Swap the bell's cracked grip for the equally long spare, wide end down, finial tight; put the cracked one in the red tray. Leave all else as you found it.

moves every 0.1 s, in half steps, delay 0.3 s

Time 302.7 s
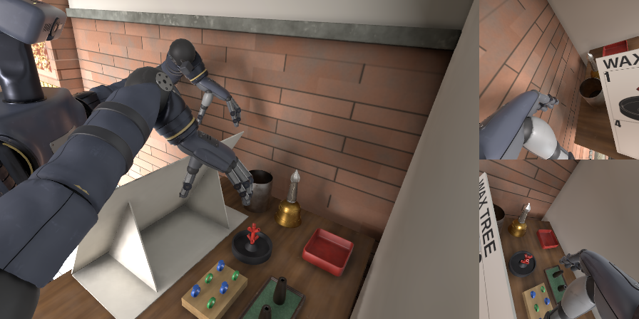C526 R490573367500600500600500509096t515488623i521606624m504606625r487607622l472604602e446552291 L485568457500600500400500491096t515512623i521394624m504394625r487393622l472396602e431547525

hold
R500496500 L500496500
R500486500e500486500 L500486500e500486500
R500472500e500472500 L500474500e500472500
R498460501e500460500 L499462498e500462500
R497452500e501458502 L497452500e502458499
R500450500e501454502 L500448500e502454499
R500452500e500454500 L500450500e500452500
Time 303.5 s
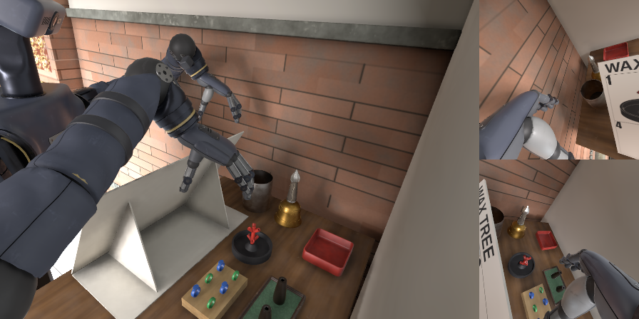C526 R490569367500600500600500509096t515488623i521606624m504606625r487607622l472604602e446549291 L485563457500600500400500491096t515512623i521394624m504394625r487393622l472396602e431544525

R500454500e500454500 L500452500e500454500
R500454500e500456500 L500456500e500456500
R500456500e500456500 L500458500e500458500
R500458500e500458500 L500458500e498458501
R500460500e500460500 L500458500e498458501
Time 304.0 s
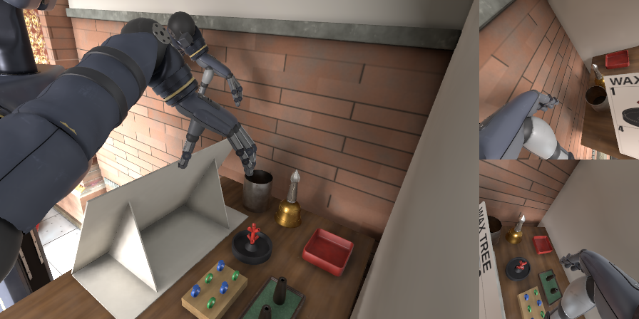C526 R490556367500600500600500509096t515488623i521606624m504606625r487607622l472604602e447537291 L485550457500600500400500491096t515512623i521394624m504394625r487393622l472396602e431532525

R500460500e500460500 L498460501e500460500
R500460500e500458500 L498460501e500460500
R498458501e500458500 L500458500e500458500
R498460501e500460500 L500460500e500458500
R500462500e500460500 L500462500e500460500
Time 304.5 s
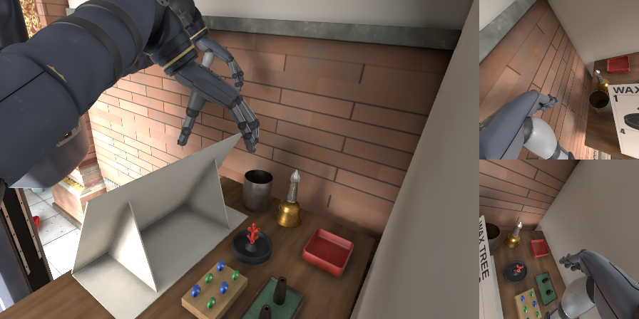C526 R490544367500600500600500509096t515488623i521606624m504606625r487607622l472604602e447526291 L485539457500600500400500491096t515512623i521394624m504394625r487393622l472396602e431520525

R500470500e498464497 L500470500e500464503
R500482500e498474497 L500482500e500476503
hold
hold
hold
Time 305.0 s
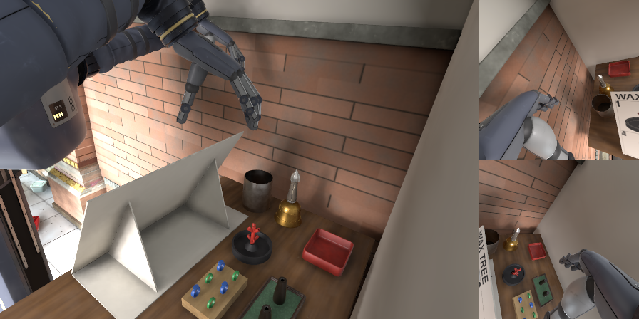C526 R490535367500600500600500509096t515488623i521606624m504606625r487607622l472604602e446515291 L485529457500600500400500491096t515512623i521394624m504394625r487393622l472396602e431510525

hold
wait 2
Ri501500500r500495501
R500498500m501500500r500472499l501485506
Ri502500500m502500500r501440477l505454502
Rr502442452l507437477
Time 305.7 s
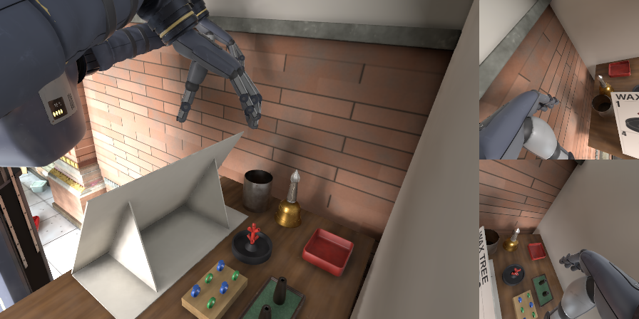C526 R490535367500600500600500509096t515488623i521606624m504606625r487607622l472604602e446514291 L485529457500600500400500491096t515512623i521394624m504394625r487393622l472396602e431509525

Rr505467448l506453454
Rr502493468l504483460
Rr500500489l500499479
Rr500500497l501500496
R500502500500502500500t500506501i500490501m500493500l501500496 L501498494t500494501i500506501m500507500r500507500l500505503
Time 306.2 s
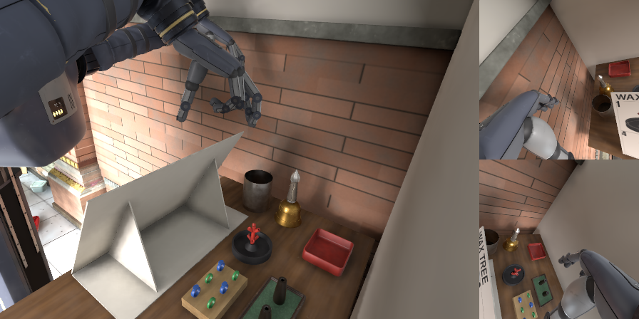C526 R490535367500600500600500509096t515488623i523605624m506606625r490540578l478539582e446514291 L485529457500600500400500491096t515512623i521394624m504394625r487393622l472396602e431509525

R503504500500508500500t500512501i500485501m500488500 L504500482494504499500t500489501i500512501m500512500r500512500l500509505
R506508498500516500500t500512501i501487500m500488500 L508502464488508501500t500492501i500507501m500511500r500511500
R512512499500524500500t500513500i501489500m500488500 L518506447483512500500t500494500i500505500m500505500r500505500l500504502
R514516499500530500500t500512500i500488500m500488500 L527510433480514500500t500496500r500502500l501502501
R514518499500534500500t500513500i500487500m500488500 L535516422476516501500t500487501i500507500m500502500
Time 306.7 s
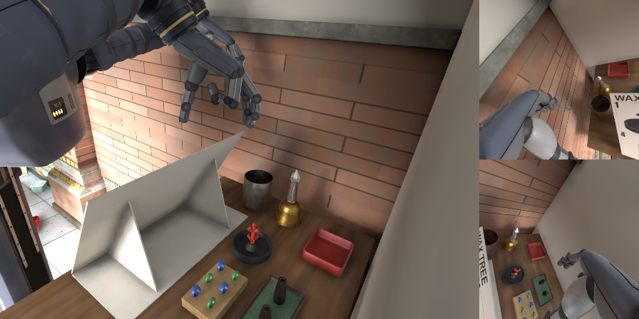C526 R490535367500600500600500506089t515494624i523596626m506600625r490540566l479539560e447514291 L485529455500600499400500492090t515506624i521401626m504400625r488400622l472400605e432509525

R514520499500536500500t500512500i500489500m501488500 L540520419473518500500t500498500i500500499m500501500
R516520501500538500500t500510500i500495500m501493500e518482524 L545522420473518500500t500502500i500499500e533526471
R516520501500538500500t500503500i500497500m500495500e512470523 L549526422473518500500
R514518499499538498500t500502500i500499500m500496500e511470522 L550528423472518499500
R516520498499536498500t500504499i500496499m500497499r500500499e512472526 L553532426472518499500
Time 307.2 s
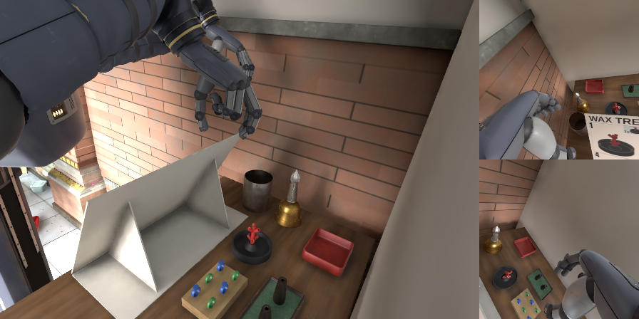C526 R494539366500600500598500478050t515513624i524577625m506581625r490540566l479539560e451513296 L493532436498598479400499506071t515494625i521409625m504407625r488406622l473405607e440514518

R517520500500536500500t500501500i499500500m500499500r500500499e513474528 L554532428472516499500
R514518499500536500500t500501500i500501500r500501500e513474531 L553532431473516500500
R514518499500536500500r500500501e511474529 L553530436474516499500
R513516501500532500500e509472528 L547528446477514499500
R510514500500526500500e505472524 L538524457482510499500
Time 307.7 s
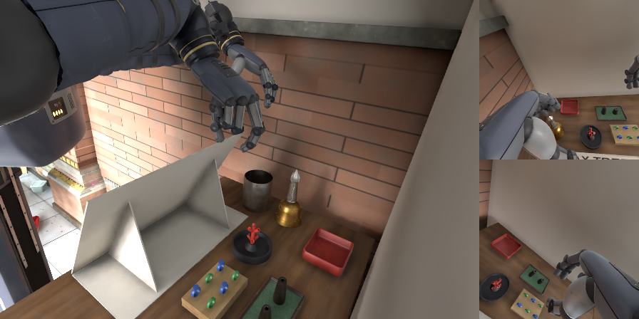C526 R498545366500600500584500446038t515520624i524572625m506574625r490540566l479539559e455506302 L506540415492590457403503523078t515499625i521406626m504407625r488406622l473405607e449524509

R507510500500520500500e501476519 L529518469487508499500
R504506499500514500500e501480514 L521512477490506500500
R503502500500508500500 L512508486493504500500
L505502494
hold
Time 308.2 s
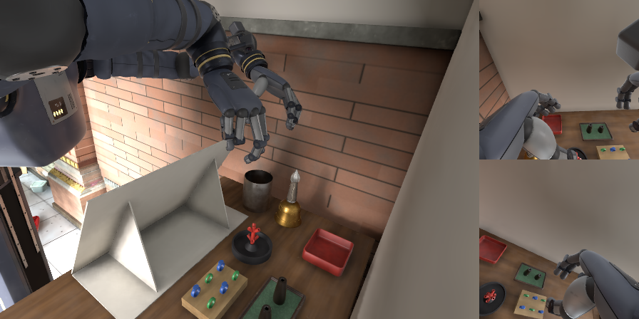C526 R501549366500600500567500426040t515519624i524574625m506575625r490540567l479539559e457499309 L518546401486581443406507533078t515499625i521406626m504407625r488406622l473405607e455534499

hold
hold
L500500500e501522492
Le501546482
Le503558470
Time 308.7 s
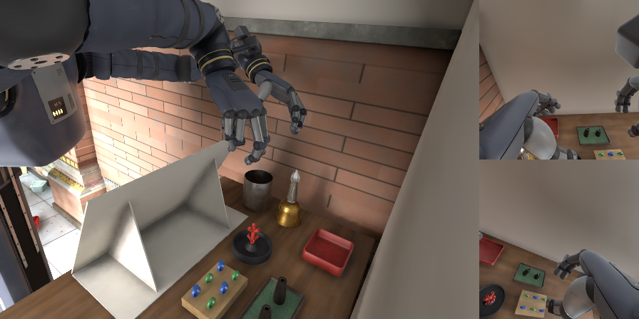C526 R502549366500600500564500423040t515519624i524574625m506575625r490540567l479539559e457498310 L519547399485579440407508535078t515499625i521406626m504407625r488406622l473405607e456536497

Le502554469
Le500556466
Le499554458
Le497552455
Le497548452
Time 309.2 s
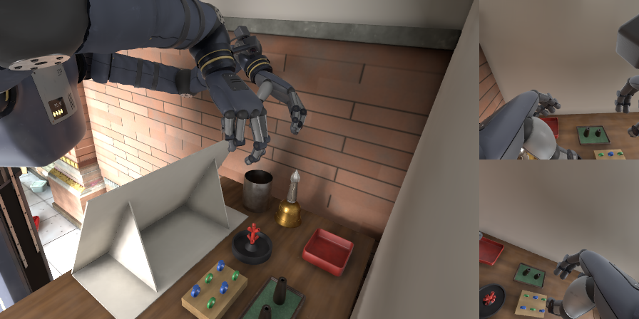C526 R502549366500600500564500423040t515519624i524574625m506575625r490540567l479539559e457498310 L519547399485579440407508535078t515499625i521406626m504407625r488406622l473405607e456546492

Le497540455
hold
R500500500
hold
hold
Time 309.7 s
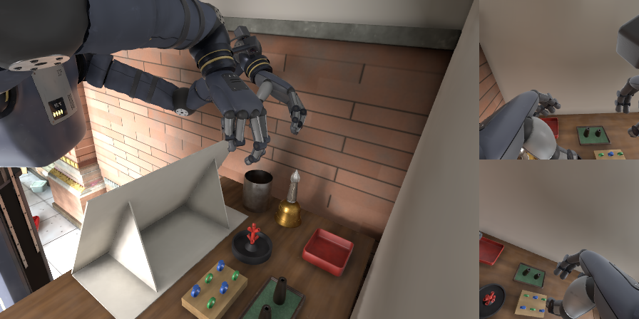C526 R502549366500600500564500423040t515519624i524574625m506575625r490540567l479539559e457498310 L519547399485579440407508535078t515499625i521406626m504407625r488406622l473405607e455559480

hold
B504500502
B515500509
B530501519
B541501526
L513508508 B543501526
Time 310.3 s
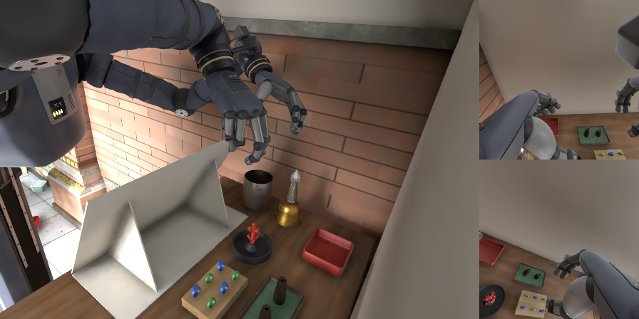C526 R502549366500600500564500423040t515519624i524574625m506575625r490540567l479539559e457498311 L519547399485579440407508535078t515499625i521406626m504407625r488406622l473405607e456560480

B534501521
L493496498 B518500512
L482490493500500497500
hold
hold
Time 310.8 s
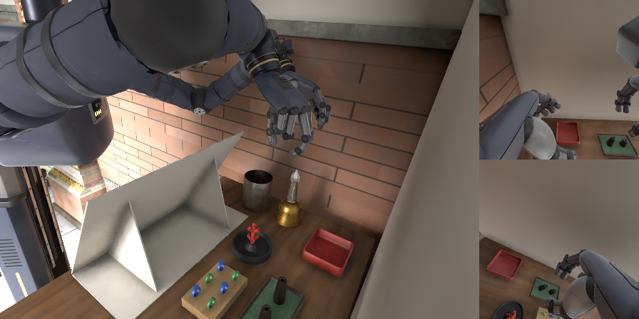C526 R525551380500600500570500429040t515519624i524574625m506575625r490540567l479539559e483498320 L540548415489579439404508527078t515499625i521406626m504407625r488406622l473405607e468560489

hold
hold
hold
hold
hold
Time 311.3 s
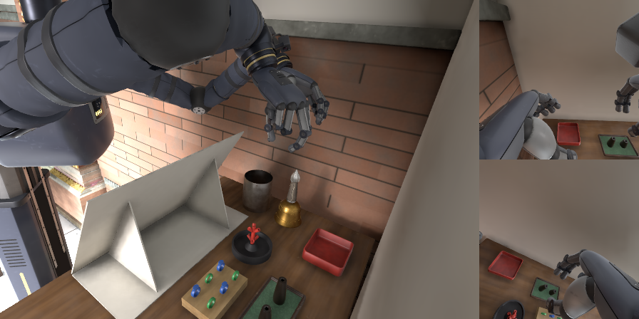C526 R521548380502600501571499429040t515519624i524574625m506575625r490540567l479539559e484498320 L536545414491579439404510527078t515499625i521406626m504407625r488406622l473405607e468560490

hold
R494502502500506500500 L494512502500502500500e495500514
R506516505500512500500e506492518 L506540508498504501500e489506523
R516528511500520500500e507484530 L514570512498508501500e483522520
R512530513500528500500e508482541 L509586513497510500500
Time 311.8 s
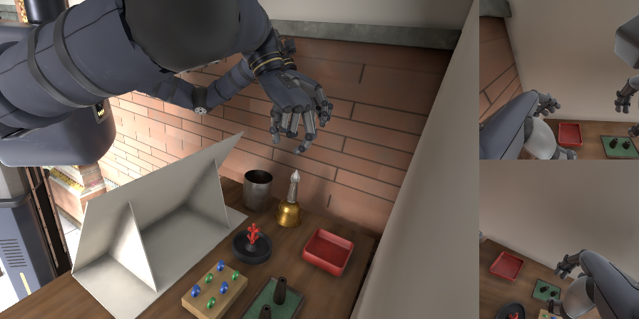C526 R524549380500600500571500429040t515519624i524574625m506575625r490540567l479539559e485498321 L539547415490579439404509526078t515499625i521406626m504407625r488406622l473405607e469560489

R509532513500534500500e511486549 L505596514497512500500
R509534513500536500500e512488551 L504600512497512500500
R512534513500534500500e512492551 L507600510498512501500
R513534511500530500500e514502542 L508596507498510501500
R512528509500526500500 L505580504498508501500
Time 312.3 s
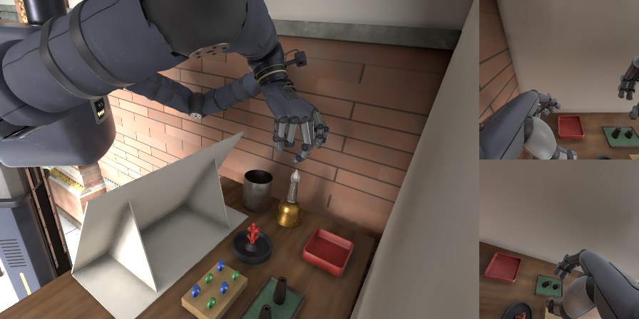C526 R527556383500600500554500416040t515519624i524574625m506575625r490540567l479539559e487495329 L541565417486578439406509533078t515499625i521406626m504407625r488406622l473405607e464567493

R508522507500522500500 L500564500
R504516505500516500500 L497544500
R501510504499510498500 L498530501
hold
L500504500
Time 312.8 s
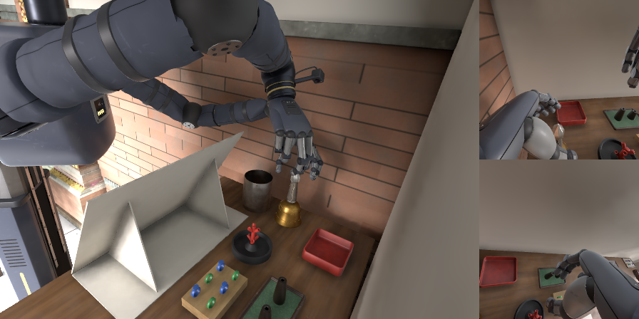C526 R530564386500600500530500405040t515519624i524574625m506575625r490540567l479539559e490496340 L542588419480577439409509541078t515499625i521406626m504407625r488406622l473405607e460575490

hold
hold
R503502508 L504516499
R507504517t500506499i500498500m500497499r500500499 L508534501
R511506529t500501500m500498500 L507550500
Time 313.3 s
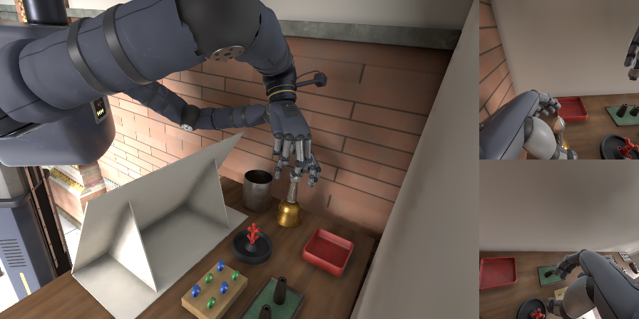C526 R530566386501600499526499403040t515519624i524574625m506575625r490540567l479539559e491497341 L542592419480577439409509541078t515499625i521406626m504407625r488406622l473405607e459576490

R516508538t500507499i500497500m500496499 L503556500
R517512547t500498500i500500501m500500501 L501558502
R520516555503500500500i500501500 L501556502
R521518559t500497501i500501500 L500556500
R524520559 L500554500t500497500i500503500m500504500r500504500l500504501
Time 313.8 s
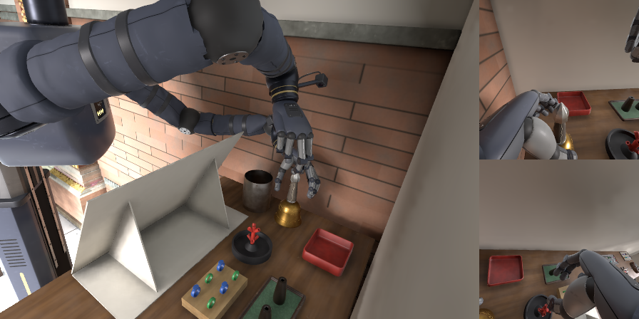C526 R533567393500600499526499403033t515524624i524572625m506572625r490540566l479539559e492499347 L543603419480577439409509541078t515499625i521406626m504407625r488406622l473405607e458579487

R524522559e502522570 L500544500t500496500i500504500m500505500r500505500l500504502
R524522559 L500530500i500504500m500505500r500505500l500504501
R520524555 L500514500500500497500t500496500i500504500m500505500r500505500l500508501
R517526547 Lt500496500i500504500m500505500r500505500
R514526537 L500498500500500500500i500504500m500505500r500505500l500506500
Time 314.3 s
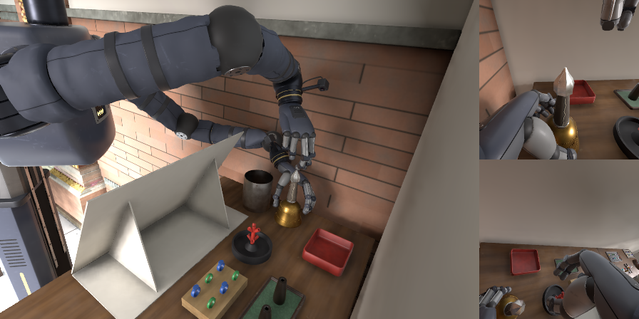C526 R539573409500600500526501403037t515521625i524573625m506573626r490540566l479539559e494505364 L543617419480577439409509541071t515496625i521409626m504410625r488410622l473409608e456582484

R510528527500498500500e500540530 Lt500502500i500504500m500505500r500505500l500504500
R506528515e502538513 Li500504500m500505500r500505500l500505500
R502526506e503530500 Li500505500m500499500r500505500l500505500
R501518502e502520496 Li500505500m500499500r500505500l500505500
R500512500e502516496 L497500500i500505500r500505500l500505500
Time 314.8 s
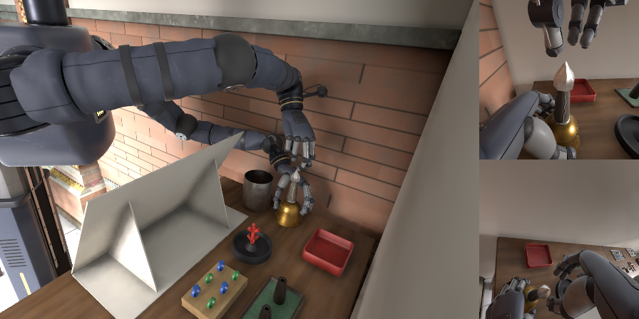C526 R543580419499600500526500403037t515521625i524573625m506573626r490540566l479539559e494514378 L543618419481577439409509541064t515495625i521416626m504417625r488417622l473419609e456583483

R499506498 Li500501500r500505500l500505500
Lt500492500i500504499m500503499r500501500l500496500
L500502500t500482500i500508499m500505499r500502500
L500504500t501476498i500511498m500506499r500503499l500495500
L500504500r500504499
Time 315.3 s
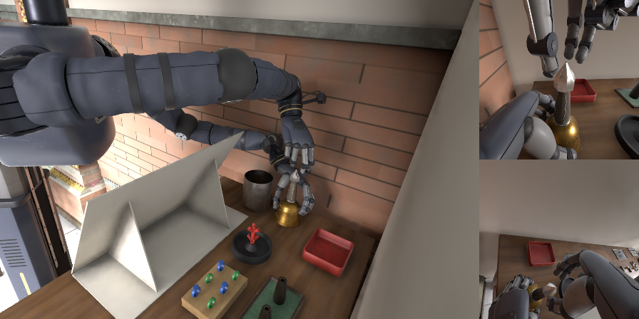C526 R543584420500600500526501404037t515521625i524573625m506573626r490540566l479539559e494520378 L543618419481577439409509541063t515497625i521420626m504416625r488423622l473427609e456583483

Lt500476497i499513498m500507499l500502500
L500504500m500508499
Ll500502500
Lm500507499
hold
R500508500
R498522501e502524496
R498530501t500506500i500495500m500494500e504536499
R498528501e502532496
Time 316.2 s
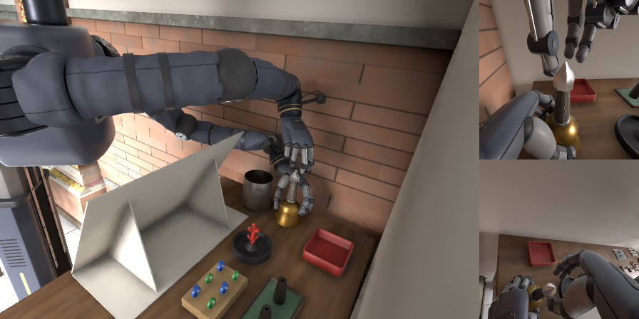C526 R543584420500600500526500404037t515521625i524573625m506573626r490540566l479539559e494520378 L543618419481577439409510541058t516494624i521421625m504419625r487423621l473423609e456583483

R500518500t500506500i500495500m500494500e503524500
Rt500505500i500495500m500494499e500512497
Rt500505500i500495500m500494500
Rt500499500i500495500m500497500e502508499 Lt499476498
Rt500501499i500499499
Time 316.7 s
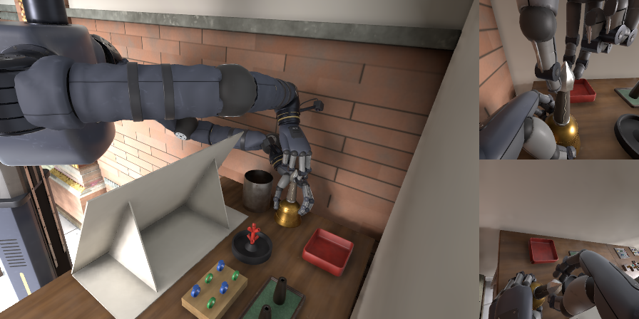C526 R543589420500600500526500404026t515527625i524568625m506567626r490540566l479539559e495526377 L543618419481577439409510541058t516494624i521422625m504419625r487423621l473423609e456582483

Rt501508498i499497499m500496498
Rt501515496i499495498m500494497r500500497l500500498
Rt501519495i499493498m500492496l501500497
Rt501517495r500500497
Rr500500497l501501497
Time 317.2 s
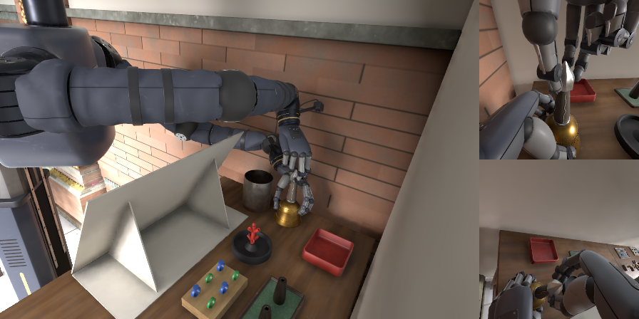C526 R543590420500600500526500404022t515527625i524564625m506564626r490540566l479539559e495528377 L543618419481577439409510541058t516494624i521422625m504419625r487423621l473423609e456583483

Rm499492497r500500497
R503500500r500500497l500500498 Lt498476498
Rr500500497l500500498
hold
hold
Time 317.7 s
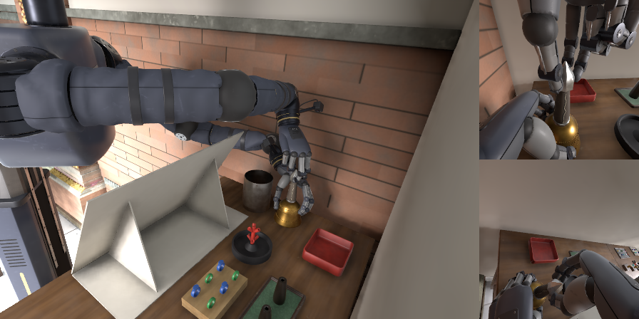C526 R542590420500600500526500404019t515529624i524564625m507564625r490540561l479540555e495528377 L543618419481577439409510541058t516494624i521422625m504419625r487423621l473423609e456583483

R502500499500474500500t502516495i499493498r499501498l500501498
R503500500500442500500
R502500499502414499500
R502500499502398499500r500502499l500501499
R502500499500390500500e505472399
R503500500500386500500
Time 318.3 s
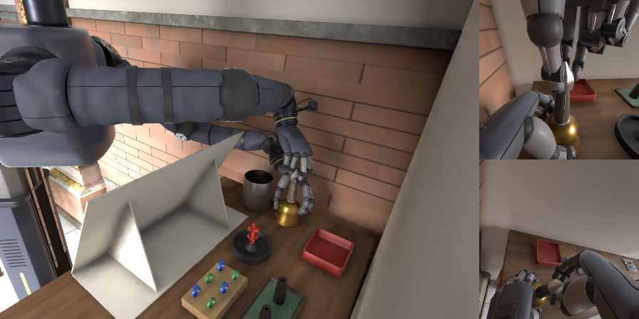C526 R543590420500600500545500411019t515529624i524564625m506564625r490540557l479540552e496527372 L543618419481577439409510541058t516493624i521421625m504419625r487423621l473423609e456583483

R503500500500386500500e494484400
R502500499500388500500
R500500500502396499500e486496421
R501500502502404499500e485494436
R501500502501414502500e488492457
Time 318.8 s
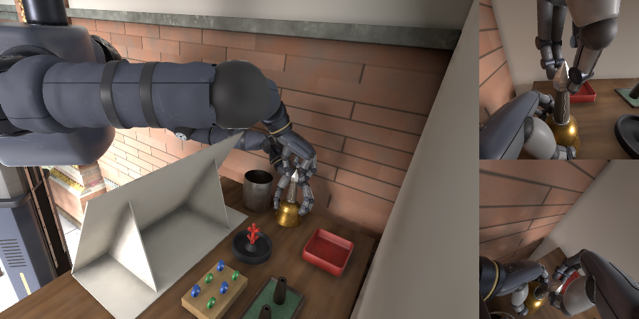C526 R543590420500600500599500489019t515529624i524564625m506563625r490542556l478541551e497521346 L543618419481577439409510541058t516493624i521421625m504419625r487423621l473423609e456582483

R501500502501424502500
R501500502502430499500 Lt497476498m501507499r501504500
R501500502502432499500
R501498502500432500500
R501498502500432500500e502568503 Le499502498
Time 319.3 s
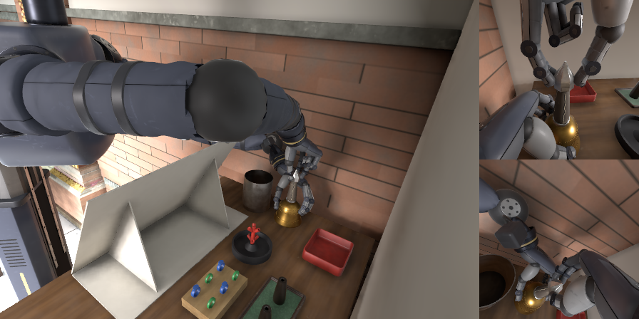C526 R543590420499600500574501567019t516529624i524564625m506563625r490542556l478541551e494520332 L543618419481577439409510541058t516494624i521422625m504419625r487423621l473423609e456583483

R501498502502430499500t499514496m500493497r500501499e503584518
R500498500502420499500t499516496e505582541
R500498500500408497500e511562572
R501500502499408498500
R500500503500420500500m500492497
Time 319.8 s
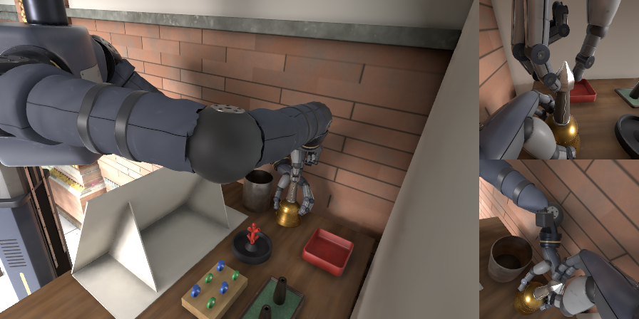C526 R543590420499600500521500598019t516529624i524564625m506563625r490542556l478541551e494534332 L543618419481577439409509541058t515494625i521422625m504419625r488423622l473423609e456583483

R498498501500442500500t499508498i499496499m500496498
R498500501499470498500t500500499i500501500m499500500
R500500500497508500500t500499500i500502500m500502500
R502500499497548500500t500498500i500503500m500503500
R500500497498576501500t500497500i500504500m500504500
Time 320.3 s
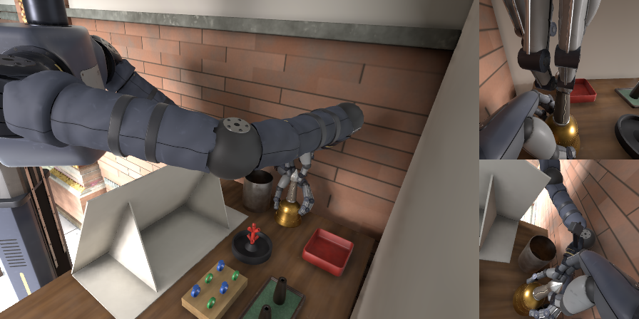C526 R543589420500600502451498587020t516529625i524564625m506564625r490543556l478541551e497542351 L543618419481577439409509541058t515494625i521422625m504419625r488423622l473423609e456583483

R499500498500590500500t500494500i500506500m500507500r500499502l500499501
R499500498500592500500t500495500i500504500r500498506l500498505e485484419
R498500501501586502500t500497500r500499504l500499504
R500498500501582502500i500501500m501501500r500497504
R498500501501580502500r500499505l501499504e493494478
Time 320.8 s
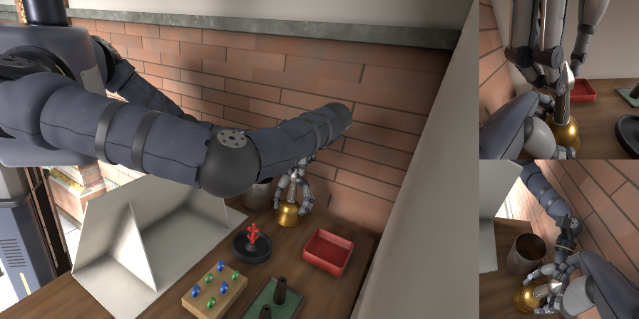C526 R543589420500600500494500600029t515524625i524569625m506569625r490543556l478541551e495543338 L543618419481577439409509541058t515494625i521422625m504419625r488423622l473423609e456583483

R500500500500582500500l501499504e495514494
R501502502500586500500l501499504
R502500503500594500500r500500502
R501500502500602500500
R501500502500610500500 Lt499476498
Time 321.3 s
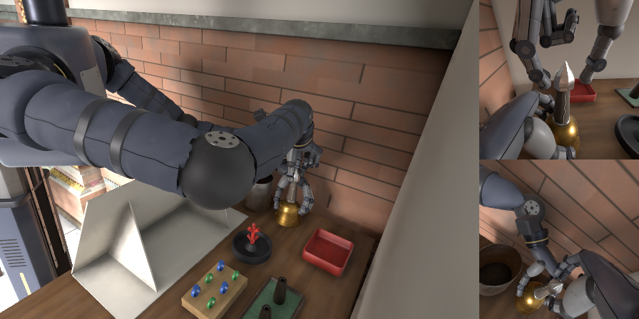C526 R542590419500600500565500576036t515521625i524572625m507572625r490540564l479539558e493540328 L543618419480577439409509541058t515494625i521422625m504419625r488423622l473423609e456583483

R503500500498614501500
R503500500498614501500t500506500i500495500m500495500e513506602
R500500500498614501500
R499500498497614502500i500495500m500495500e503488612
R497502500498616504500t500505500i500495500m500494500e499460610
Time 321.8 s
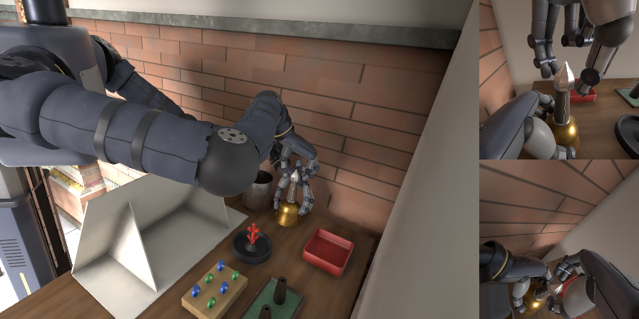C526 R543589420500600501600500493036t515521625i524572625m507572625r490540566l479539560e496543343 L543618419480577439409509541058t515494625i521422625m504419625r488423622l473423609e456583483

R500500500498610501500t499500500i500495500m500495500e494444604
R500498500498596501500i500495500m500494500e488456595
R500498500498570501500t500502499i499500500m500498499e484478569
R500498500498536501500t502509498i499499499m499496498r500500499l500501499
R500498500500492500500t502514497i499495498m499494497r500500497l500500498e502488493
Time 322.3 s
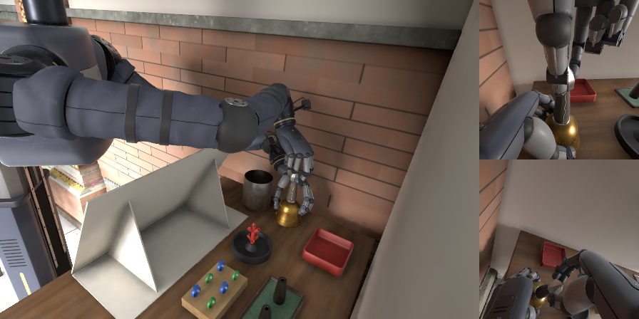C526 R543590420500600501545501411022t515527625i524564625m507565626r490540566l479539560e496537370 L543618419480577439409509541058t515494625i521422625m504419625r488423622l473423609e456583483

R500498500500450500500t502517495i499492497m499491496l501500497e513474451
R502498499500418500500t501515496r500500497l501500497e518462423
R500498497500398500500t500513497i499493498m500492497r500500497
R499498498500390500500t500514496i499493498r500500497l500500498
R499498498500388500500t500516495r500500497l500500498
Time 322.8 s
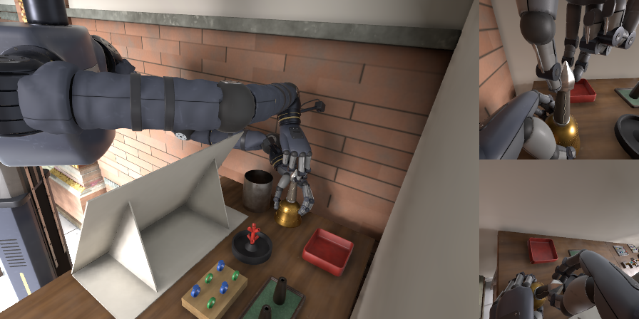C526 R543590420500600501530500405020t515529624i524563625m506564626r490540564l479539558e495532375 L543618419480577439409509541058t515494625i521422625m504419625r488423622l473423609e456583483

R502498499500386500500r500500497l500500498
R502498499502386499500t499515496i499492498l500501498
R502498499502388499500e486498403
R502500499502392499500r500501498l500501498
R502500499502400499500
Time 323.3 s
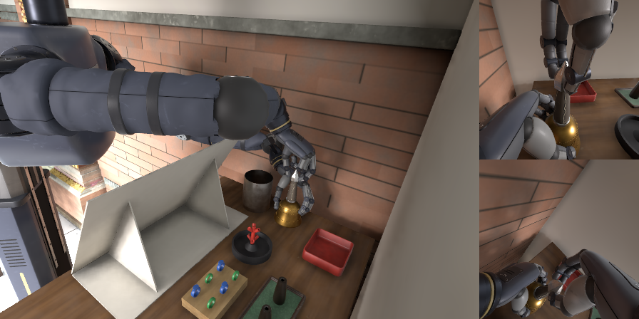C526 R543590420500600500596500473019t515529624i524563625m506563625r491540559l479539554e498526349 L543618419480577439409509541058t515494625i521422625m504419625r488423622l473423609e456583483

R500500497500414500500
R502500499500422500500r499501499l500501499e492502476 Le500504500
R502500499503426500500
R503500498503428500500
R503498498500430500500t499514496r500502499
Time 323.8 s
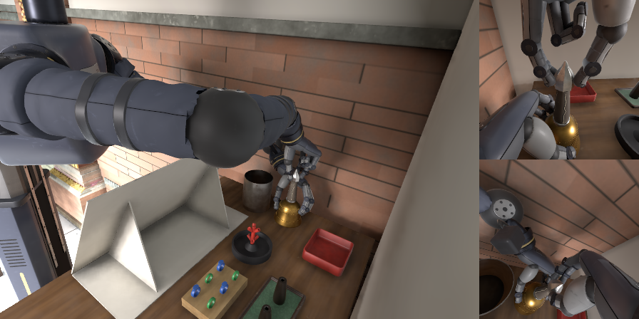C526 R542589420500600500579500562019t515529624i524563625m506564626r491540557l479540552e494527331 L543618419481577439409509541058t515494625i521422625m504419625r488423622l473423609e456582483

R503498500500428500500e503554520
R503498500500420500500e505578544
R503498500500410500500
R503500500501408502500
R501500502501412502500i498493498
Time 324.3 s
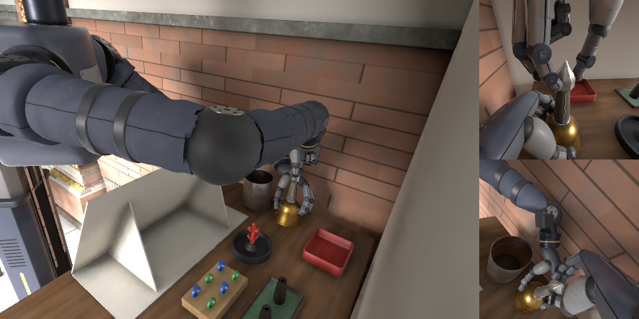C526 R542589420500600500523500597019t515529624i524563625m506564626r490542556l478541551e494534331 L543618419481577439409510541058t515494625i521422625m504419625r488423622l473423609e456583483

R500498500500434500500t499507498i499497499m500496498
R500498500500466500500t500499500i501500500m500501500
Rt500498500i500501500m500502500
R500500500498498501500t500497500i500503500m500503500
R500500500t500497500i500504500m500504500
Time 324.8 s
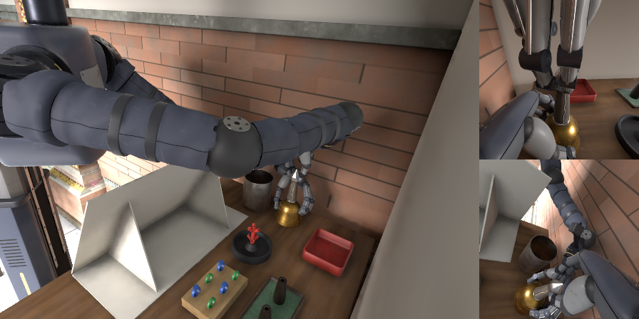C526 R543589420500600501450499587020t515529624i524563625m506564626r490543556l478541551e497541351 L543618419481577439409510541058t515494625i521422625m504419625r488423622l473423609e456583483

Rt500494500i500507500m500507500r500498502l500499501
Rt500496500m500505500r500499503l500499503
Ri499503500r500498507l501498506
R500500500500504500500
R500500500500532500500
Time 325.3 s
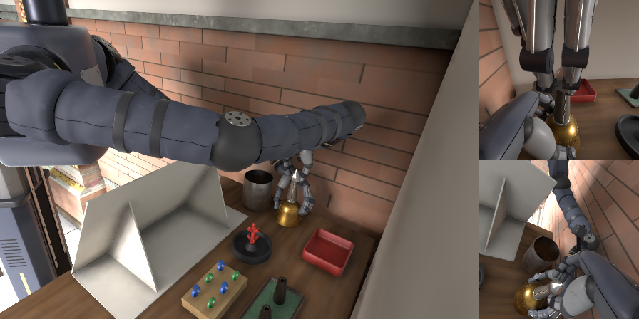C526 R543589420500600501446499584030t515524624i525568625m506569626r490542556l478541551e497541354 L543618419481577439409510541058t515494625i521422625m504419625r488423622l473423609e456583483

R502502499500566500500r500500502l500500503
R500500497500586500500r500500502l500500502
R499500498500594500500r500500502l500500502 Lt500476498i500512499
R498500501503592500500r500500502e485484426
R498500501503584500500
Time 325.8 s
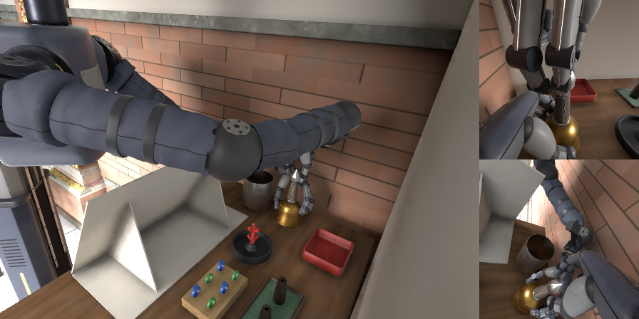C526 R543589420500600500468500595035t515522624i524572625m506572626r490540563l479539557e496542345 L543618419481577439409510541058t515494625i521422625m504419625r488423622l473423609e456583483

R498498501501580502500
R498500501501580502500e494504485
R500500500500584500500e498522504
R501500502500590500500
R502498503500598500500
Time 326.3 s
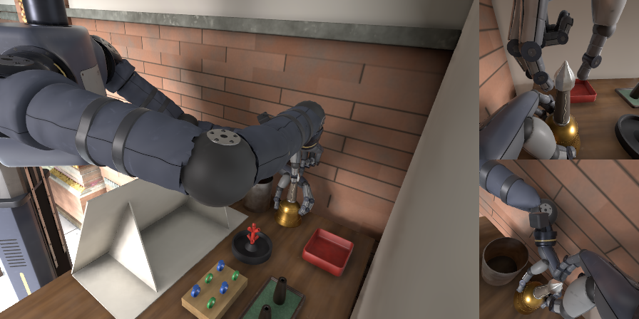C526 R543589420500600500545500589035t515522624i524572625m506572626r490540566l479539559e493539329 L543618419481577439409510541058t516494625i522422625m504419625r488423622l473423609e456583483

R501502502500604500500
R501502502500610500500e517504577
R502500499498614501500t500503500i500497500m500496499
R502498499498614501500t500505500i500495500m500494499
R500500500498614501500t500505500i500495500e506498612
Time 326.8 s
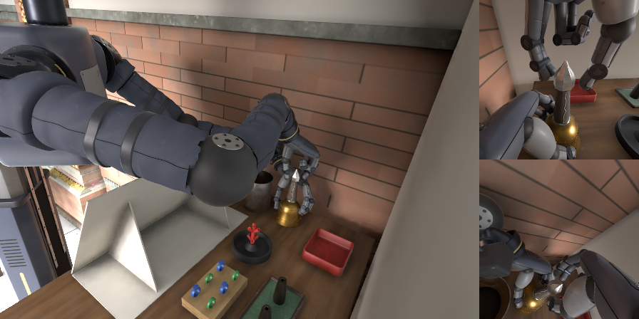C526 R543589420500600501597500525035t515522624i524572625m506572626r490540566l479539559e494543335 L543618419481577439409510541058t516493625i522422626m504419625r488423622l473423609e456583483

R498502501498616504500t500505500i500495500m500495500e502468610
R498500501497614502500t500504500i500495500m500496500e497442611
R500500500497604502500t500499500i500495500m500496500e490446604
R502498499498592501500t501502500i500499500m501500500e481470589
R499498498500560500500t501507498i499499499m500498499r500500499l500500499
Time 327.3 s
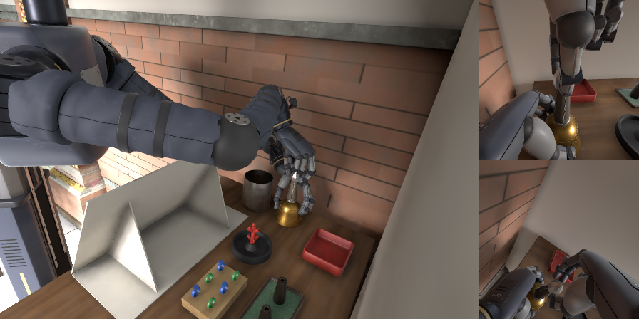C526 R543590420500600502571501429024t515526624i524566625m506566625r490540566l479539559e497541361 L543618419481577439409510541058t516493625i522422626m504419625r488423622l473423609e456583483

R497498500500520500500t502512497i499498499m500496498r500500497l501500497
R500498500500472500500t502512497i499495499m500495498e507492472
R502498499500432500500t501511497i499494498m500494498r500500497l501501497e517468435
R502498499502406499500i499493498r500500497l501500498
R500498497500392500500l500500498e515468399
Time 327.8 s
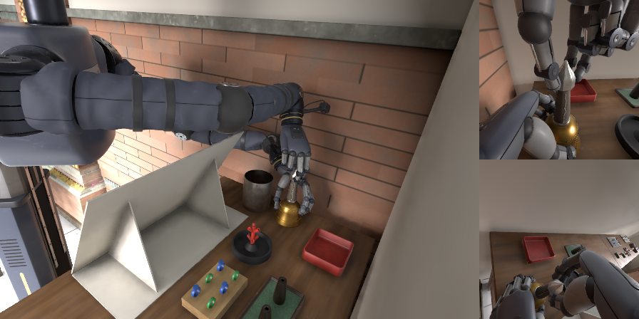C526 R543590420500600501513501401021t515528624i524564625m506565625r490540565l479539558e494534380 L543618419481577439409510541058t516493625i522422626m504419625r488423622l473423609e456583483

R502498499500388500500r500500497l500500498
R502498499500388500500
R500498500502386499500i499495499r500501497l500501498
R500498500502386499500
R502498499502390499500e485496412
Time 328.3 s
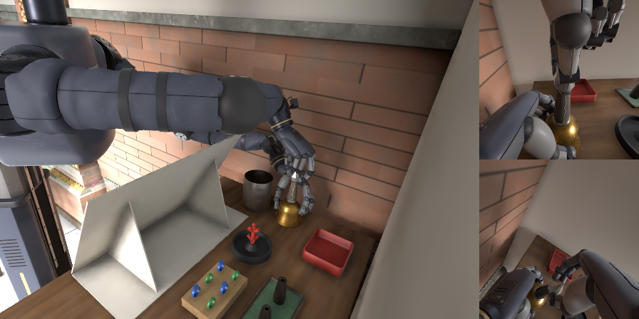C526 R543590420500600500582500443020t515528624i524563625m506563625r490540560l479539554e498527358 L543618419481577439409510541058t516493625i522421626m504419625r488423622l473423609e456582483

R502498499502396499500r499501499l500501499
R502498499500406500500
R502498499501418502500
R502498499503424500500t499511497r500501499l500501499
R503498500503428500500
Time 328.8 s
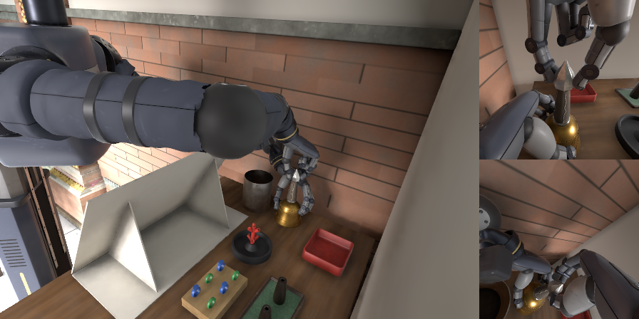C526 R543590420500600500592500540020t516529624i524564626m506564625r490541557l479541552e495526334 L543618419481577439409510541058t516493625i522421626m504419625r488423622l473423609e456583483

R503498500500430500500
R503498500500430500500
R503498500503424500500e504558529
R503498500503416500500e508572554
R502498499501410502500t498511497r500501499
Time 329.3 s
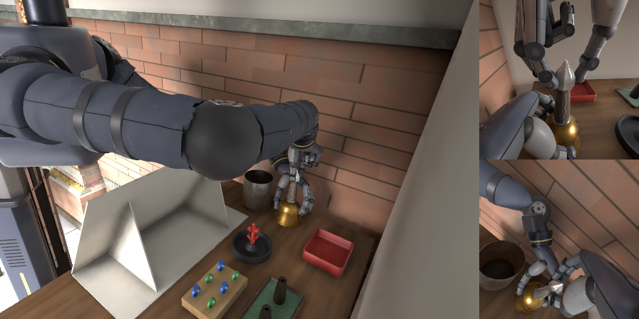C526 R543589420500600500544500590020t516529624i524564626m506564625r490542556l478542551e494531329 L543618419481577439409510541058t516493625i522421626m504419625r488423622l473423609e456583483

R500500500498408501500
R500498503500414500500t498508498i500496498m500496498
R500498503501442502500t500503500i500498500m500499500r500499500
R498498501500482503500t500499500i500501500m500501500
R500498500498530501500t500498500i499502500m500502500
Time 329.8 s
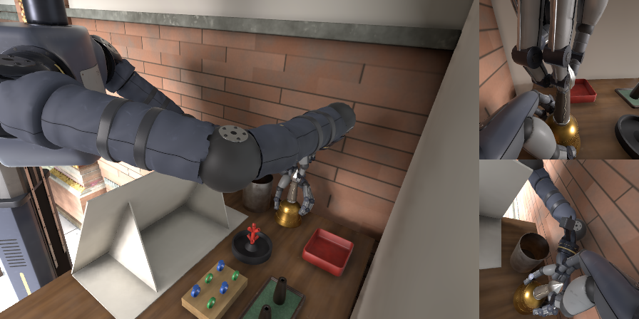C526 R543589419501600500468500595020t516529624i524564626m506564625r490543556l478542551e496542344 L543618419481577439409510541058t516493625i522421626m504419625r488423622l473423609e456583483

R502500499498570501500t500497500i499503500m500503500
R499500498501588502500t500496500i500504500m500505500
R499500498501594502500i500507500m500506500r500499504l500498503e484496410
R498500501501590502500t499497500i500505500l500499504
R498500501501584502500i500502500r500499507l501498506 Lt498477497i499513498r500505499
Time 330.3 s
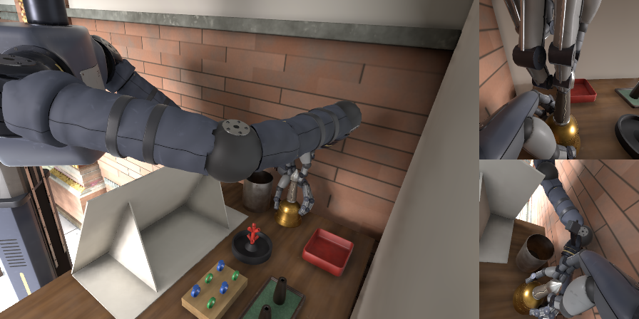C526 R543589420500600500468500595025t516526624i523567626m506566625r490542556l478542551e496543345 L543618419481577439409510541058t516493625i522421626m505419625r488423622l473423609e456583483

R498500501500580500500l501499503
R498500501500582500500r500499504l500500502e494506485
R500500503501584502500r500500502l500500502
R501502502501590502500r500500502
R501500502500598500500r500500502
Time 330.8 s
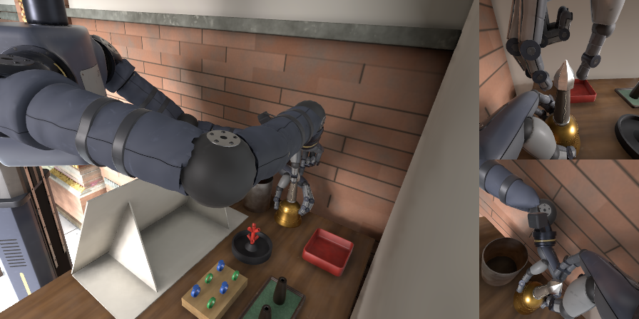C526 R543589419500600500546500589035t515522624i524572626m506572625r490541563l479540556e493539329 L543618419481577439409510541058t516493624i521422626m504419625r488423622l473423609e456583483

R501500502500606500500l500500501
R501500502498610501500
R503500500498614501500t500504500i500495500m500496500l501499501
R501500502498614501500t500505500i500494500m500495500
R500502500498614501500t500505500i500494500m500495500e505500611
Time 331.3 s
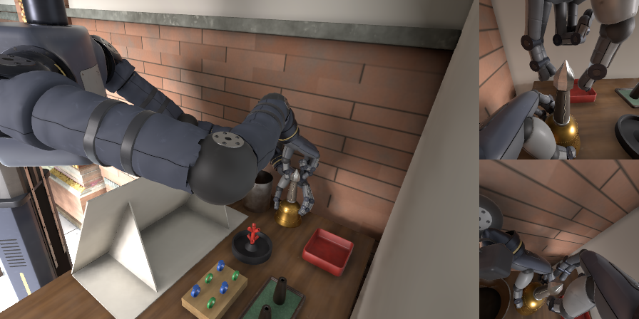C526 R543589420500600501597500524035t515522624i524572626m506572625r490540566l478540559e494542335 L543618419481577439409510541058t516494624i521422625m504419625r488423621l473423609e456583483

R497502500497614502500t500501500i500493500m500495500e502472610
R497500500497614502500t500499500i500494500m500495500e497450611
R498498501498606501500i500493500m500495500e489448600
R500498500500590500500t500503499i500497499m500499499e485462588
R498498501500556500500t501508498i499496498m500498498r500500499l500500499
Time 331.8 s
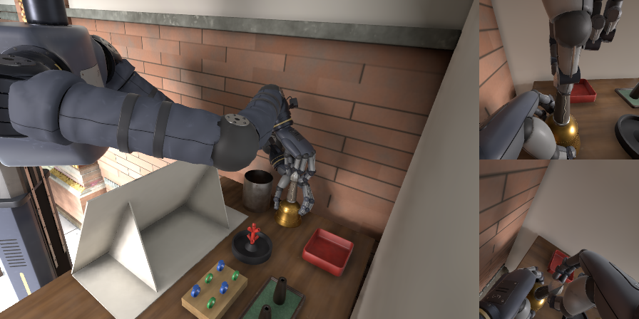C526 R543590420500600501570501429024t515526625i524565626m506566625r490540566l479539559e497542362 L543618419481577439409510541058t516494624i521422625m504419625r488423621l473423609e456583483

R498500501501516502500t501512498i499495498m499496498r500500497l500500497
R498498501501468502500t501511498i499494498m499494498e509486468
R500498500500430500500i499493498m500493498r500500497l501500497e518468437
R499500498500404500500t500507498r500500497l501501497
R499500498500392500500t499506498i499495498m500495498e517470401
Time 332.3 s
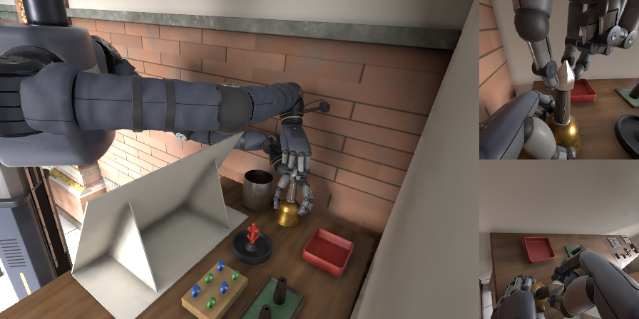C526 R543589420500600501514501401020t515528624i524561626m506565625r490540565l479539558e494535379 L543618419481577439409510541058t516494624i521422625m504419625r488423621l473423609e456583483

R499500498500388500500t499507498r500500497l500500498
R499500498500388500500t498509498i499495498r500500497l500500498
R500498497500386500500t498511497l500500498
R500498497500386500500i498494498m500495498r499501498l500501498
R500500497502390499500e484498410
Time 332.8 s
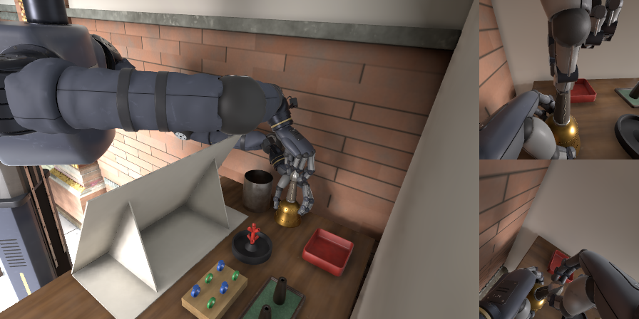C526 R543589420500600501583500445020t516527624i524561625m506563625r491540561l479540554e498527358 L543618419481577439409510541058t516494624i521422625m504419625r488423621l473423609e455582483

R502500496502396499500t498510498r500501499l500501499
R502500496502408499500r500501499l500501499
R505500496502420499500
R505500496502426499500
R506500498500428500500t498510497r500501499
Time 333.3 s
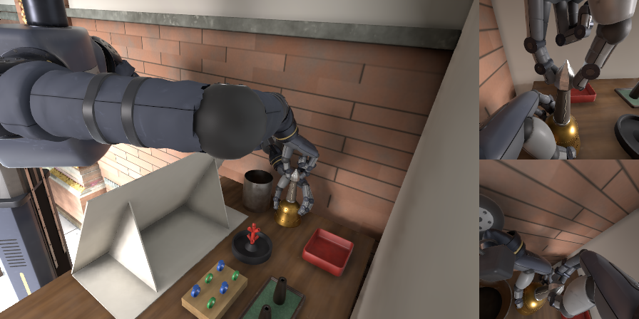C526 R542589420500600500591500542019t516528624i524561625m506564625r490541558l479541552e495526334 L543618419481577439409510541058t516494624i521422625m504419625r488423621l473423609e456584483

R508500497500430500500
R506500498501430502500
R506498498503424500500e504564532
R506498501502414499500e507572557
R504500499500408500500
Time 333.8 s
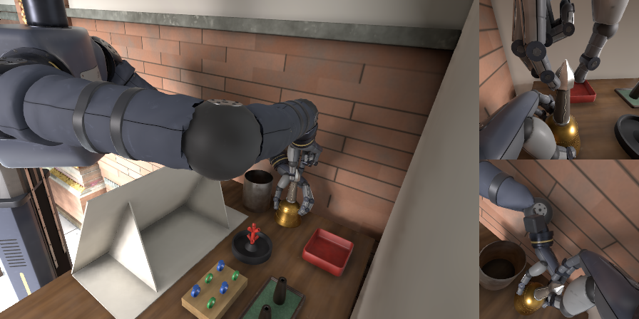C526 R542589420500600500542500591019t516528624i523561625m506564625r490542556l478541551e494531329 L543618419481577439409510541058t516494624i521422625m504419625r488423621l473423609e456583483

R503500500501408502500t497510497r499501499
R503500500501418502500t498507499i500495499m500496499r500501500
R503500500501448502500t499502500i500499500m500499500r501500500
R502500499498478501500t500499500i500501500m500501500r500499500
R502500499t500498500i499502500m500502500
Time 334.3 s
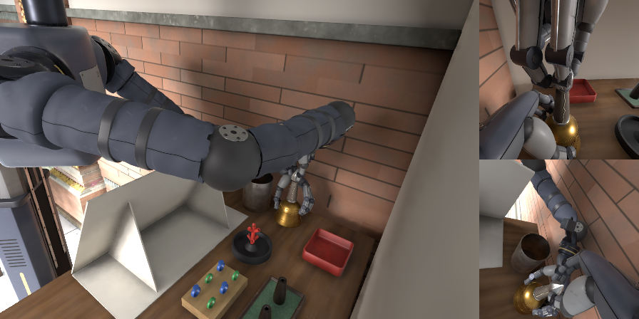C526 R543589420501600500466500594019t516528624i523561625m506564625r490542556l478541551e496542345 L543618419481577439409510541058t516493624i521422625m504419625r487423621l473423609e456583483

Rt500496499i499503499m500503499
Rt500495500i499504500m500504500r500500501
Rt499496500i500508499m500505500r500500503l501498503
Ri500508499r500499504l500498505
R500500500501518502500i500504500r500499507l500499504
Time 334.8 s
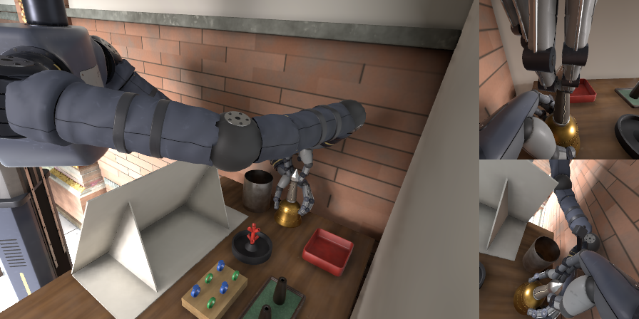C526 R543589420500600500445500583025t516526624i524565626m506567625r490542556l478541551e497541355 L543618419481577439409510541058t515494624i521422625m504419625r487423621l473423609e456583483

R500502500500554500500l500500502
R500502497500582500500r500500504l500500502
R499500498503592500500r500500502e484500400
R500500500503594500500r500500502l500500502
R498500501501590502500
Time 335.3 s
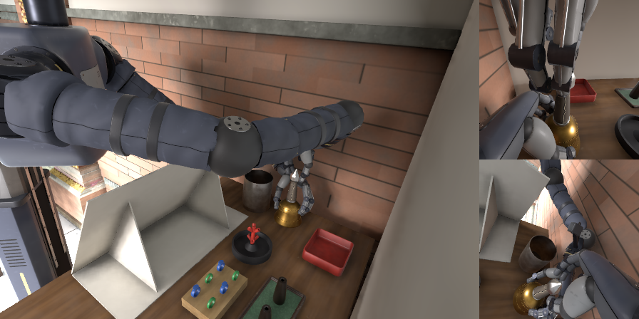C526 R543589420500600500460500592035t515522624i523573625m506572625r490540563l478540555e497542348 L543618419481577439409510541058t515494624i521422625m504419625r488423621l473423609e456583483

R498500501501584502500l501500502
R498500501500582500500e493494478
R500500503500584500500e496518498
R501500502501588502500l500500501
R503500500501596502500
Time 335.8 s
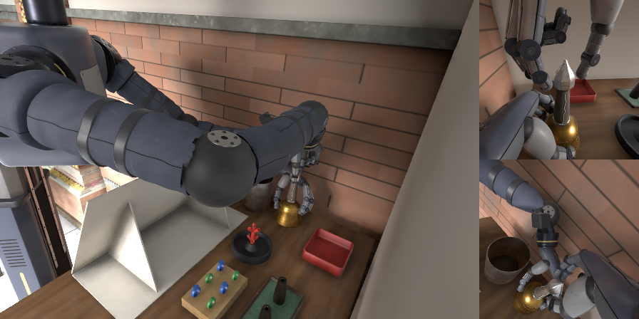C526 R543589420500600500540500592035t515522624i523572625m506572625r490540566l478539558e493539329 L543618419481577439409510541058t515494624i521422625m504419625r488423621l473423609e456583483

R503500500500606500500
R501500502498612501500
R501500502498614501500i500499500m500499500e516504590
R501502502498614501500t500504500i500495500m500495500
R500500500498614501500e507502611
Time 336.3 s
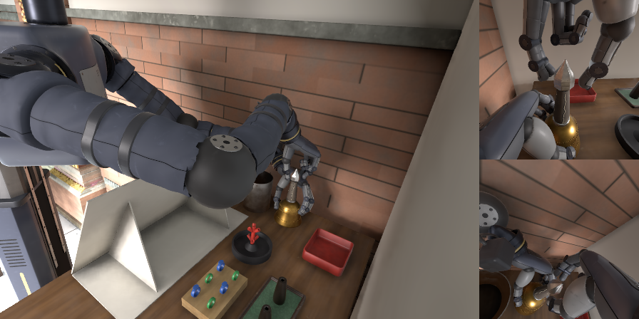C526 R543589420500600501595500531035t515522624i523572625m506572625r490540566l479539559e494543334 L543618419481577439409510541058t515494624i521422625m504419625r488423621l473423609e456582483

R498502501497614502500t500504500i500495500m500495500e503476612 Lt500476498i498513498m500508498r501505499
R498502501497614502500t500504500i500495500m500495500e500450614
R499500498497610502500i500495500m500495500e492444608
R499496498498602501500t500504500i500495500m500499500e483462599
R500496500500574500500t500501500i500499500m500498499
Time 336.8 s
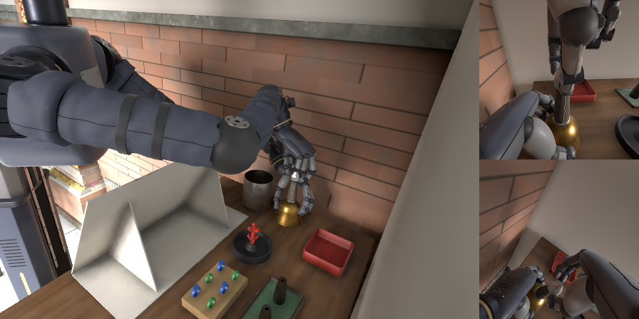C526 R543589420500600502575501434026t515525624i523567625m506567625r490540566l479539560e497542360 L543618419481577439409510541058t515494624i521422625m504419625r488423621l473423609e456583483

R500498500500536500500t501505499i500498499m500497498r500500499l500500499
R500500500500486500500t502509497i499496498m500493497r500500497l500500497
R500498500500438500500t502511497i499495498l501500497e519472444
R502498499500406500500r500500497
R502500499500392500500t500509498r500500497l501501498e518464400
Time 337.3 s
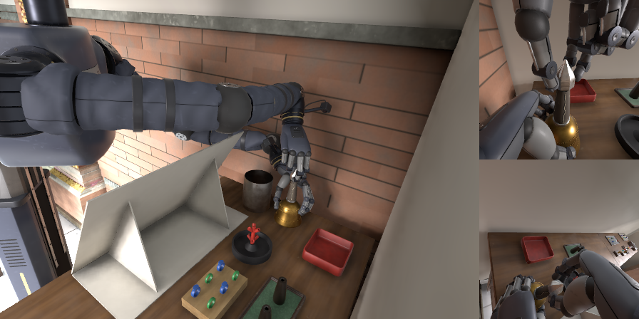C526 R543589420500600501509501400022t515527624i524564626m507565626r490540566l479539559e494535381 L543618419481577439409510541058t515494624i520422625m504419625r488423621l473423609e456583483

R500498500502388499500t500510498l500500498
R500498500502386499500r500500497l500500498
R502498499500386500500r500500497l500500498
R502498499500388500500
R500498500502390499500t499510497r500501497l500501498e486498406
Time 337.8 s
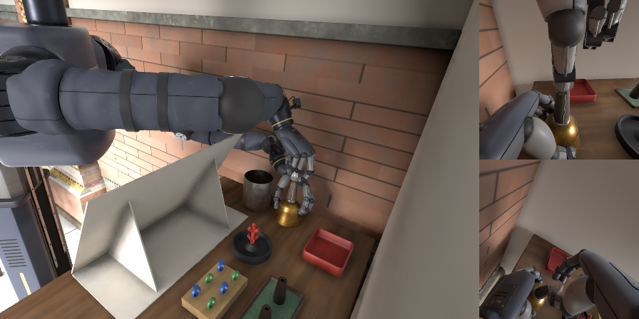C526 R543589420500600501578500438020t516528624i523563625m507564625r490540561l479540555e498528360 L543618419481577439409510541058t516494624i520422625m504419625r488423621l473423609e456583483

R500500500502394499500
R502500499502402499500
R502500499501414502500r499501499l500501499
R502498499501424502500e493504478 Le502500499
R502498499502428499500
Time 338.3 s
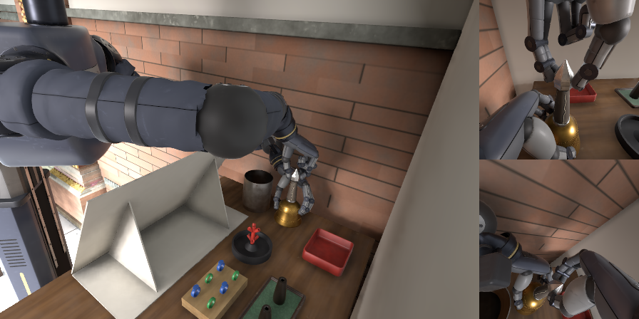C526 R543589420500600500594500535020t517528624i523564625m507564625r491541557l479541552e496527335 L543618419481577439409510541058t516494624i520422625m504419625r488423621l473423609e456583483

R504498499502430499500t498509498r500502499
R504498499501430502500
R503498500501426502500e503556525
R503498500500418500500e504576546
R503500500500410500500
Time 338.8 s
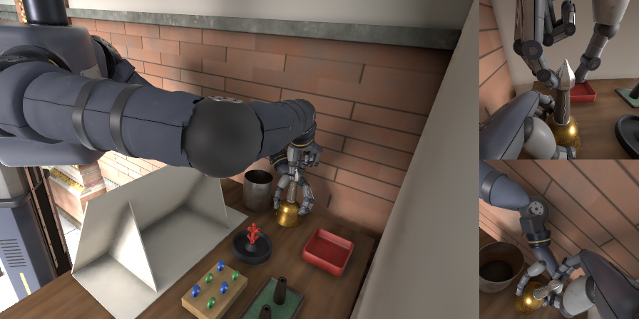C526 R543589420500600500547500588020t517528624i523564625m507564625r490542556l478542551e494530329 L543618419481577439409510541058t516494624i520422625m504419625r488424621l473423609e456583483

R500500500501406502500
R500500500501404502500t497509498m499495499
R500498503501428502500t499504499i500498499m500498499
R500498503498466501500t500499500i500501500m501500500 Lt498476498r501503500
R500500500498518501500t500498500i500502500m500502500
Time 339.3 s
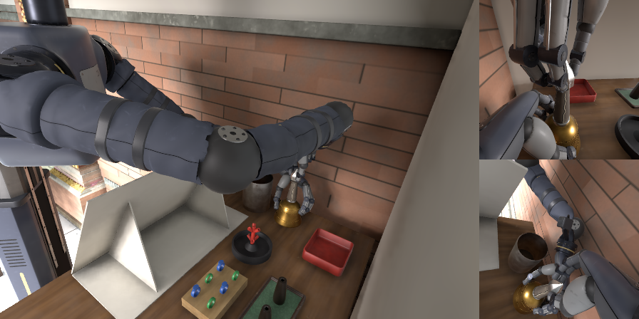C526 R543589420501600500473500596020t517528624i523564625m507564625r490543556l478542551e496542343 L543618419481577439409510541058t516494624i520422625m504419625r488424621l473423609e456583483

R500500497498566501500t500497500i500503500m500503500
R499500496500590503500t500496500i500504500m500504500
R499500498501596502500i500505500m500506500r500499502l500499502e483500403
R498500501501594502500t499497500r500498506l500499503
R498500501501586502500r500498504l501497504
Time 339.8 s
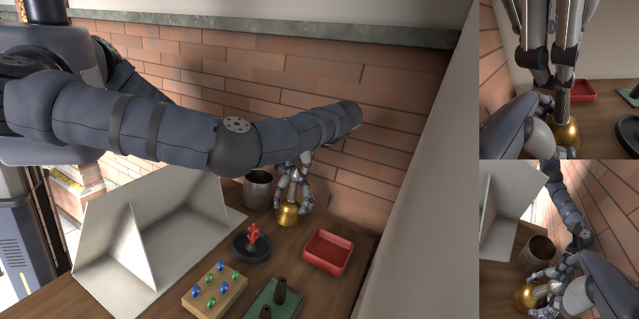C526 R543589420501600500463500593025t517526624i524567625m507566626r490543556l478542551e496542347 L543618419481577439409510541058t516494624i520422625m504419625r488423621l473423609e456583483

R500500503503582500500r500497504l501499505
R498502501500582500500r500498504l500500503e493500480
R498500501500586500500l500500503e497516500
R501500502501590502500t499500500
R501500502501596502500r500500502
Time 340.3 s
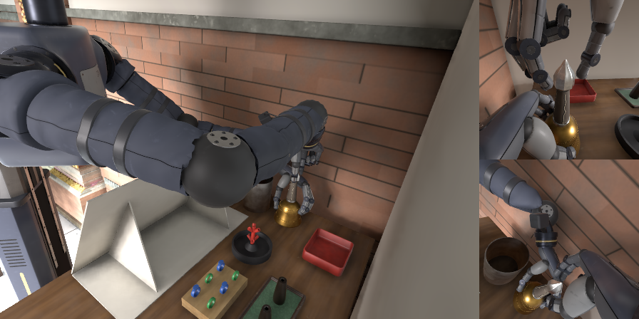C526 R543589420500600500543500590034t516522624i524572625m507572626r490541561l479539556e493540329 L543618419481577439409510541058t515494624i520422625m504419625r488423621l473423609e456583483

R503500500498604501500l500500501
R501500502498610501500r500501501
R503500500498614501500t500502500i500498500m500497500r500501501
R501500502498614501500t500505500i500495500m500494500e511504603
R500502500498614501500e507494607
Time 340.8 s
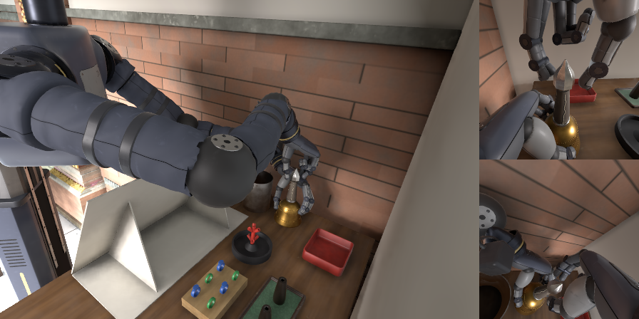C526 R543589420499600501596500528035t515522624i524572625m507572626r490539565l478539559e494543335 L543618419481577439409510541058t515494624i520422625m504419625r488423621l473423609e456583483

R498502501497614502500t500504500i500495500m500494500e503470612
R500502500497614502500t500499500i500495500m500494500e499448613
R500500500498610501500i500495500m500494500e492440608 Li500512499r500504500
R500498500498602501500i500495500m500499499
R498496501500568500500i500495500
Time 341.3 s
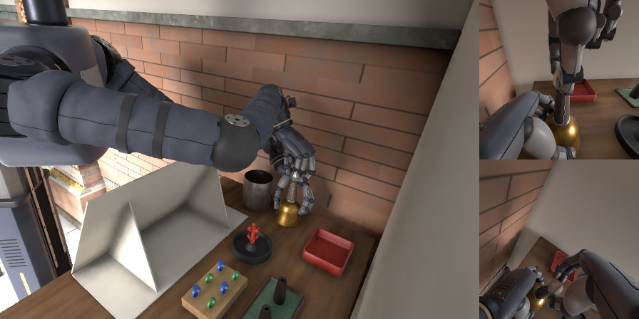C526 R543589420500600502573501432025t515526624i524567625m507566626r490540566l478539559e497542361 L543618419481577439409510541058t515494624i520422625m504419625r488423621l473423609e456583483

Ri500497500e493498528
R500500500500476500500t501505499i499498499m499494499l501500500e509482481
R500500500500430500500t501509498i499496498m499492498r500500497l501500498e521470440
R500500500500402500500t501510498
R500500500501392502500t500508499r500500497l501500497e515470399
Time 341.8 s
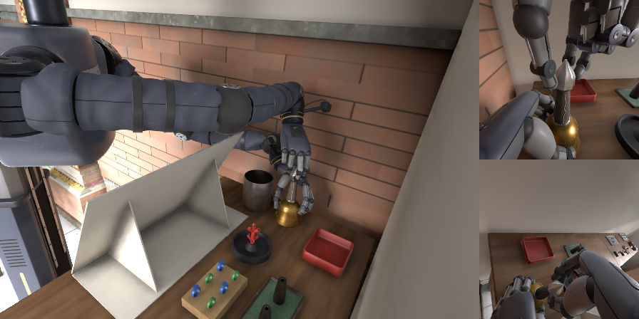C526 R543589420501600501510500401023t515525624i524561626m507565626r490540566l478539559e494535380 L543618419481577439409510541058t515494624i521422626m504419625r488423622l473423609e456583483

R500500500501388502500t499509498i499496499r500500497
R499500498500386500500t498507498i499497499m500495498r500500497l500500498
R499500498500386500500t498508498i499496499r500500497l500500498
R499500498500388500500t498509498m500494498r500500497l500500498
R500500497502390499500t497510497i499494498l500501498e485500409
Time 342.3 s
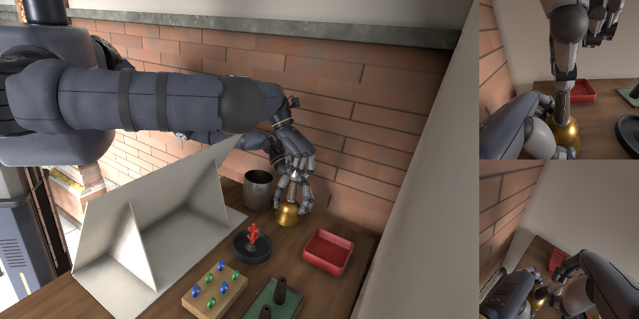C526 R543589420500600501581501441020t517527624i524561625m506562626r490540562l479539556e498527359 L543618419481577439409510541058t515494624i521422626m504419625r488423622l473423609e456583483

R500500497502394499500r500501497l500501498
R500500497500404500500t497510498m500493497l500501498
R503502498501418502500
R503500498503426500500i499495499r499501499l500501499e493506478 Le500502500
R503500498502428499500
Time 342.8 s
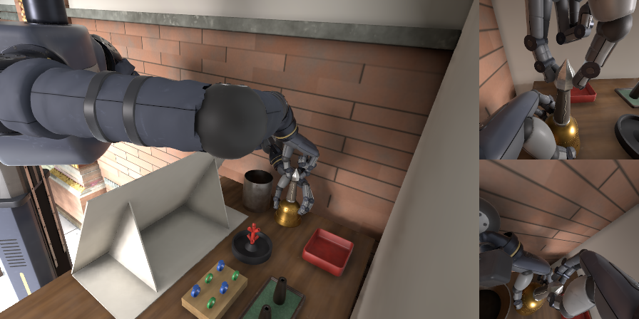C526 R543589420500600500592500539019t516527624i524561625m506562626r491540558l479540553e495526334 L543618419481577439409510541058t515494624i521422626m504419625r488423622l473423609e456582483

R505500496500430500500
R506500498501430502500r500502499
R504500499501426502500e505566531
R504500499500416500500e506578552
R503502498501410502500
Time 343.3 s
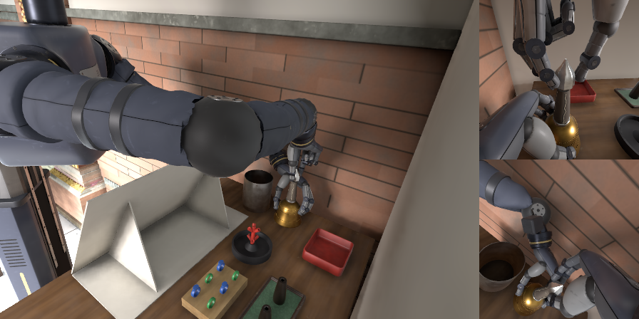C526 R542589420501600500544500590019t516527624i524561626m506562626r490541557l478541551e494530329 L543618419481577439409510541058t515494624i521422626m504419625r488423622l473423609e456583483

R503502500501406502500
R503502500500406500500t497508498i499496499m500494498
R501500502500436503500t499503499i500499499m500498499
R500502500500472503500t500499500i500501500m500501500
Rt500498500i500502500m500502500
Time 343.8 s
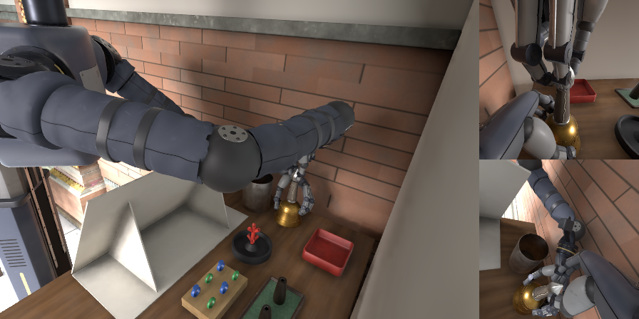C526 R543589420501600501469500595019t516527624i524561626m506562626r490543556l478541551e496542344 L543618419481577439409510541058t516493624i521421626m504419625r488423622l473423609e456583483

Rt500497500i500503500m500503500
Rt500495500i499503500m500504500
Rt500495500i499509499m500508499r500499502l500499503
Rt499498500i499509499m500506499r500498506
Ri500505500r500499504l501497504
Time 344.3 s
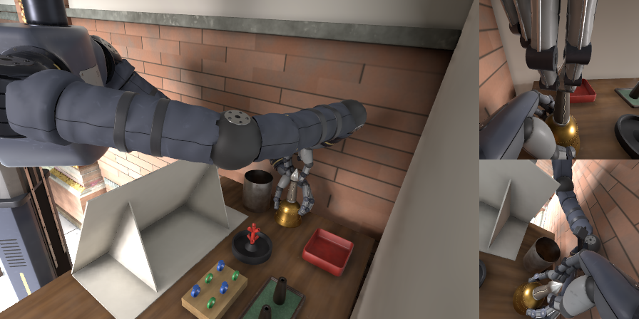C526 R543589420501600501442500582025t516525624i525565626m506566626r490543556l478541551e497541356 L543618419481577439409510541058t515493624i521422626m504419625r488423622l473423609e456583483

Rr500497504l501499504
R498502501i500498500r500498504l501499504
Rm500499500
R500500500i500499500l500500502
Rr500501502
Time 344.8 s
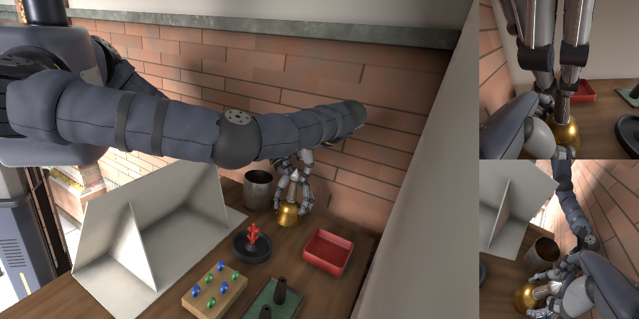C526 R543589420500600501443499582036t515522624i524573625m506572625r490541561l479539556e497541356 L543618419481577439409510541058t515494624i521422626m504419625r488423622l473423609e456583483

Rl500500501
R500500500500518500500
R502500499500554500500
R500502497500584500500
R500500497500596500500e484506400
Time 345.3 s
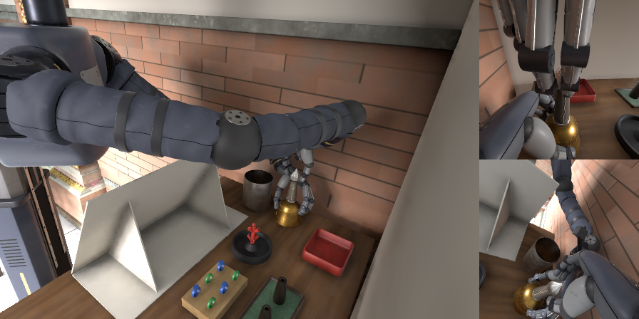C526 R543589420500600501444499583035t515522624i524572625m506572625r490540566l479539559e497541356 L543618419481577439409510541058t515494624i521422626m504419625r488423622l473423609e456583483

R500500500501594502500
R498500501503588500500e488478437
R498500501503584500500
R498500501501582502500e493494478
R500500500501584502500e496520498 Lt500476498i499513498r500505499
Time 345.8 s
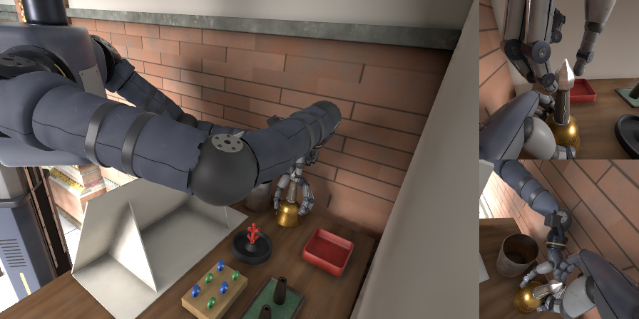C526 R543589420500600500517500599035t515522624i524572625m506572625r490540566l479539559e494543334 L543618419481577439409510541058t515494624i521422626m504419625r488423622l473423609e456583483

R503502500500588500500
R503500500500594500500
R501498502498602501500
R501500502498608501500
R503500500500612500500e518504591
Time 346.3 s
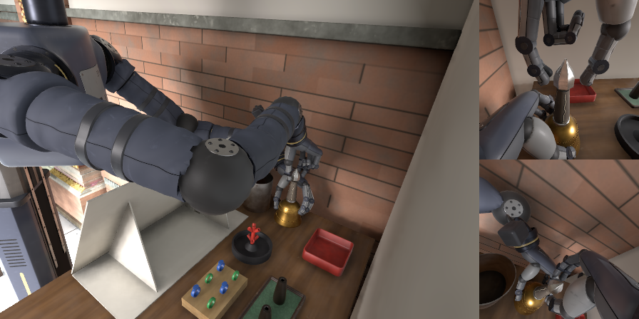C526 R543589420500600501581500558035t515522624i524572625m506572625r490540566l479539559e493542329 L543618419481577439409510541058t515494624i521422626m504419625r487423622l473423609e456583483

R503500500498616501500t500505500i500495500m500495500
R500500500498616501500e508500608
R497504500497614502500i500495500m500495500e505480611
R499502498497614502500t500504500i500495500m500495500e501454609
R500500500497612502500t500504500i500495500m500495500e492442608
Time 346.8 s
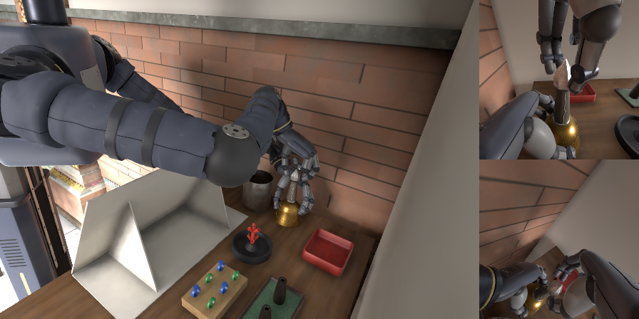C526 R543589420500600502593501463030t515524624i524569625m506569625r490540566l479539559e496544348 L543618419481577439409510541058t515494624i521422626m504419625r487423622l473423609e456582483

R500496500498606501500t500499500i500495500m500495500e484458603
R500496500500580500500t501501500i500499500m500499500
R500498500500540500500t501506498i499498499m500497498
R500500500500490500500t501511497i499496498m500495497r500500497l501500498e503490490
R500500500500442500500t501512497i499494498m499494497e518468450
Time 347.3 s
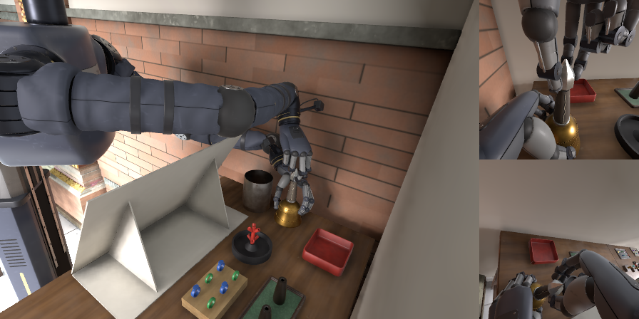C526 R543589420500600500519500402023t514526625i524563626m507564626r490540566l479539559e495535376 L543618419481577439409510541058t515494624i521422626m504419625r487423622l473423609e456582483

R500498497500410500500r500500497l501500497
R500498497500394500500r500500497l501500497e519468401
R499500498500388500500r500500497
R500500500500386500500r500500497l500500498
R502498499500386500500t499511498r500500497l500500498
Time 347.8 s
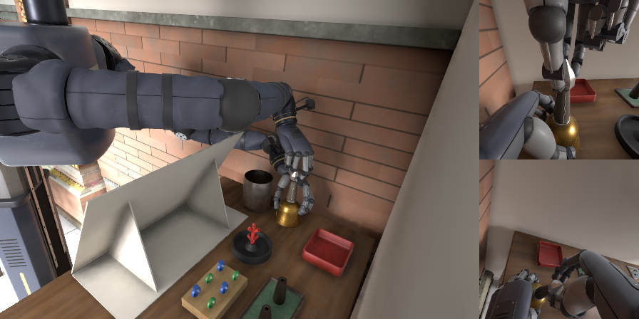C526 R543589420500600501554500416020t516528624i524563625m506563625r490540563l479539557e496530371 L543618419481577439409510541058t516494624i521422626m504419625r487423622l473423609e456582483

R502498499500386500500
R502500499502388499500r500501498l500501498e485494402
R500500497502392499500
R500500497502400499500
R503500498502412499500t498509497i499493498r499501499l500501499
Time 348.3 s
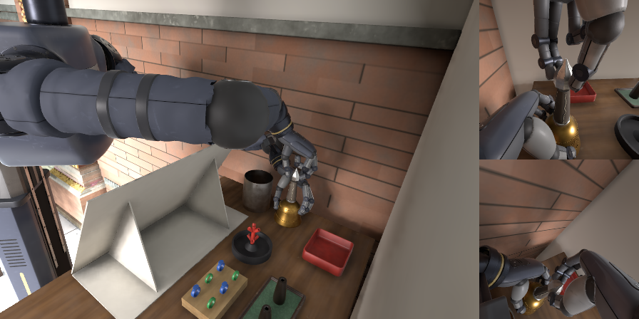C526 R543589420499600500600501504020t516528624i524563625m506563625r491540559l479539553e497526344 L543618419481577439409510541058t516494624i521422626m504419625r487423622l473423609e456583483

R503500498502422499500
R504500499500428500500
R504500499500430500500r500501499l500501499
R504498499502430499500
R504498499503426500500e503552520
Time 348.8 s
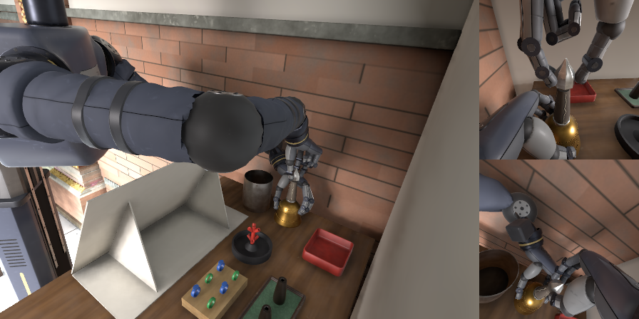C526 R542589420500600500564500577020t515529624i524563625m506564625r490541557l478541552e494527329 L543618419481577439409510541058t516494624i521422626m504419625r487423622l473423609e456583483

R504498499501418502500e505570544
R504500499500410500500e509562570
R503500500500406500500
R503500500501404502500i499494499m501495499r500501500
R500498500501426502500t499505499i499497499m500498499
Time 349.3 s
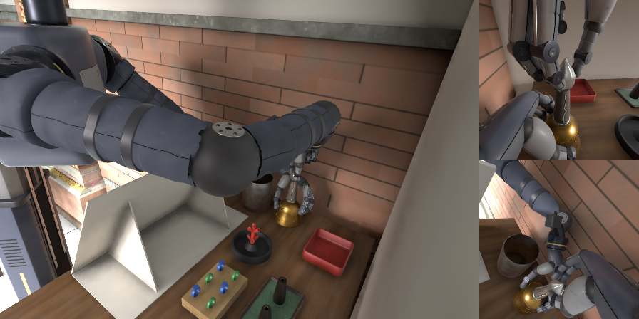C526 R543589420500600500500500600020t515528624i524563625m506564625r490542556l478542551e495539334 L543618419481577439409510541058t516494624i521422626m504419625r487424622l473423609e456583483

R500500500500462500500t500499500i500500499m499500500r500499500 Lt498475497i500513497m500507499
R502500499500502500500t500498500i500502500m499501500r500499500
R502498499500532500500t500497500i500503500m500503500
R502500499500562500500t500496500i500504500m500504500
R502502499500588503500t500496500i500507500m500506500r500499502l500499502e485506402
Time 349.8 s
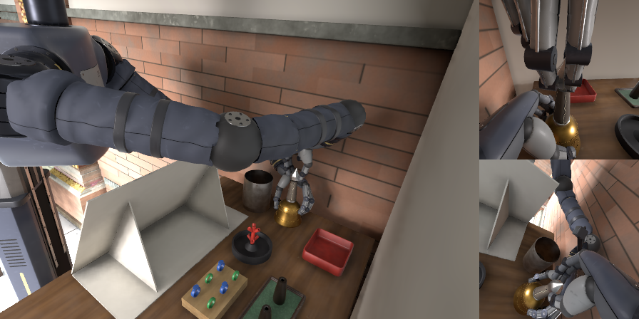C526 R543589420501600501444500583022t515527624i524564625m505565625r490542556l478542551e497541355 L543618419481577439409510541058t516494624i521422625m504419625r487423622l473423609e456583483

R499502498501596502500t500497500m501505500r500499503l500499503
R499500498501590502500i499503500r500499507l501497504
R498500501501584502500l501499505
R500500503500582500500r500500504
R498500501500582500500r500500502l500500503e494506485
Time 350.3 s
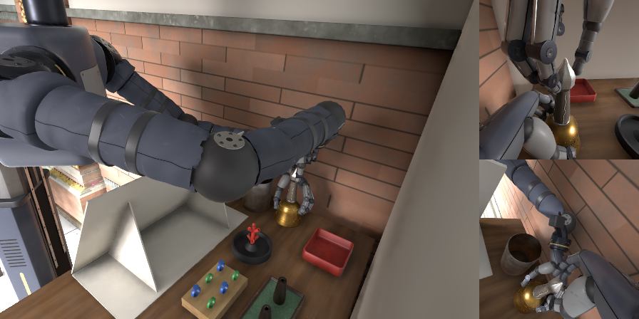C526 R543589419500600500508500600034t515523624i525572625m506571625r490541559l478541553e495542336 L543618419481577439409510541058t516494624i521422625m504419625r487423622l473423609e456583483

R500498500501584502500r500500502
R502500499501590502500r500500502l500500502
R503500500500596500500
R504500502500602500500
R501502502500606500500
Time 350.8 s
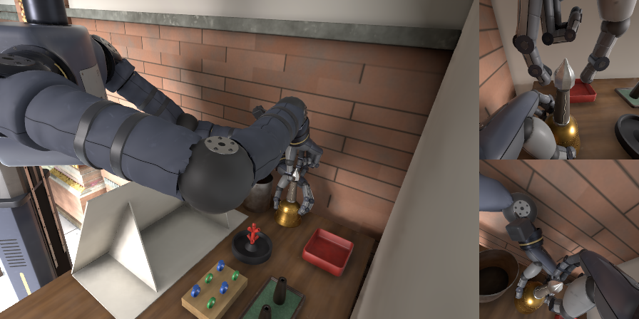C526 R542589419499600500574500567035t515522624i524572625m506572625r490540565l478539558e493541329 L543618419481577439409510541058t516494624i521422625m504419625r487423622l473423609e456582483

R501500502497592500500
R500500500497570500500t500502500i500498500m500497500e510500564
R500500500498542501500t500504500i500495500m500495500
R502502499498518501500t500504500m500495500
Rt500504500i500495500m500495500
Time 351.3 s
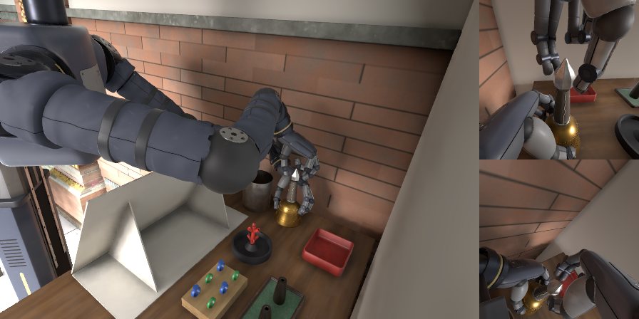C526 R543589420500600501599500487034t515522624i524572625m506572625r490540566l478539559e496543343 L543618419481577439409510541058t516494624i521422625m504419625r487423622l473423609e456582483

R500502500500496500500t500503500i500495500m500495500
R500500500500464500500t500499500i500495500m500495500
R502500499500422500500t500498500i500495500m500495500
R500500497500396500500t500504499i500499499m500499499e486492416 Lt497476498i499513498m501507499r501505499
R497500500500390500500t500509498i499498498m500498498r500500498l501500498
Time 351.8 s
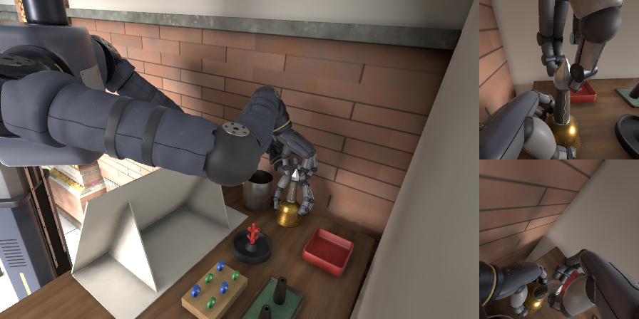C526 R543589420500600501597500478023t515526624i524564626m506564626r490540566l478539559e496543348 L543618419481577439409510541058t516494624i521422625m504419625r487423622l473423609e456582483

R497500502500396500500t501513497i499495498m500497498r500500497e486490443
R498500501503406500500t500509498i499492498m500495498l501500497e492486466
R501498502503424500500t500505499i500495499m500497499r500500499l500500499
R500498500502456499500t500501500i500499500m500499500r500500501l500500501
Rt500498500i500502500m500502500r500500502
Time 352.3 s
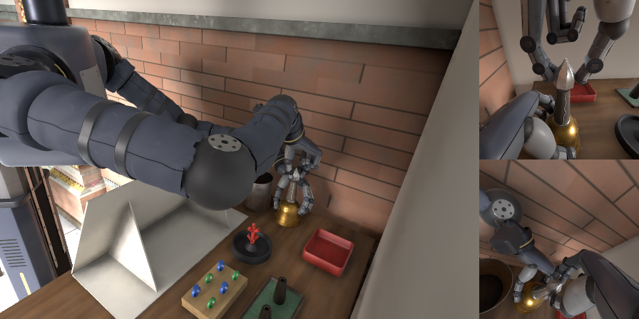C526 R543589419500600499578500563020t515528624i524565625m506562625r490540564l479539558e493541331 L543618419481577439409509541058t515494624i521422625m505420625r488424621l473423609e456582483

Rt500497500i500503500m500503500
Rt500496500i500504500m500504500l500500501
Rt500496500i500504500m500504500
Rt500498500i500503500m500504500
Rt500499500i500502500m500505500r500500501
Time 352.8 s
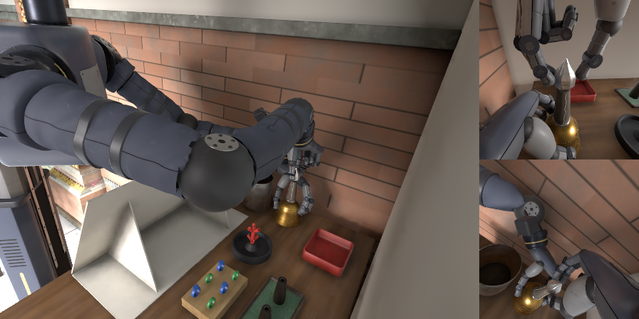C526 R543588420500600501557499582025t515526624i524567625m506565625r490540565l479539558e493540328 L543618419480577439409509541058t515494624i521423625m505420625r488424621l473423609e456582483

Rt500499500
R501500502500514500500l500500501 Lt498475497i499512498m500506499r501504500
R501502502501534502500
R500502500500558500500
R500502500498580501500e508492521
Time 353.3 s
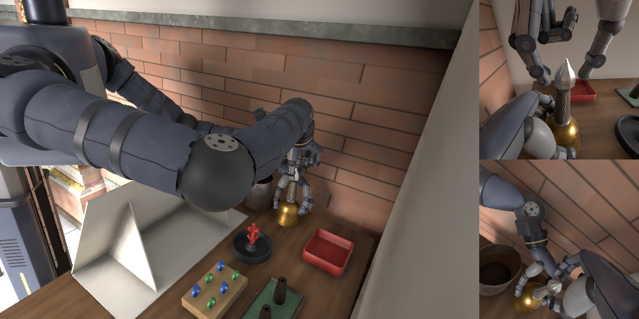C526 R543589420500600501559499581033t515523624i524571625m506571625r490540566l479539559e493540328 L543618419480577439409509541058t515494624i521423625m505420625r488424621l473423609e456582483

R501500502500590500500
R501500502500594500500
R501500502500594500500
R501500502498592501500e514502579
R501500502498578501500
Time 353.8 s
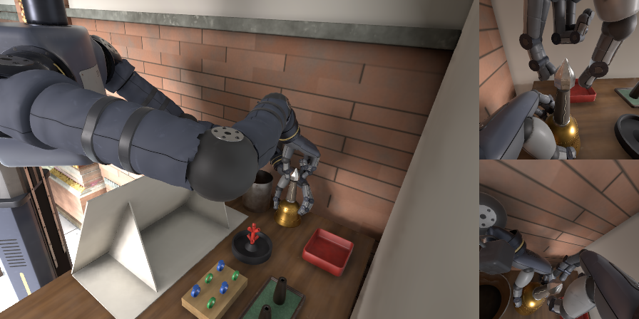C526 R543589420500600501595500530034t515522624i524571625m506572625r490540566l479539560e494540333 L543618419481577439409509541058t516494624i521422625m504419625r488423622l473423609e456583483

R500500500498560501500t500501500i500497500m500498500
R500502500498534501500t500504500i500494500m500496500
R500502500500514500500m500496500
R500500500500502500500i500494500m500496501
R500500500500496500500t500503501i500494500m500495501
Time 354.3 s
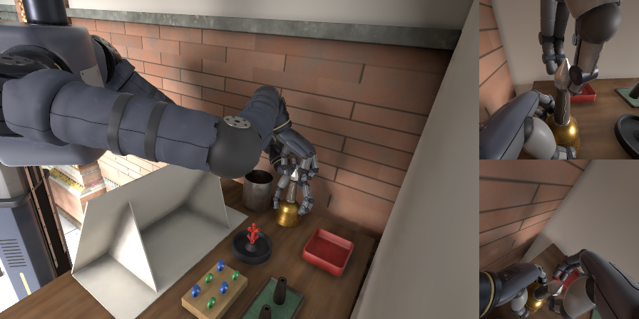C526 R543589420500600501593501462032t515523624i524570626m506571625r490540566l479539560e497541350 L543618419481577439409509541058t516494624i521422625m504419625r488423622l473423609e456583483

R500500500500468500500i500494500m500495500
R500500500500434500500t500499500i499499499m500494499e496492441
R500502497500408500500t500503499i499497499m500498499
R499500498500394500500t500508498i499496499m500497499r500500499l500500499e487490418 Lt499475498
R498500501500394500500t500513497i499493498m500497498r500500497l500500497
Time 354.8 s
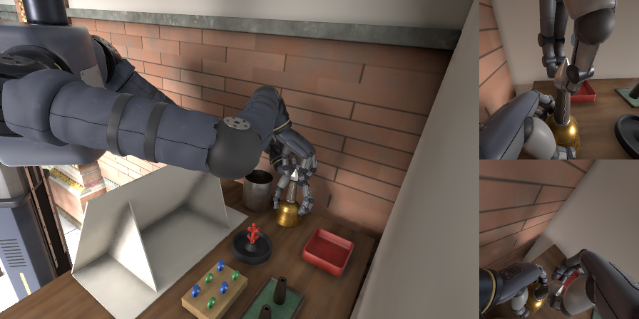C526 R543589420500600501597500475022t515526625i525562626m506564626r490540566l479539560e497542349 L543618419481577439409510541058t516494624i521422625m504419625r488423622l473423609e456583483

R498500501502398499500i499491497m500496498l501500497e487486445
R500500500502406499500m500495498r500500497
R500498500502414499500t502511497r500500497l501501498
R500498500503426500500t502508499i499494499m500496499r500500498l500500498
R502498499503454500500t501502500i499498500m500499500r500500501l500500501
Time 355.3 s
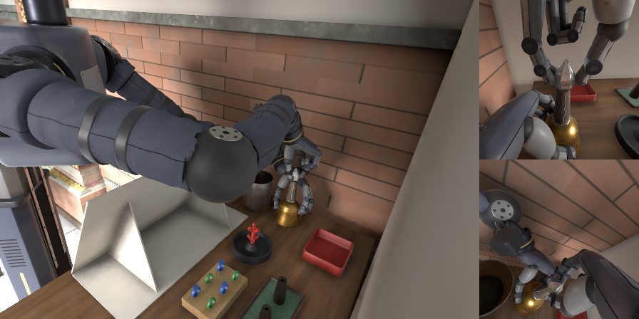C526 R543589420500600500579500562020t514528624i524563626m506563625r491540563l479539557e494539331 L543618419481577439409509541058t516494624i521422625m504420625r488424622l473423609e456583483

R500500500501488502500t500499500i500501500m500501500e501496502
R500500500500526500500t500498500i500502500m500502500
R500500500500556500500t500497499i500503499m500503499
R500500500500576500500t500496500i500505500m500505500e502500506
R501500502500586500500t500496500i499507500m500506500r500500502l500500501
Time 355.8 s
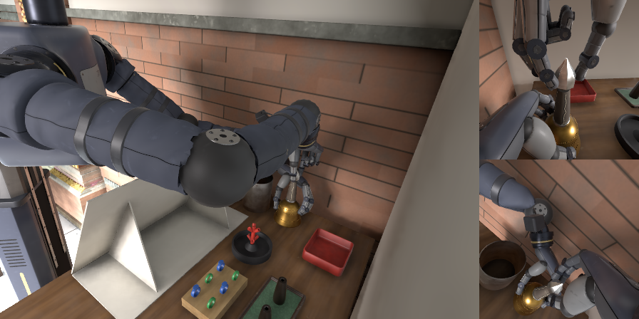C526 R543589420500600501548500588023t514526625i525564626m507564626r491540563l479540557e493539329 L543618419481577439409509541058t516494624i521422625m504420625r488424622l473423609e456583483

R501500502500596500500l500500502
R501500502498606501500t501499500
R501500502498614501500r499500501e517506584
R501500502500616500500
R501500502500614500500r500500501e509506603
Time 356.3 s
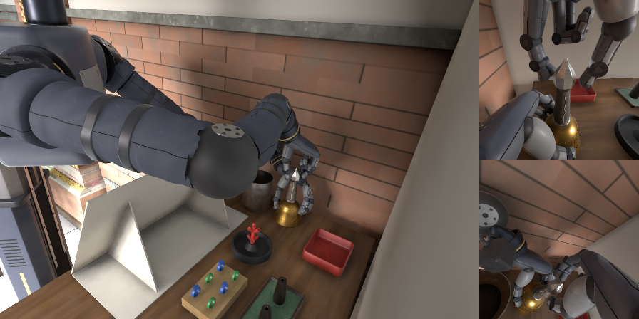C526 R543589420500600501595500530034t514522624i524572626m507571625r491540565l479540558e494539332 L543618419481577439409509541058t516494624i521422625m504419625r488424622l473423609e456582483

R498502501500614503500r500500501l500499501e502502608
R498502501498614504500e497482611
R498502501497614502500e493456615
R498500501497602502500e486454602
R500498500500584500500i500497500m500499500e483472582
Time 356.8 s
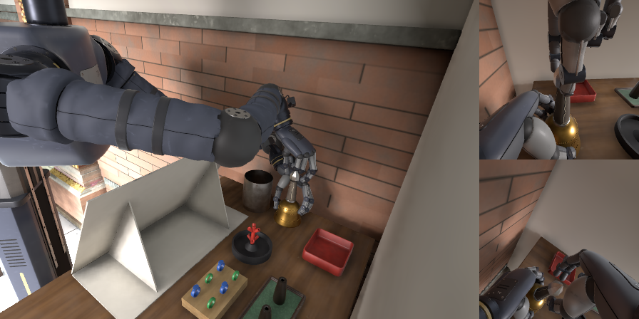C526 R543589420500600502574501433035t515522624i524572626m507571625r490540566l479539560e497540357 L543618419481577439409509541058t516494624i521422625m504420625r488424622l473423609e456583483

R499498498500554500500t500505500i500493500m500495500
R500500497500524500500
R500502500i500493500m500495500
Rt500504500i500493500m500494500
R500500500500484500500t500504500i500493499
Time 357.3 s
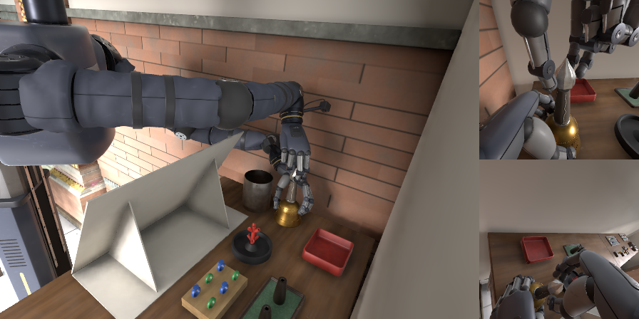C526 R542589420500600501509501400029t515524624i524567626m507569626r490540566l479539560e494533380 L543618419481577439409509541058t516494624i521422625m504419625r488424622l473423609e456582483

R500500500500462500500t500499500i500499499m500494500
R503500500500436500500t500504499i499496499m499498499l500500499
R503500500500410500500t501509498i499494498m499497498r500501498l501501498e518476420 Lt500475498r500505499
R500500500500394500500t501513497i499492498m499496497r500500497l501500497
R500500500500390500500m500495498r500500497l501501497
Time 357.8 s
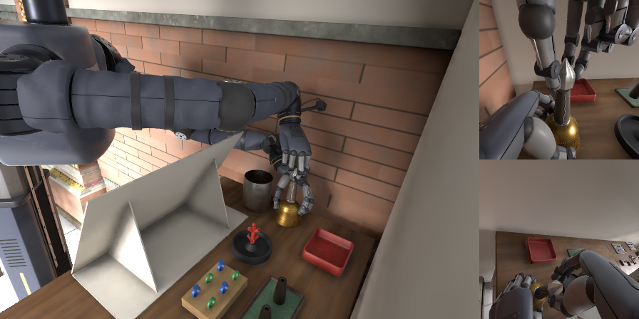C526 R543589420500600501527501404022t515526625i524563626m507563626r490540566l479539560e495532377 L543618419481577439409509541058t516494624i521422625m504420625r488424622l473423609e456582483

R500500500500390500500t501513497i499492498m500494498r500500497e503480399
R500500500500390500500r500500497l501500498
R500500500502390499500r500500497l500500498e490490403
R500500500502390499500
R499500498500398500500t502512497i498493498m500495498r500501497l500500498e483496423
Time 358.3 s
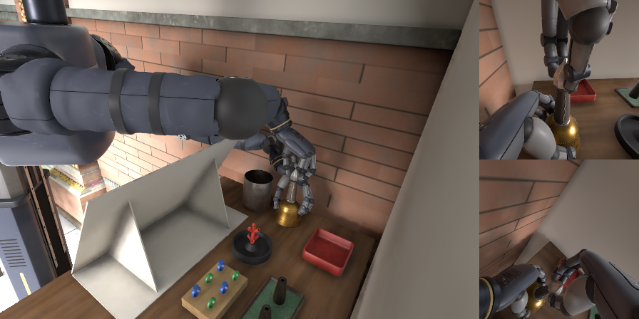C526 R543589420500600500595500468020t515527624i525561626m506563625r490540562l479540556e498527353 L543618419480577439409510541058t516494624i521422625m504420625r488424621l473423609e456582483

R502500499501410502500e486492448
R502500499501418502500r500501497l500501498
R502500499503424500500e493502478
R503500498502428499500
R503500498502432499500t501512497i498492497r500501499l500501499
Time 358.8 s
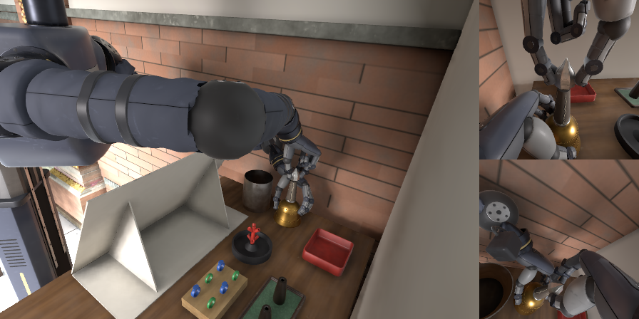C526 R542589420500600500582500557020t515528624i524562626m506563626r490541558l479540553e495525333 L543618419480577439409510541058t516494624i521422625m504420625r488424621l473423609e456583483

R503500500501430502500
R503500500501426502500e505566524
R503500500500424500500r499501499e505580541
R503500498498414501500e508570568 Lt498475498r500504499
R502500499500402503500
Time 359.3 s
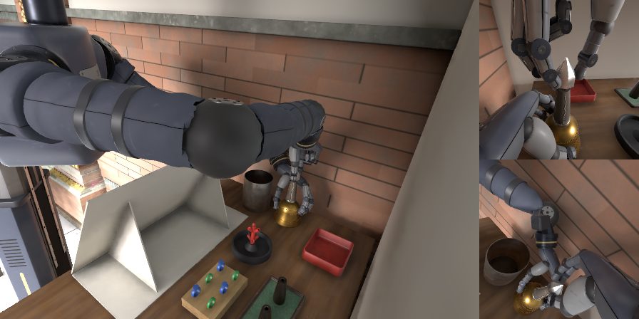C526 R542589420501600500529500596020t515528624i524562626m506563625r490542556l478541551e494530330 L543618419481577439409510541058t516494624i521422625m504420625r488424621l473423609e456582483

R501500502500410503500
R501496502501430502500
R500496500500458503500
R500494500
hold
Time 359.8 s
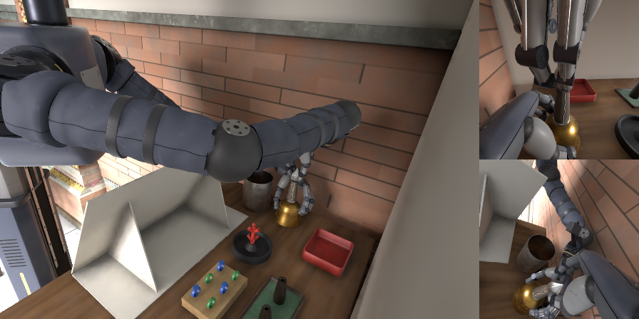C526 R543589420501600501453500588020t516528624i524562626m506563625r490543556l478542551e497542348 L543618419481577439409510541058t516494624i521422625m504419625r488423621l473423609e456583483

Rt499512497
R500498500500500500500
hold
hold
R500488503500504500500
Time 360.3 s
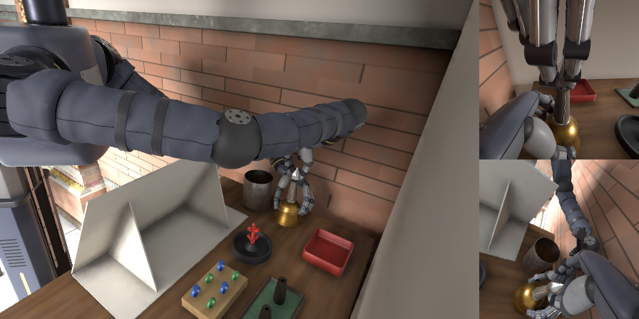C526 R543588420500600501442500582020t515528624i524562626m506563625r490543556l478542551e497540356 L543618419481577439409510541058t516494624i521422625m504419625r488423621l473423609e456583483

R500474507500508500500
R505462514500518500500
R510458520501526502500
R522460526501532502500
R531468529500534500500
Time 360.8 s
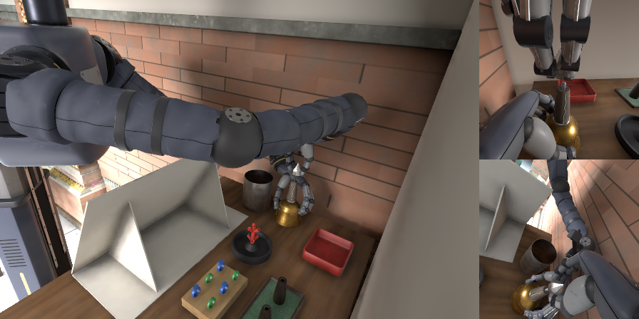C526 R543584421501600501446500584020t514528624i524562626m506563625r490543556l478542551e497539355 L543618419481577439409510541058t516494624i521422625m504419625r488423621l473423609e456583483

R539492526500536500500
R545518517500536500500
R545538507500536500500
R538546502500536500500t502512497i499492498e497514500
R534552495500536500500e497520490
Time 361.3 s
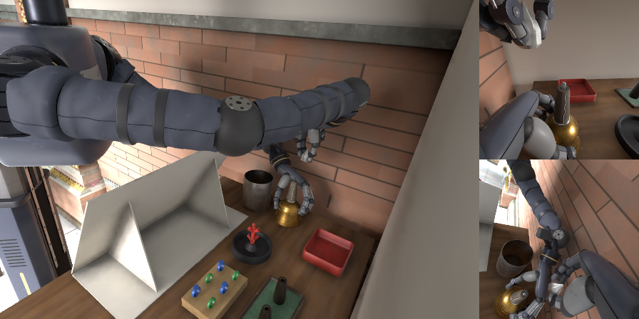C526 R550578427500600501474499597020t514528624i524562626m506563626r490543556l478542551e498536358 L543618419481577439409510541058t516494624i521422625m504419625r488423621l473423609e456583483

R531552492500536500500e497520485 Lt497476498
R527554490499536498500
R524554489499536498500
R522554486500536500500
R521554482502536499500
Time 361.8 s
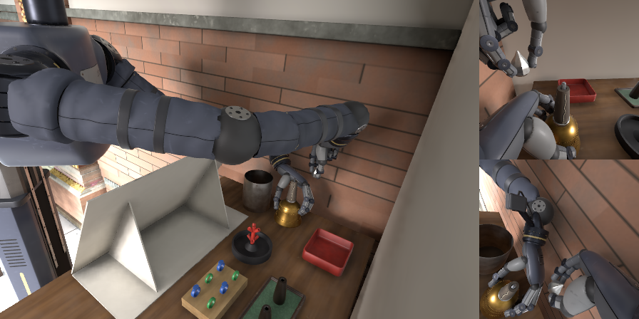C526 R560591427499600501507499600020t514528624i524561626m506563625r490543556l478542551e497540358 L543618419481577439409510541058t516494624i521422625m504419625r488423621l473423609e456583483

R519554481502536499500
R516556481500534500500
R513554478500534500500
R511552475500536500500
R507548472500534500500
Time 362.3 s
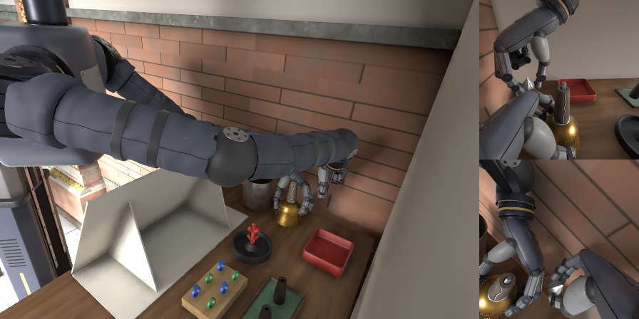C526 R566606422500600501540499592020t514528624i524561626m506563625r490543556l478542551e496547353 L543618419481577439409509541058t516494624i521422625m504419625r488423621l473423609e456583483

R502544476500530500500e496506478
R501534477500524500500
R499526481499520498500
R499522488499512498500
R499518496500504500500t502509498i499494498m500496498
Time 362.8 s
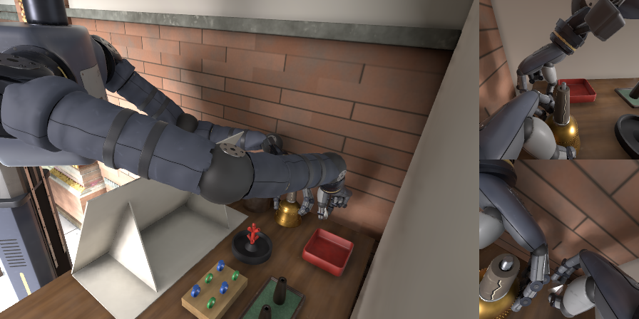C526 R568619416500600501565500576020t514528624i524561626m506563625r490543556l478542551e494551347 L543618419481577439409509541058t516494624i521422625m504419625r488423621l473423609e456583483

R500512500t500503499i500498499m500499499
R500504500500502500500t500499500i500501500m500501500
Rt500498500i500502500m500502500
Rt500497500i500503500m500503500
Rt500496500i500504500m500504500
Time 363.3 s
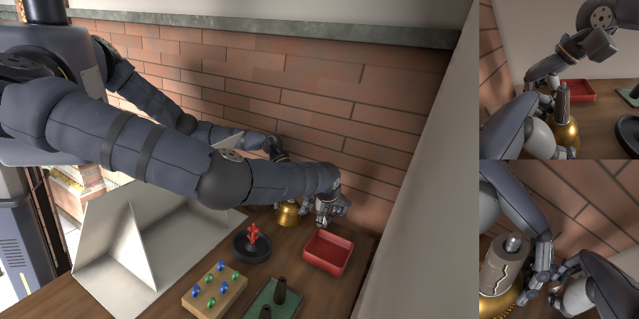C526 R568623414500600501570499571021t515527624i525562626m506564625r490543556l478542551e494553346 L543618419481577439409509541058t516494624i521422625m504419625r487423621l473423609e456582483

Rt500491500i499512500m500510500r500500503l500499502
Rt500495500r500499504l501498506
Rr500498507l500499504
Rt501500500i500502499r500499504
R500496500500498500500t501506500i500494499m500495500r500499506l501499504
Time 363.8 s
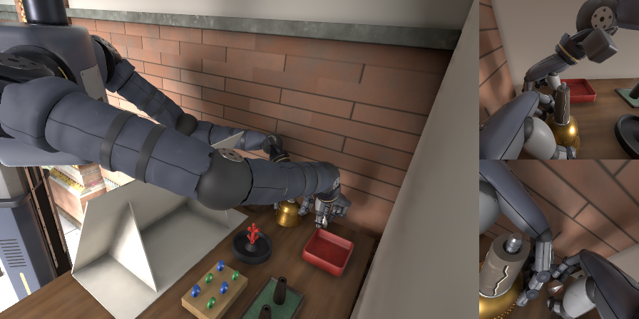C526 R568623414500600501571499570037t514520624i524571626m506572625r490542557l478541552e494553345 L543618419481577439409509541058t516494624i521422625m504419625r487423621l473423609e456582483

R500484500500496500500i500494500l501499504
R500468500500490500500m500495500
R498456501500480500500t500504499i500499500m500498499r501500500
R498446501500472500500t499500500i500499500m500499500
R497440500500466500500
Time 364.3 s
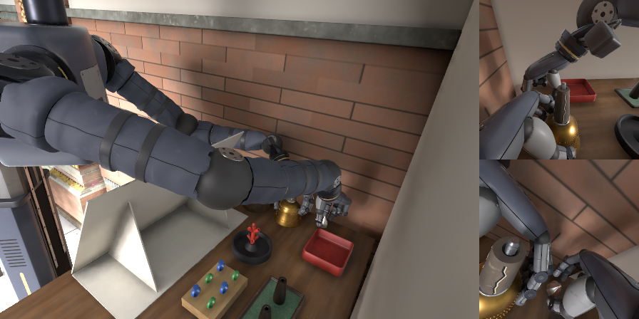C526 R567621414500600501569499572032t515524624i524570625m506571625r490540566l479539559e494552345 L543618419481577439409509541058t516494624i521422625m504419625r487423621l473423609e456582483

R496436501500464500500
R491436502500464500500r499500500
R488436504500464500500
R485438503498464501500e510466510
R484438505498462501500
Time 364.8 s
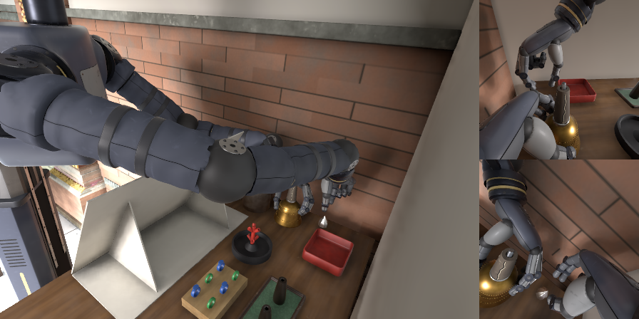C526 R566606414501600501547499589030t515524624i524569626m506569625r491540566l479539560e495548343 L543618419481577439409509541058t516494624i521422625m504419625r487423621l473423609e456582483

R484438505500462500500
R479440505501464502500
R476440508500464500500
R472442509500464500500
R469446508498464501500
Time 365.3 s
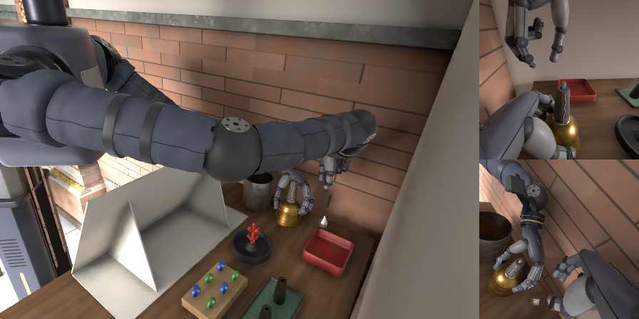C526 R562589415501600501514499599030t515524624i524569626m506569625r490540566l479539560e497540346 L543618419481577439409509541058t516494624i521422625m504419625r487423621l473423609e456583483

R463452510498464501500
R455462513500464500500
R449480512500464500500
R453512510498464501500
R463540510500464503500e499514516
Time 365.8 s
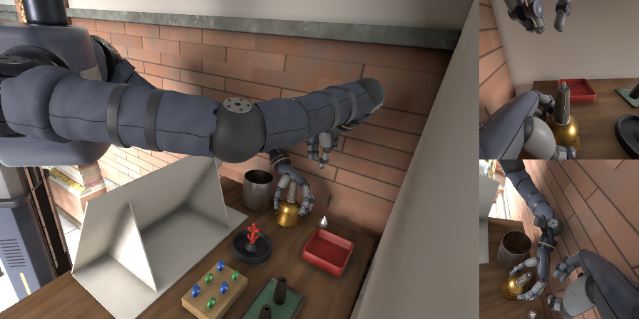C526 R553575417501600500480500598030t515524624i524569626m506569625r490540566l479539560e498534349 L543618419481577439409509541058t516494624i521422625m504419625r487423621l473423609e456583483

R474556509501464502500
R486560505500464500500
R492562503500466500500
R497556502500468500500t500505500i500494500m500495500
R498546501500474500500
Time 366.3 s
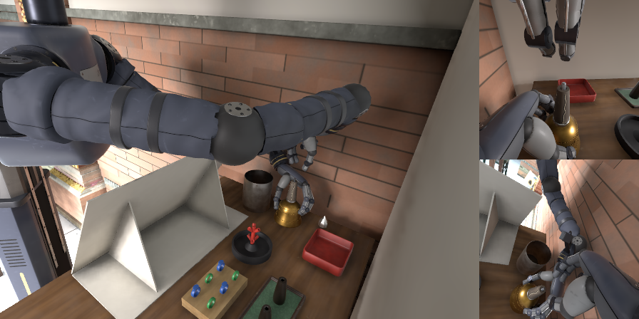C526 R543581420500600501449499586030t515524624i524569626m506569625r490540566l479539560e498536352 L543618419481577439409509541058t516494624i521422625m504419625r487423621l473423609e456582483

R500536500498480501500t500505500i500494500m500495500
R500528500t500505500i500494500m500495500
R500520500499496498500i500494500m500495500
R500512500t500504500i500494500m500495500
Rt500499500i500499500m500495500
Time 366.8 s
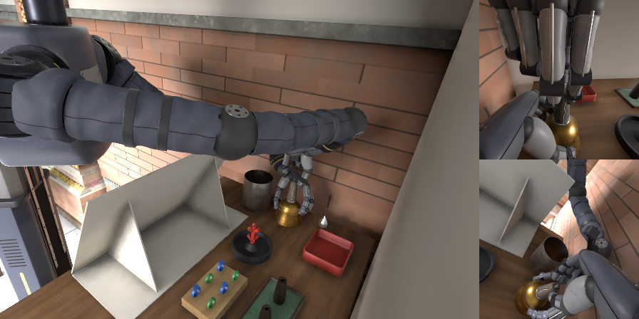C526 R543594420499600501430499571019t515529624i524563626m506564625r490540566l479539560e496541365 L543618419481577439409509541058t516494624i521422625m504419625r487423621l473423609e456582483

Rt501505499i499497499m500498499
Rt501512497i499494498m500497498r500500498l500500498
Rt502518495i498492497m500495497r500500497l501500497
Rm499494497
Rt502517495i498491497m499492497r500500497l501501497
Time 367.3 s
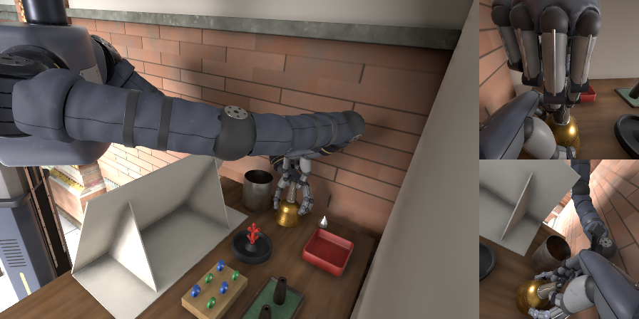C526 R542596420500600500429500571013t515531625i524558626m506559626r490540566l479539560e496542366 L543618419480577439409509541058t515494624i521422625m504419625r487423621l473423609e456582483

Rr500500497
R501496502i499490497l500500498
R502484499500504500500r500501497l500500498
R500466500500512500500
R502448499501522502500t501516495i498491497m500494497r500501497l500501498
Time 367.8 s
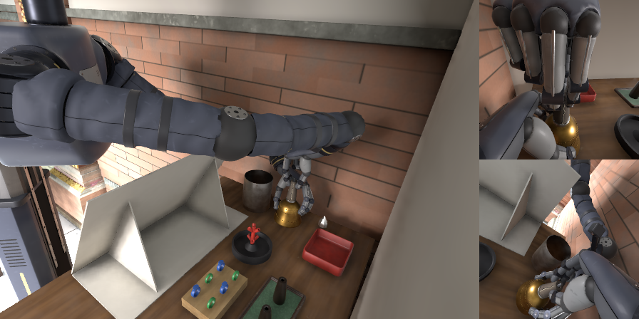C526 R542596420500600500429500571011t515532625i524558626m506559625r490540561l479540555e496542366 L543618419480577439409509541058t515494624i521422625m504419625r487423621l473423609e456582483

R502438499501532502500t501512496i498493497m500495498l500501498e506476441
R500432500500536500500r500501498l500501498
R500432497500538500500
R506438488500538500500i498493498r500501499l500501499
R514454475501536502500
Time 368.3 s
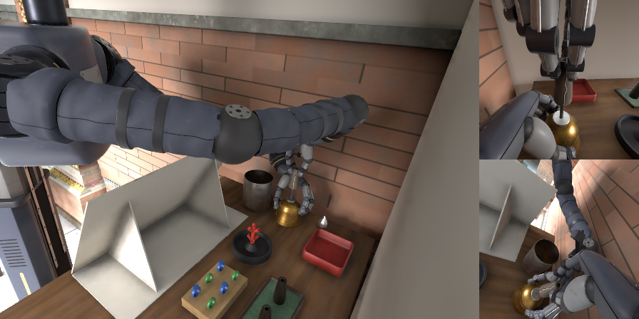C526 R543584420500600500444500583011t514532625i525558626m506559625r490541557l478541552e497539357 L543618419480577439409509541058t515494624i521422625m504419625r487423621l473423609e456582483

R524480458501536502500
R531506445500538500500
R532526442500538500500
R531534445500538500500
R529540449500538500500e483516450
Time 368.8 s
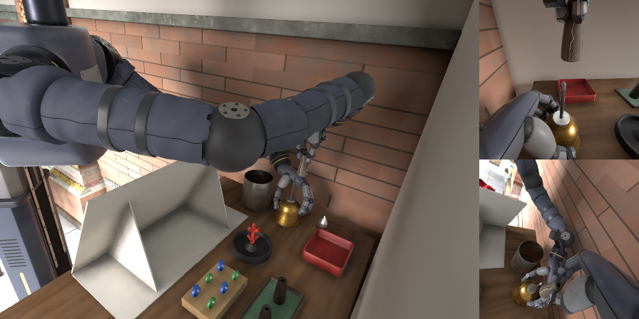C526 R546573413500600500475500597011t514532624i524558626m506559625r490542556l478542551e497534342 L543618419480577439409509541058t515494624i521422625m504419625r487423621l473423609e456583483

R529544451500538500500e483512453
R527546453500538500500
R524548452500540500500
R524548455500540500500
R524552458500538500500
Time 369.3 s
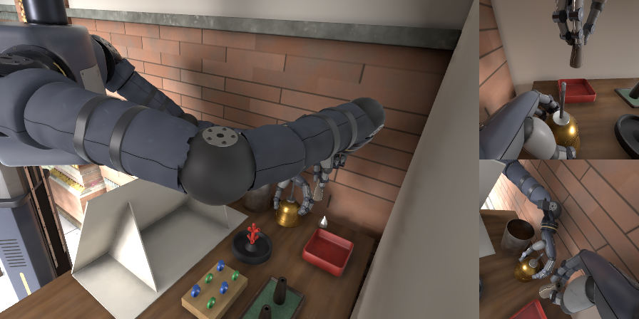C526 R554583399500600501510499599011t514532624i524558626m506559625r490542556l478542551e493538328 L543618419480577439409509541058t515494624i521422625m504419625r487423621l473423609e456582483

R522552462500536500500
R518550467500534500500
R515544477499528498500
R511538484499522498500
R505528494500514500500e496502495
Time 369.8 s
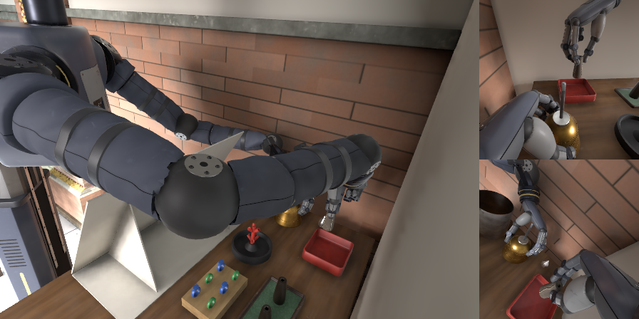C526 R560596388499600501544500590011t514532624i524558626m506559625r490542556l478542551e488543319 L543618419480577439409509541058t515494624i521422625m504419625r487423621l473423609e456583483

R500520497500508500500
Lm500507499r501504500
hold
hold
R500514500
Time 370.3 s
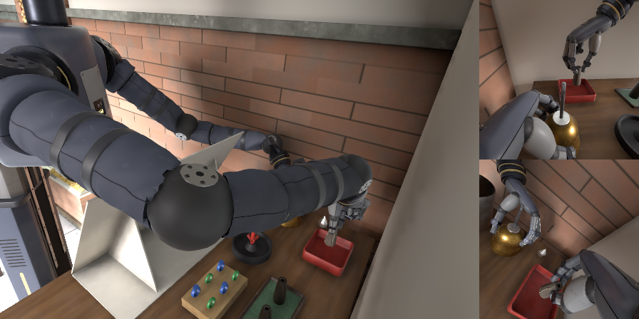C526 R562604385500600501557500582011t514532624i524558626m506559625r490542556l478542551e487545317 L543618419480577439409509541058t515494624i521422625m504419625r487423621l473423609e456583483

R501528502
R501538502
R501536502
R500530500
R500522500t501509498i499494498m500497499r500501500
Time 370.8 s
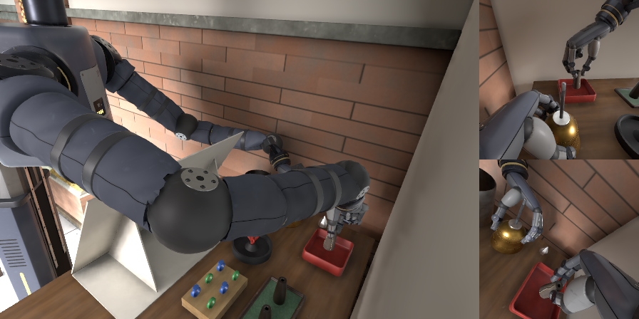C526 R562608385500600500557500582011t514532624i524558626m506559625r490542556l478542551e487547318 L543618419480577439409509541058t515494624i521422625m504419625r488423622l473423609e456583483

Rt500503499i500498499m500499499
Rt500499500i500501500m500501500r500499500
R500506500t500498500i500503500m500502500r500499500
Rt500497500i499504500m500504500
Rt500496500i500505500m500505500
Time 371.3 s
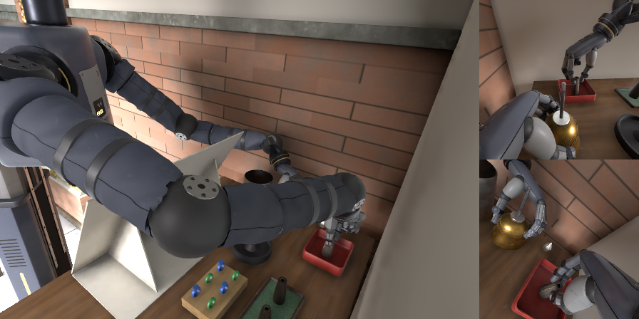C526 R562613385500600501557499582012t514531625i525558626m506559625r490543556l478542551e487550319 L543618419481577439409509541058t515494624i521422625m504419625r488423622l473423609e456583483

Rt501491500i500512500m500510500r500500503l501498502
Rt501494500i500510500r500499504l500499502
Rr500499507l501498506
Ri500501500l500499504
R500498500t500502500i500498500m501498500r500499504
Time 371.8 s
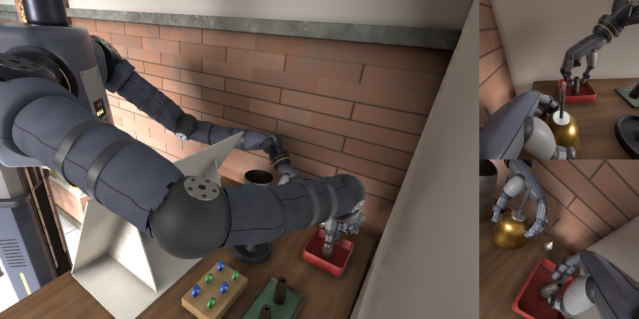C526 R562614385500600501557500582029t515524625i524568626m506568625r490542558l478541552e487550319 L543618419480577439409509541058t515494624i521422625m504419625r488423622l473423609e456583483

R500484500r500500502l500500502
R499468498r500500502
R490450490500498500500
R478438477500494500500l500500502
R459442458500492500500e471466440
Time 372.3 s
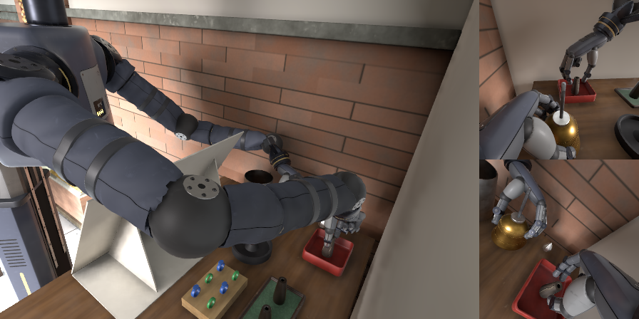C526 R562612385500600501557500582031t515524625i524570626m507569625r490540565l478539557e487550319 L543618419480577439409509541058t515494624i521422625m504419625r488423622l473423609e456583483

R440458442500492500500l501500501
R430474432500490500500
R426484430501490502500
R426496430500490503500
R427504432500492503500
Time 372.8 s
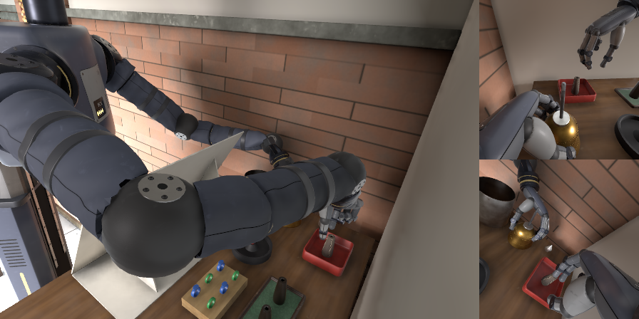C526 R552599375501600500552499585030t515524625i524570626m507569625r490540566l479539560e480543306 L543618419480577439409509541058t515494624i521422625m504419625r488423622l473423609e456582483

R433514435501492502500
R439520441500492500500
R453526453498494501500
R466530468501494502500
R481530481501496502500
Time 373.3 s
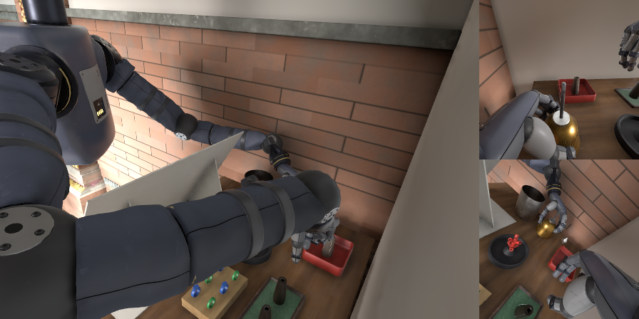C526 R533599356500600501545499589030t515524625i524570626m507569625r490540566l479539559e463540288 L543618419480577439409509541058t515494624i521422625m504419625r488423622l473423609e456582483

R492524493
R499514498
R501506502
hold
hold
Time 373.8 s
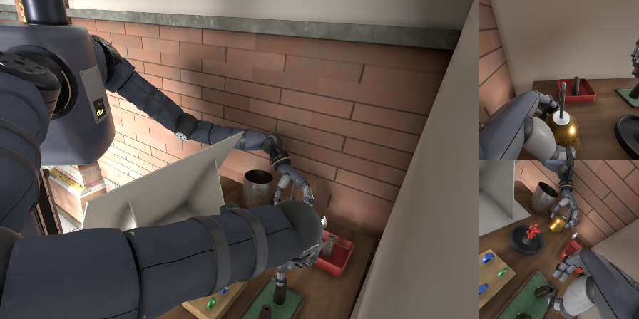C526 R526606350500600501542499591030t515524625i524570626m507569625r490540566l479539559e455540283 L543618419480577439409509541058t515494624i521422625m504419625r488423622l473423609e456582483

R500510500
R501522502t500505500i500494500m500496500e504500502
R501530502t500506500i500493500m500495500
R501528502i500493500m500495500 Lt499476498i499512499
R500524500t500505500i500493500m500495500
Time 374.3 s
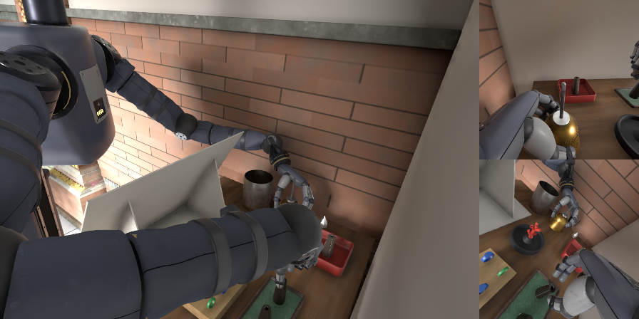C526 R526608350500600501542499591030t515524625i524570626m507569625r490540566l479539559e455540283 L543618419480577439409509541058t515494624i521422625m504419625r488423622l473423609e456582483

R500516500t500505500i500493500m500495500
R500508500t500505500i500493499m500495500
Rt500502499i499497499m500499500
Rt501508497i499496498m499497498l500500499
Rt501514495i498493497m499495497r500500497l500500497
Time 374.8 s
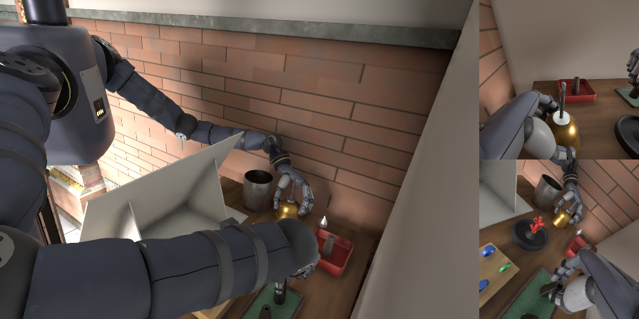C526 R526613350500600501542499591014t515531625i524559626m507561625r490540566l479539559e456542284 L543618419481577439409510541058t515494624i521422626m504419625r488423622l473423609e456583483

Rt502517494i498491497m499493497
hold
R501498502r500500497l501500498
R501486502500496500500l501501498
R502468503500492500500t501515495r499500497l500501498
R507452520500484500500r499500497l500500498
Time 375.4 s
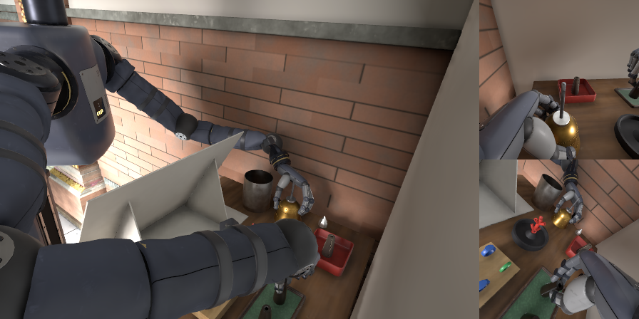C526 R526614350500600501542499591011t515533624i524558626m506560625r491540563l479540557e456542284 L543618419481577439409510541058t515494624i521422626m504419625r488423622l473423609e456583483

R510446540500474500500
R515444558500466500500r500501497l500501498
R518448569498464501500
R519450576500462500500e563496548
R517452577500462500500t501514496i498490497r500501499l500501499
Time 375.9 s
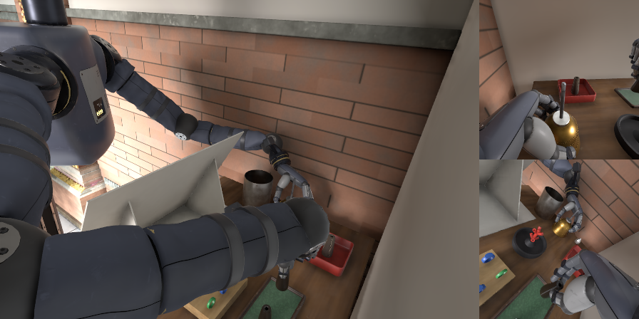C526 R527605354500600501531499595011t515534624i524558626m506561625r490540559l479540554e459541286 L543618419481577439409510541058t515494624i521422626m504419625r488423622l473423609e456583483

R518452579500464500500
R519454580500464500500
R519458580500462500500t502515495r500501499
R519460580500462500500
R520460582500464500500
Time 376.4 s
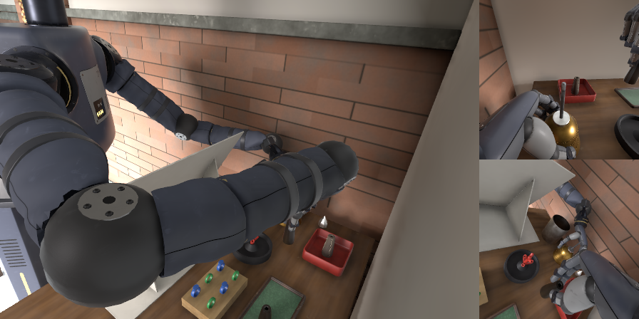C526 R532591374500600501497499600011t514533624i524558626m506560625r490542557l478542552e476541299 L543618419481577439409510541058t515494624i521422626m504419625r488423622l473423609e456583483

R520462582500464500500e550478595
R520466582499464498500
R519468583500464497500
R520474582502464499500
R519478576500466500500
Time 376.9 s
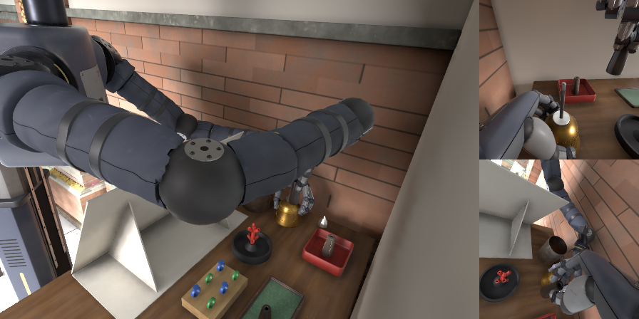C526 R537580395499600501464499593011t514533624i524558626m506560625r490542556l478542551e491538323 L543618419481577439409510541058t515494624i521422626m504419625r488423622l473423609e456583483

R516490565499472498500
R512502551499480498500
R507512527500488500500
R504518509500494500500
R502514499
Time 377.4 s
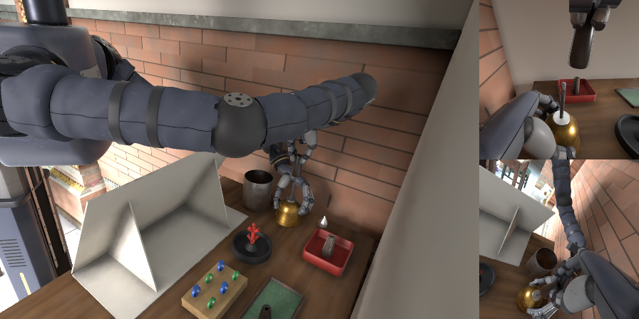C526 R542574416500600501436499577011t514533624i524558626m506560625r490542556l478542551e498533353 L543618419481577439409510541058t515494624i521422626m504419625r488423622l473423609e456583483

R502506499
hold
hold
hold
R500500500
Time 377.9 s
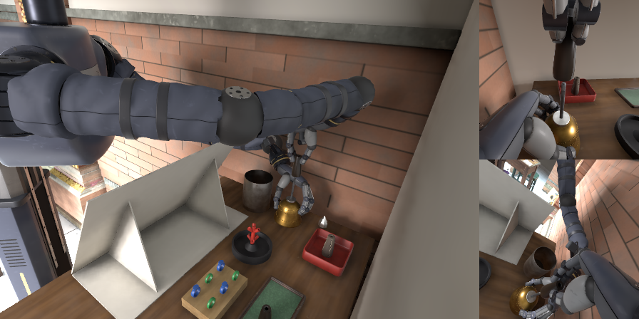C526 R543577420500600501432500573011t514533624i524558626m506560625r490542556l478542551e498533361 L543618419481577439409510541058t515494624i521422626m504419625r488423622l473423609e456583483

R500502500
R497506500
R497510500 Lt500476498r500504499
R497510500
R499510498
R500510500
R500512500
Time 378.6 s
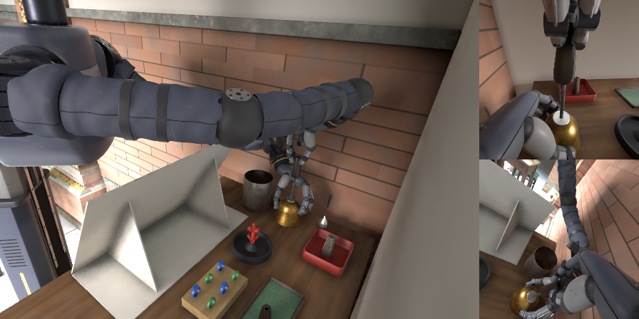C526 R542578420500600501432500573011t514533624i524558626m506560625r490542556l478542551e498534361 L543618419481577439409510541058t515494624i521422626m504419625r488423622l473423609e456583483

R500512500
R500508500
hold
hold
R502514499
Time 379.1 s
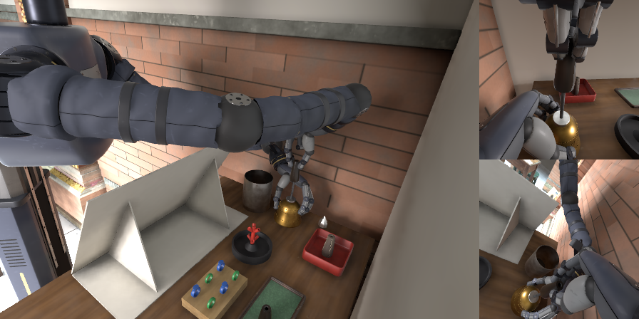C526 R542581420500600500432500573011t514533624i524558626m506560625r490542556l478542551e498535360 L543618419481577439409510541058t516494624i521422626m504419625r488423621l473423609e456583483

R503528500
R501540502e499512506
R501546502
R502546499
R500544500
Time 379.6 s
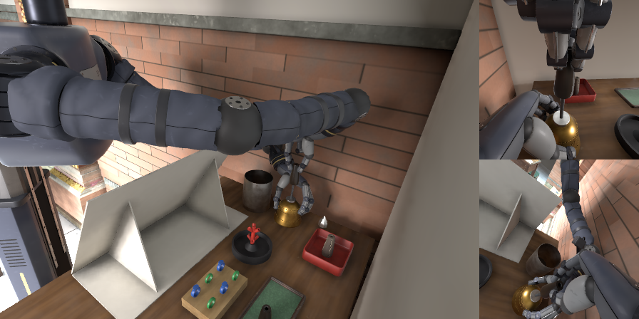C526 R542584420500600501432500573011t514533624i524558626m506560625r490542556l478542551e497537361 L543618419481577439409510541058t516494624i521422626m504419625r488423621l473423609e456583483

R501532502
R501522502t502512497i498493497m500495498
R501510502t501504499i499498499m500499499
R500504500t500499500i500501500m500501500
Rt500498500i500502500m500503500
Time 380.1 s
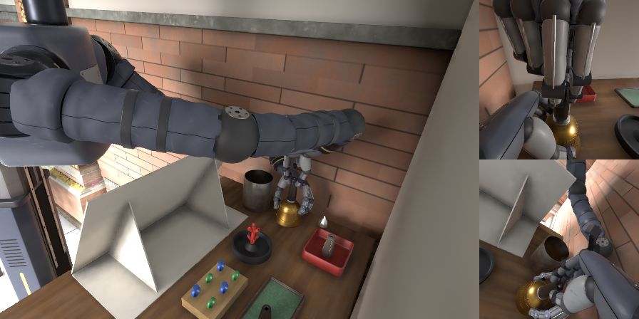C526 R542595420500600501432500573011t514532624i524557626m506560625r490542556l478542551e497541363 L543618419481577439409510541058t516494624i521422626m504419625r488423621l473423609e456583483

Rt500497500i500503500m500504500
Rt500496500i500504500m500504500
Rt500490500i500514500m500510501r500500503l500498503
Rt501493500r500499504l500499503
Ri500508499m500506500r500498507l500499504
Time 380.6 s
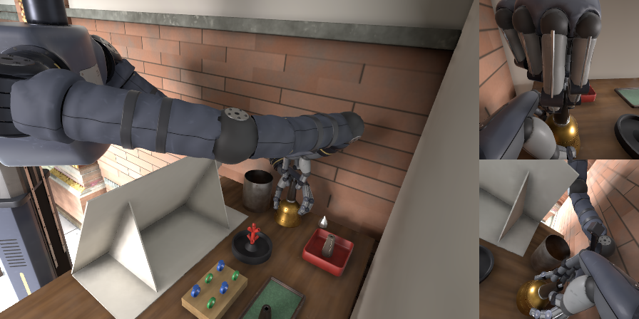C526 R542596420500600501432500573016t514530624i524560626m506563625r490542556l478542551e496542363 L543618419481577439409510541058t516494624i521422626m504419625r488423621l473423609e456583483

Rr500500504
R500498500t500499500r500500504l501498504 Lt498476498i500512498r500503500
R500488500500504500500i500501500r500500502
R500478500500510500500r500500502l501499503
R502472499500520500500r500500502
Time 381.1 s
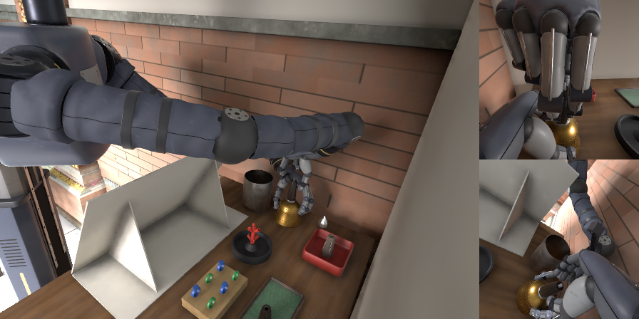C526 R542596420500600501432500573036t515522624i524572625m506572625r490541562l478541555e496542363 L543618419481577439409510541058t516494624i521422626m504419625r488423621l473423609e456583483

R502470499501528502500
R508470497501534502500r500499501
R515476497500538500500e500490456
R524486495500538500500e501488467
R530496493500536500500
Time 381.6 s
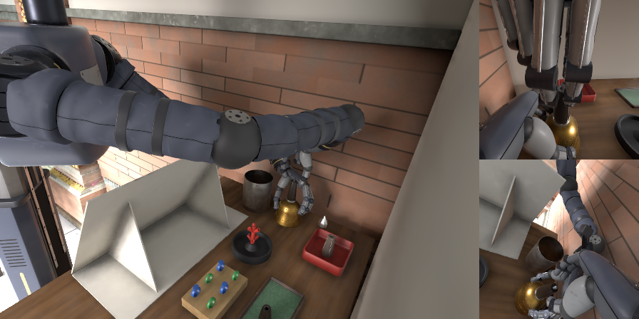C526 R542591420500600501442500582037t515521624i524573625m506572625r490541565l479539559e497541355 L543618419481577439409510541058t515494624i521422626m504419625r487423622l473423609e456582483

R531506492500536500500
R531512492500538500500
R531516492500538500500
R530516490500536500500
R527518493500536500500
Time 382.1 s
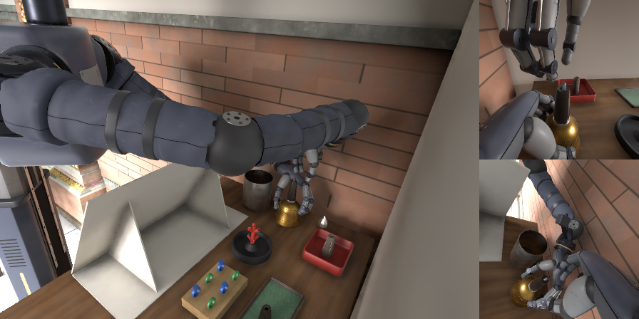C526 R548588418500600500473500596037t515521624i524573625m506572625r490540566l479539559e497539347 L543618419481577439409510541058t515494624i521422626m504419625r487423622l473423609e456582483

R527520493502538499500
R527522493502538499500
R525522494500536500500e498498487
R524524495500536500500
R524524495500536500500
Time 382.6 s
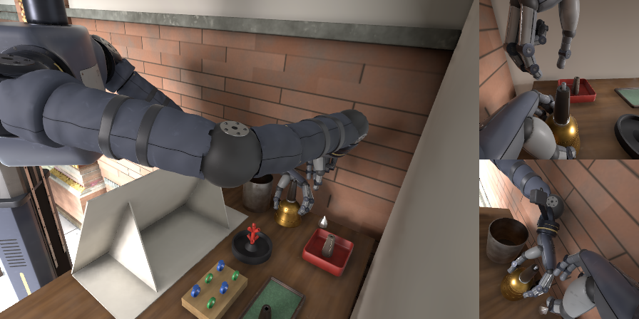C526 R556592416500600501508499600037t515521624i524573625m506572625r490540566l479539559e496541343 L543618419481577439409510541058t515494624i521422626m504419625r487423622l473423609e456582483

R521526495500538500500
R519526496500538500500
R518528497500536500500
R516530495500536500500
R515530497500538500500
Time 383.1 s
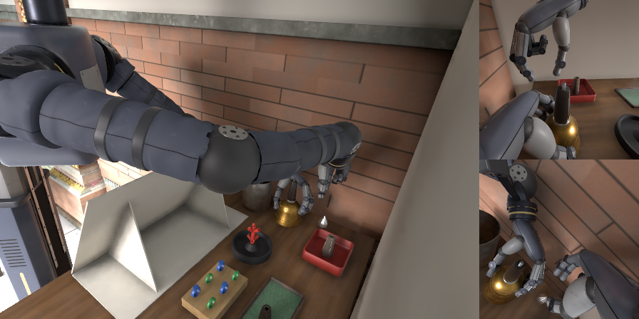C526 R562598415500600501541499591037t515521624i524573625m506572625r490540566l479539559e495542340 L543618419481577439409510541058t515494624i521422626m504419625r487423622l473423609e456582483

R513530498500538500500e504490505
R510530500500534500500e504490509
R507528500500532500500e502498509
R504524499500528500500
R502522499500522500500
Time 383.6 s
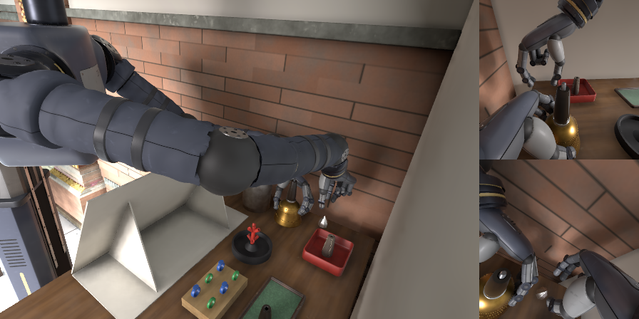C526 R566606414500600501570500572037t515521624i524573625m506572625r490540566l479539559e496542340 L543618419481577439409510541058t515494624i521422626m504419625r487423622l473423609e456583483

R502518499500514500500
R500514500500508500500
hold
R501502502
hold
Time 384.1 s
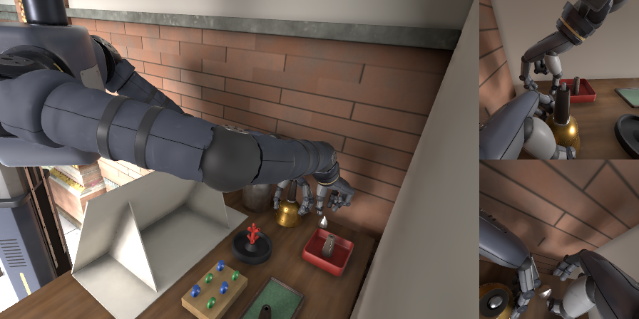C526 R567613413500600501584500554037t515521624i524573625m506572625r490540566l479539559e496542342 L543618419481577439409510541058t515494624i521422626m504419625r487423622l473423609e456583483

hold
R502514499
R502528499
R500538500
R501538502t500504500i500497500m501496500
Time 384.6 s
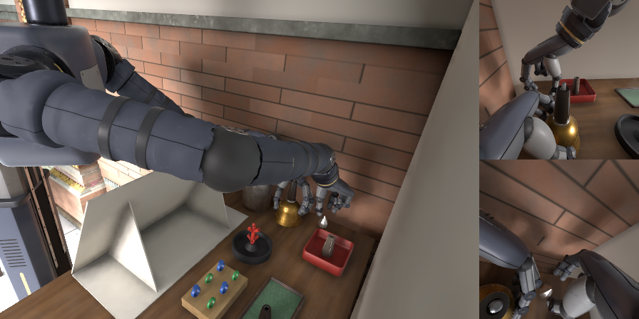C526 R568614414500600501585499553037t515521624i524573625m506572625r490540566l479539559e496543343 L543618419481577439409510541058t515494624i521422626m504419625r487423622l473423609e456583483

R502532499t500505500i500496500m501495500
R500522500t500505500i500496500m500495500
R500510500t500505500i500496500m500495500
Rt500504500i500496500m500495500
Rt500499500i500496500m500495500
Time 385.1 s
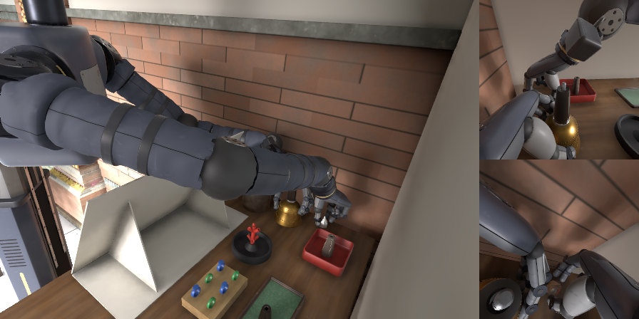C526 R568622413500600501585500553029t515525624i524570625m507569625r490540566l479539559e495548345 L543618419481577439409510541058t515494624i521422626m504419625r487423622l473423609e456583483

Ri500496500m500499500
R500502500i500496501
Ri500496500
Rt500502500i500499500m500499500
Rt500508499i499498499m500496499r500500499
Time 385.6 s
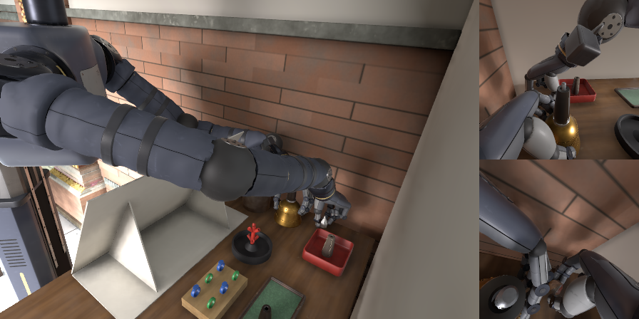C526 R568623413500600501585499553024t515525625i524564625m506564626r490540566l479539559e495549345 L543618419481577439409510541058t515494624i521422626m504419625r487423622l473423609e456583483

R500498500t501509498i499498499r500500497l500500497
R500482500500498500500i499496498m500496498
R498462501500494500500t501509498i499495498m500495498r500500497l501500497
R490436503500484500500t501510498r500500497l501501498e504462475
R481416504500478500500t501511497i499495499m499495498l501501498e505448466
R466404508500472500500t501513497i499494499m499494498r500500497l500500498
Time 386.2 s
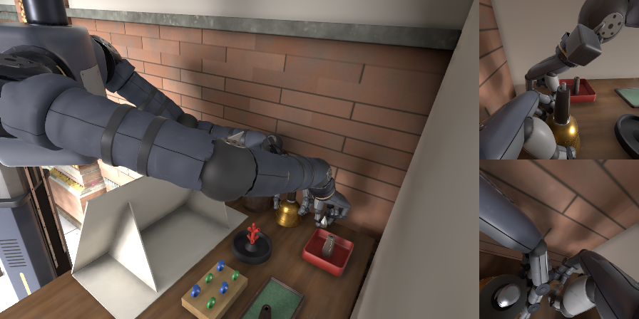C526 R568622413500600501584500554021t515527624i524563625m507563625r490540563l479539557e495548345 L543618419481577439409510541058t515494624i521422626m504419625r487423622l473423609e456583483

R454404512500470500500t501514496i499493498m499493497l500500498
R446406515500470500500t501514496r500500497l500500498 Lt499476498i498513498r501504500
R440414517498470501500l500501498
R439426515498472501500r499501498
R443442514501476502500
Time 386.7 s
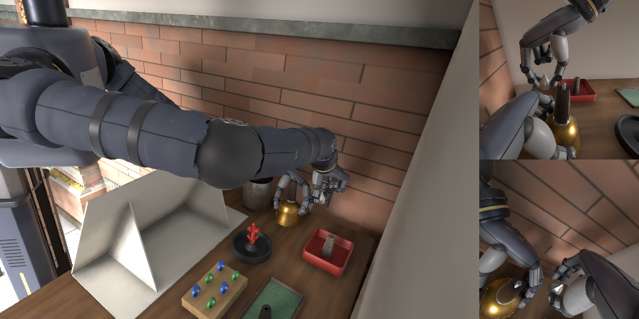C526 R561601415500600501572499570020t515528624i523563625m506563625r491540560l479540554e495537336 L543618419481577439409510541058t515494624i521422626m504419625r487423622l473423609e456583483

R452466513501482502500e495480484
R461486511501486502500t500514496i499493498r500501499l500501499
R478506507
R492518503498496501500
R500514500r500502499
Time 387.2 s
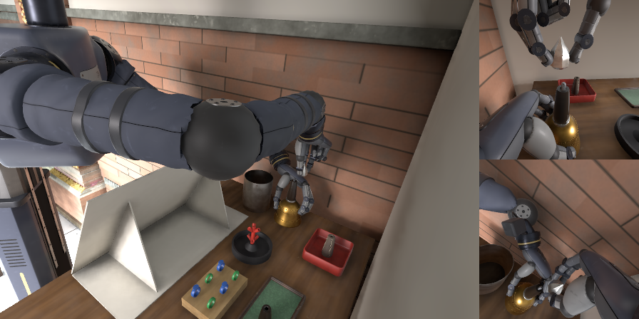C526 R546584419501600501554499584019t515528624i523562625m506563625r490541557l479541552e494529329 L543618419481577439409510541058t515494624i520422625m504419625r488423622l473423609e456583483

R501506502500498500500
hold
hold
hold
hold
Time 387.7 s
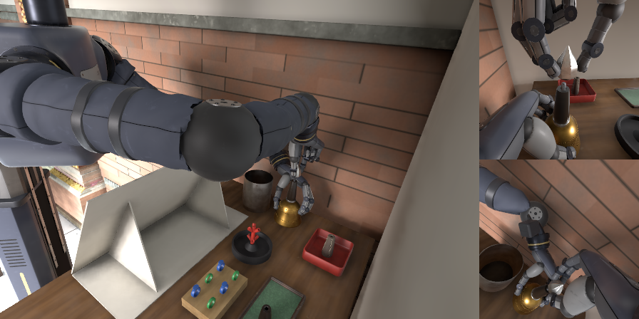C526 R542586420500600500550500587019t515528624i524562625m506563625r490543556l478542551e494530328 L543618419481577439409510541058t515494624i520422625m504419625r488423622l473423609e456583483

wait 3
R501502502
R501506502
R501510502
R501510502
R500510500
R500512500
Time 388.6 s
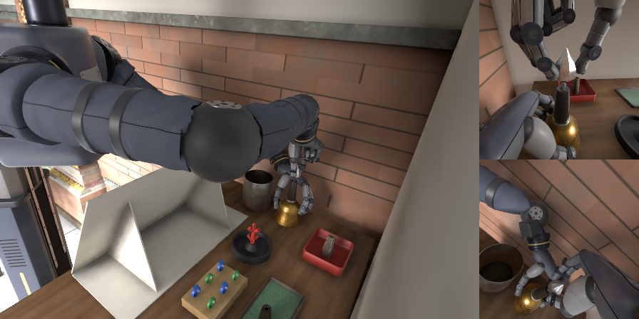C526 R543587420500600500550500587019t515528624i524562625m506563625r490543556l478542551e494530329 L543618419481577439409510541058t515494624i520422625m504419625r488423622l473423609e456583483

R500510500
hold
hold
R503502498500524500500
R503502498500550500500t500512497i499494498m500494498
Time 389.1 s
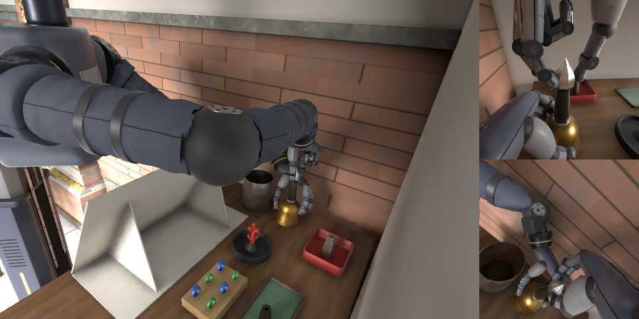C526 R542589420500600501550499587019t515528624i524562625m506562625r490543556l478542551e494532329 L543618419481577439409510541058t515494624i520422625m504419625r488423622l473423609e456583483

R502502499498570501500
R503502500498580501500t500511497i499495498
R504502499500592500500m500494498
R504502499500604500500i499495499
R504502499500610500500t500511497m500495498
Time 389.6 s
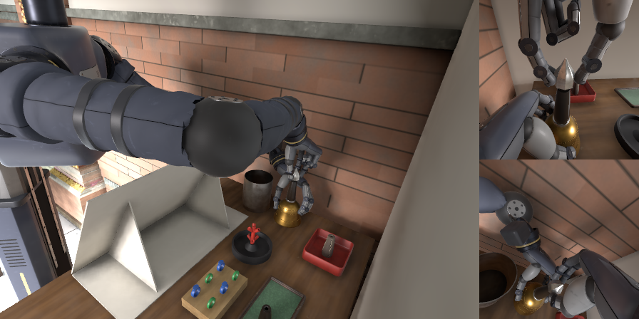C526 R542589420500600500579500562020t514528624i524563625m506563625r490543556l478542551e494529330 L543618419481577439409510541058t515494624i520422625m504419625r488423622l473423609e456583483

R504502499500614500500
R503502498500614500500e508512598
R502502499500614500500
R502502499500614503500e495514608
R500502497500614503500t503512497i500497499e489506610
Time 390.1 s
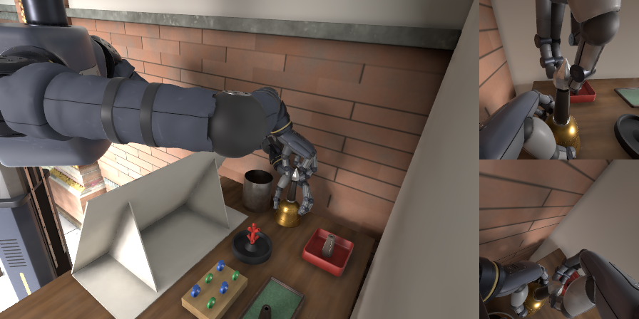C526 R543589420500600501595500470020t513527624i523561625m506562625r490543556l478542551e498531346 L543618419481577439409510541058t515494624i520422625m504419625r488423622l473423609e456583483

R500502497498604501500e482492597
R502502499498582501500
R502502499500554500500t502507499i499499500m500497499
R502502499500528500500t500501500i499500500m500499500
R502502499500494500500t500498500i500501500m500501500
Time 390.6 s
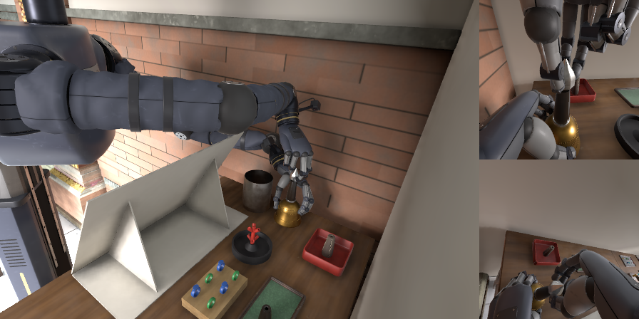C526 R543589420500600500527500404020t513527624i524561625m506562625r490543556l478542551e496533374 L543618419481577439409510541058t515494624i520422625m504419625r488423622l473423609e456582483

R502502499500456500500t500497500i500502500m500503500e513488453
R502502499502424499500t500496500i500504500m500504500
R500500500501402502500t500495500i500508500m500507500r500499502l500499501
R500500500500390500500t501497500m500506500r500498504l500499504e517472401
R500500500500386500500t502499500i500505500r500497505l500499503
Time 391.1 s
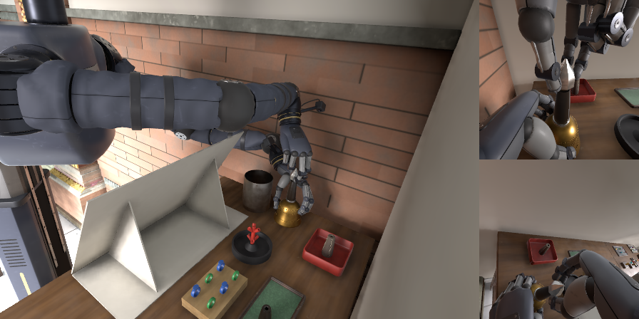C526 R543589420500600500531500405025t512524624i523563625m506565625r490543556l478542551e495533377 L543618419481577439409510541058t515494624i520422625m504419625r488423622l473423609e456582483

R500500500500388500500t502501500r500499506l501499505e500478396
R500500500500388500500l500500503
R500500500500388500500r500500504l500500503e488490402
R500500500503390500500l500500502
R501498502503398500500r500500502e483490430
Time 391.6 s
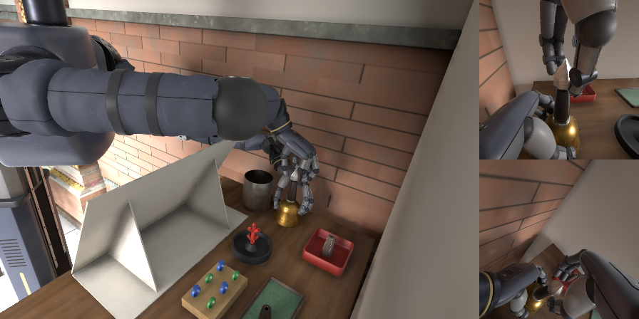C526 R543589420500600500597500475035t514521624i523571625m506571625r490540562l479540556e498527351 L543618419481577439409510541058t515494624i520422625m504419625r488423622l473423609e456583483

R501500502503410500500r500500501
R503498500500422500500l500499501
R503502500500428500500t501505500i500496500m500495500l501499501
R504500502503430500500
R504500499503430500500i500496500m500495500
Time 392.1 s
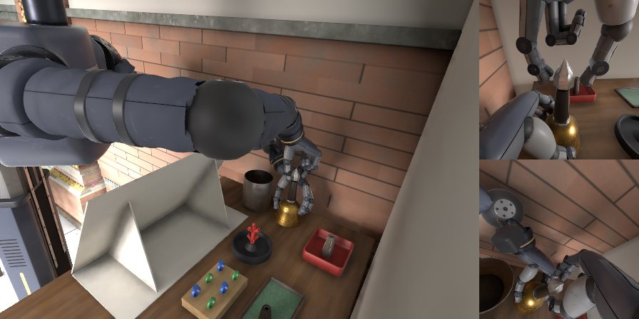C526 R542589420500600500578500563035t514522624i523571625m506571625r490540566l478540558e495524331 L543618419481577439409510541058t515494624i520422625m504419625r488423622l473423609e456583483

R503500500500428500500t500503500i500496500m500495500e501552512
R501500502499420498500t500503500i500496500m500495500e505572534
R500502503500412500500t500503500i500495500m500495500e505578558
R500502500500410500500t499500500i500499500m501500500e508554578
R499504498500414500500t500504499i500497499m500499499 Lt498476498i500512498r500505499
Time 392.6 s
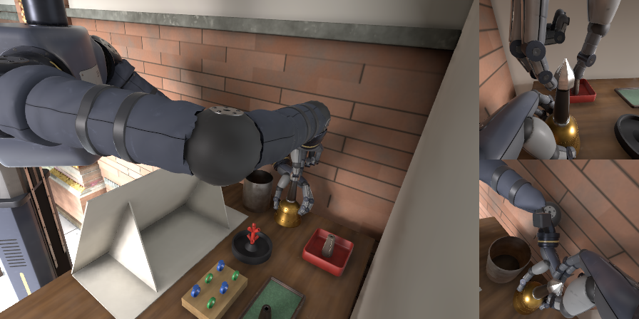C526 R543589420500600500523500597023t515527624i523566625m506565625r490540566l479539559e494532330 L543618419481577439409510541058t516494624i520422625m504419625r488423622l473423609e456583483

R499502498500434500500t500509498i499496498m500497498r500500497l500500498
R499500498499464498500t501509498m500496498
R499500498499502498500t501507498m500497499r500500497l501500497
R500500497500536500500t501507498m500496499r500500497
R500500497500564500500t502509498l501501498
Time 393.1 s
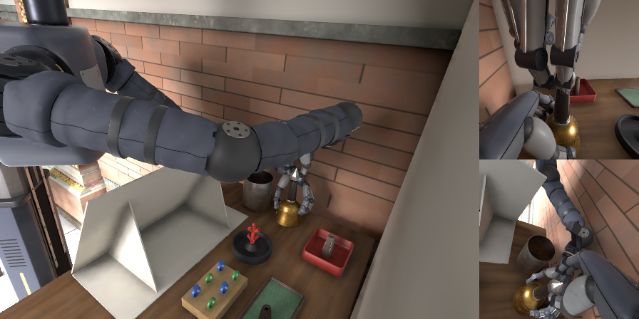C526 R543589420499600501455499589020t515528624i523565625m506563625r490540564l479539558e496543349 L543618419481577439409510541058t516494624i521422625m504419625r487424622l473423609e456583483

R500500497500584500500t502510498i500495499m500495498r500500497l500500498e486500413
R500500497500592500500r500500497l500500498
R499500498500590500500t502509498l500500498
R500500500502584499500r500501497l500501498e491472454
R500500500502580499500
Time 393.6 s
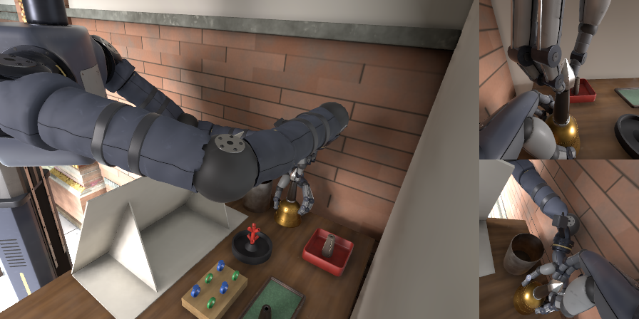C526 R543589420500600500501500600020t515529624i524565625m506563625r491540560l479539555e495544338 L543618419481577439409510541058t515494624i521422625m504419625r487424622l473423609e456583483

R500500500502580499500
R501502502500580500500r499501499l500501499
R501502502501586502500e509492526
R501500502501598502500
R501502502500606500500r500501499l500501499
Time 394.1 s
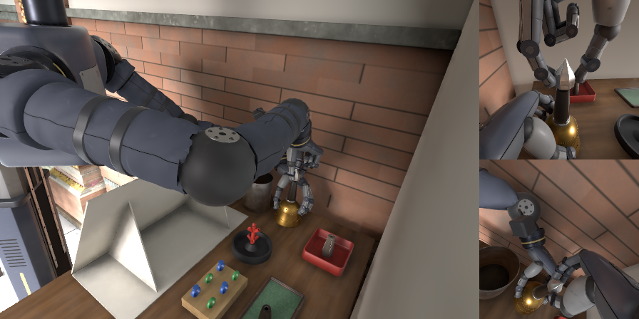C526 R543589419500600500570500572020t515529624i524564625m506563625r491541557l479540552e493538328 L543618419480577439409510541058t515494624i521422625m504419625r487424622l473423609e456583483

R502502503500612500500e518500586
R502500503498614501500
R502500503498614501500t503511497i499497499m500497499r500501500
R501502502498614501500e501510609
R501504502498614501500e496480610
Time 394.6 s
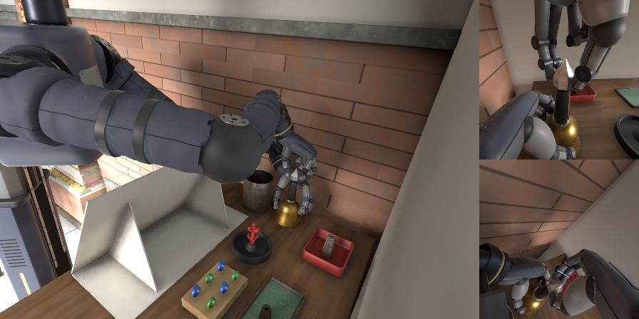C526 R543589419500600501599500487020t514528624i524563625m506562624r490542556l478542551e496538341 L543618419481577439409510541058t515494624i521422625m504419625r487424622l473423609e456582483

R501502502498606501500e493458605
R501500502498588501500e489460590
R503500500501564502500t503506499i499498500m500498500
R503500500501536502500t500501500i500499500m500499500e490492534
R502502499501514502500t500499500i500501500m500501500
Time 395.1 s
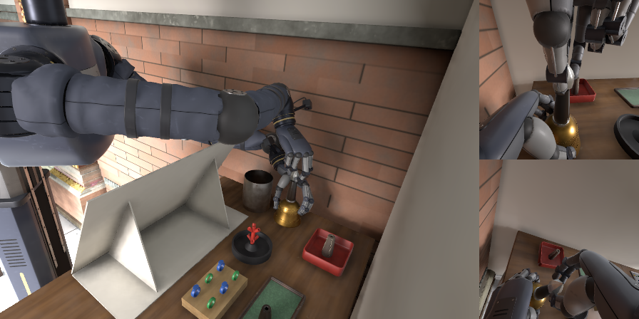C526 R542589420501600500543500410020t514528624i524564625m506563625r490543556l478542551e497535369 L543618419480577439409509541058t515494624i521422625m504419625r487424622l473423609e456583483

Rt500498500i500503500m500502500
Rt501497500i500504500m500504500
Rt501495500i500505500m500507500r500499501l500499501
Rt501496500i500504500r500500503
Rt501498500i500503500m500504500r500499504l501498505
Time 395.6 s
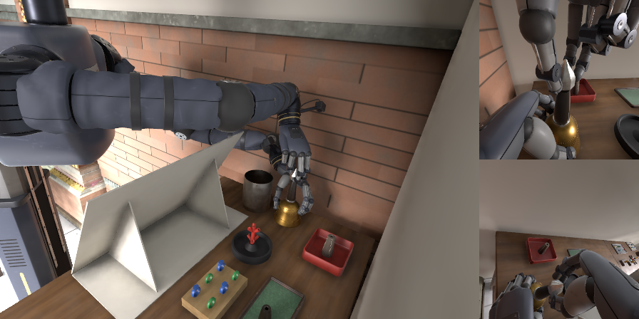C526 R543589420501600500521500402025t513525624i524566625m506565625r490543556l478542551e495533377 L543618419480577439409509541058t515494624i521422625m504419625r487424622l473423609e456582483

R500500500500496500500r500497504l500499503
R501500502500472500500i500501500m500501500r500498506l501499506
R503500500500444500500
R502500499500418500500l501499504
R499500498500398500500r500500502e514474408
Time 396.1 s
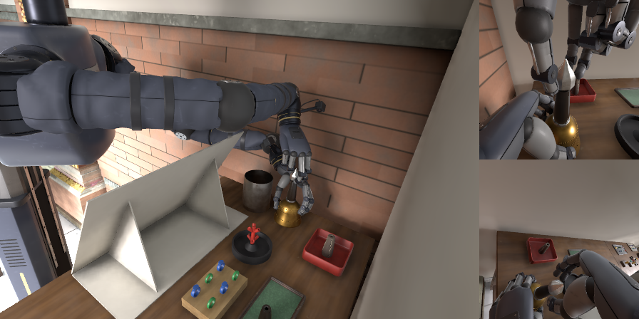C526 R543589420500600501524500403034t515522624i524571625m506571625r490540561l478540555e495533377 L543618419481577439409510541058t515494624i521422625m504419625r487424622l473423609e456582483

R499500498500388500500
R499500498500388500500e501478397
R498500501500388500500
R498500501500388500500e488488402
R500500500501390502500
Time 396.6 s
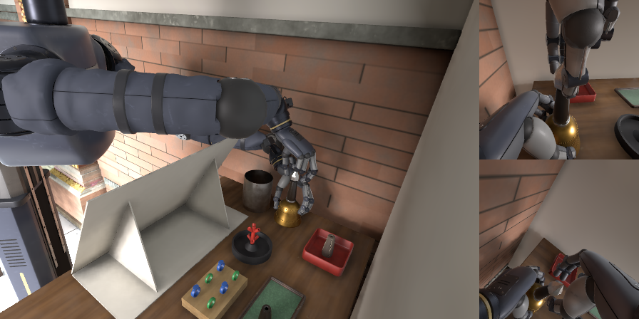C526 R543589420500600500589500455035t515522624i524571625m506572625r490540566l479539559e498528357 L543618419481577439409510541058t515494624i521422625m504419625r487424622l473423609e456582483

R502498499503392500500e483494426
R503498500503406500500
R503500500503420500500e491498472
R503500500501428502500t500501500i500499500m500499500
R503498500502430499500t500505500i500496500m500495500
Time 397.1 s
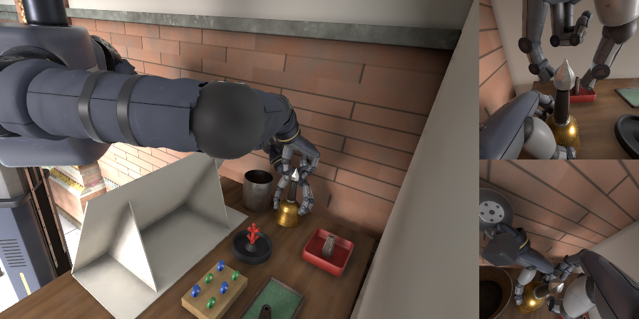C526 R542589419500600500586500552035t515522624i524571625m506572625r490540566l479539559e495525333 L543618419481577439409510541058t515494624i521422625m504419625r487424622l473423609e456583483

R503500500502430499500
R503502500500430500500t500504500i500496500m500495500e501556512
R501500502500424500500t500504500i500496500m500495500e504578532
R501500502499414498500t500504500i500496500m500495500e504584556
R500502500502410499500t500499500i500496500m500495500
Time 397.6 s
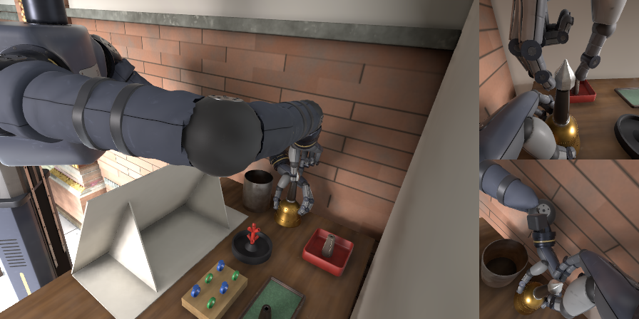C526 R543589420500600500536500593027t515526624i524568625m506567625r490540566l479539559e494529329 L543618419481577439409510541058t515494624i521422625m504419625r487424622l473423609e456582483

R497502500500416500500t500501500i500499500m500499500
R500500500500432500500t500506498i499498499m500498498r500500499l500500499
R499500498499460498500t501510498r500500497l500500497
R499500498499490498500t500508498i500498499l501500497
R502500499500526500500t500508498i500497499m500496499r500500497
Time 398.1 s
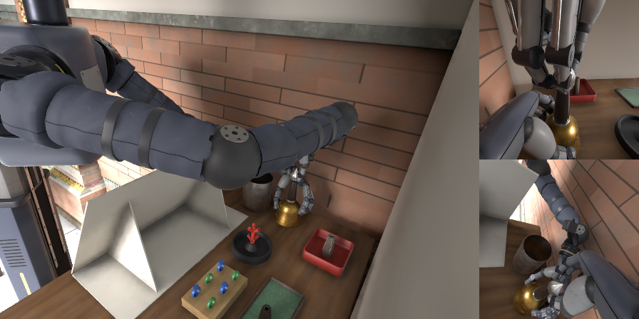C526 R542589420500600501463499593022t515526625i524564625m506564626r490540566l479539559e496543345 L543618419481577439409510541058t515494624i521422625m504419625r487424622l473423609e456583483

R500500500500558500500t500509498i500496499m500495499r500500497l501501497
R499500498500580500500
R502500499500590500500t501510498r500500497l500500498
R502500499500588500500t502510498i499496499m500494498r500500497l500500498
R500500500500584500500i499495499l500500498e490478453
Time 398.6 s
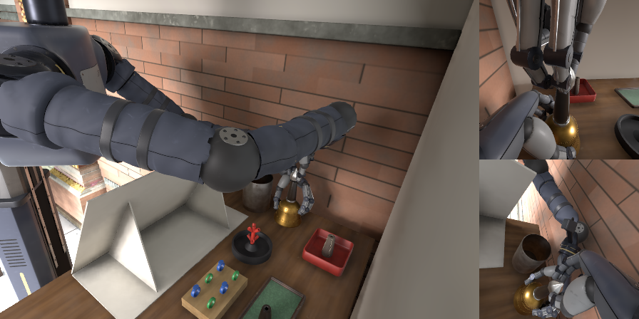C526 R542589420500600500479500598021t514528624i524564625m506564625r490540561l479539555e496544344 L543618419481577439409510541058t515494624i521422625m504419625r487424622l473423609e456583483

R501500502501580502500r500501498l500501498e495460466
R503500500501580502500
R502500499500580500500t502511497r499501499l500501499
R500500500500584500500
R502502499500594500500
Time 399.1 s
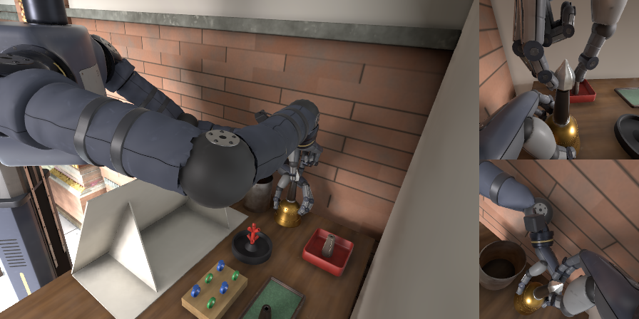C526 R542589420500600500553500585020t515529624i524564625m507564625r491540558l479540552e493540329 L543618419480577439409510541058t515494624i521422625m504419625r487424622l473423609e456582483

R502502499500604500500m499493498r500501499l500501499
R503500500500610500500e518500579
R503500500501612502500
R502500499500614500500m500494498r500502499
R502500499498614501500e505510611
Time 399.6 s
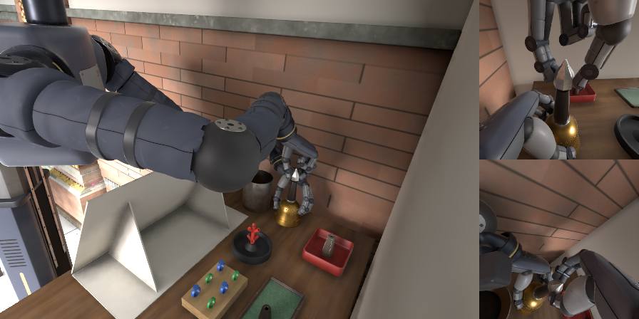C526 R542589420500600501599500516020t515529624i524564625m506564625r490541556l478541551e495538335 L543618419481577439409510541058t515494624i521422625m504419625r487424622l473423609e456582483

R500502500498614501500e499490610
R500502500498612501500e495466611
R500500500498598501500e490458597
R499500498500578500500t501509498i499497499m500496498e487466574
R500500497500546500500t500503499i500499499m500498499
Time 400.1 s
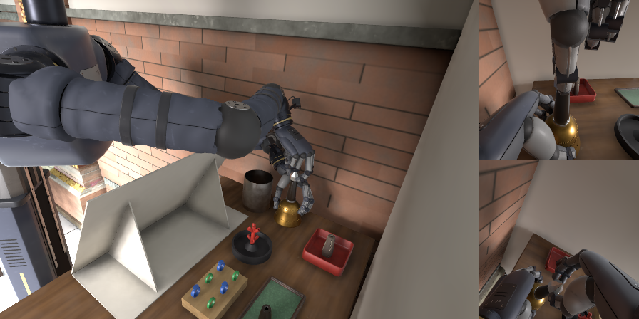C526 R542589420500600501563501423020t515528624i524564625m506563625r490543555l478542551e497539361 L543618419480577439409510541058t515494624i521422625m504419625r487424622l473423609e456583483

Rt500499500i500501500m500501500
R500500497500480500500t500498500i500502500m500502500
R502500499500448500500t500497500i500503500m500503500e513482453
R502500499500418500500t500496500i500504500m500504500
R500500500500398500500t500495500i500505500m500507500r500499502l500499501
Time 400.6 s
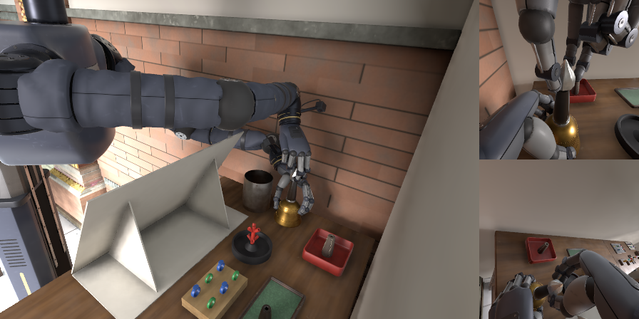C526 R542589420500600500522500402023t515527624i524565625m506564625r490543555l478542551e495532378 L543618419480577439409510541058t515494624i521422625m504419625r487424622l473423609e456582483

R500500500503388500500t500497500r500498506l500498505e510472398
R500500500501386502500i500503500r500498504l500498504
R500500500500386500500m500501500r500499507l501499506
R500500500502388499500r500499505e489492401
R502500499502388499500r500499505l501500504
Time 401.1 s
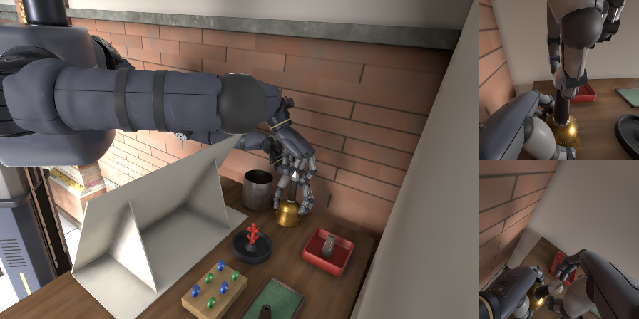C526 R543589420500600500588500452034t515521624i524570625m506572625r490542559l478540554e498527358 L543618419481577439409509541058t515494624i521422625m504419625r487424622l473423609e456583483

R502500499502388499500r500500502e484492427
R502500499503402500500r500500501
R503498500503420500500e491498467
R504500502501428502500t500502500m500498500
R504500502500430500500t500505500i500496500m500495500
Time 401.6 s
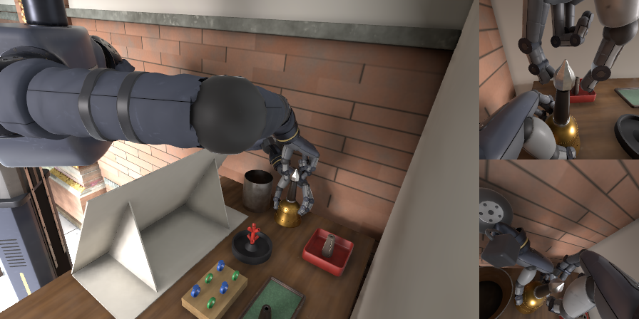C526 R542590420500600500586500551036t515521624i524572625m506572625r490540566l479539559e495524334 L543618419481577439409510541058t515494624i521422625m504419625r487424622l473423609e456583483

R503502500502432499500m500495500
R504498499502432499500t500504500m500495500e503560510
R502500499500426500500t500504500i500496500m500495500e503576525
R500502500500416500500t499504500m500495500e505584551
R500502500502410499500t499504500i500496500m500495500e510562574
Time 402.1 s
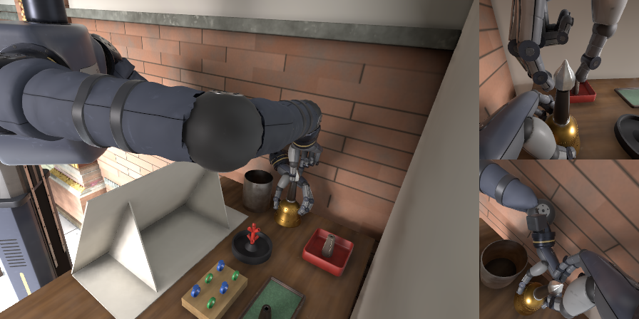C526 R542589420500600500538500593027t515526624i524568625m506567625r490540566l479539559e494527330 L543618419481577439409510541058t515494624i521422625m504419625r487424622l473423609e456582483

R500502500500414500500t499499500i500496501m500500499
R498502501499428498500t500502499i499500500m500498499
R497502500499456498500t500507498i499499499m500496498r500500499l500500499
Rt501512497i499498498m500494498r500500497l500500497
R502500499500522500500t500513497i500496499m500494498
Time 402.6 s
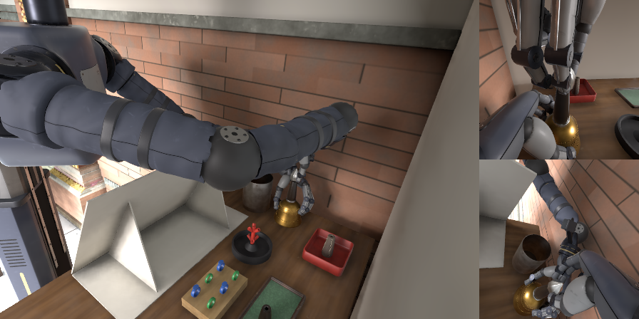C526 R543589420499600501464499593022t515527625i524564626m506564626r490540566l479539559e496543344 L543618419481577439409510541058t515494624i521422625m504419625r487424622l473423609e456582483

R502500499500554500500r500500497
R502500499500578500500t500510498i500498500r500500497l501501498
R502500499500590500500t500508498m500495498l501501498e486492416
R502500499500590500500r500500497l501501498
R502500499500582500500i499498499r500500497l500500498
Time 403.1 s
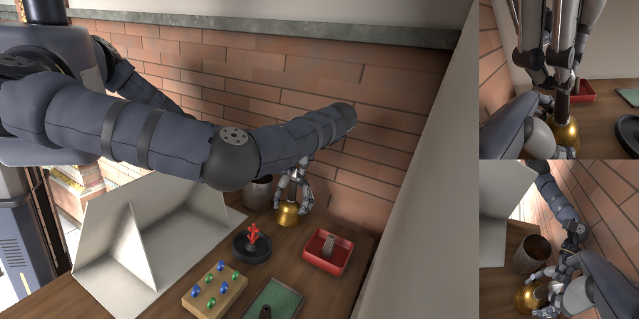C526 R542589420500600501477499597020t515529624i524564625m506564625r490540562l479539556e496544344 L543618419481577439409510541058t515494624i521422625m504419625r487424622l473423609e456582483

R503500500501578502500t501509498i499497499m500493498l500500498
R503500500501578502500t501511498i499496499r499501498l500500498e499468486
R502500499500578500500t501508498i499498499m500494498l500501498
R502500499500578500500r500501499
R501502502500588500500i499497499r500501499
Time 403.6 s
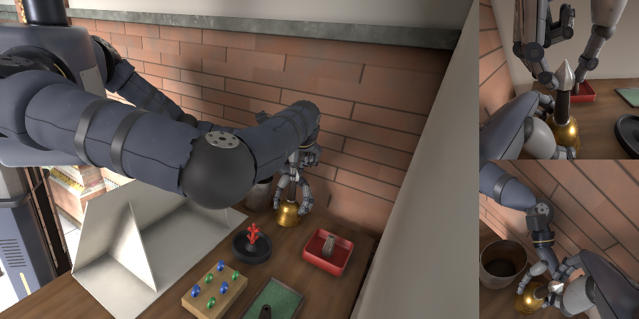C526 R542589420500600501551500586020t515529624i524564625m507564626r491540558l479540553e493540329 L543618419480577439409510541058t515494624i521422625m504419625r487424622l473423609e456583483

R503500500501600502500t500507498e515498551
R502500499501608502500r500501499
R502500499498612501500t500509498m499494498r500501499
R503500500498614501500t500508498m499495498e513506602
R500500500498614501500i500498500
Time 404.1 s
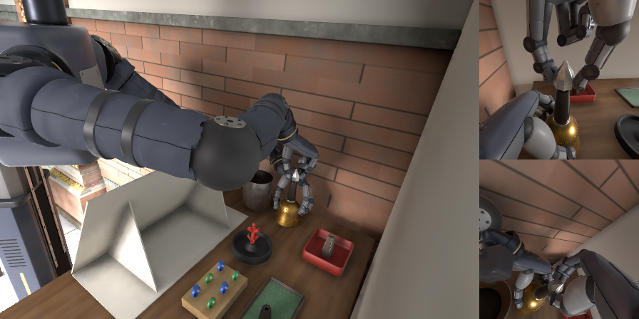C526 R542589420500600501598500522021t516528624i523565625m507564626r490542557l479541551e495537334 L543618419480577439409510541058t515494624i521422625m504419625r487424622l473423609e456582483

R500500500498614501500t500509498e499506610
R499502498498614501500t501511497i500497499m500495498e495486611
R499502498498602501500t501509498i500498499m500496499e492462600
R499500498498584501500e488468581
R500498497500556500500t500504499i499499500m500498499
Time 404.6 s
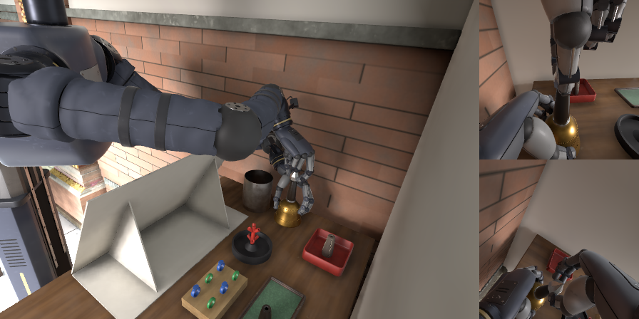C526 R543590420500600501568501427021t515528624i524564625m506564625r490542556l479541551e497539360 L543618419480577439409509541058t515494624i521422625m504419625r487424622l473423609e456583483

R500500497500528500500t500499500i500499500m500500499
Rt500498500i500501500m500502500
R502500499t500497500i500503500m500503500
Rt500497500i500504500m500504500
Rt500495500i500505500m500506500r500499502l500499502
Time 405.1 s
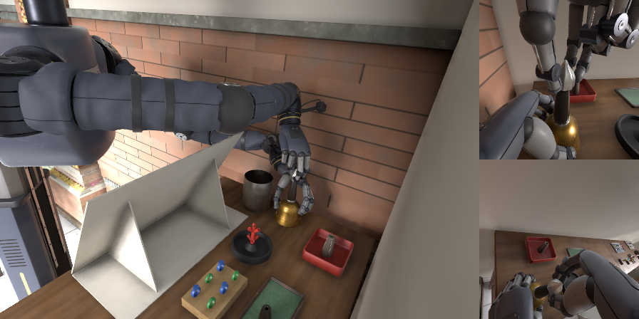C526 R542589420500600500519500402022t516527624i524565625m506564625r490542556l479541551e495534378 L543618419481577439409510541058t515494624i521422625m504419625r487424622l473423609e456583483

Rt500497500m500505500r500499504l500499503 Lt497476497i499512498r502504499
Ri500503500r500497505l501497504
R502500499500488500500r500499506l501499505
R502500499500460500500e509484458
R502500499500428500500r500501503l500500503
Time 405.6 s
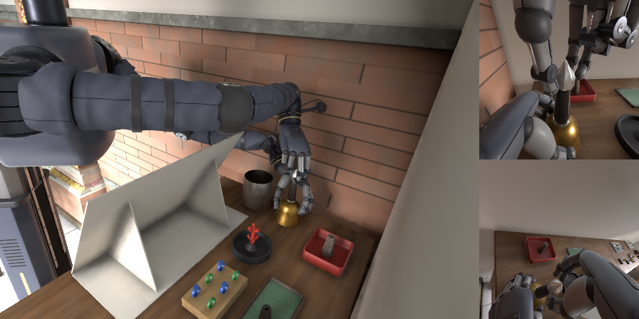C526 R542589420500600500520500402034t515522624i524570625m506571625r490541559l478540553e495534378 L543618419481577439409510541058t515494624i521422625m504419625r488423621l473423609e456583483

R500500500500404500500r500500502
R500500500502392499500r500500502l500500502e513474399
R499500498502388499500
R499500498500388500500
R500500500500388500500e491486400
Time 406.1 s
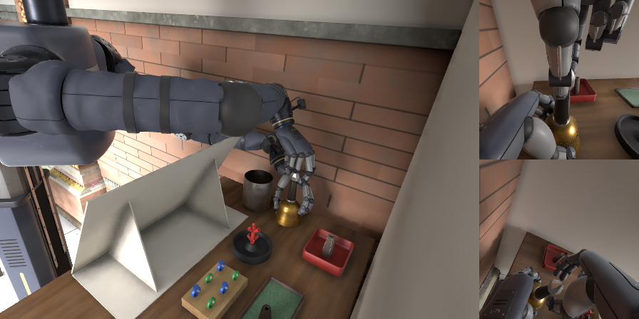C526 R543589420500600500570500429035t515522624i524572625m506572625r490540565l479539559e497531365 L543618419480577439409509541058t515494624i521422625m504419625r489423621l473423609e456582483

R501498502500388500500 Lt499476498r500504500
R500498500501390502500
R500500500503396500500e485492439
R503500500503410500500
R504498502503424500500
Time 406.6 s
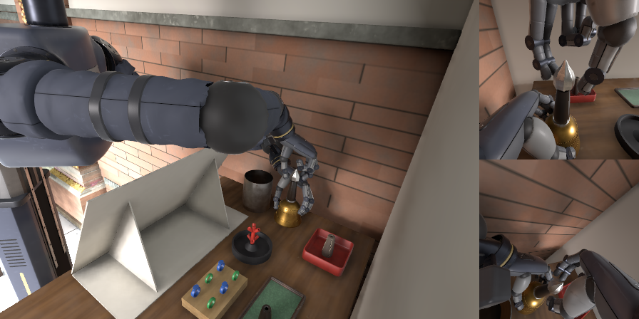C526 R542589420500600499597500524035t515522624i524572625m506572625r490541566l479539560e497526339 L543618419480577439409509541058t515494624i521422625m504419625r488423622l473423609e456583483

R504500502502430499500t500504500i500497500m500496500
R503500500502430499500t500505500m500495500
R502500499500430500500t500505500i500496501m500495500
R503500500500428500500t500505500i500497501m500495500e504558522
R501500502502420499500t499504500i500496500m500495500e505578541
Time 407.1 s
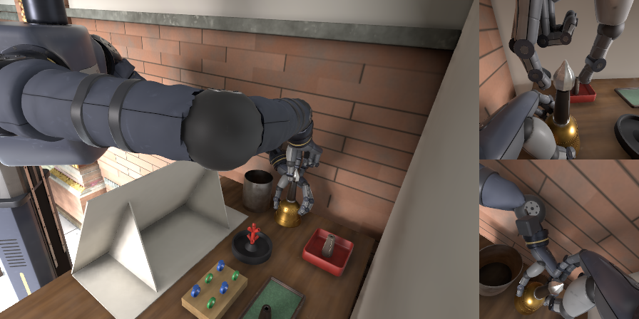C526 R542589420500600500553500585031t515524624i524570625m506570625r490541566l479539560e494527329 L543618419481577439409510541058t515494624i521422625m504419625r488423622l473423609e456582483

R500502500500410500500t499501500i500494500m500495500e505578568
R500502500500408500500t499499500i500494500m500501500
R498504501500414500500t500503499i499499499m500498499
R500500500499434498500t501508498i499499499m500497499r500500499l500500499
R502500499499464498500t501511498i499499499m500495499r500500497l500500497
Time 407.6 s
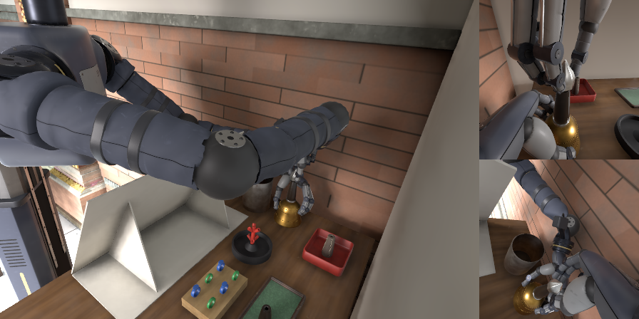C526 R543589420500600501483499599022t515527625i524565626m506564626r490541566l479539560e495542338 L543618419481577439409509541058t515494624i521422625m504419625r488423622l473423609e456583483

R502500499499502498500i500497500l501500497
R502500499500546500500t499509498i500497499m500496498r500500497
R502500499500578500500r500500497l501501498
R500500497500590500500m500495498l500500498e483504403
R500500500500592500500t500509498i499496499m500494498r500500497l500500498
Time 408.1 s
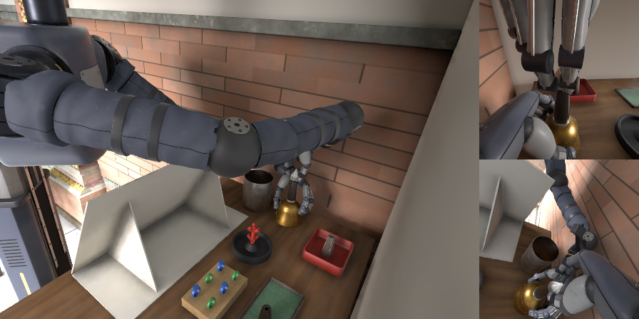C526 R543589420500600500453500589020t516528625i524564626m506564626r490540563l479539557e497543353 L543618419481577439409510541058t515494624i521422625m504419625r488423622l473423609e456582483

R501500502500588500500t500508498i499496499l500500498
R503500500502582499500t501509497r499500497l500501498e491472454
R502500499503580500500t501511497i499496499m499493497l500501498
R502500499501580502500t501512497r500501498l500501498
R503500500501582502500t500510498m499493498
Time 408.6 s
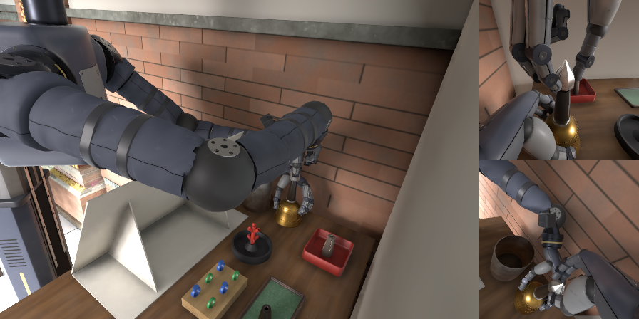C526 R542589420500600500531500595020t515529625i524564625m507564626r491540559l479540554e493543332 L543618419480577439409510541058t515494624i521422625m504419625r488423622l473423609e456582483

R503500500498586501500t500509498m500494498r500501499l500501499 Lt500475498
R502500499498596501500t500508498i500497499m500495498r499501499l500501499e514492542
R502500499500606500500
R503500500500612500500m500494498r500502499
R503500500500614500500e514508597
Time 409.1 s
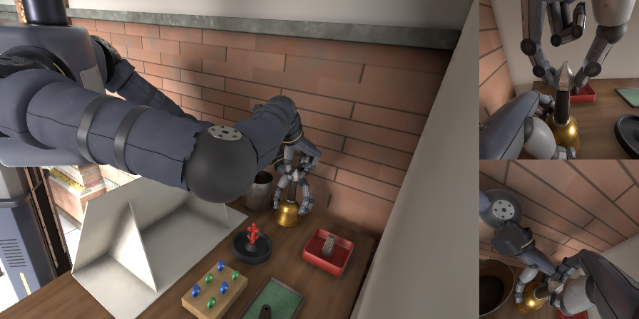C526 R542589420500600500588500548020t515529624i524564625m506564626r490541557l478541552e494539330 L543618419481577439409510541058t515494624i521422625m504419625r488423622l473423609e456583483

R502500499500614500500
R502500499498614501500t501510497e501506606
R499502498500614503500t501511497e499482610
R499502498498610501500t501509498i499498500m499496499e495456608
R499500498498600501500t501510498m499495498e489454600
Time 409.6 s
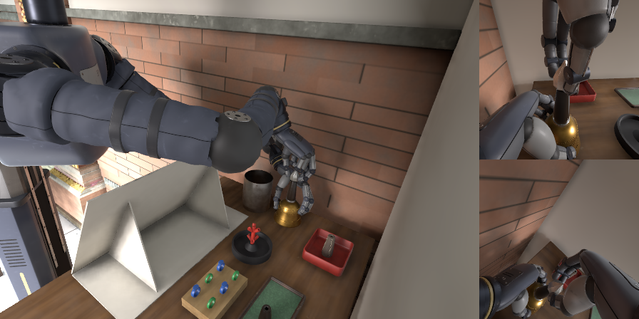C526 R543589420500600501586500450020t515528624i524564625m507564625r490543556l478542551e497540352 L543618419481577439409510541058t516494624i521422625m504419625r488423622l473423609e456582483

R500500497500582500500t500506499m500497499e484474576
R500500497500548500500t500501500i500499500m501499500
R500500497500508500500t500499500i500501500m501501500
R500500497500462500500t500498500i500502500m500503500
R502500499500424500500t500497499i500504499m500504499
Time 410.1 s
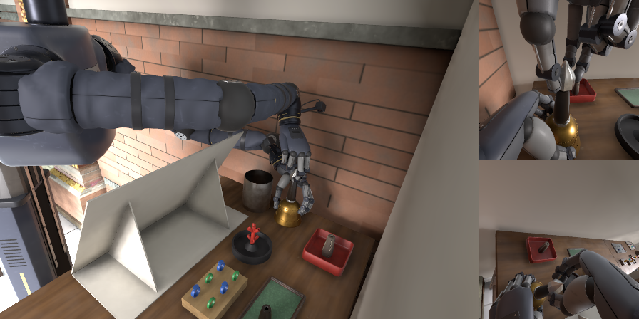C526 R542590420500600501516501401021t516528625i524564625m506564625r490543556l478542551e495533377 L543618419481577439409510541058t516494624i521422625m504419625r488423622l473423609e456582483

R502500499500402500500t499495500i500505500m500507500r500499501l500500501e518472410
R502500499500392500500t499495500i500505500r500498503l500498504
R502500499500388500500t499497500r500497505l500499503
R500500500502386499500r500498506l501498505e500476396
R500500500503386500500i500501500r500500504l501500503
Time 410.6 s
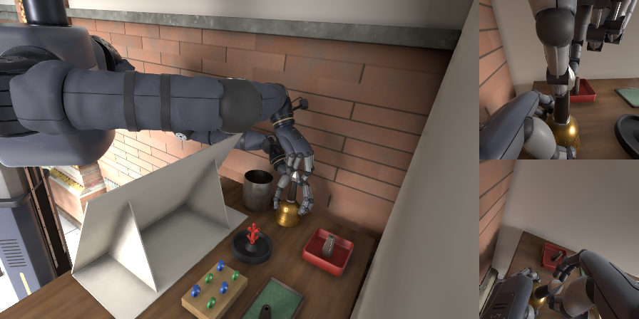C526 R543590420500600500565500424031t516523624i524569625m507570625r490543557l478542551e497530367 L543618419481577439409510541058t516494624i521422625m504419625r488423622l473423609e456583483

R500500500501388502500m499500500r500500502l500500503
R500500500500388500500r500500502l500500502e484502415
R501500502502392499500r500500502e484486435
R503500500503408500500r500500502
R504500499503422500500r500500502l501500501
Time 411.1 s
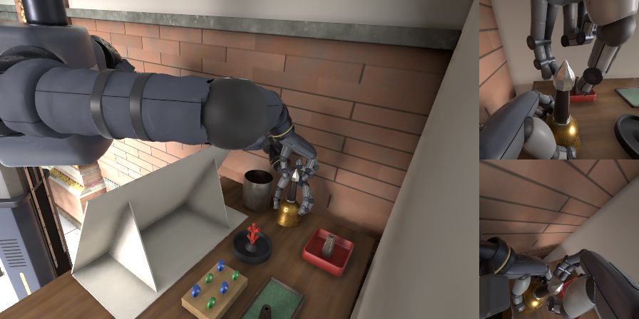C526 R542590420499600500598501519035t515521624i524572625m506572626r490540563l478540557e497525341 L543618419481577439409510541058t516494624i521422625m504419625r488423622l473423609e456583483

R503500500503430500500t500504500i500496500m500495500l501499501
R503500500502432499500t500505500i500495500
R503500500500430500500m500494500
R503500500499430498500t500504500i500495500m500494500e502558513
R501500502502422499500t500504500i500495500m500494500e504578532
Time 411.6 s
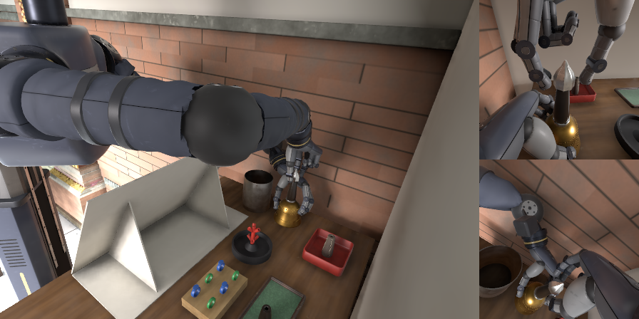C526 R542589420500600501557500583031t515523624i524570625m506570626r490540566l479539559e494525329 L543618419481577439409510541058t516494624i521422625m504419625r488423622l473423609e456583483

R500502500500412500500t500504500i500495500m500494500e507578560
R502502499500408500500t499500500i500499500m500498499
R500504500500410500500t500504499i499497499m500497498r500500499
R500502500499424498500t500509497i499496498m500495497r500500497l500501498
R499500498499456498500t501512497i499494498m500494498l501500497
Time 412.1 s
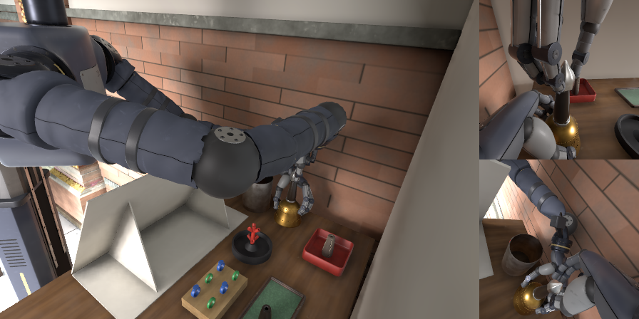C526 R543589420500600501488499599021t515527625i524564626m506563626r490540566l479539559e495541336 L543618419481577439409510541058t516494624i521422625m504419625r488423622l473423609e456583483

R500500497499496498500i499495499m500495498r500500497
R500500497500542500500r500500497l501500497
R500502497500574500500t501512497r500500497
R500502497500590500500r500500497l500500498
R500502497500594500500m500494498r500500497l500500498
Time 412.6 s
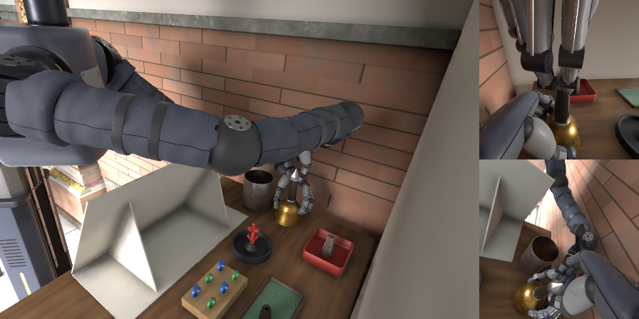C526 R543589420500600501453500588020t515528624i524563625m506562625r490540563l480539557e497542352 L543618419481577439409510541058t516494624i521422625m504419625r488423622l473423609e456583483

R500502500500590500500
R500500500500582500500e490472453
R502500499502578499500r499501498l500501499 Lt498476497m501507498r500504499
R502502499502578499500e499468486
R500502500501580502500
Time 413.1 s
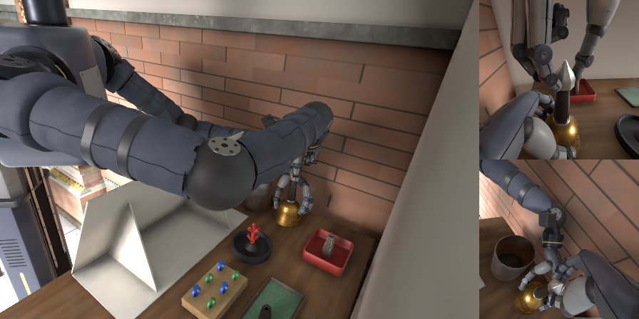C526 R542589420500600500529500596020t515528624i524564625m506563625r491540559l479539553e493543332 L543618419481577439409510541058t516494624i521422625m504419625r488423622l473423609e456583483

R500502500500584503500i499494498r500501499l500501499
R500502500498594501500
R500502500500604500500e517498560
R500502500500610500500t501511497r500502499l500501499
R502502499500612500500
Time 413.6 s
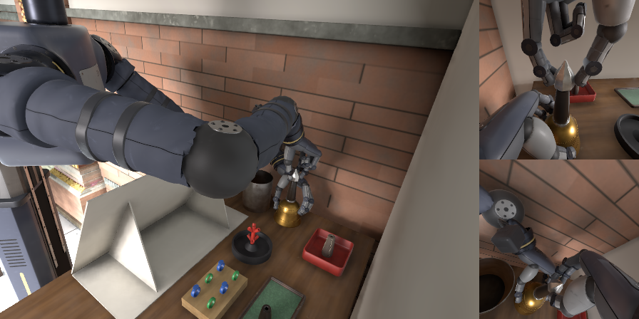C526 R542589420500600500586500550020t515528624i524564625m506563625r490541557l478541552e494537330 L543618419480577439409510541058t516494624i521422625m505419624r488423621l473423609e456582483

R503502500498614501500
R502502499500614503500e505506611
R500502500500614503500e499486610
R500502500498612501500e493464609
R500502500498602501500e487458601
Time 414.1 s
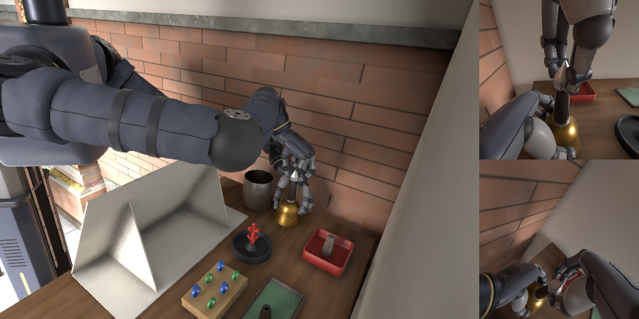C526 R543590420500600501588500453020t515528624i524563625m506562625r490543556l478542551e497539351 L543618419480577439409510541058t515494624i521422625m505419624r488423621l473423609e456582483

R500500500500586500500t501509498i499497499m500496499
R500500500500554500500t500503500i500499500m500499500
R502502499500522500500t500499500i500501500m500501500e493498520
Rt500498500i500502500m500502500
R500500500t500497500i500503500m500503500
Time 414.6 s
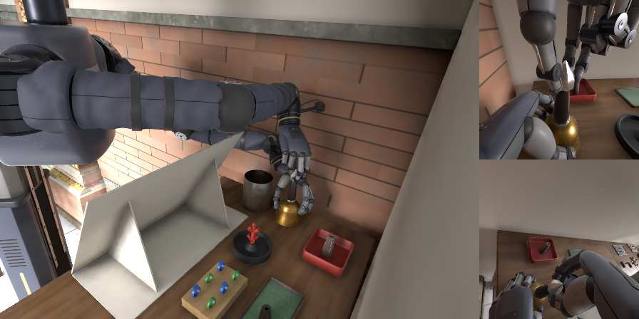C526 R542590420500600501518501402020t515528624i524564625m506563625r490543556l478542551e495533377 L543618419480577439409509541058t515494624i521422625m505419624r488423621l473423609e456582483

Rt500496500i500504500m500504500
R502500499t500496500i500505500m500507500r500498504l500498504
Ri500505500r500499504l500499503
Ri500503500r500498507l501498506
R500500500500490500500l501500503
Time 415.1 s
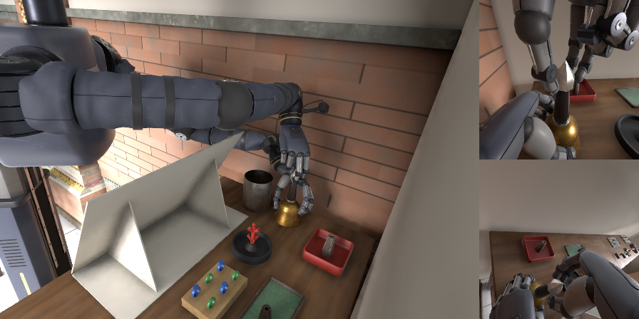C526 R542590420500600501513501401029t514523624i524568625m506567626r490543556l478542551e494533380 L543618419480577439409509541058t516494624i521422625m505419624r488423621l473423609e456583483

R501500502500456500500r500500503l500500503
R503500500500422500500r500500502l500500502
R500500497500400500500r500500502e517474405
R500500497500390500500
R500500500502388499500r500500502l500500501e507476398
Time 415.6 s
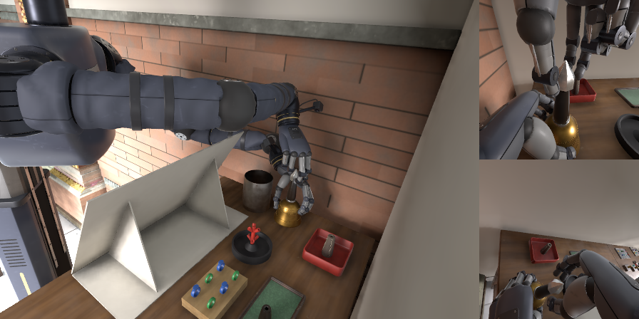C526 R543590420500600500534500406035t514521624i524571625m506572626r490541563l478540557e495532376 L543618419481577439409510541058t516494624i521422625m505419624r488423621l473423609e456583483

R498500501500388500500
R500500500500386500500e493484399
R500500500500388500500l501499501
R500500500503390500500
R500500500503394500500e484490435
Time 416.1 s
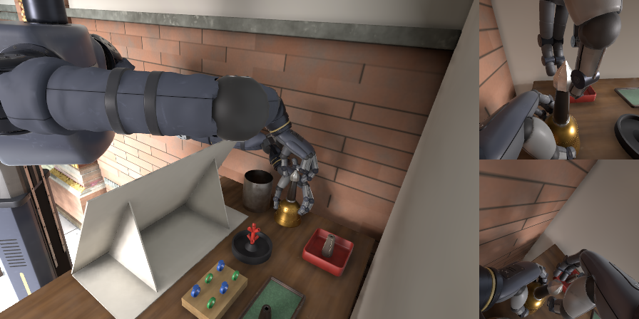C526 R542590420500600500598500480035t514521624i524571625m506572626r490541566l478540559e498526350 L543618419481577439409509541058t515494624i521422625m505419624r488423621l473423609e456582483

R502500499503410500500
R504498499502424499500
R503500500500430500500t501504500i500497500m500496500
R503500500500430500500t501505500i500495500m500494500 Lt499475498m500507499
R503500500500430500500t500505500
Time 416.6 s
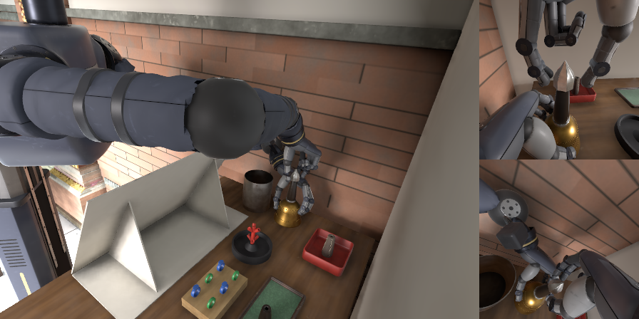C526 R542590420500600500575500566035t514521624i524571625m506572626r490541566l479539560e494524331 L543618419481577439409509541058t516494624i521422625m505419624r488423621l473423609e456582483

R503500500500430500500t500504500i500495500m500494500e503558518
R501500502502424499500t500504500i500495500m500494500e505576534
R501502502502414499500t500504500i500495500m500494500e507578560
R500502500500408500500t500502499i500499499m500499499
R499502498500406500500t500507498i499498499m500498498r500500498l500500498
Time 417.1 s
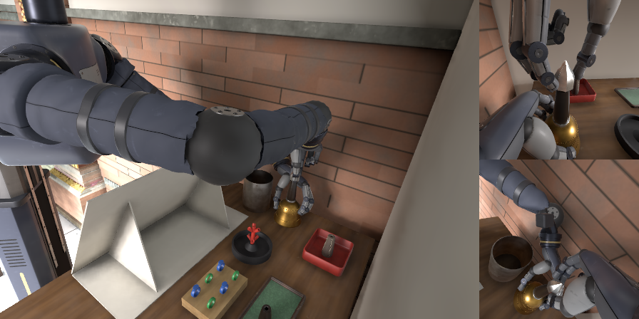C526 R543589420500600500520500598023t515527624i524566625m506564626r490541566l479539560e494533331 L543618419480577439409509541058t516494624i521422625m505419624r488423621l473423609e456582483

R499502498499416498500t501511497i499496499m500496498r500500497l500500497
R497500500499448498500i499495499m500495498l501500497
R499500498497492500500t501511497i499494498r500500497l501500497
R500502497497544500500r500500497
R500502497499580498500i499495499l500500498
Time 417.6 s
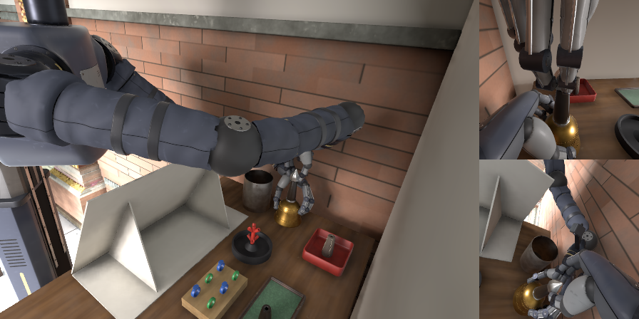C526 R543589420500600501446499584020t515528624i524564625m506562625r490540564l479539558e497542352 L543618419481577439409510541058t516494624i521422625m505419624r488423621l473423609e456582483

R499500496500596500500i499496499r500500497l500500498
R500500497500598500500
R500500500500592500500i499495499m500494498r499500497l500501498e485484429
R500500500502584499500
R500500500502580499500e495464466
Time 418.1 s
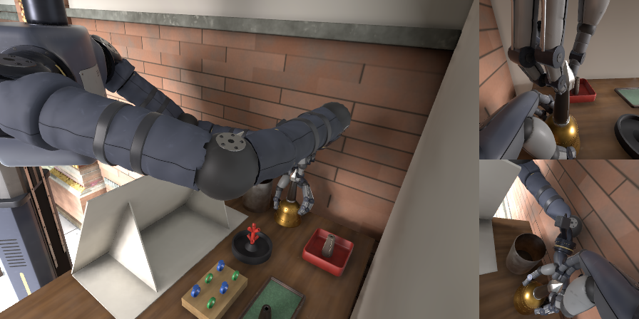C526 R543589420500600500496500600020t514529624i524564625m506563625r491540560l479539554e495544340 L543618419481577439409510541058t516494624i521422625m505419624r488423621l473423609e456582483

R500500500500580500500m500495498r500501498l500501499
R501500502500580500500
R501502502501584502500
R501502502501594502500t502509498m500496499r500501499l500501499
R501502502500604500500t502511497
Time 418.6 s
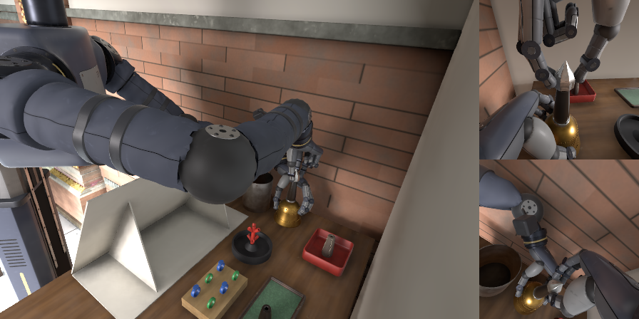C526 R543589420500600500566500575020t514529624i524564625m506563625r490541557l478541552e493538328 L543618419480577439409510541058t516494624i521422625m505419625r488423621l473423609e456583483

R501502502500610500500r500502499e518504581
R501502502498614501500
R501502502498616501500e511502606
R501502502498616501500
R501502502500614503500e499494613
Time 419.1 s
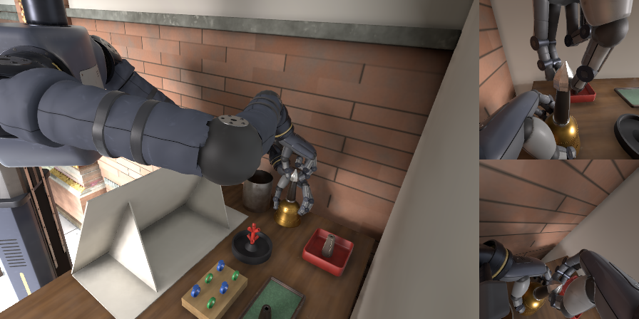C526 R542589420500600501600500494020t514528624i524564625m506562625r490542556l478542551e496538340 L543618419480577439409509541058t516494624i521422625m505419625r488423621l473423609e456583483

R500504500500612503500e493468609
R502502499500608503500t504512497e487454604
R503500500500598503500t503509498i500497499e480472597
R503500500500562503500t501503500i500499500m500499500
R502502499498520501500t500499500i500501500m500501500
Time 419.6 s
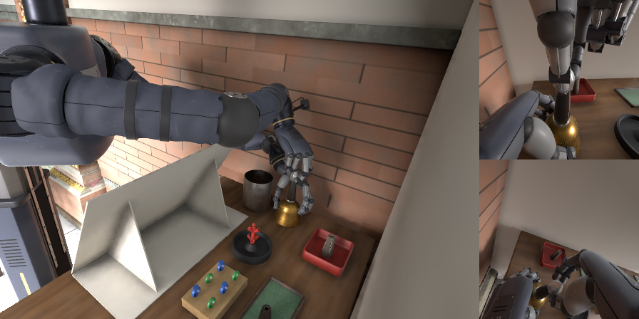C526 R542590420501600501545501411020t513528624i523563625m506562625r490543556l478542551e497536367 L543618419480577439409509541058t516494624i521422625m505419625r488423621l473423609e456582483

R502502499501468502500t500498500i500502500m500502500
R502502499501424502500t501497500i500504500m500503500e519478429
R502500499501398502500t500496500i500505500m500504500
R499502498500390500500t501495500i500506500m500507500r500498504l500498504e515466402
R498500501500388500500t501497500r500499504l500499503
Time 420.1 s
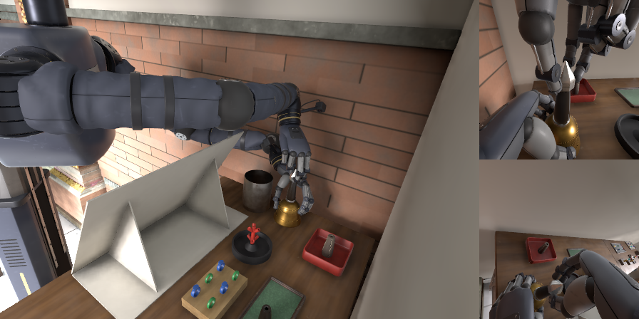C526 R543590420500600500528500404024t513526624i524565625m505564626r490543556l478542551e495532378 L543618419480577439409510541058t516494624i521422625m505419625r488423621l473423609e456583483

R498500501500388500500t501499500m501504500r500498507l501498506
R500502500501388502500t501500500e495488399
R500502500501388502500r500500503l500500503
R500500500503386500500r500500502l500500502e484496407
R500500500502390499500r500500502e483488426
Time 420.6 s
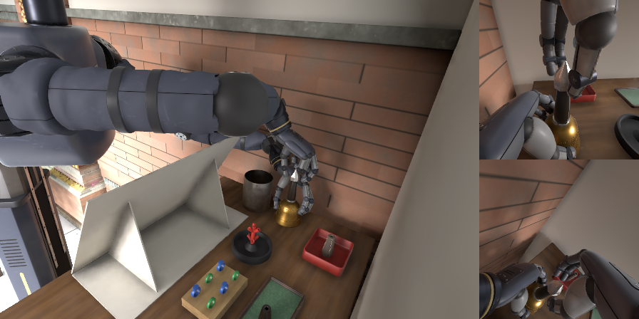C526 R543590420500600500596500473035t514521624i524572625m506572626r490541562l478539556e498525352 L543618419481577439409510541058t516494624i521422625m505419625r488423621l473423609e456583483

R500498500502406499500
R501500502501422502500r500500502l501500501
R503500500501430502500t500501500i500499500m500498500
R504500499500432500500t500505500i500495500m500494500
R503500500502432499500
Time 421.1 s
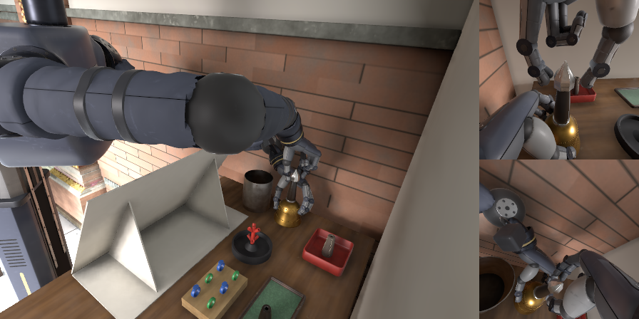C526 R542590420500600500577500563035t515521624i524572625m506572626r490541565l478539559e495523332 L543618419481577439409510541058t516494624i521422625m505419625r488423621l473423609e456583483

R501500502502432499500t500504500i500495500m500494500e504556512
R501500502500426500500t500504500i500495500m500494500e503576528
R500502500500416500500i500495500m500494500e506582552
R500504500500408500500t500499500i500495500m500499499e510560577
R500504500499402498500t500502499i499498499m500498498
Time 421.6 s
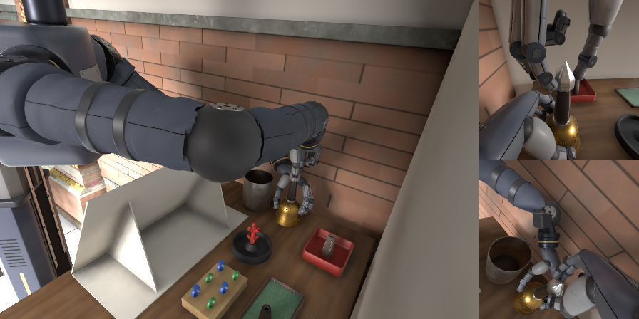C526 R543589420500600500525500597024t515526624i524566625m506565626r490541566l479539559e494531330 L543618419481577439409509541058t516494624i521422625m504419625r488423621l473423609e456582483

R499502498499406498500t500507498i499497498m500496498r500500498l500500499
R499500498500440500500t501512497i499495498m500494498r500500497l500500497
R500500497500482500500
R502500496499534498500r500500497l501500497
R501500494497574500500r500500497e489514404
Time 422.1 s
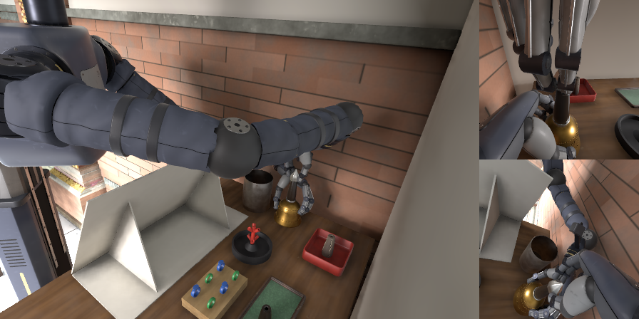C526 R543590420500600501447499585021t515527624i523564625m506563625r490541565l479539559e497542352 L543618419481577439409510541058t516494624i521422625m505419625r488423621l473423609e456583483

R499500496500594500500l501501498
R500500497500598500500r500500497l500500498e484496407
R502500499500592500500
R500500500502584499500r499500497l500500498
R500500500502578499500e494468465
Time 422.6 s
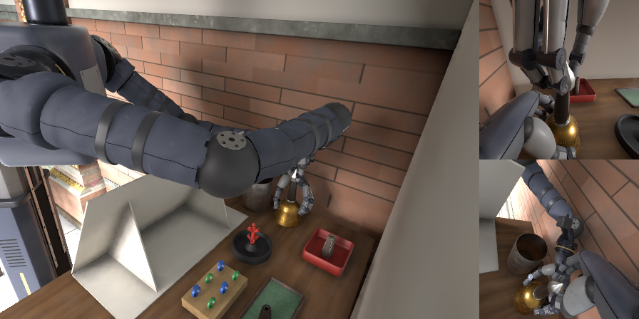C526 R543590420500600500493500600020t514528624i524564625m507563625r491541561l479540555e495544341 L543618419481577439409510541058t516494624i521422625m505419625r488423621l473423609e456582483

R500500500502576499500
R500500500501578502500r500501498l500501499e503470498
R500500500501580502500
R500500500500588500500
R500500500500600500500t502510498r500501499l500501499
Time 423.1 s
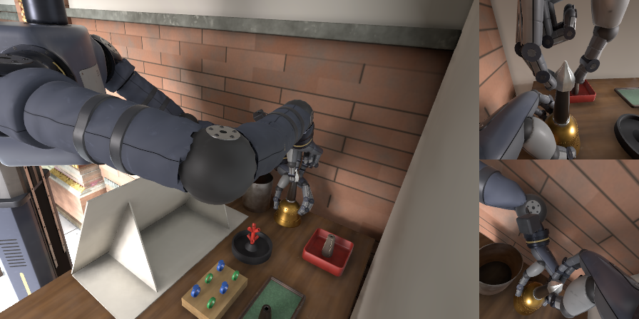C526 R543590420500600500563500578020t514528624i524564625m507563625r490540558l479540552e493538328 L543618419480577439409510541058t516494624i521422625m505419625r488423621l473423609e456582483

R501502502500608500500e517502570
R501500502501612502500
R501500502500614503500
R501502502498614501500e506512610
R500502500498614501500e500504612
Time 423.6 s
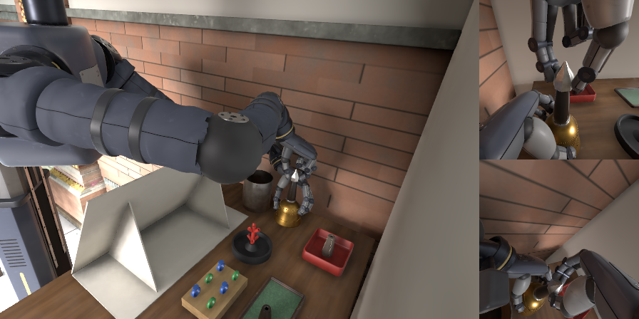C526 R543590420500600501600500502020t515528624i524563625m507563625r490542556l478542551e496536338 L543618419480577439409510541058t516494624i521422625m505419625r488423621l473423609e456582483

R500502500500614503500t504512497r500501500e496482612
R500502500500610503500e489462607
R501500502498604501500t504511497e481472606
R501500502498578501500t501505499i500498500m500498500
R501500502501540502500t499500500i500501500m500501500r500499500
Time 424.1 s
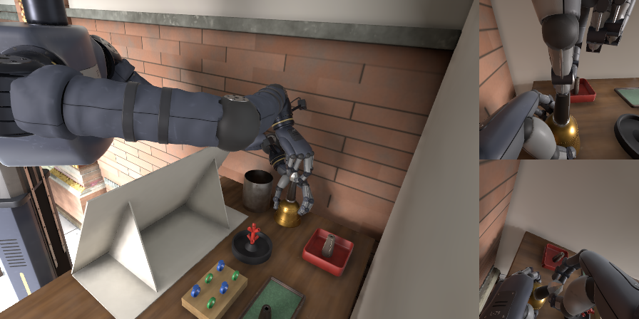C526 R542590420500600501552501415020t514527624i524563625m507562625r490542556l478542551e497537365 L543618419481577439409510541058t516494624i521422625m505419625r488423621l473423609e456583483

Rt500498500i500501500m500501500
R502502499t500497500i500503499m500502499
Rt501496500i500504500m500503500 Lt498475498m500506499
Rt501495500i500506500m500508500r500499502l500499502
Rt501497500i500505500r500499504l500499503
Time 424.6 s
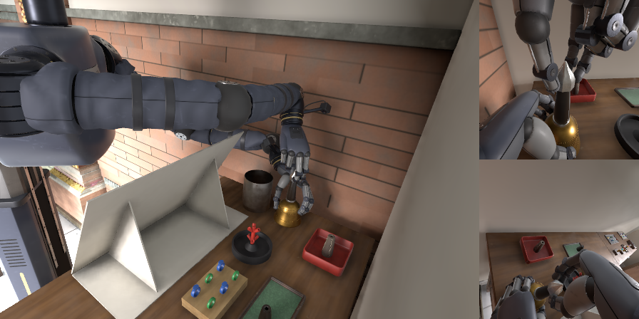C526 R543590420501600500509500400024t514526624i524564625m507564626r490542556l478542551e494534381 L543618419480577439409509541058t516494624i521422625m505419625r488423621l473423609e456583483

Rt501499500i500504500m500504500l501497504
R500500500500490500500r500499506l501499505
R500500500500466500500
R502500499500436500500r500500504l500500503e517482438
R500500500500408500500r500500502
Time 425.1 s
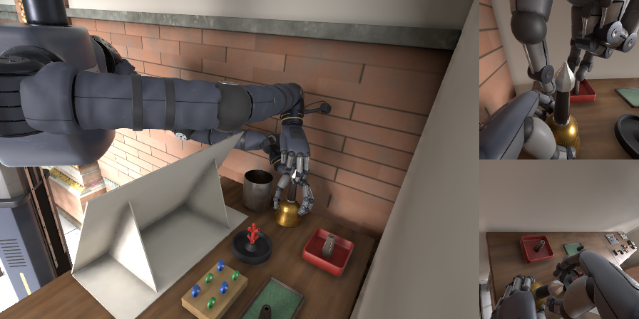C526 R543590420500600501510501400035t515521624i524571625m507572625r490541560l478539554e494534381 L543618419481577439409510541058t516494624i521422625m504419625r488423621l473423609e456583483

R499500498500392500500r500500502l500500502
R499500498500388500500e511474397
R500500500500388500500
R498500501500388500500e497482401
R498502501501388502500
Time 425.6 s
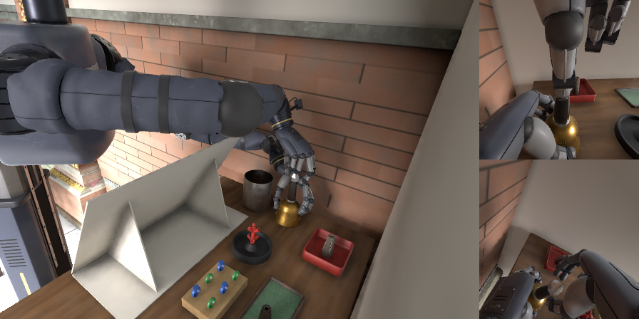C526 R543590420500600500575500433035t515521624i524572625m507572625r490540566l478539559e498530364 L543618419481577439409510541058t516494624i521422625m504419625r488423621l473423609e456582483

R500500500501388502500e484494407 Le500502500
R500500500502394499500t500505500i500496500m500495500
R501498502502406499500e485490446
R501500502501418502500m500495500
R503500500501424502500t500504500i500496500m500495500
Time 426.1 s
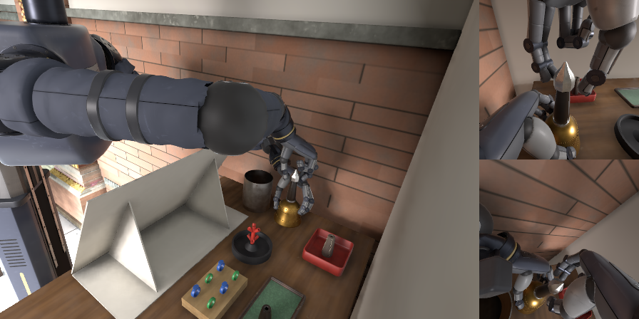C526 R542590420500600500595500530035t515522624i524572625m507572625r490540566l478539559e496526338 L543618419480577439409509541058t516494624i521422625m504419625r488423621l473423609e456582483

R503502500503428500500m500499499
R503500500502428499500t500504500i500496500
R500500500500430500500t500499500i500496500
R501500502500432500500t499500500i500501500
R501500502502444499500t500505499i499499500m500498500r500500499l501500499
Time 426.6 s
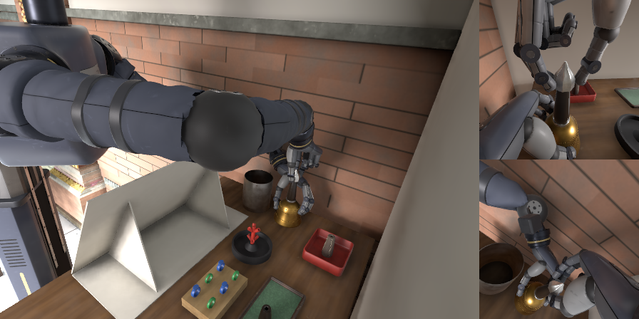C526 R542590420500600500551500586023t515528624i524565625m507566625r490540566l478539559e494527329 L543618419481577439409509541058t516494624i521422625m504419625r488423621l473423609e456582483

R500500500502466499500t500507498i499498499m500497499r500500497l501500497
R500500500500498500500
R501502502500538500500r500500497
R501500502500566500500r500500497l500500498
R500500500500572500500t500507499l500500498
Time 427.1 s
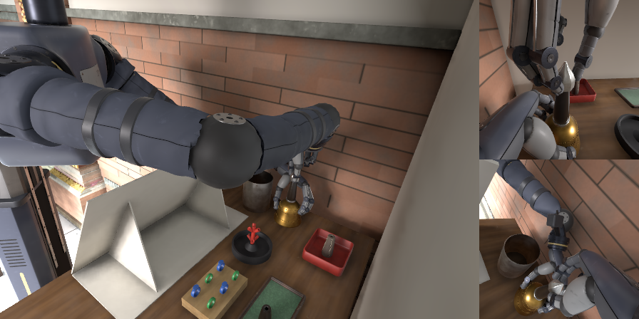C526 R542590420500600501508499600021t516528624i523564625m507565625r490540564l479539557e495535333 L543618419481577439409509541058t516494624i521422625m504419625r488423621l473423609e456582483

R500500500500572500500t501506499r500500497l500500498
R500500500498572501500
R501502502500576503500m499497500r499501498l500501498
R503500500500580500500
R502500499500584500500
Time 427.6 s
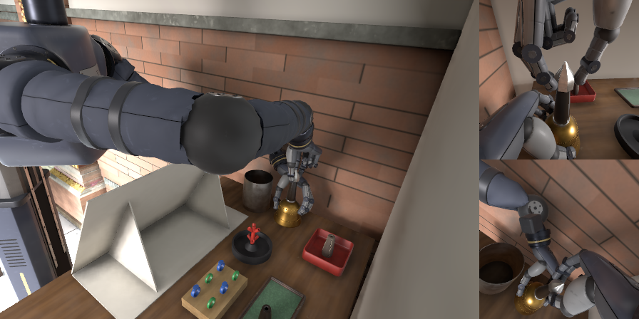C526 R542590420500600500561500579021t515529624i524565625m507566624r491540560l479540554e494528329 L543618419480577439409509541058t515494624i521422625m504419625r488423621l473423609e456582483

R503500500500596500500i500497500m500496499r500502499
R503502500500608500500e515500578
R502502499500614500500
R502500499498612501500
R502500499498602501500e502512593
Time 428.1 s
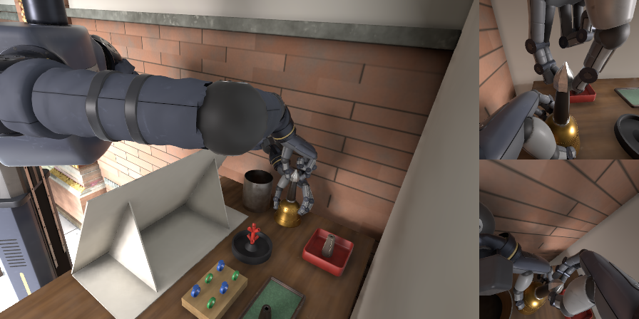C526 R542590420500600501599500512021t515529624i524565625m506565625r490541558l478541553e496526337 L543618419480577439409509541058t515494624i521422625m504419625r488423621l473423609e456582483

R500500500498582501500t501504499i499499499m500499499
R500500500500550500500t502501500i500499500m500499500
R500502500500514500500t502499500i500501500m500501500
R499502498500474500500t502498500i500502500m500503500
R500502497500442500500t501497500i500503500m500504500
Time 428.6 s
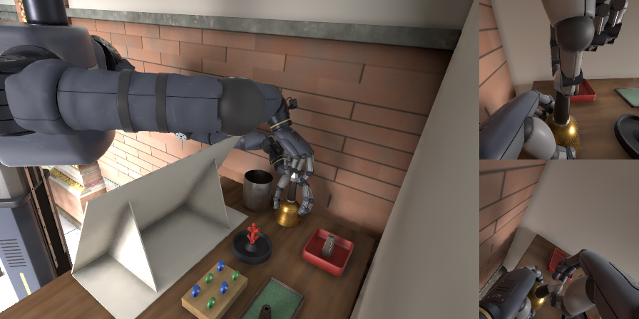C526 R542590420500600501572500431021t513528624i524565625m506565625r490542558l479541553e498528361 L543618419480577439409509541058t515494624i521422625m504419625r488423621l473423609e456582483

R502500499500414500500t500495500i500505500m500505500e500480423
R500500500500396500500i500505500m500504500r500500502l500499503
R500500500500388500500t500497500l500499504e489486401
R500500500500388500500t500505500i499494500m500496500r500498508l500499506
R500498500502398499500i499494500e483494423
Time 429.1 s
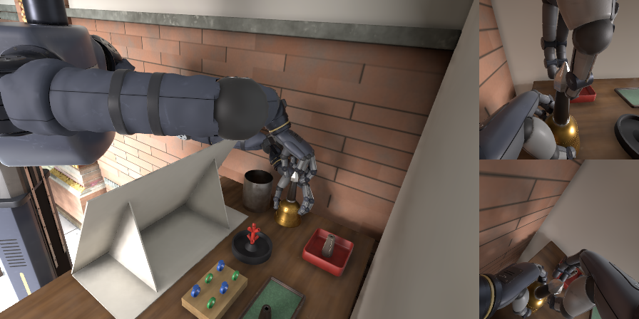C526 R542590420500600500595500469031t515524624i524569626m506570625r490542558l479540553e498527353 L543618419480577439409509541058t515494624i521422625m504419625r488423621l473423609e456582483

R500500500502406499500i500494500e486486448
R502500499501414502500t500504500i500494500m500496500
R503498500501424502500t500503500i500499500m500501500
R501500502503430500500t500503500m500501500
R500500500502432499500i499496498m500498499r500500499
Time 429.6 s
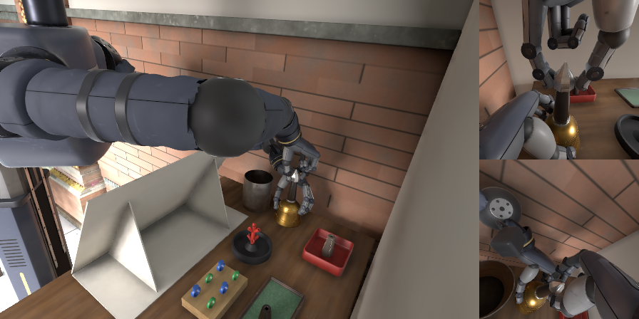C526 R542590420500600499581500559023t515528624i524566626m506567625r490540566l478539559e495524333 L543618419480577439409509541058t515494624i521422625m504419625r488423621l473423609e456583483

R503500498502432499500t500506499i499494499m500496499r500500497l501500498
R504500499502440499500t500506498
R503500500501462502500r500500497l501500497
R501500502500494500500t498506498r500500497
R502500499500532500500t497506499r500500497l500500498e500472490
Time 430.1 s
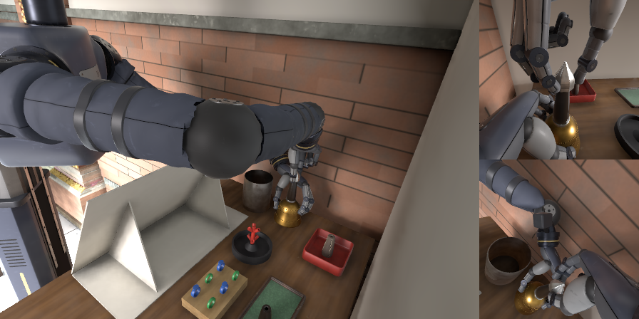C526 R542590420500600500530500595021t516529625i524564626m506566625r490540564l479539558e494530330 L543618419481577439409509541058t515494624i521422625m504419625r488423621l473423609e456583483

R502500499500560500500r500500497l500500498 Le500500500
R502500499500568500500e498454494
R502500499500568500500t500507498r500501498l500501498e500484500
R502502499498570501500e502520503
R504502499500582500500t504506498m500496499l500501499e504550512 Le497500500
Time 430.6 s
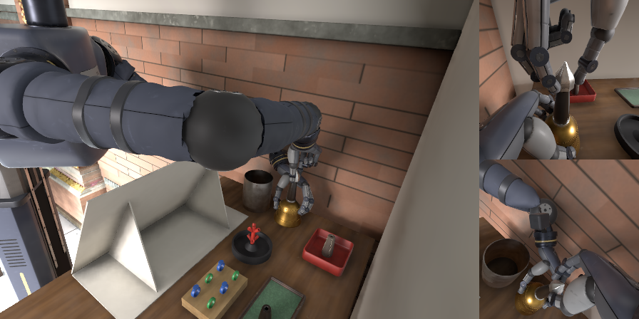C526 R542590420500600500547500588020t514529624i524563626m506566625r490540560l479539555e494527330 L543618419480577439409509541058t515494624i521422625m504419625r488423621l473423609e456583483

R504502499500596500500r499501499e508548531
R503500498500590500500
R503500498500570500500
R502500499500552500500
R500500497500544500500
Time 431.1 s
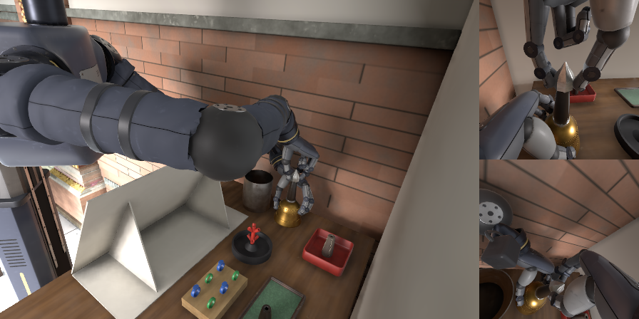C526 R542590420500600501594500534020t515529624i524563626m506566625r490541558l478541553e495532333 L543618419480577439409509541058t515494624i521422625m504419625r488423621l473423609e456582483

R500500497498538501500
R500500497498534501500
R502502499500530500500e504498529
R500502500500524500500t504506499r500501500
R499500498498516501500
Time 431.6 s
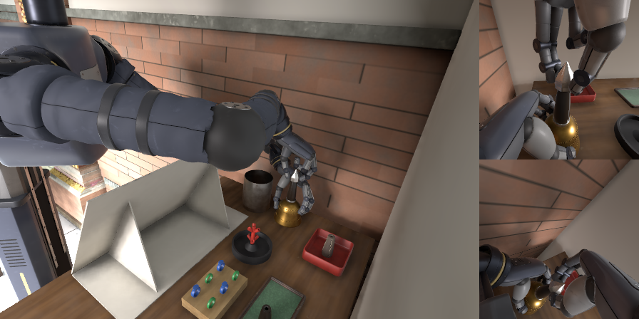C526 R542590420500600501599500490020t514529624i524563626m506566625r490541558l478541553e497534343 L543618419480577439409509541058t515494624i521422625m504419625r488423621l473423609e456582483

hold
R499500498500502500500
hold
hold
Rt504511497i499492497m499495498
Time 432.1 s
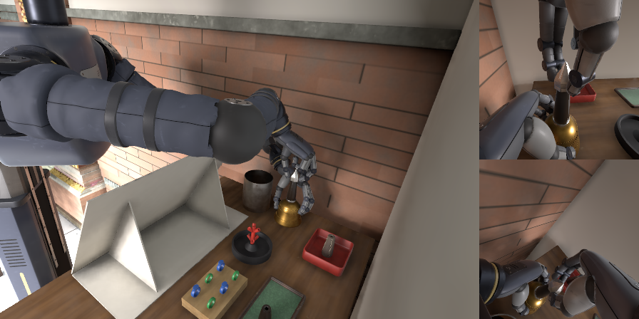C526 R542590420500600501597500474021t515529624i524564626m506566625r490542558l478541553e497534348 L543618419480577439409509541058t515494624i521422625m504419625r488423621l473423609e456582483

Rt504514497i498490497m499494498r500500499l500501499
R499500498500504500500r500501498
R499500498500512500500l500501498
R500500500500522500500t505513496
R500500500498532501500
R499500498498536501500
R499500498500538500500
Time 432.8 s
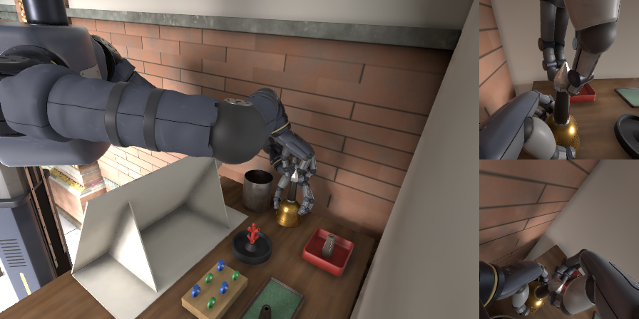C526 R542590420500600501595500470019t515530624i524564626m506565625r490543557l478542552e498534349 L543618419480577439409509541058t515494624i521422625m504419625r488423621l473423609e456582483

R499500498500534500500e500500530
R500502497500526500500
R500502497500516500500
hold
R499502498
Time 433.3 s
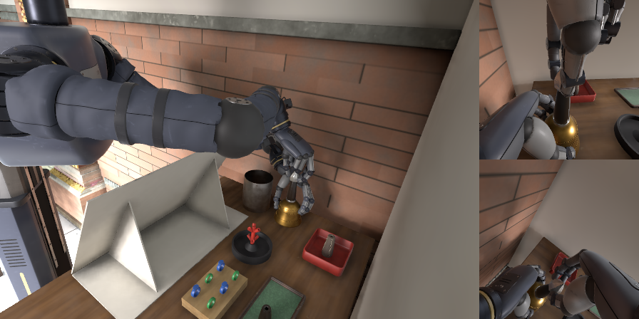C526 R542590420500600501582500443019t515530624i524563626m505565625r490543556l478542551e498535357 L543618419480577439409509541058t515494624i521422625m504419625r488423621l473423609e456582483

hold
Lt500476498m499507499r501504500
R499502498500504503500
R499502498500512503500
R499502498500522500500
R499502498500532500500
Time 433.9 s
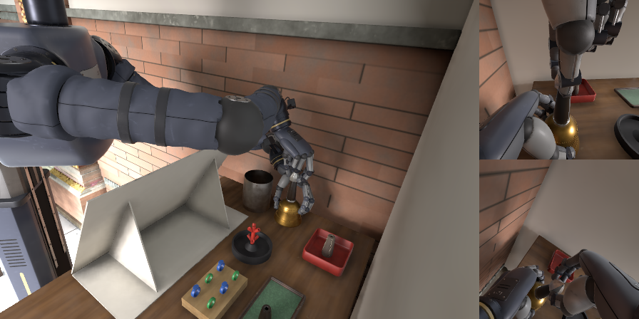C526 R542590420501600501578500437019t515530624i524562626m506565625r490543556l478542551e498536359 L543618419480577439409510541058t514494624i521422625m504419625r488423621l473423609e456582483

R499502498500532500500e497502530
R499502498501526502500 Lt502476498
R499502498500516503500m500493497r500500499e498494514
hold
R497502500500502500500
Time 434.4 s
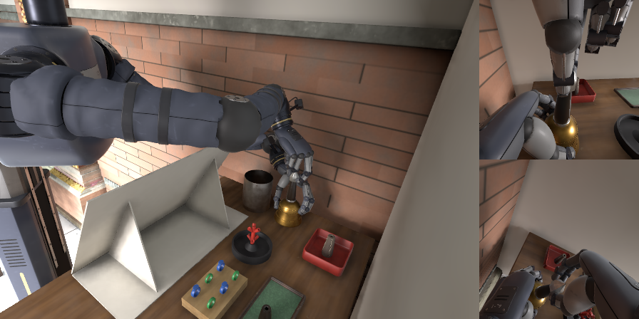C526 R542590420501600501563500423018t516530624i524561625m506566625r490543556l478542551e497536364 L543617419480577439410510541058t514494624i521422625m504419625r488422622l473423609e456582483

hold
hold
R500500500500500500500
hold
hold
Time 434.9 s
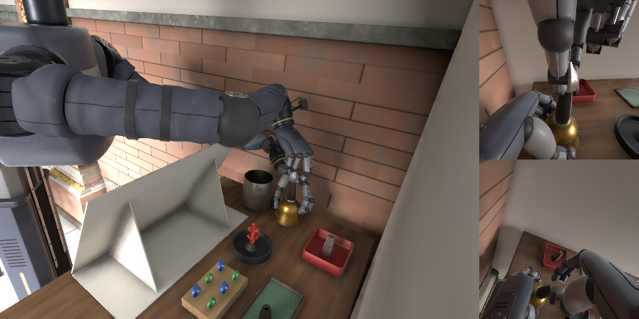C526 R543590420501600500557500418017t517530624i524560625m506566625r490543556l478542551e497536366 L543617419481577439410510541058t515494624i521422625m503419625r488423622l473423609e456582483

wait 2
Rt501507499i499497499m500496499
R499502498501500502500t500501500i500499500m500499500
Rt500499500i500501500m500501500
Rt500498500i500503500m500503500
Rt500497500i500504500m500504500
R498502501498496501500t499494500i500510500m500507500r500499502l500499501
R498502501500476500500t498489500i500514500m500507500r500498504l501498504
R500500500500452500500t499491500i499511500l501497504
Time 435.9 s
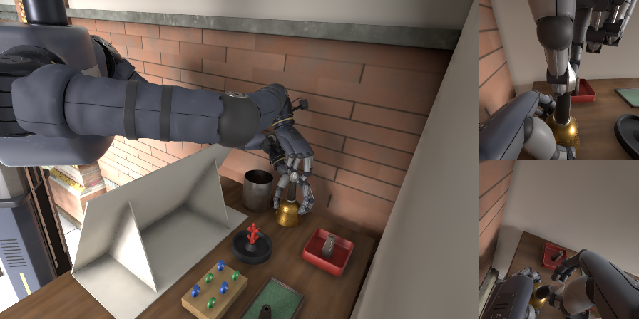C526 R543590420501600501557500418023t517527624i524563626m506567625r490543556l478542551e497536366 L543618419481577439409510541058t516494624i521422625m503419625r488423622l473423609e456582483

R502500496500422500500t499496500i499504500r500499506l501499505
R502500499500400500500e502484404
R502500499500390500500r500500504l500500503
R499500498500388500500e490486398 Lt498476498m501506500r500504500
R499502498503388500500r500500502l500500502
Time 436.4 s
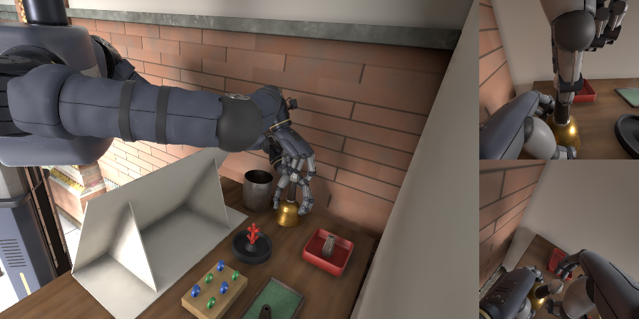C526 R542590420500600500581500441044t515517624i524577626m506576625r490541560l478539555e498535358 L543618419481577439409510541058t516494624i521422625m503419625r488423622l473423609e456583483

R500500500503390500500t500503500i500497500m501497500r500500502l501500502e482494419
R502498499502410499500t500505499m500498499r500500501l501500501
R503498500502436499500t500503500m500497500r500500501
R503500500503466500500t500504500i500497500m500498500
R503500500503488500500t500499501i500499500m500501501
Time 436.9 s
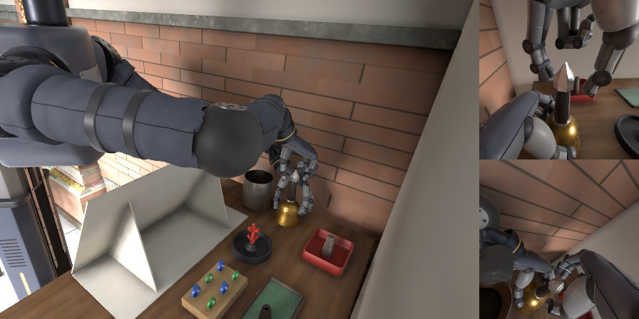C526 R542590420500600500593500538042t515518624i523575626m506575625r490541565l478539559e495532333 L543618419481577439409510541058t516494624i521422625m504419625r488423622l473423609e456583483

Rt500499500m500500501
R500500500500500500500i500501500
Rt500505500i500495500m500495500
R504502502i500494500m500494499
R507502502i500494500m500494499
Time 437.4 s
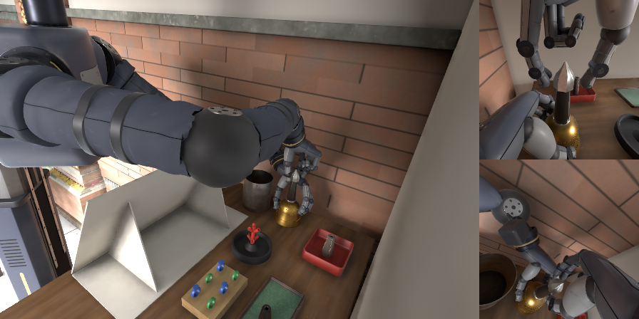C526 R542590420500600501577499564036t515521625i523572626m506574626r490541566l479539559e494532329 L543618419481577439409510541058t516494624i521422625m504419625r488423622l473423609e456583483

Rt500505500i500494500m500494500
Rt500505500i500494500m500495500
Rt499500500i500494500m500495500
Ri500499500m500495500
Rt500506499i500496499m500499500
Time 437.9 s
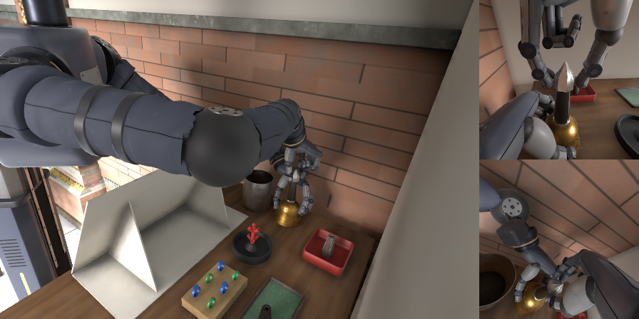C526 R543590420500600501577499564024t515526625i523565626m506566625r490541566l479539559e494532329 L543618419481577439409510541058t516494624i521422625m504419625r488423622l473423609e456583483

R502502499498502501500t501512497i499494498m500497498r500500498l500500499
R500500497500508500500t501516496i499492497m500496497r500500497l500500497 Lt497476498m501507499
R502500499500516500500m500495497l501500497
R502500499500524500500t501515496i498491497m500494498r500500497
R502500499500530500500t502515496r500500497l501501498
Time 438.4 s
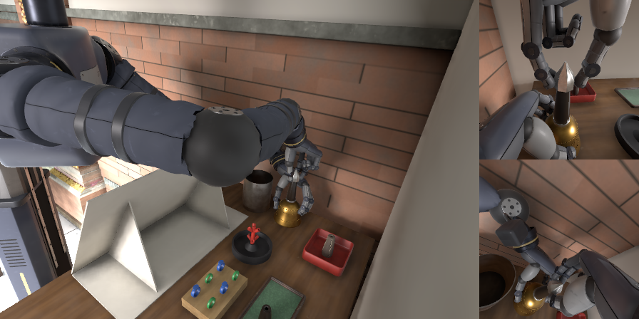C526 R543590420500600501577500564021t515527625i524563626m506563626r490541566l479539559e494532330 L543618419481577439409510541058t516494624i521422625m504419625r488423622l473423609e456583483

R502500499500534500500l500500498e506492518
R502500499500534500500t505516496i498490497m499493497r500500497l500500498
R502500499500528500500l500500498
R502500499500520500500r500501497l500501498
R502500499498512501500t507516496l500501498
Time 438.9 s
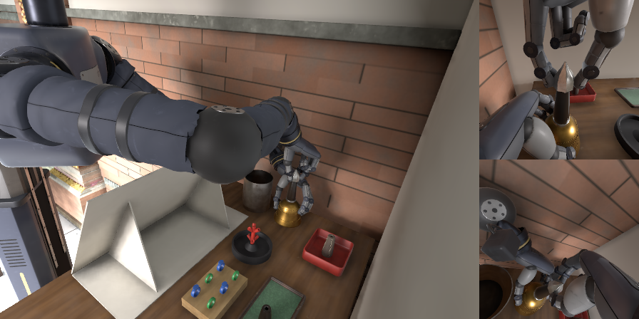C526 R543590420500600501589499545019t512528624i524563626m507563625r490541561l479540555e495532332 L543618419480577439409509541058t515494624i521422625m504419625r488423622l473423609e456583483

hold
Rt508516496r500501498l500501499 Lt500476498r500505499
hold
Rt506512497i498493498m500496499 Lt500482499i500509499m500505499r500504499
Rt502504499i499497499m500499499r500500501 L500502500t500494500i500503500m500502500r500501500
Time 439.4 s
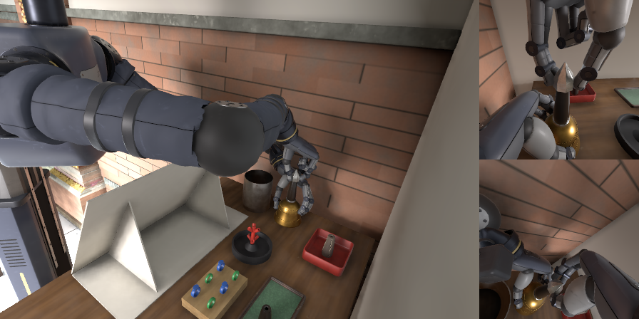C526 R543590420500600500595500530019t512528624i524562626m506562625r490541558l479540552e495532335 L543618419480577439409509541058t515494624i521422625m504419625r488423622l473423609e456583483

Rt500499500i500501500m500501500r500499501l500499501 Lt500501500i500499500m500499500r500499500l500499500
Rt500498500i500502500m500502500 Lt500502500i499498500m500498500r500498500l500497500
Rt500497500i500504500m500504500 Lt499503500i499497500m500497500r500496500l500496500
Rt501497500i500504500m500505500 Lt499504500i500496500m500496500r500495500l500495500
R498496501t502490500i500512500m500512501r500500502l501499502 Lt500508500i500486500m500490500r500485500l500487499
R498480501t503492500r499501504l501498503 Lt500504500i500488500
R499460498i499508500r500499506l501499505 Lt500499500
R496436491m501503500 L500498500t500497500r500498499l500496498
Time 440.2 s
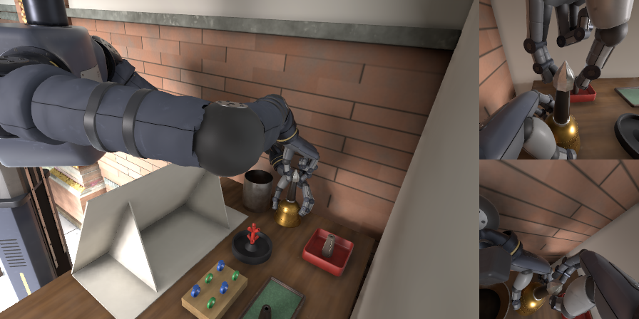C526 R543590420500600500595500530027t512524624i524566626m506566625r490541558l478540552e495532335 L543618419480577439409509541066t515498624i521418626m504416625r487419622l473419609e456583483

R492418479r500499503l500500503 L500494500
R484412457r500500502e484452455 L500480500
R475416436r500500502l500500502 L500462500
R470424423 L499438498
R468432417 L499422498
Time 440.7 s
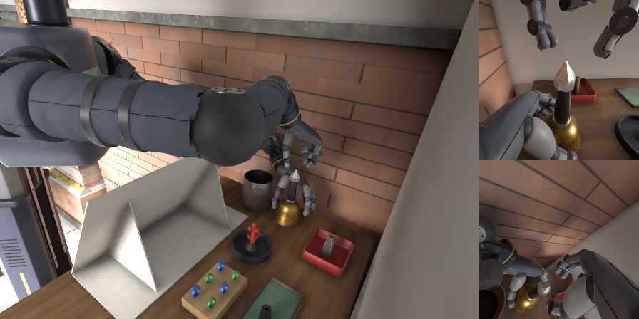C526 R542577418500600500595500530045t514516624i524577626m506577626r490540564l479539558e495526332 L543618419480577439409509541078t515500624i521407626m504407625r487406621l473408608e456583483

R469442414 L500414500
R470450418 L500412500
R472460429e457488438 L498410501
R477470442e462488451 L498410501
R485480459 L494412502
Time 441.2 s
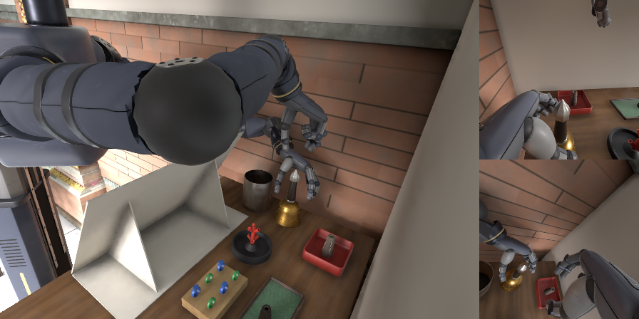C526 R535558398500600501595499530046t515516624i524577626m507577626r490540566l479539560e486518313 L543601419481577439409509541078t515500624i521406626m504407625r487406621l473409608e458579487

R491488474 L490416500
R496494488 L487424499
L486438501
L488456501
L491470502
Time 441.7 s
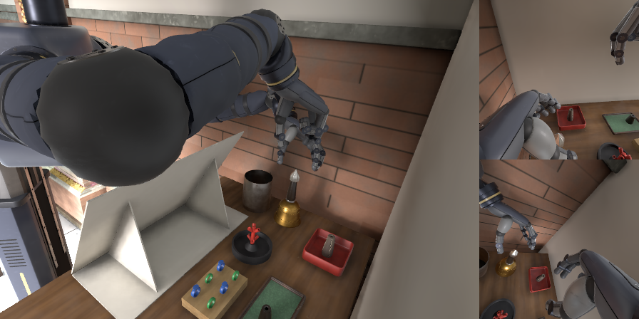C526 R529551384500600501595500530046t515516624i524577626m507577626r490540566l479539560e477516301 L542577419481577439409509541078t515500624i521406626m504407625r487406621l473409608e462571491

L496486501
hold
hold
hold
hold
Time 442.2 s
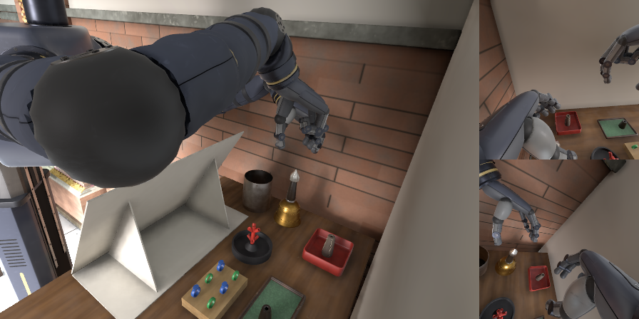C526 R529550383500600500595500530046t515516624i524577626m507577626r490540566l479539560e477516301 L539567419481577439409509541078t515500624i521406626m504407625r487406621l473409608e463567493

R497500500
hold
hold
R500498500
hold
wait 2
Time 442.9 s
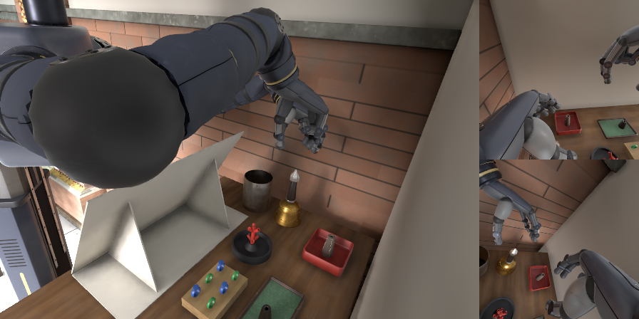C526 R529550383500600500595500530046t515516624i524577626m507577626r490540566l479539560e476516301 L539567419480577439409509541078t515500624i521406626m504407625r487406621l473409608e463567493

hold
hold
hold
hold
hold
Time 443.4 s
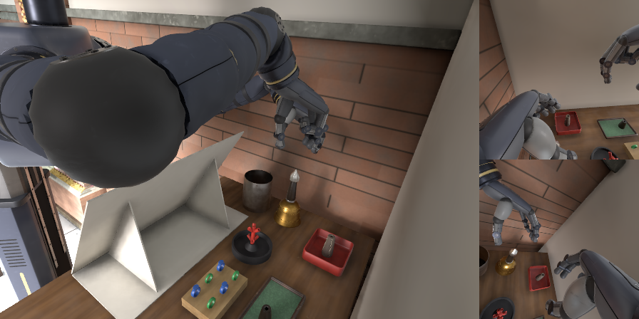C526 R529550383500600500595500530046t515516624i524577626m507577626r490540566l479539560e477516301 L539567419480577439409509541078t515500624i521406626m504407625r487406621l473409608e463567493

done
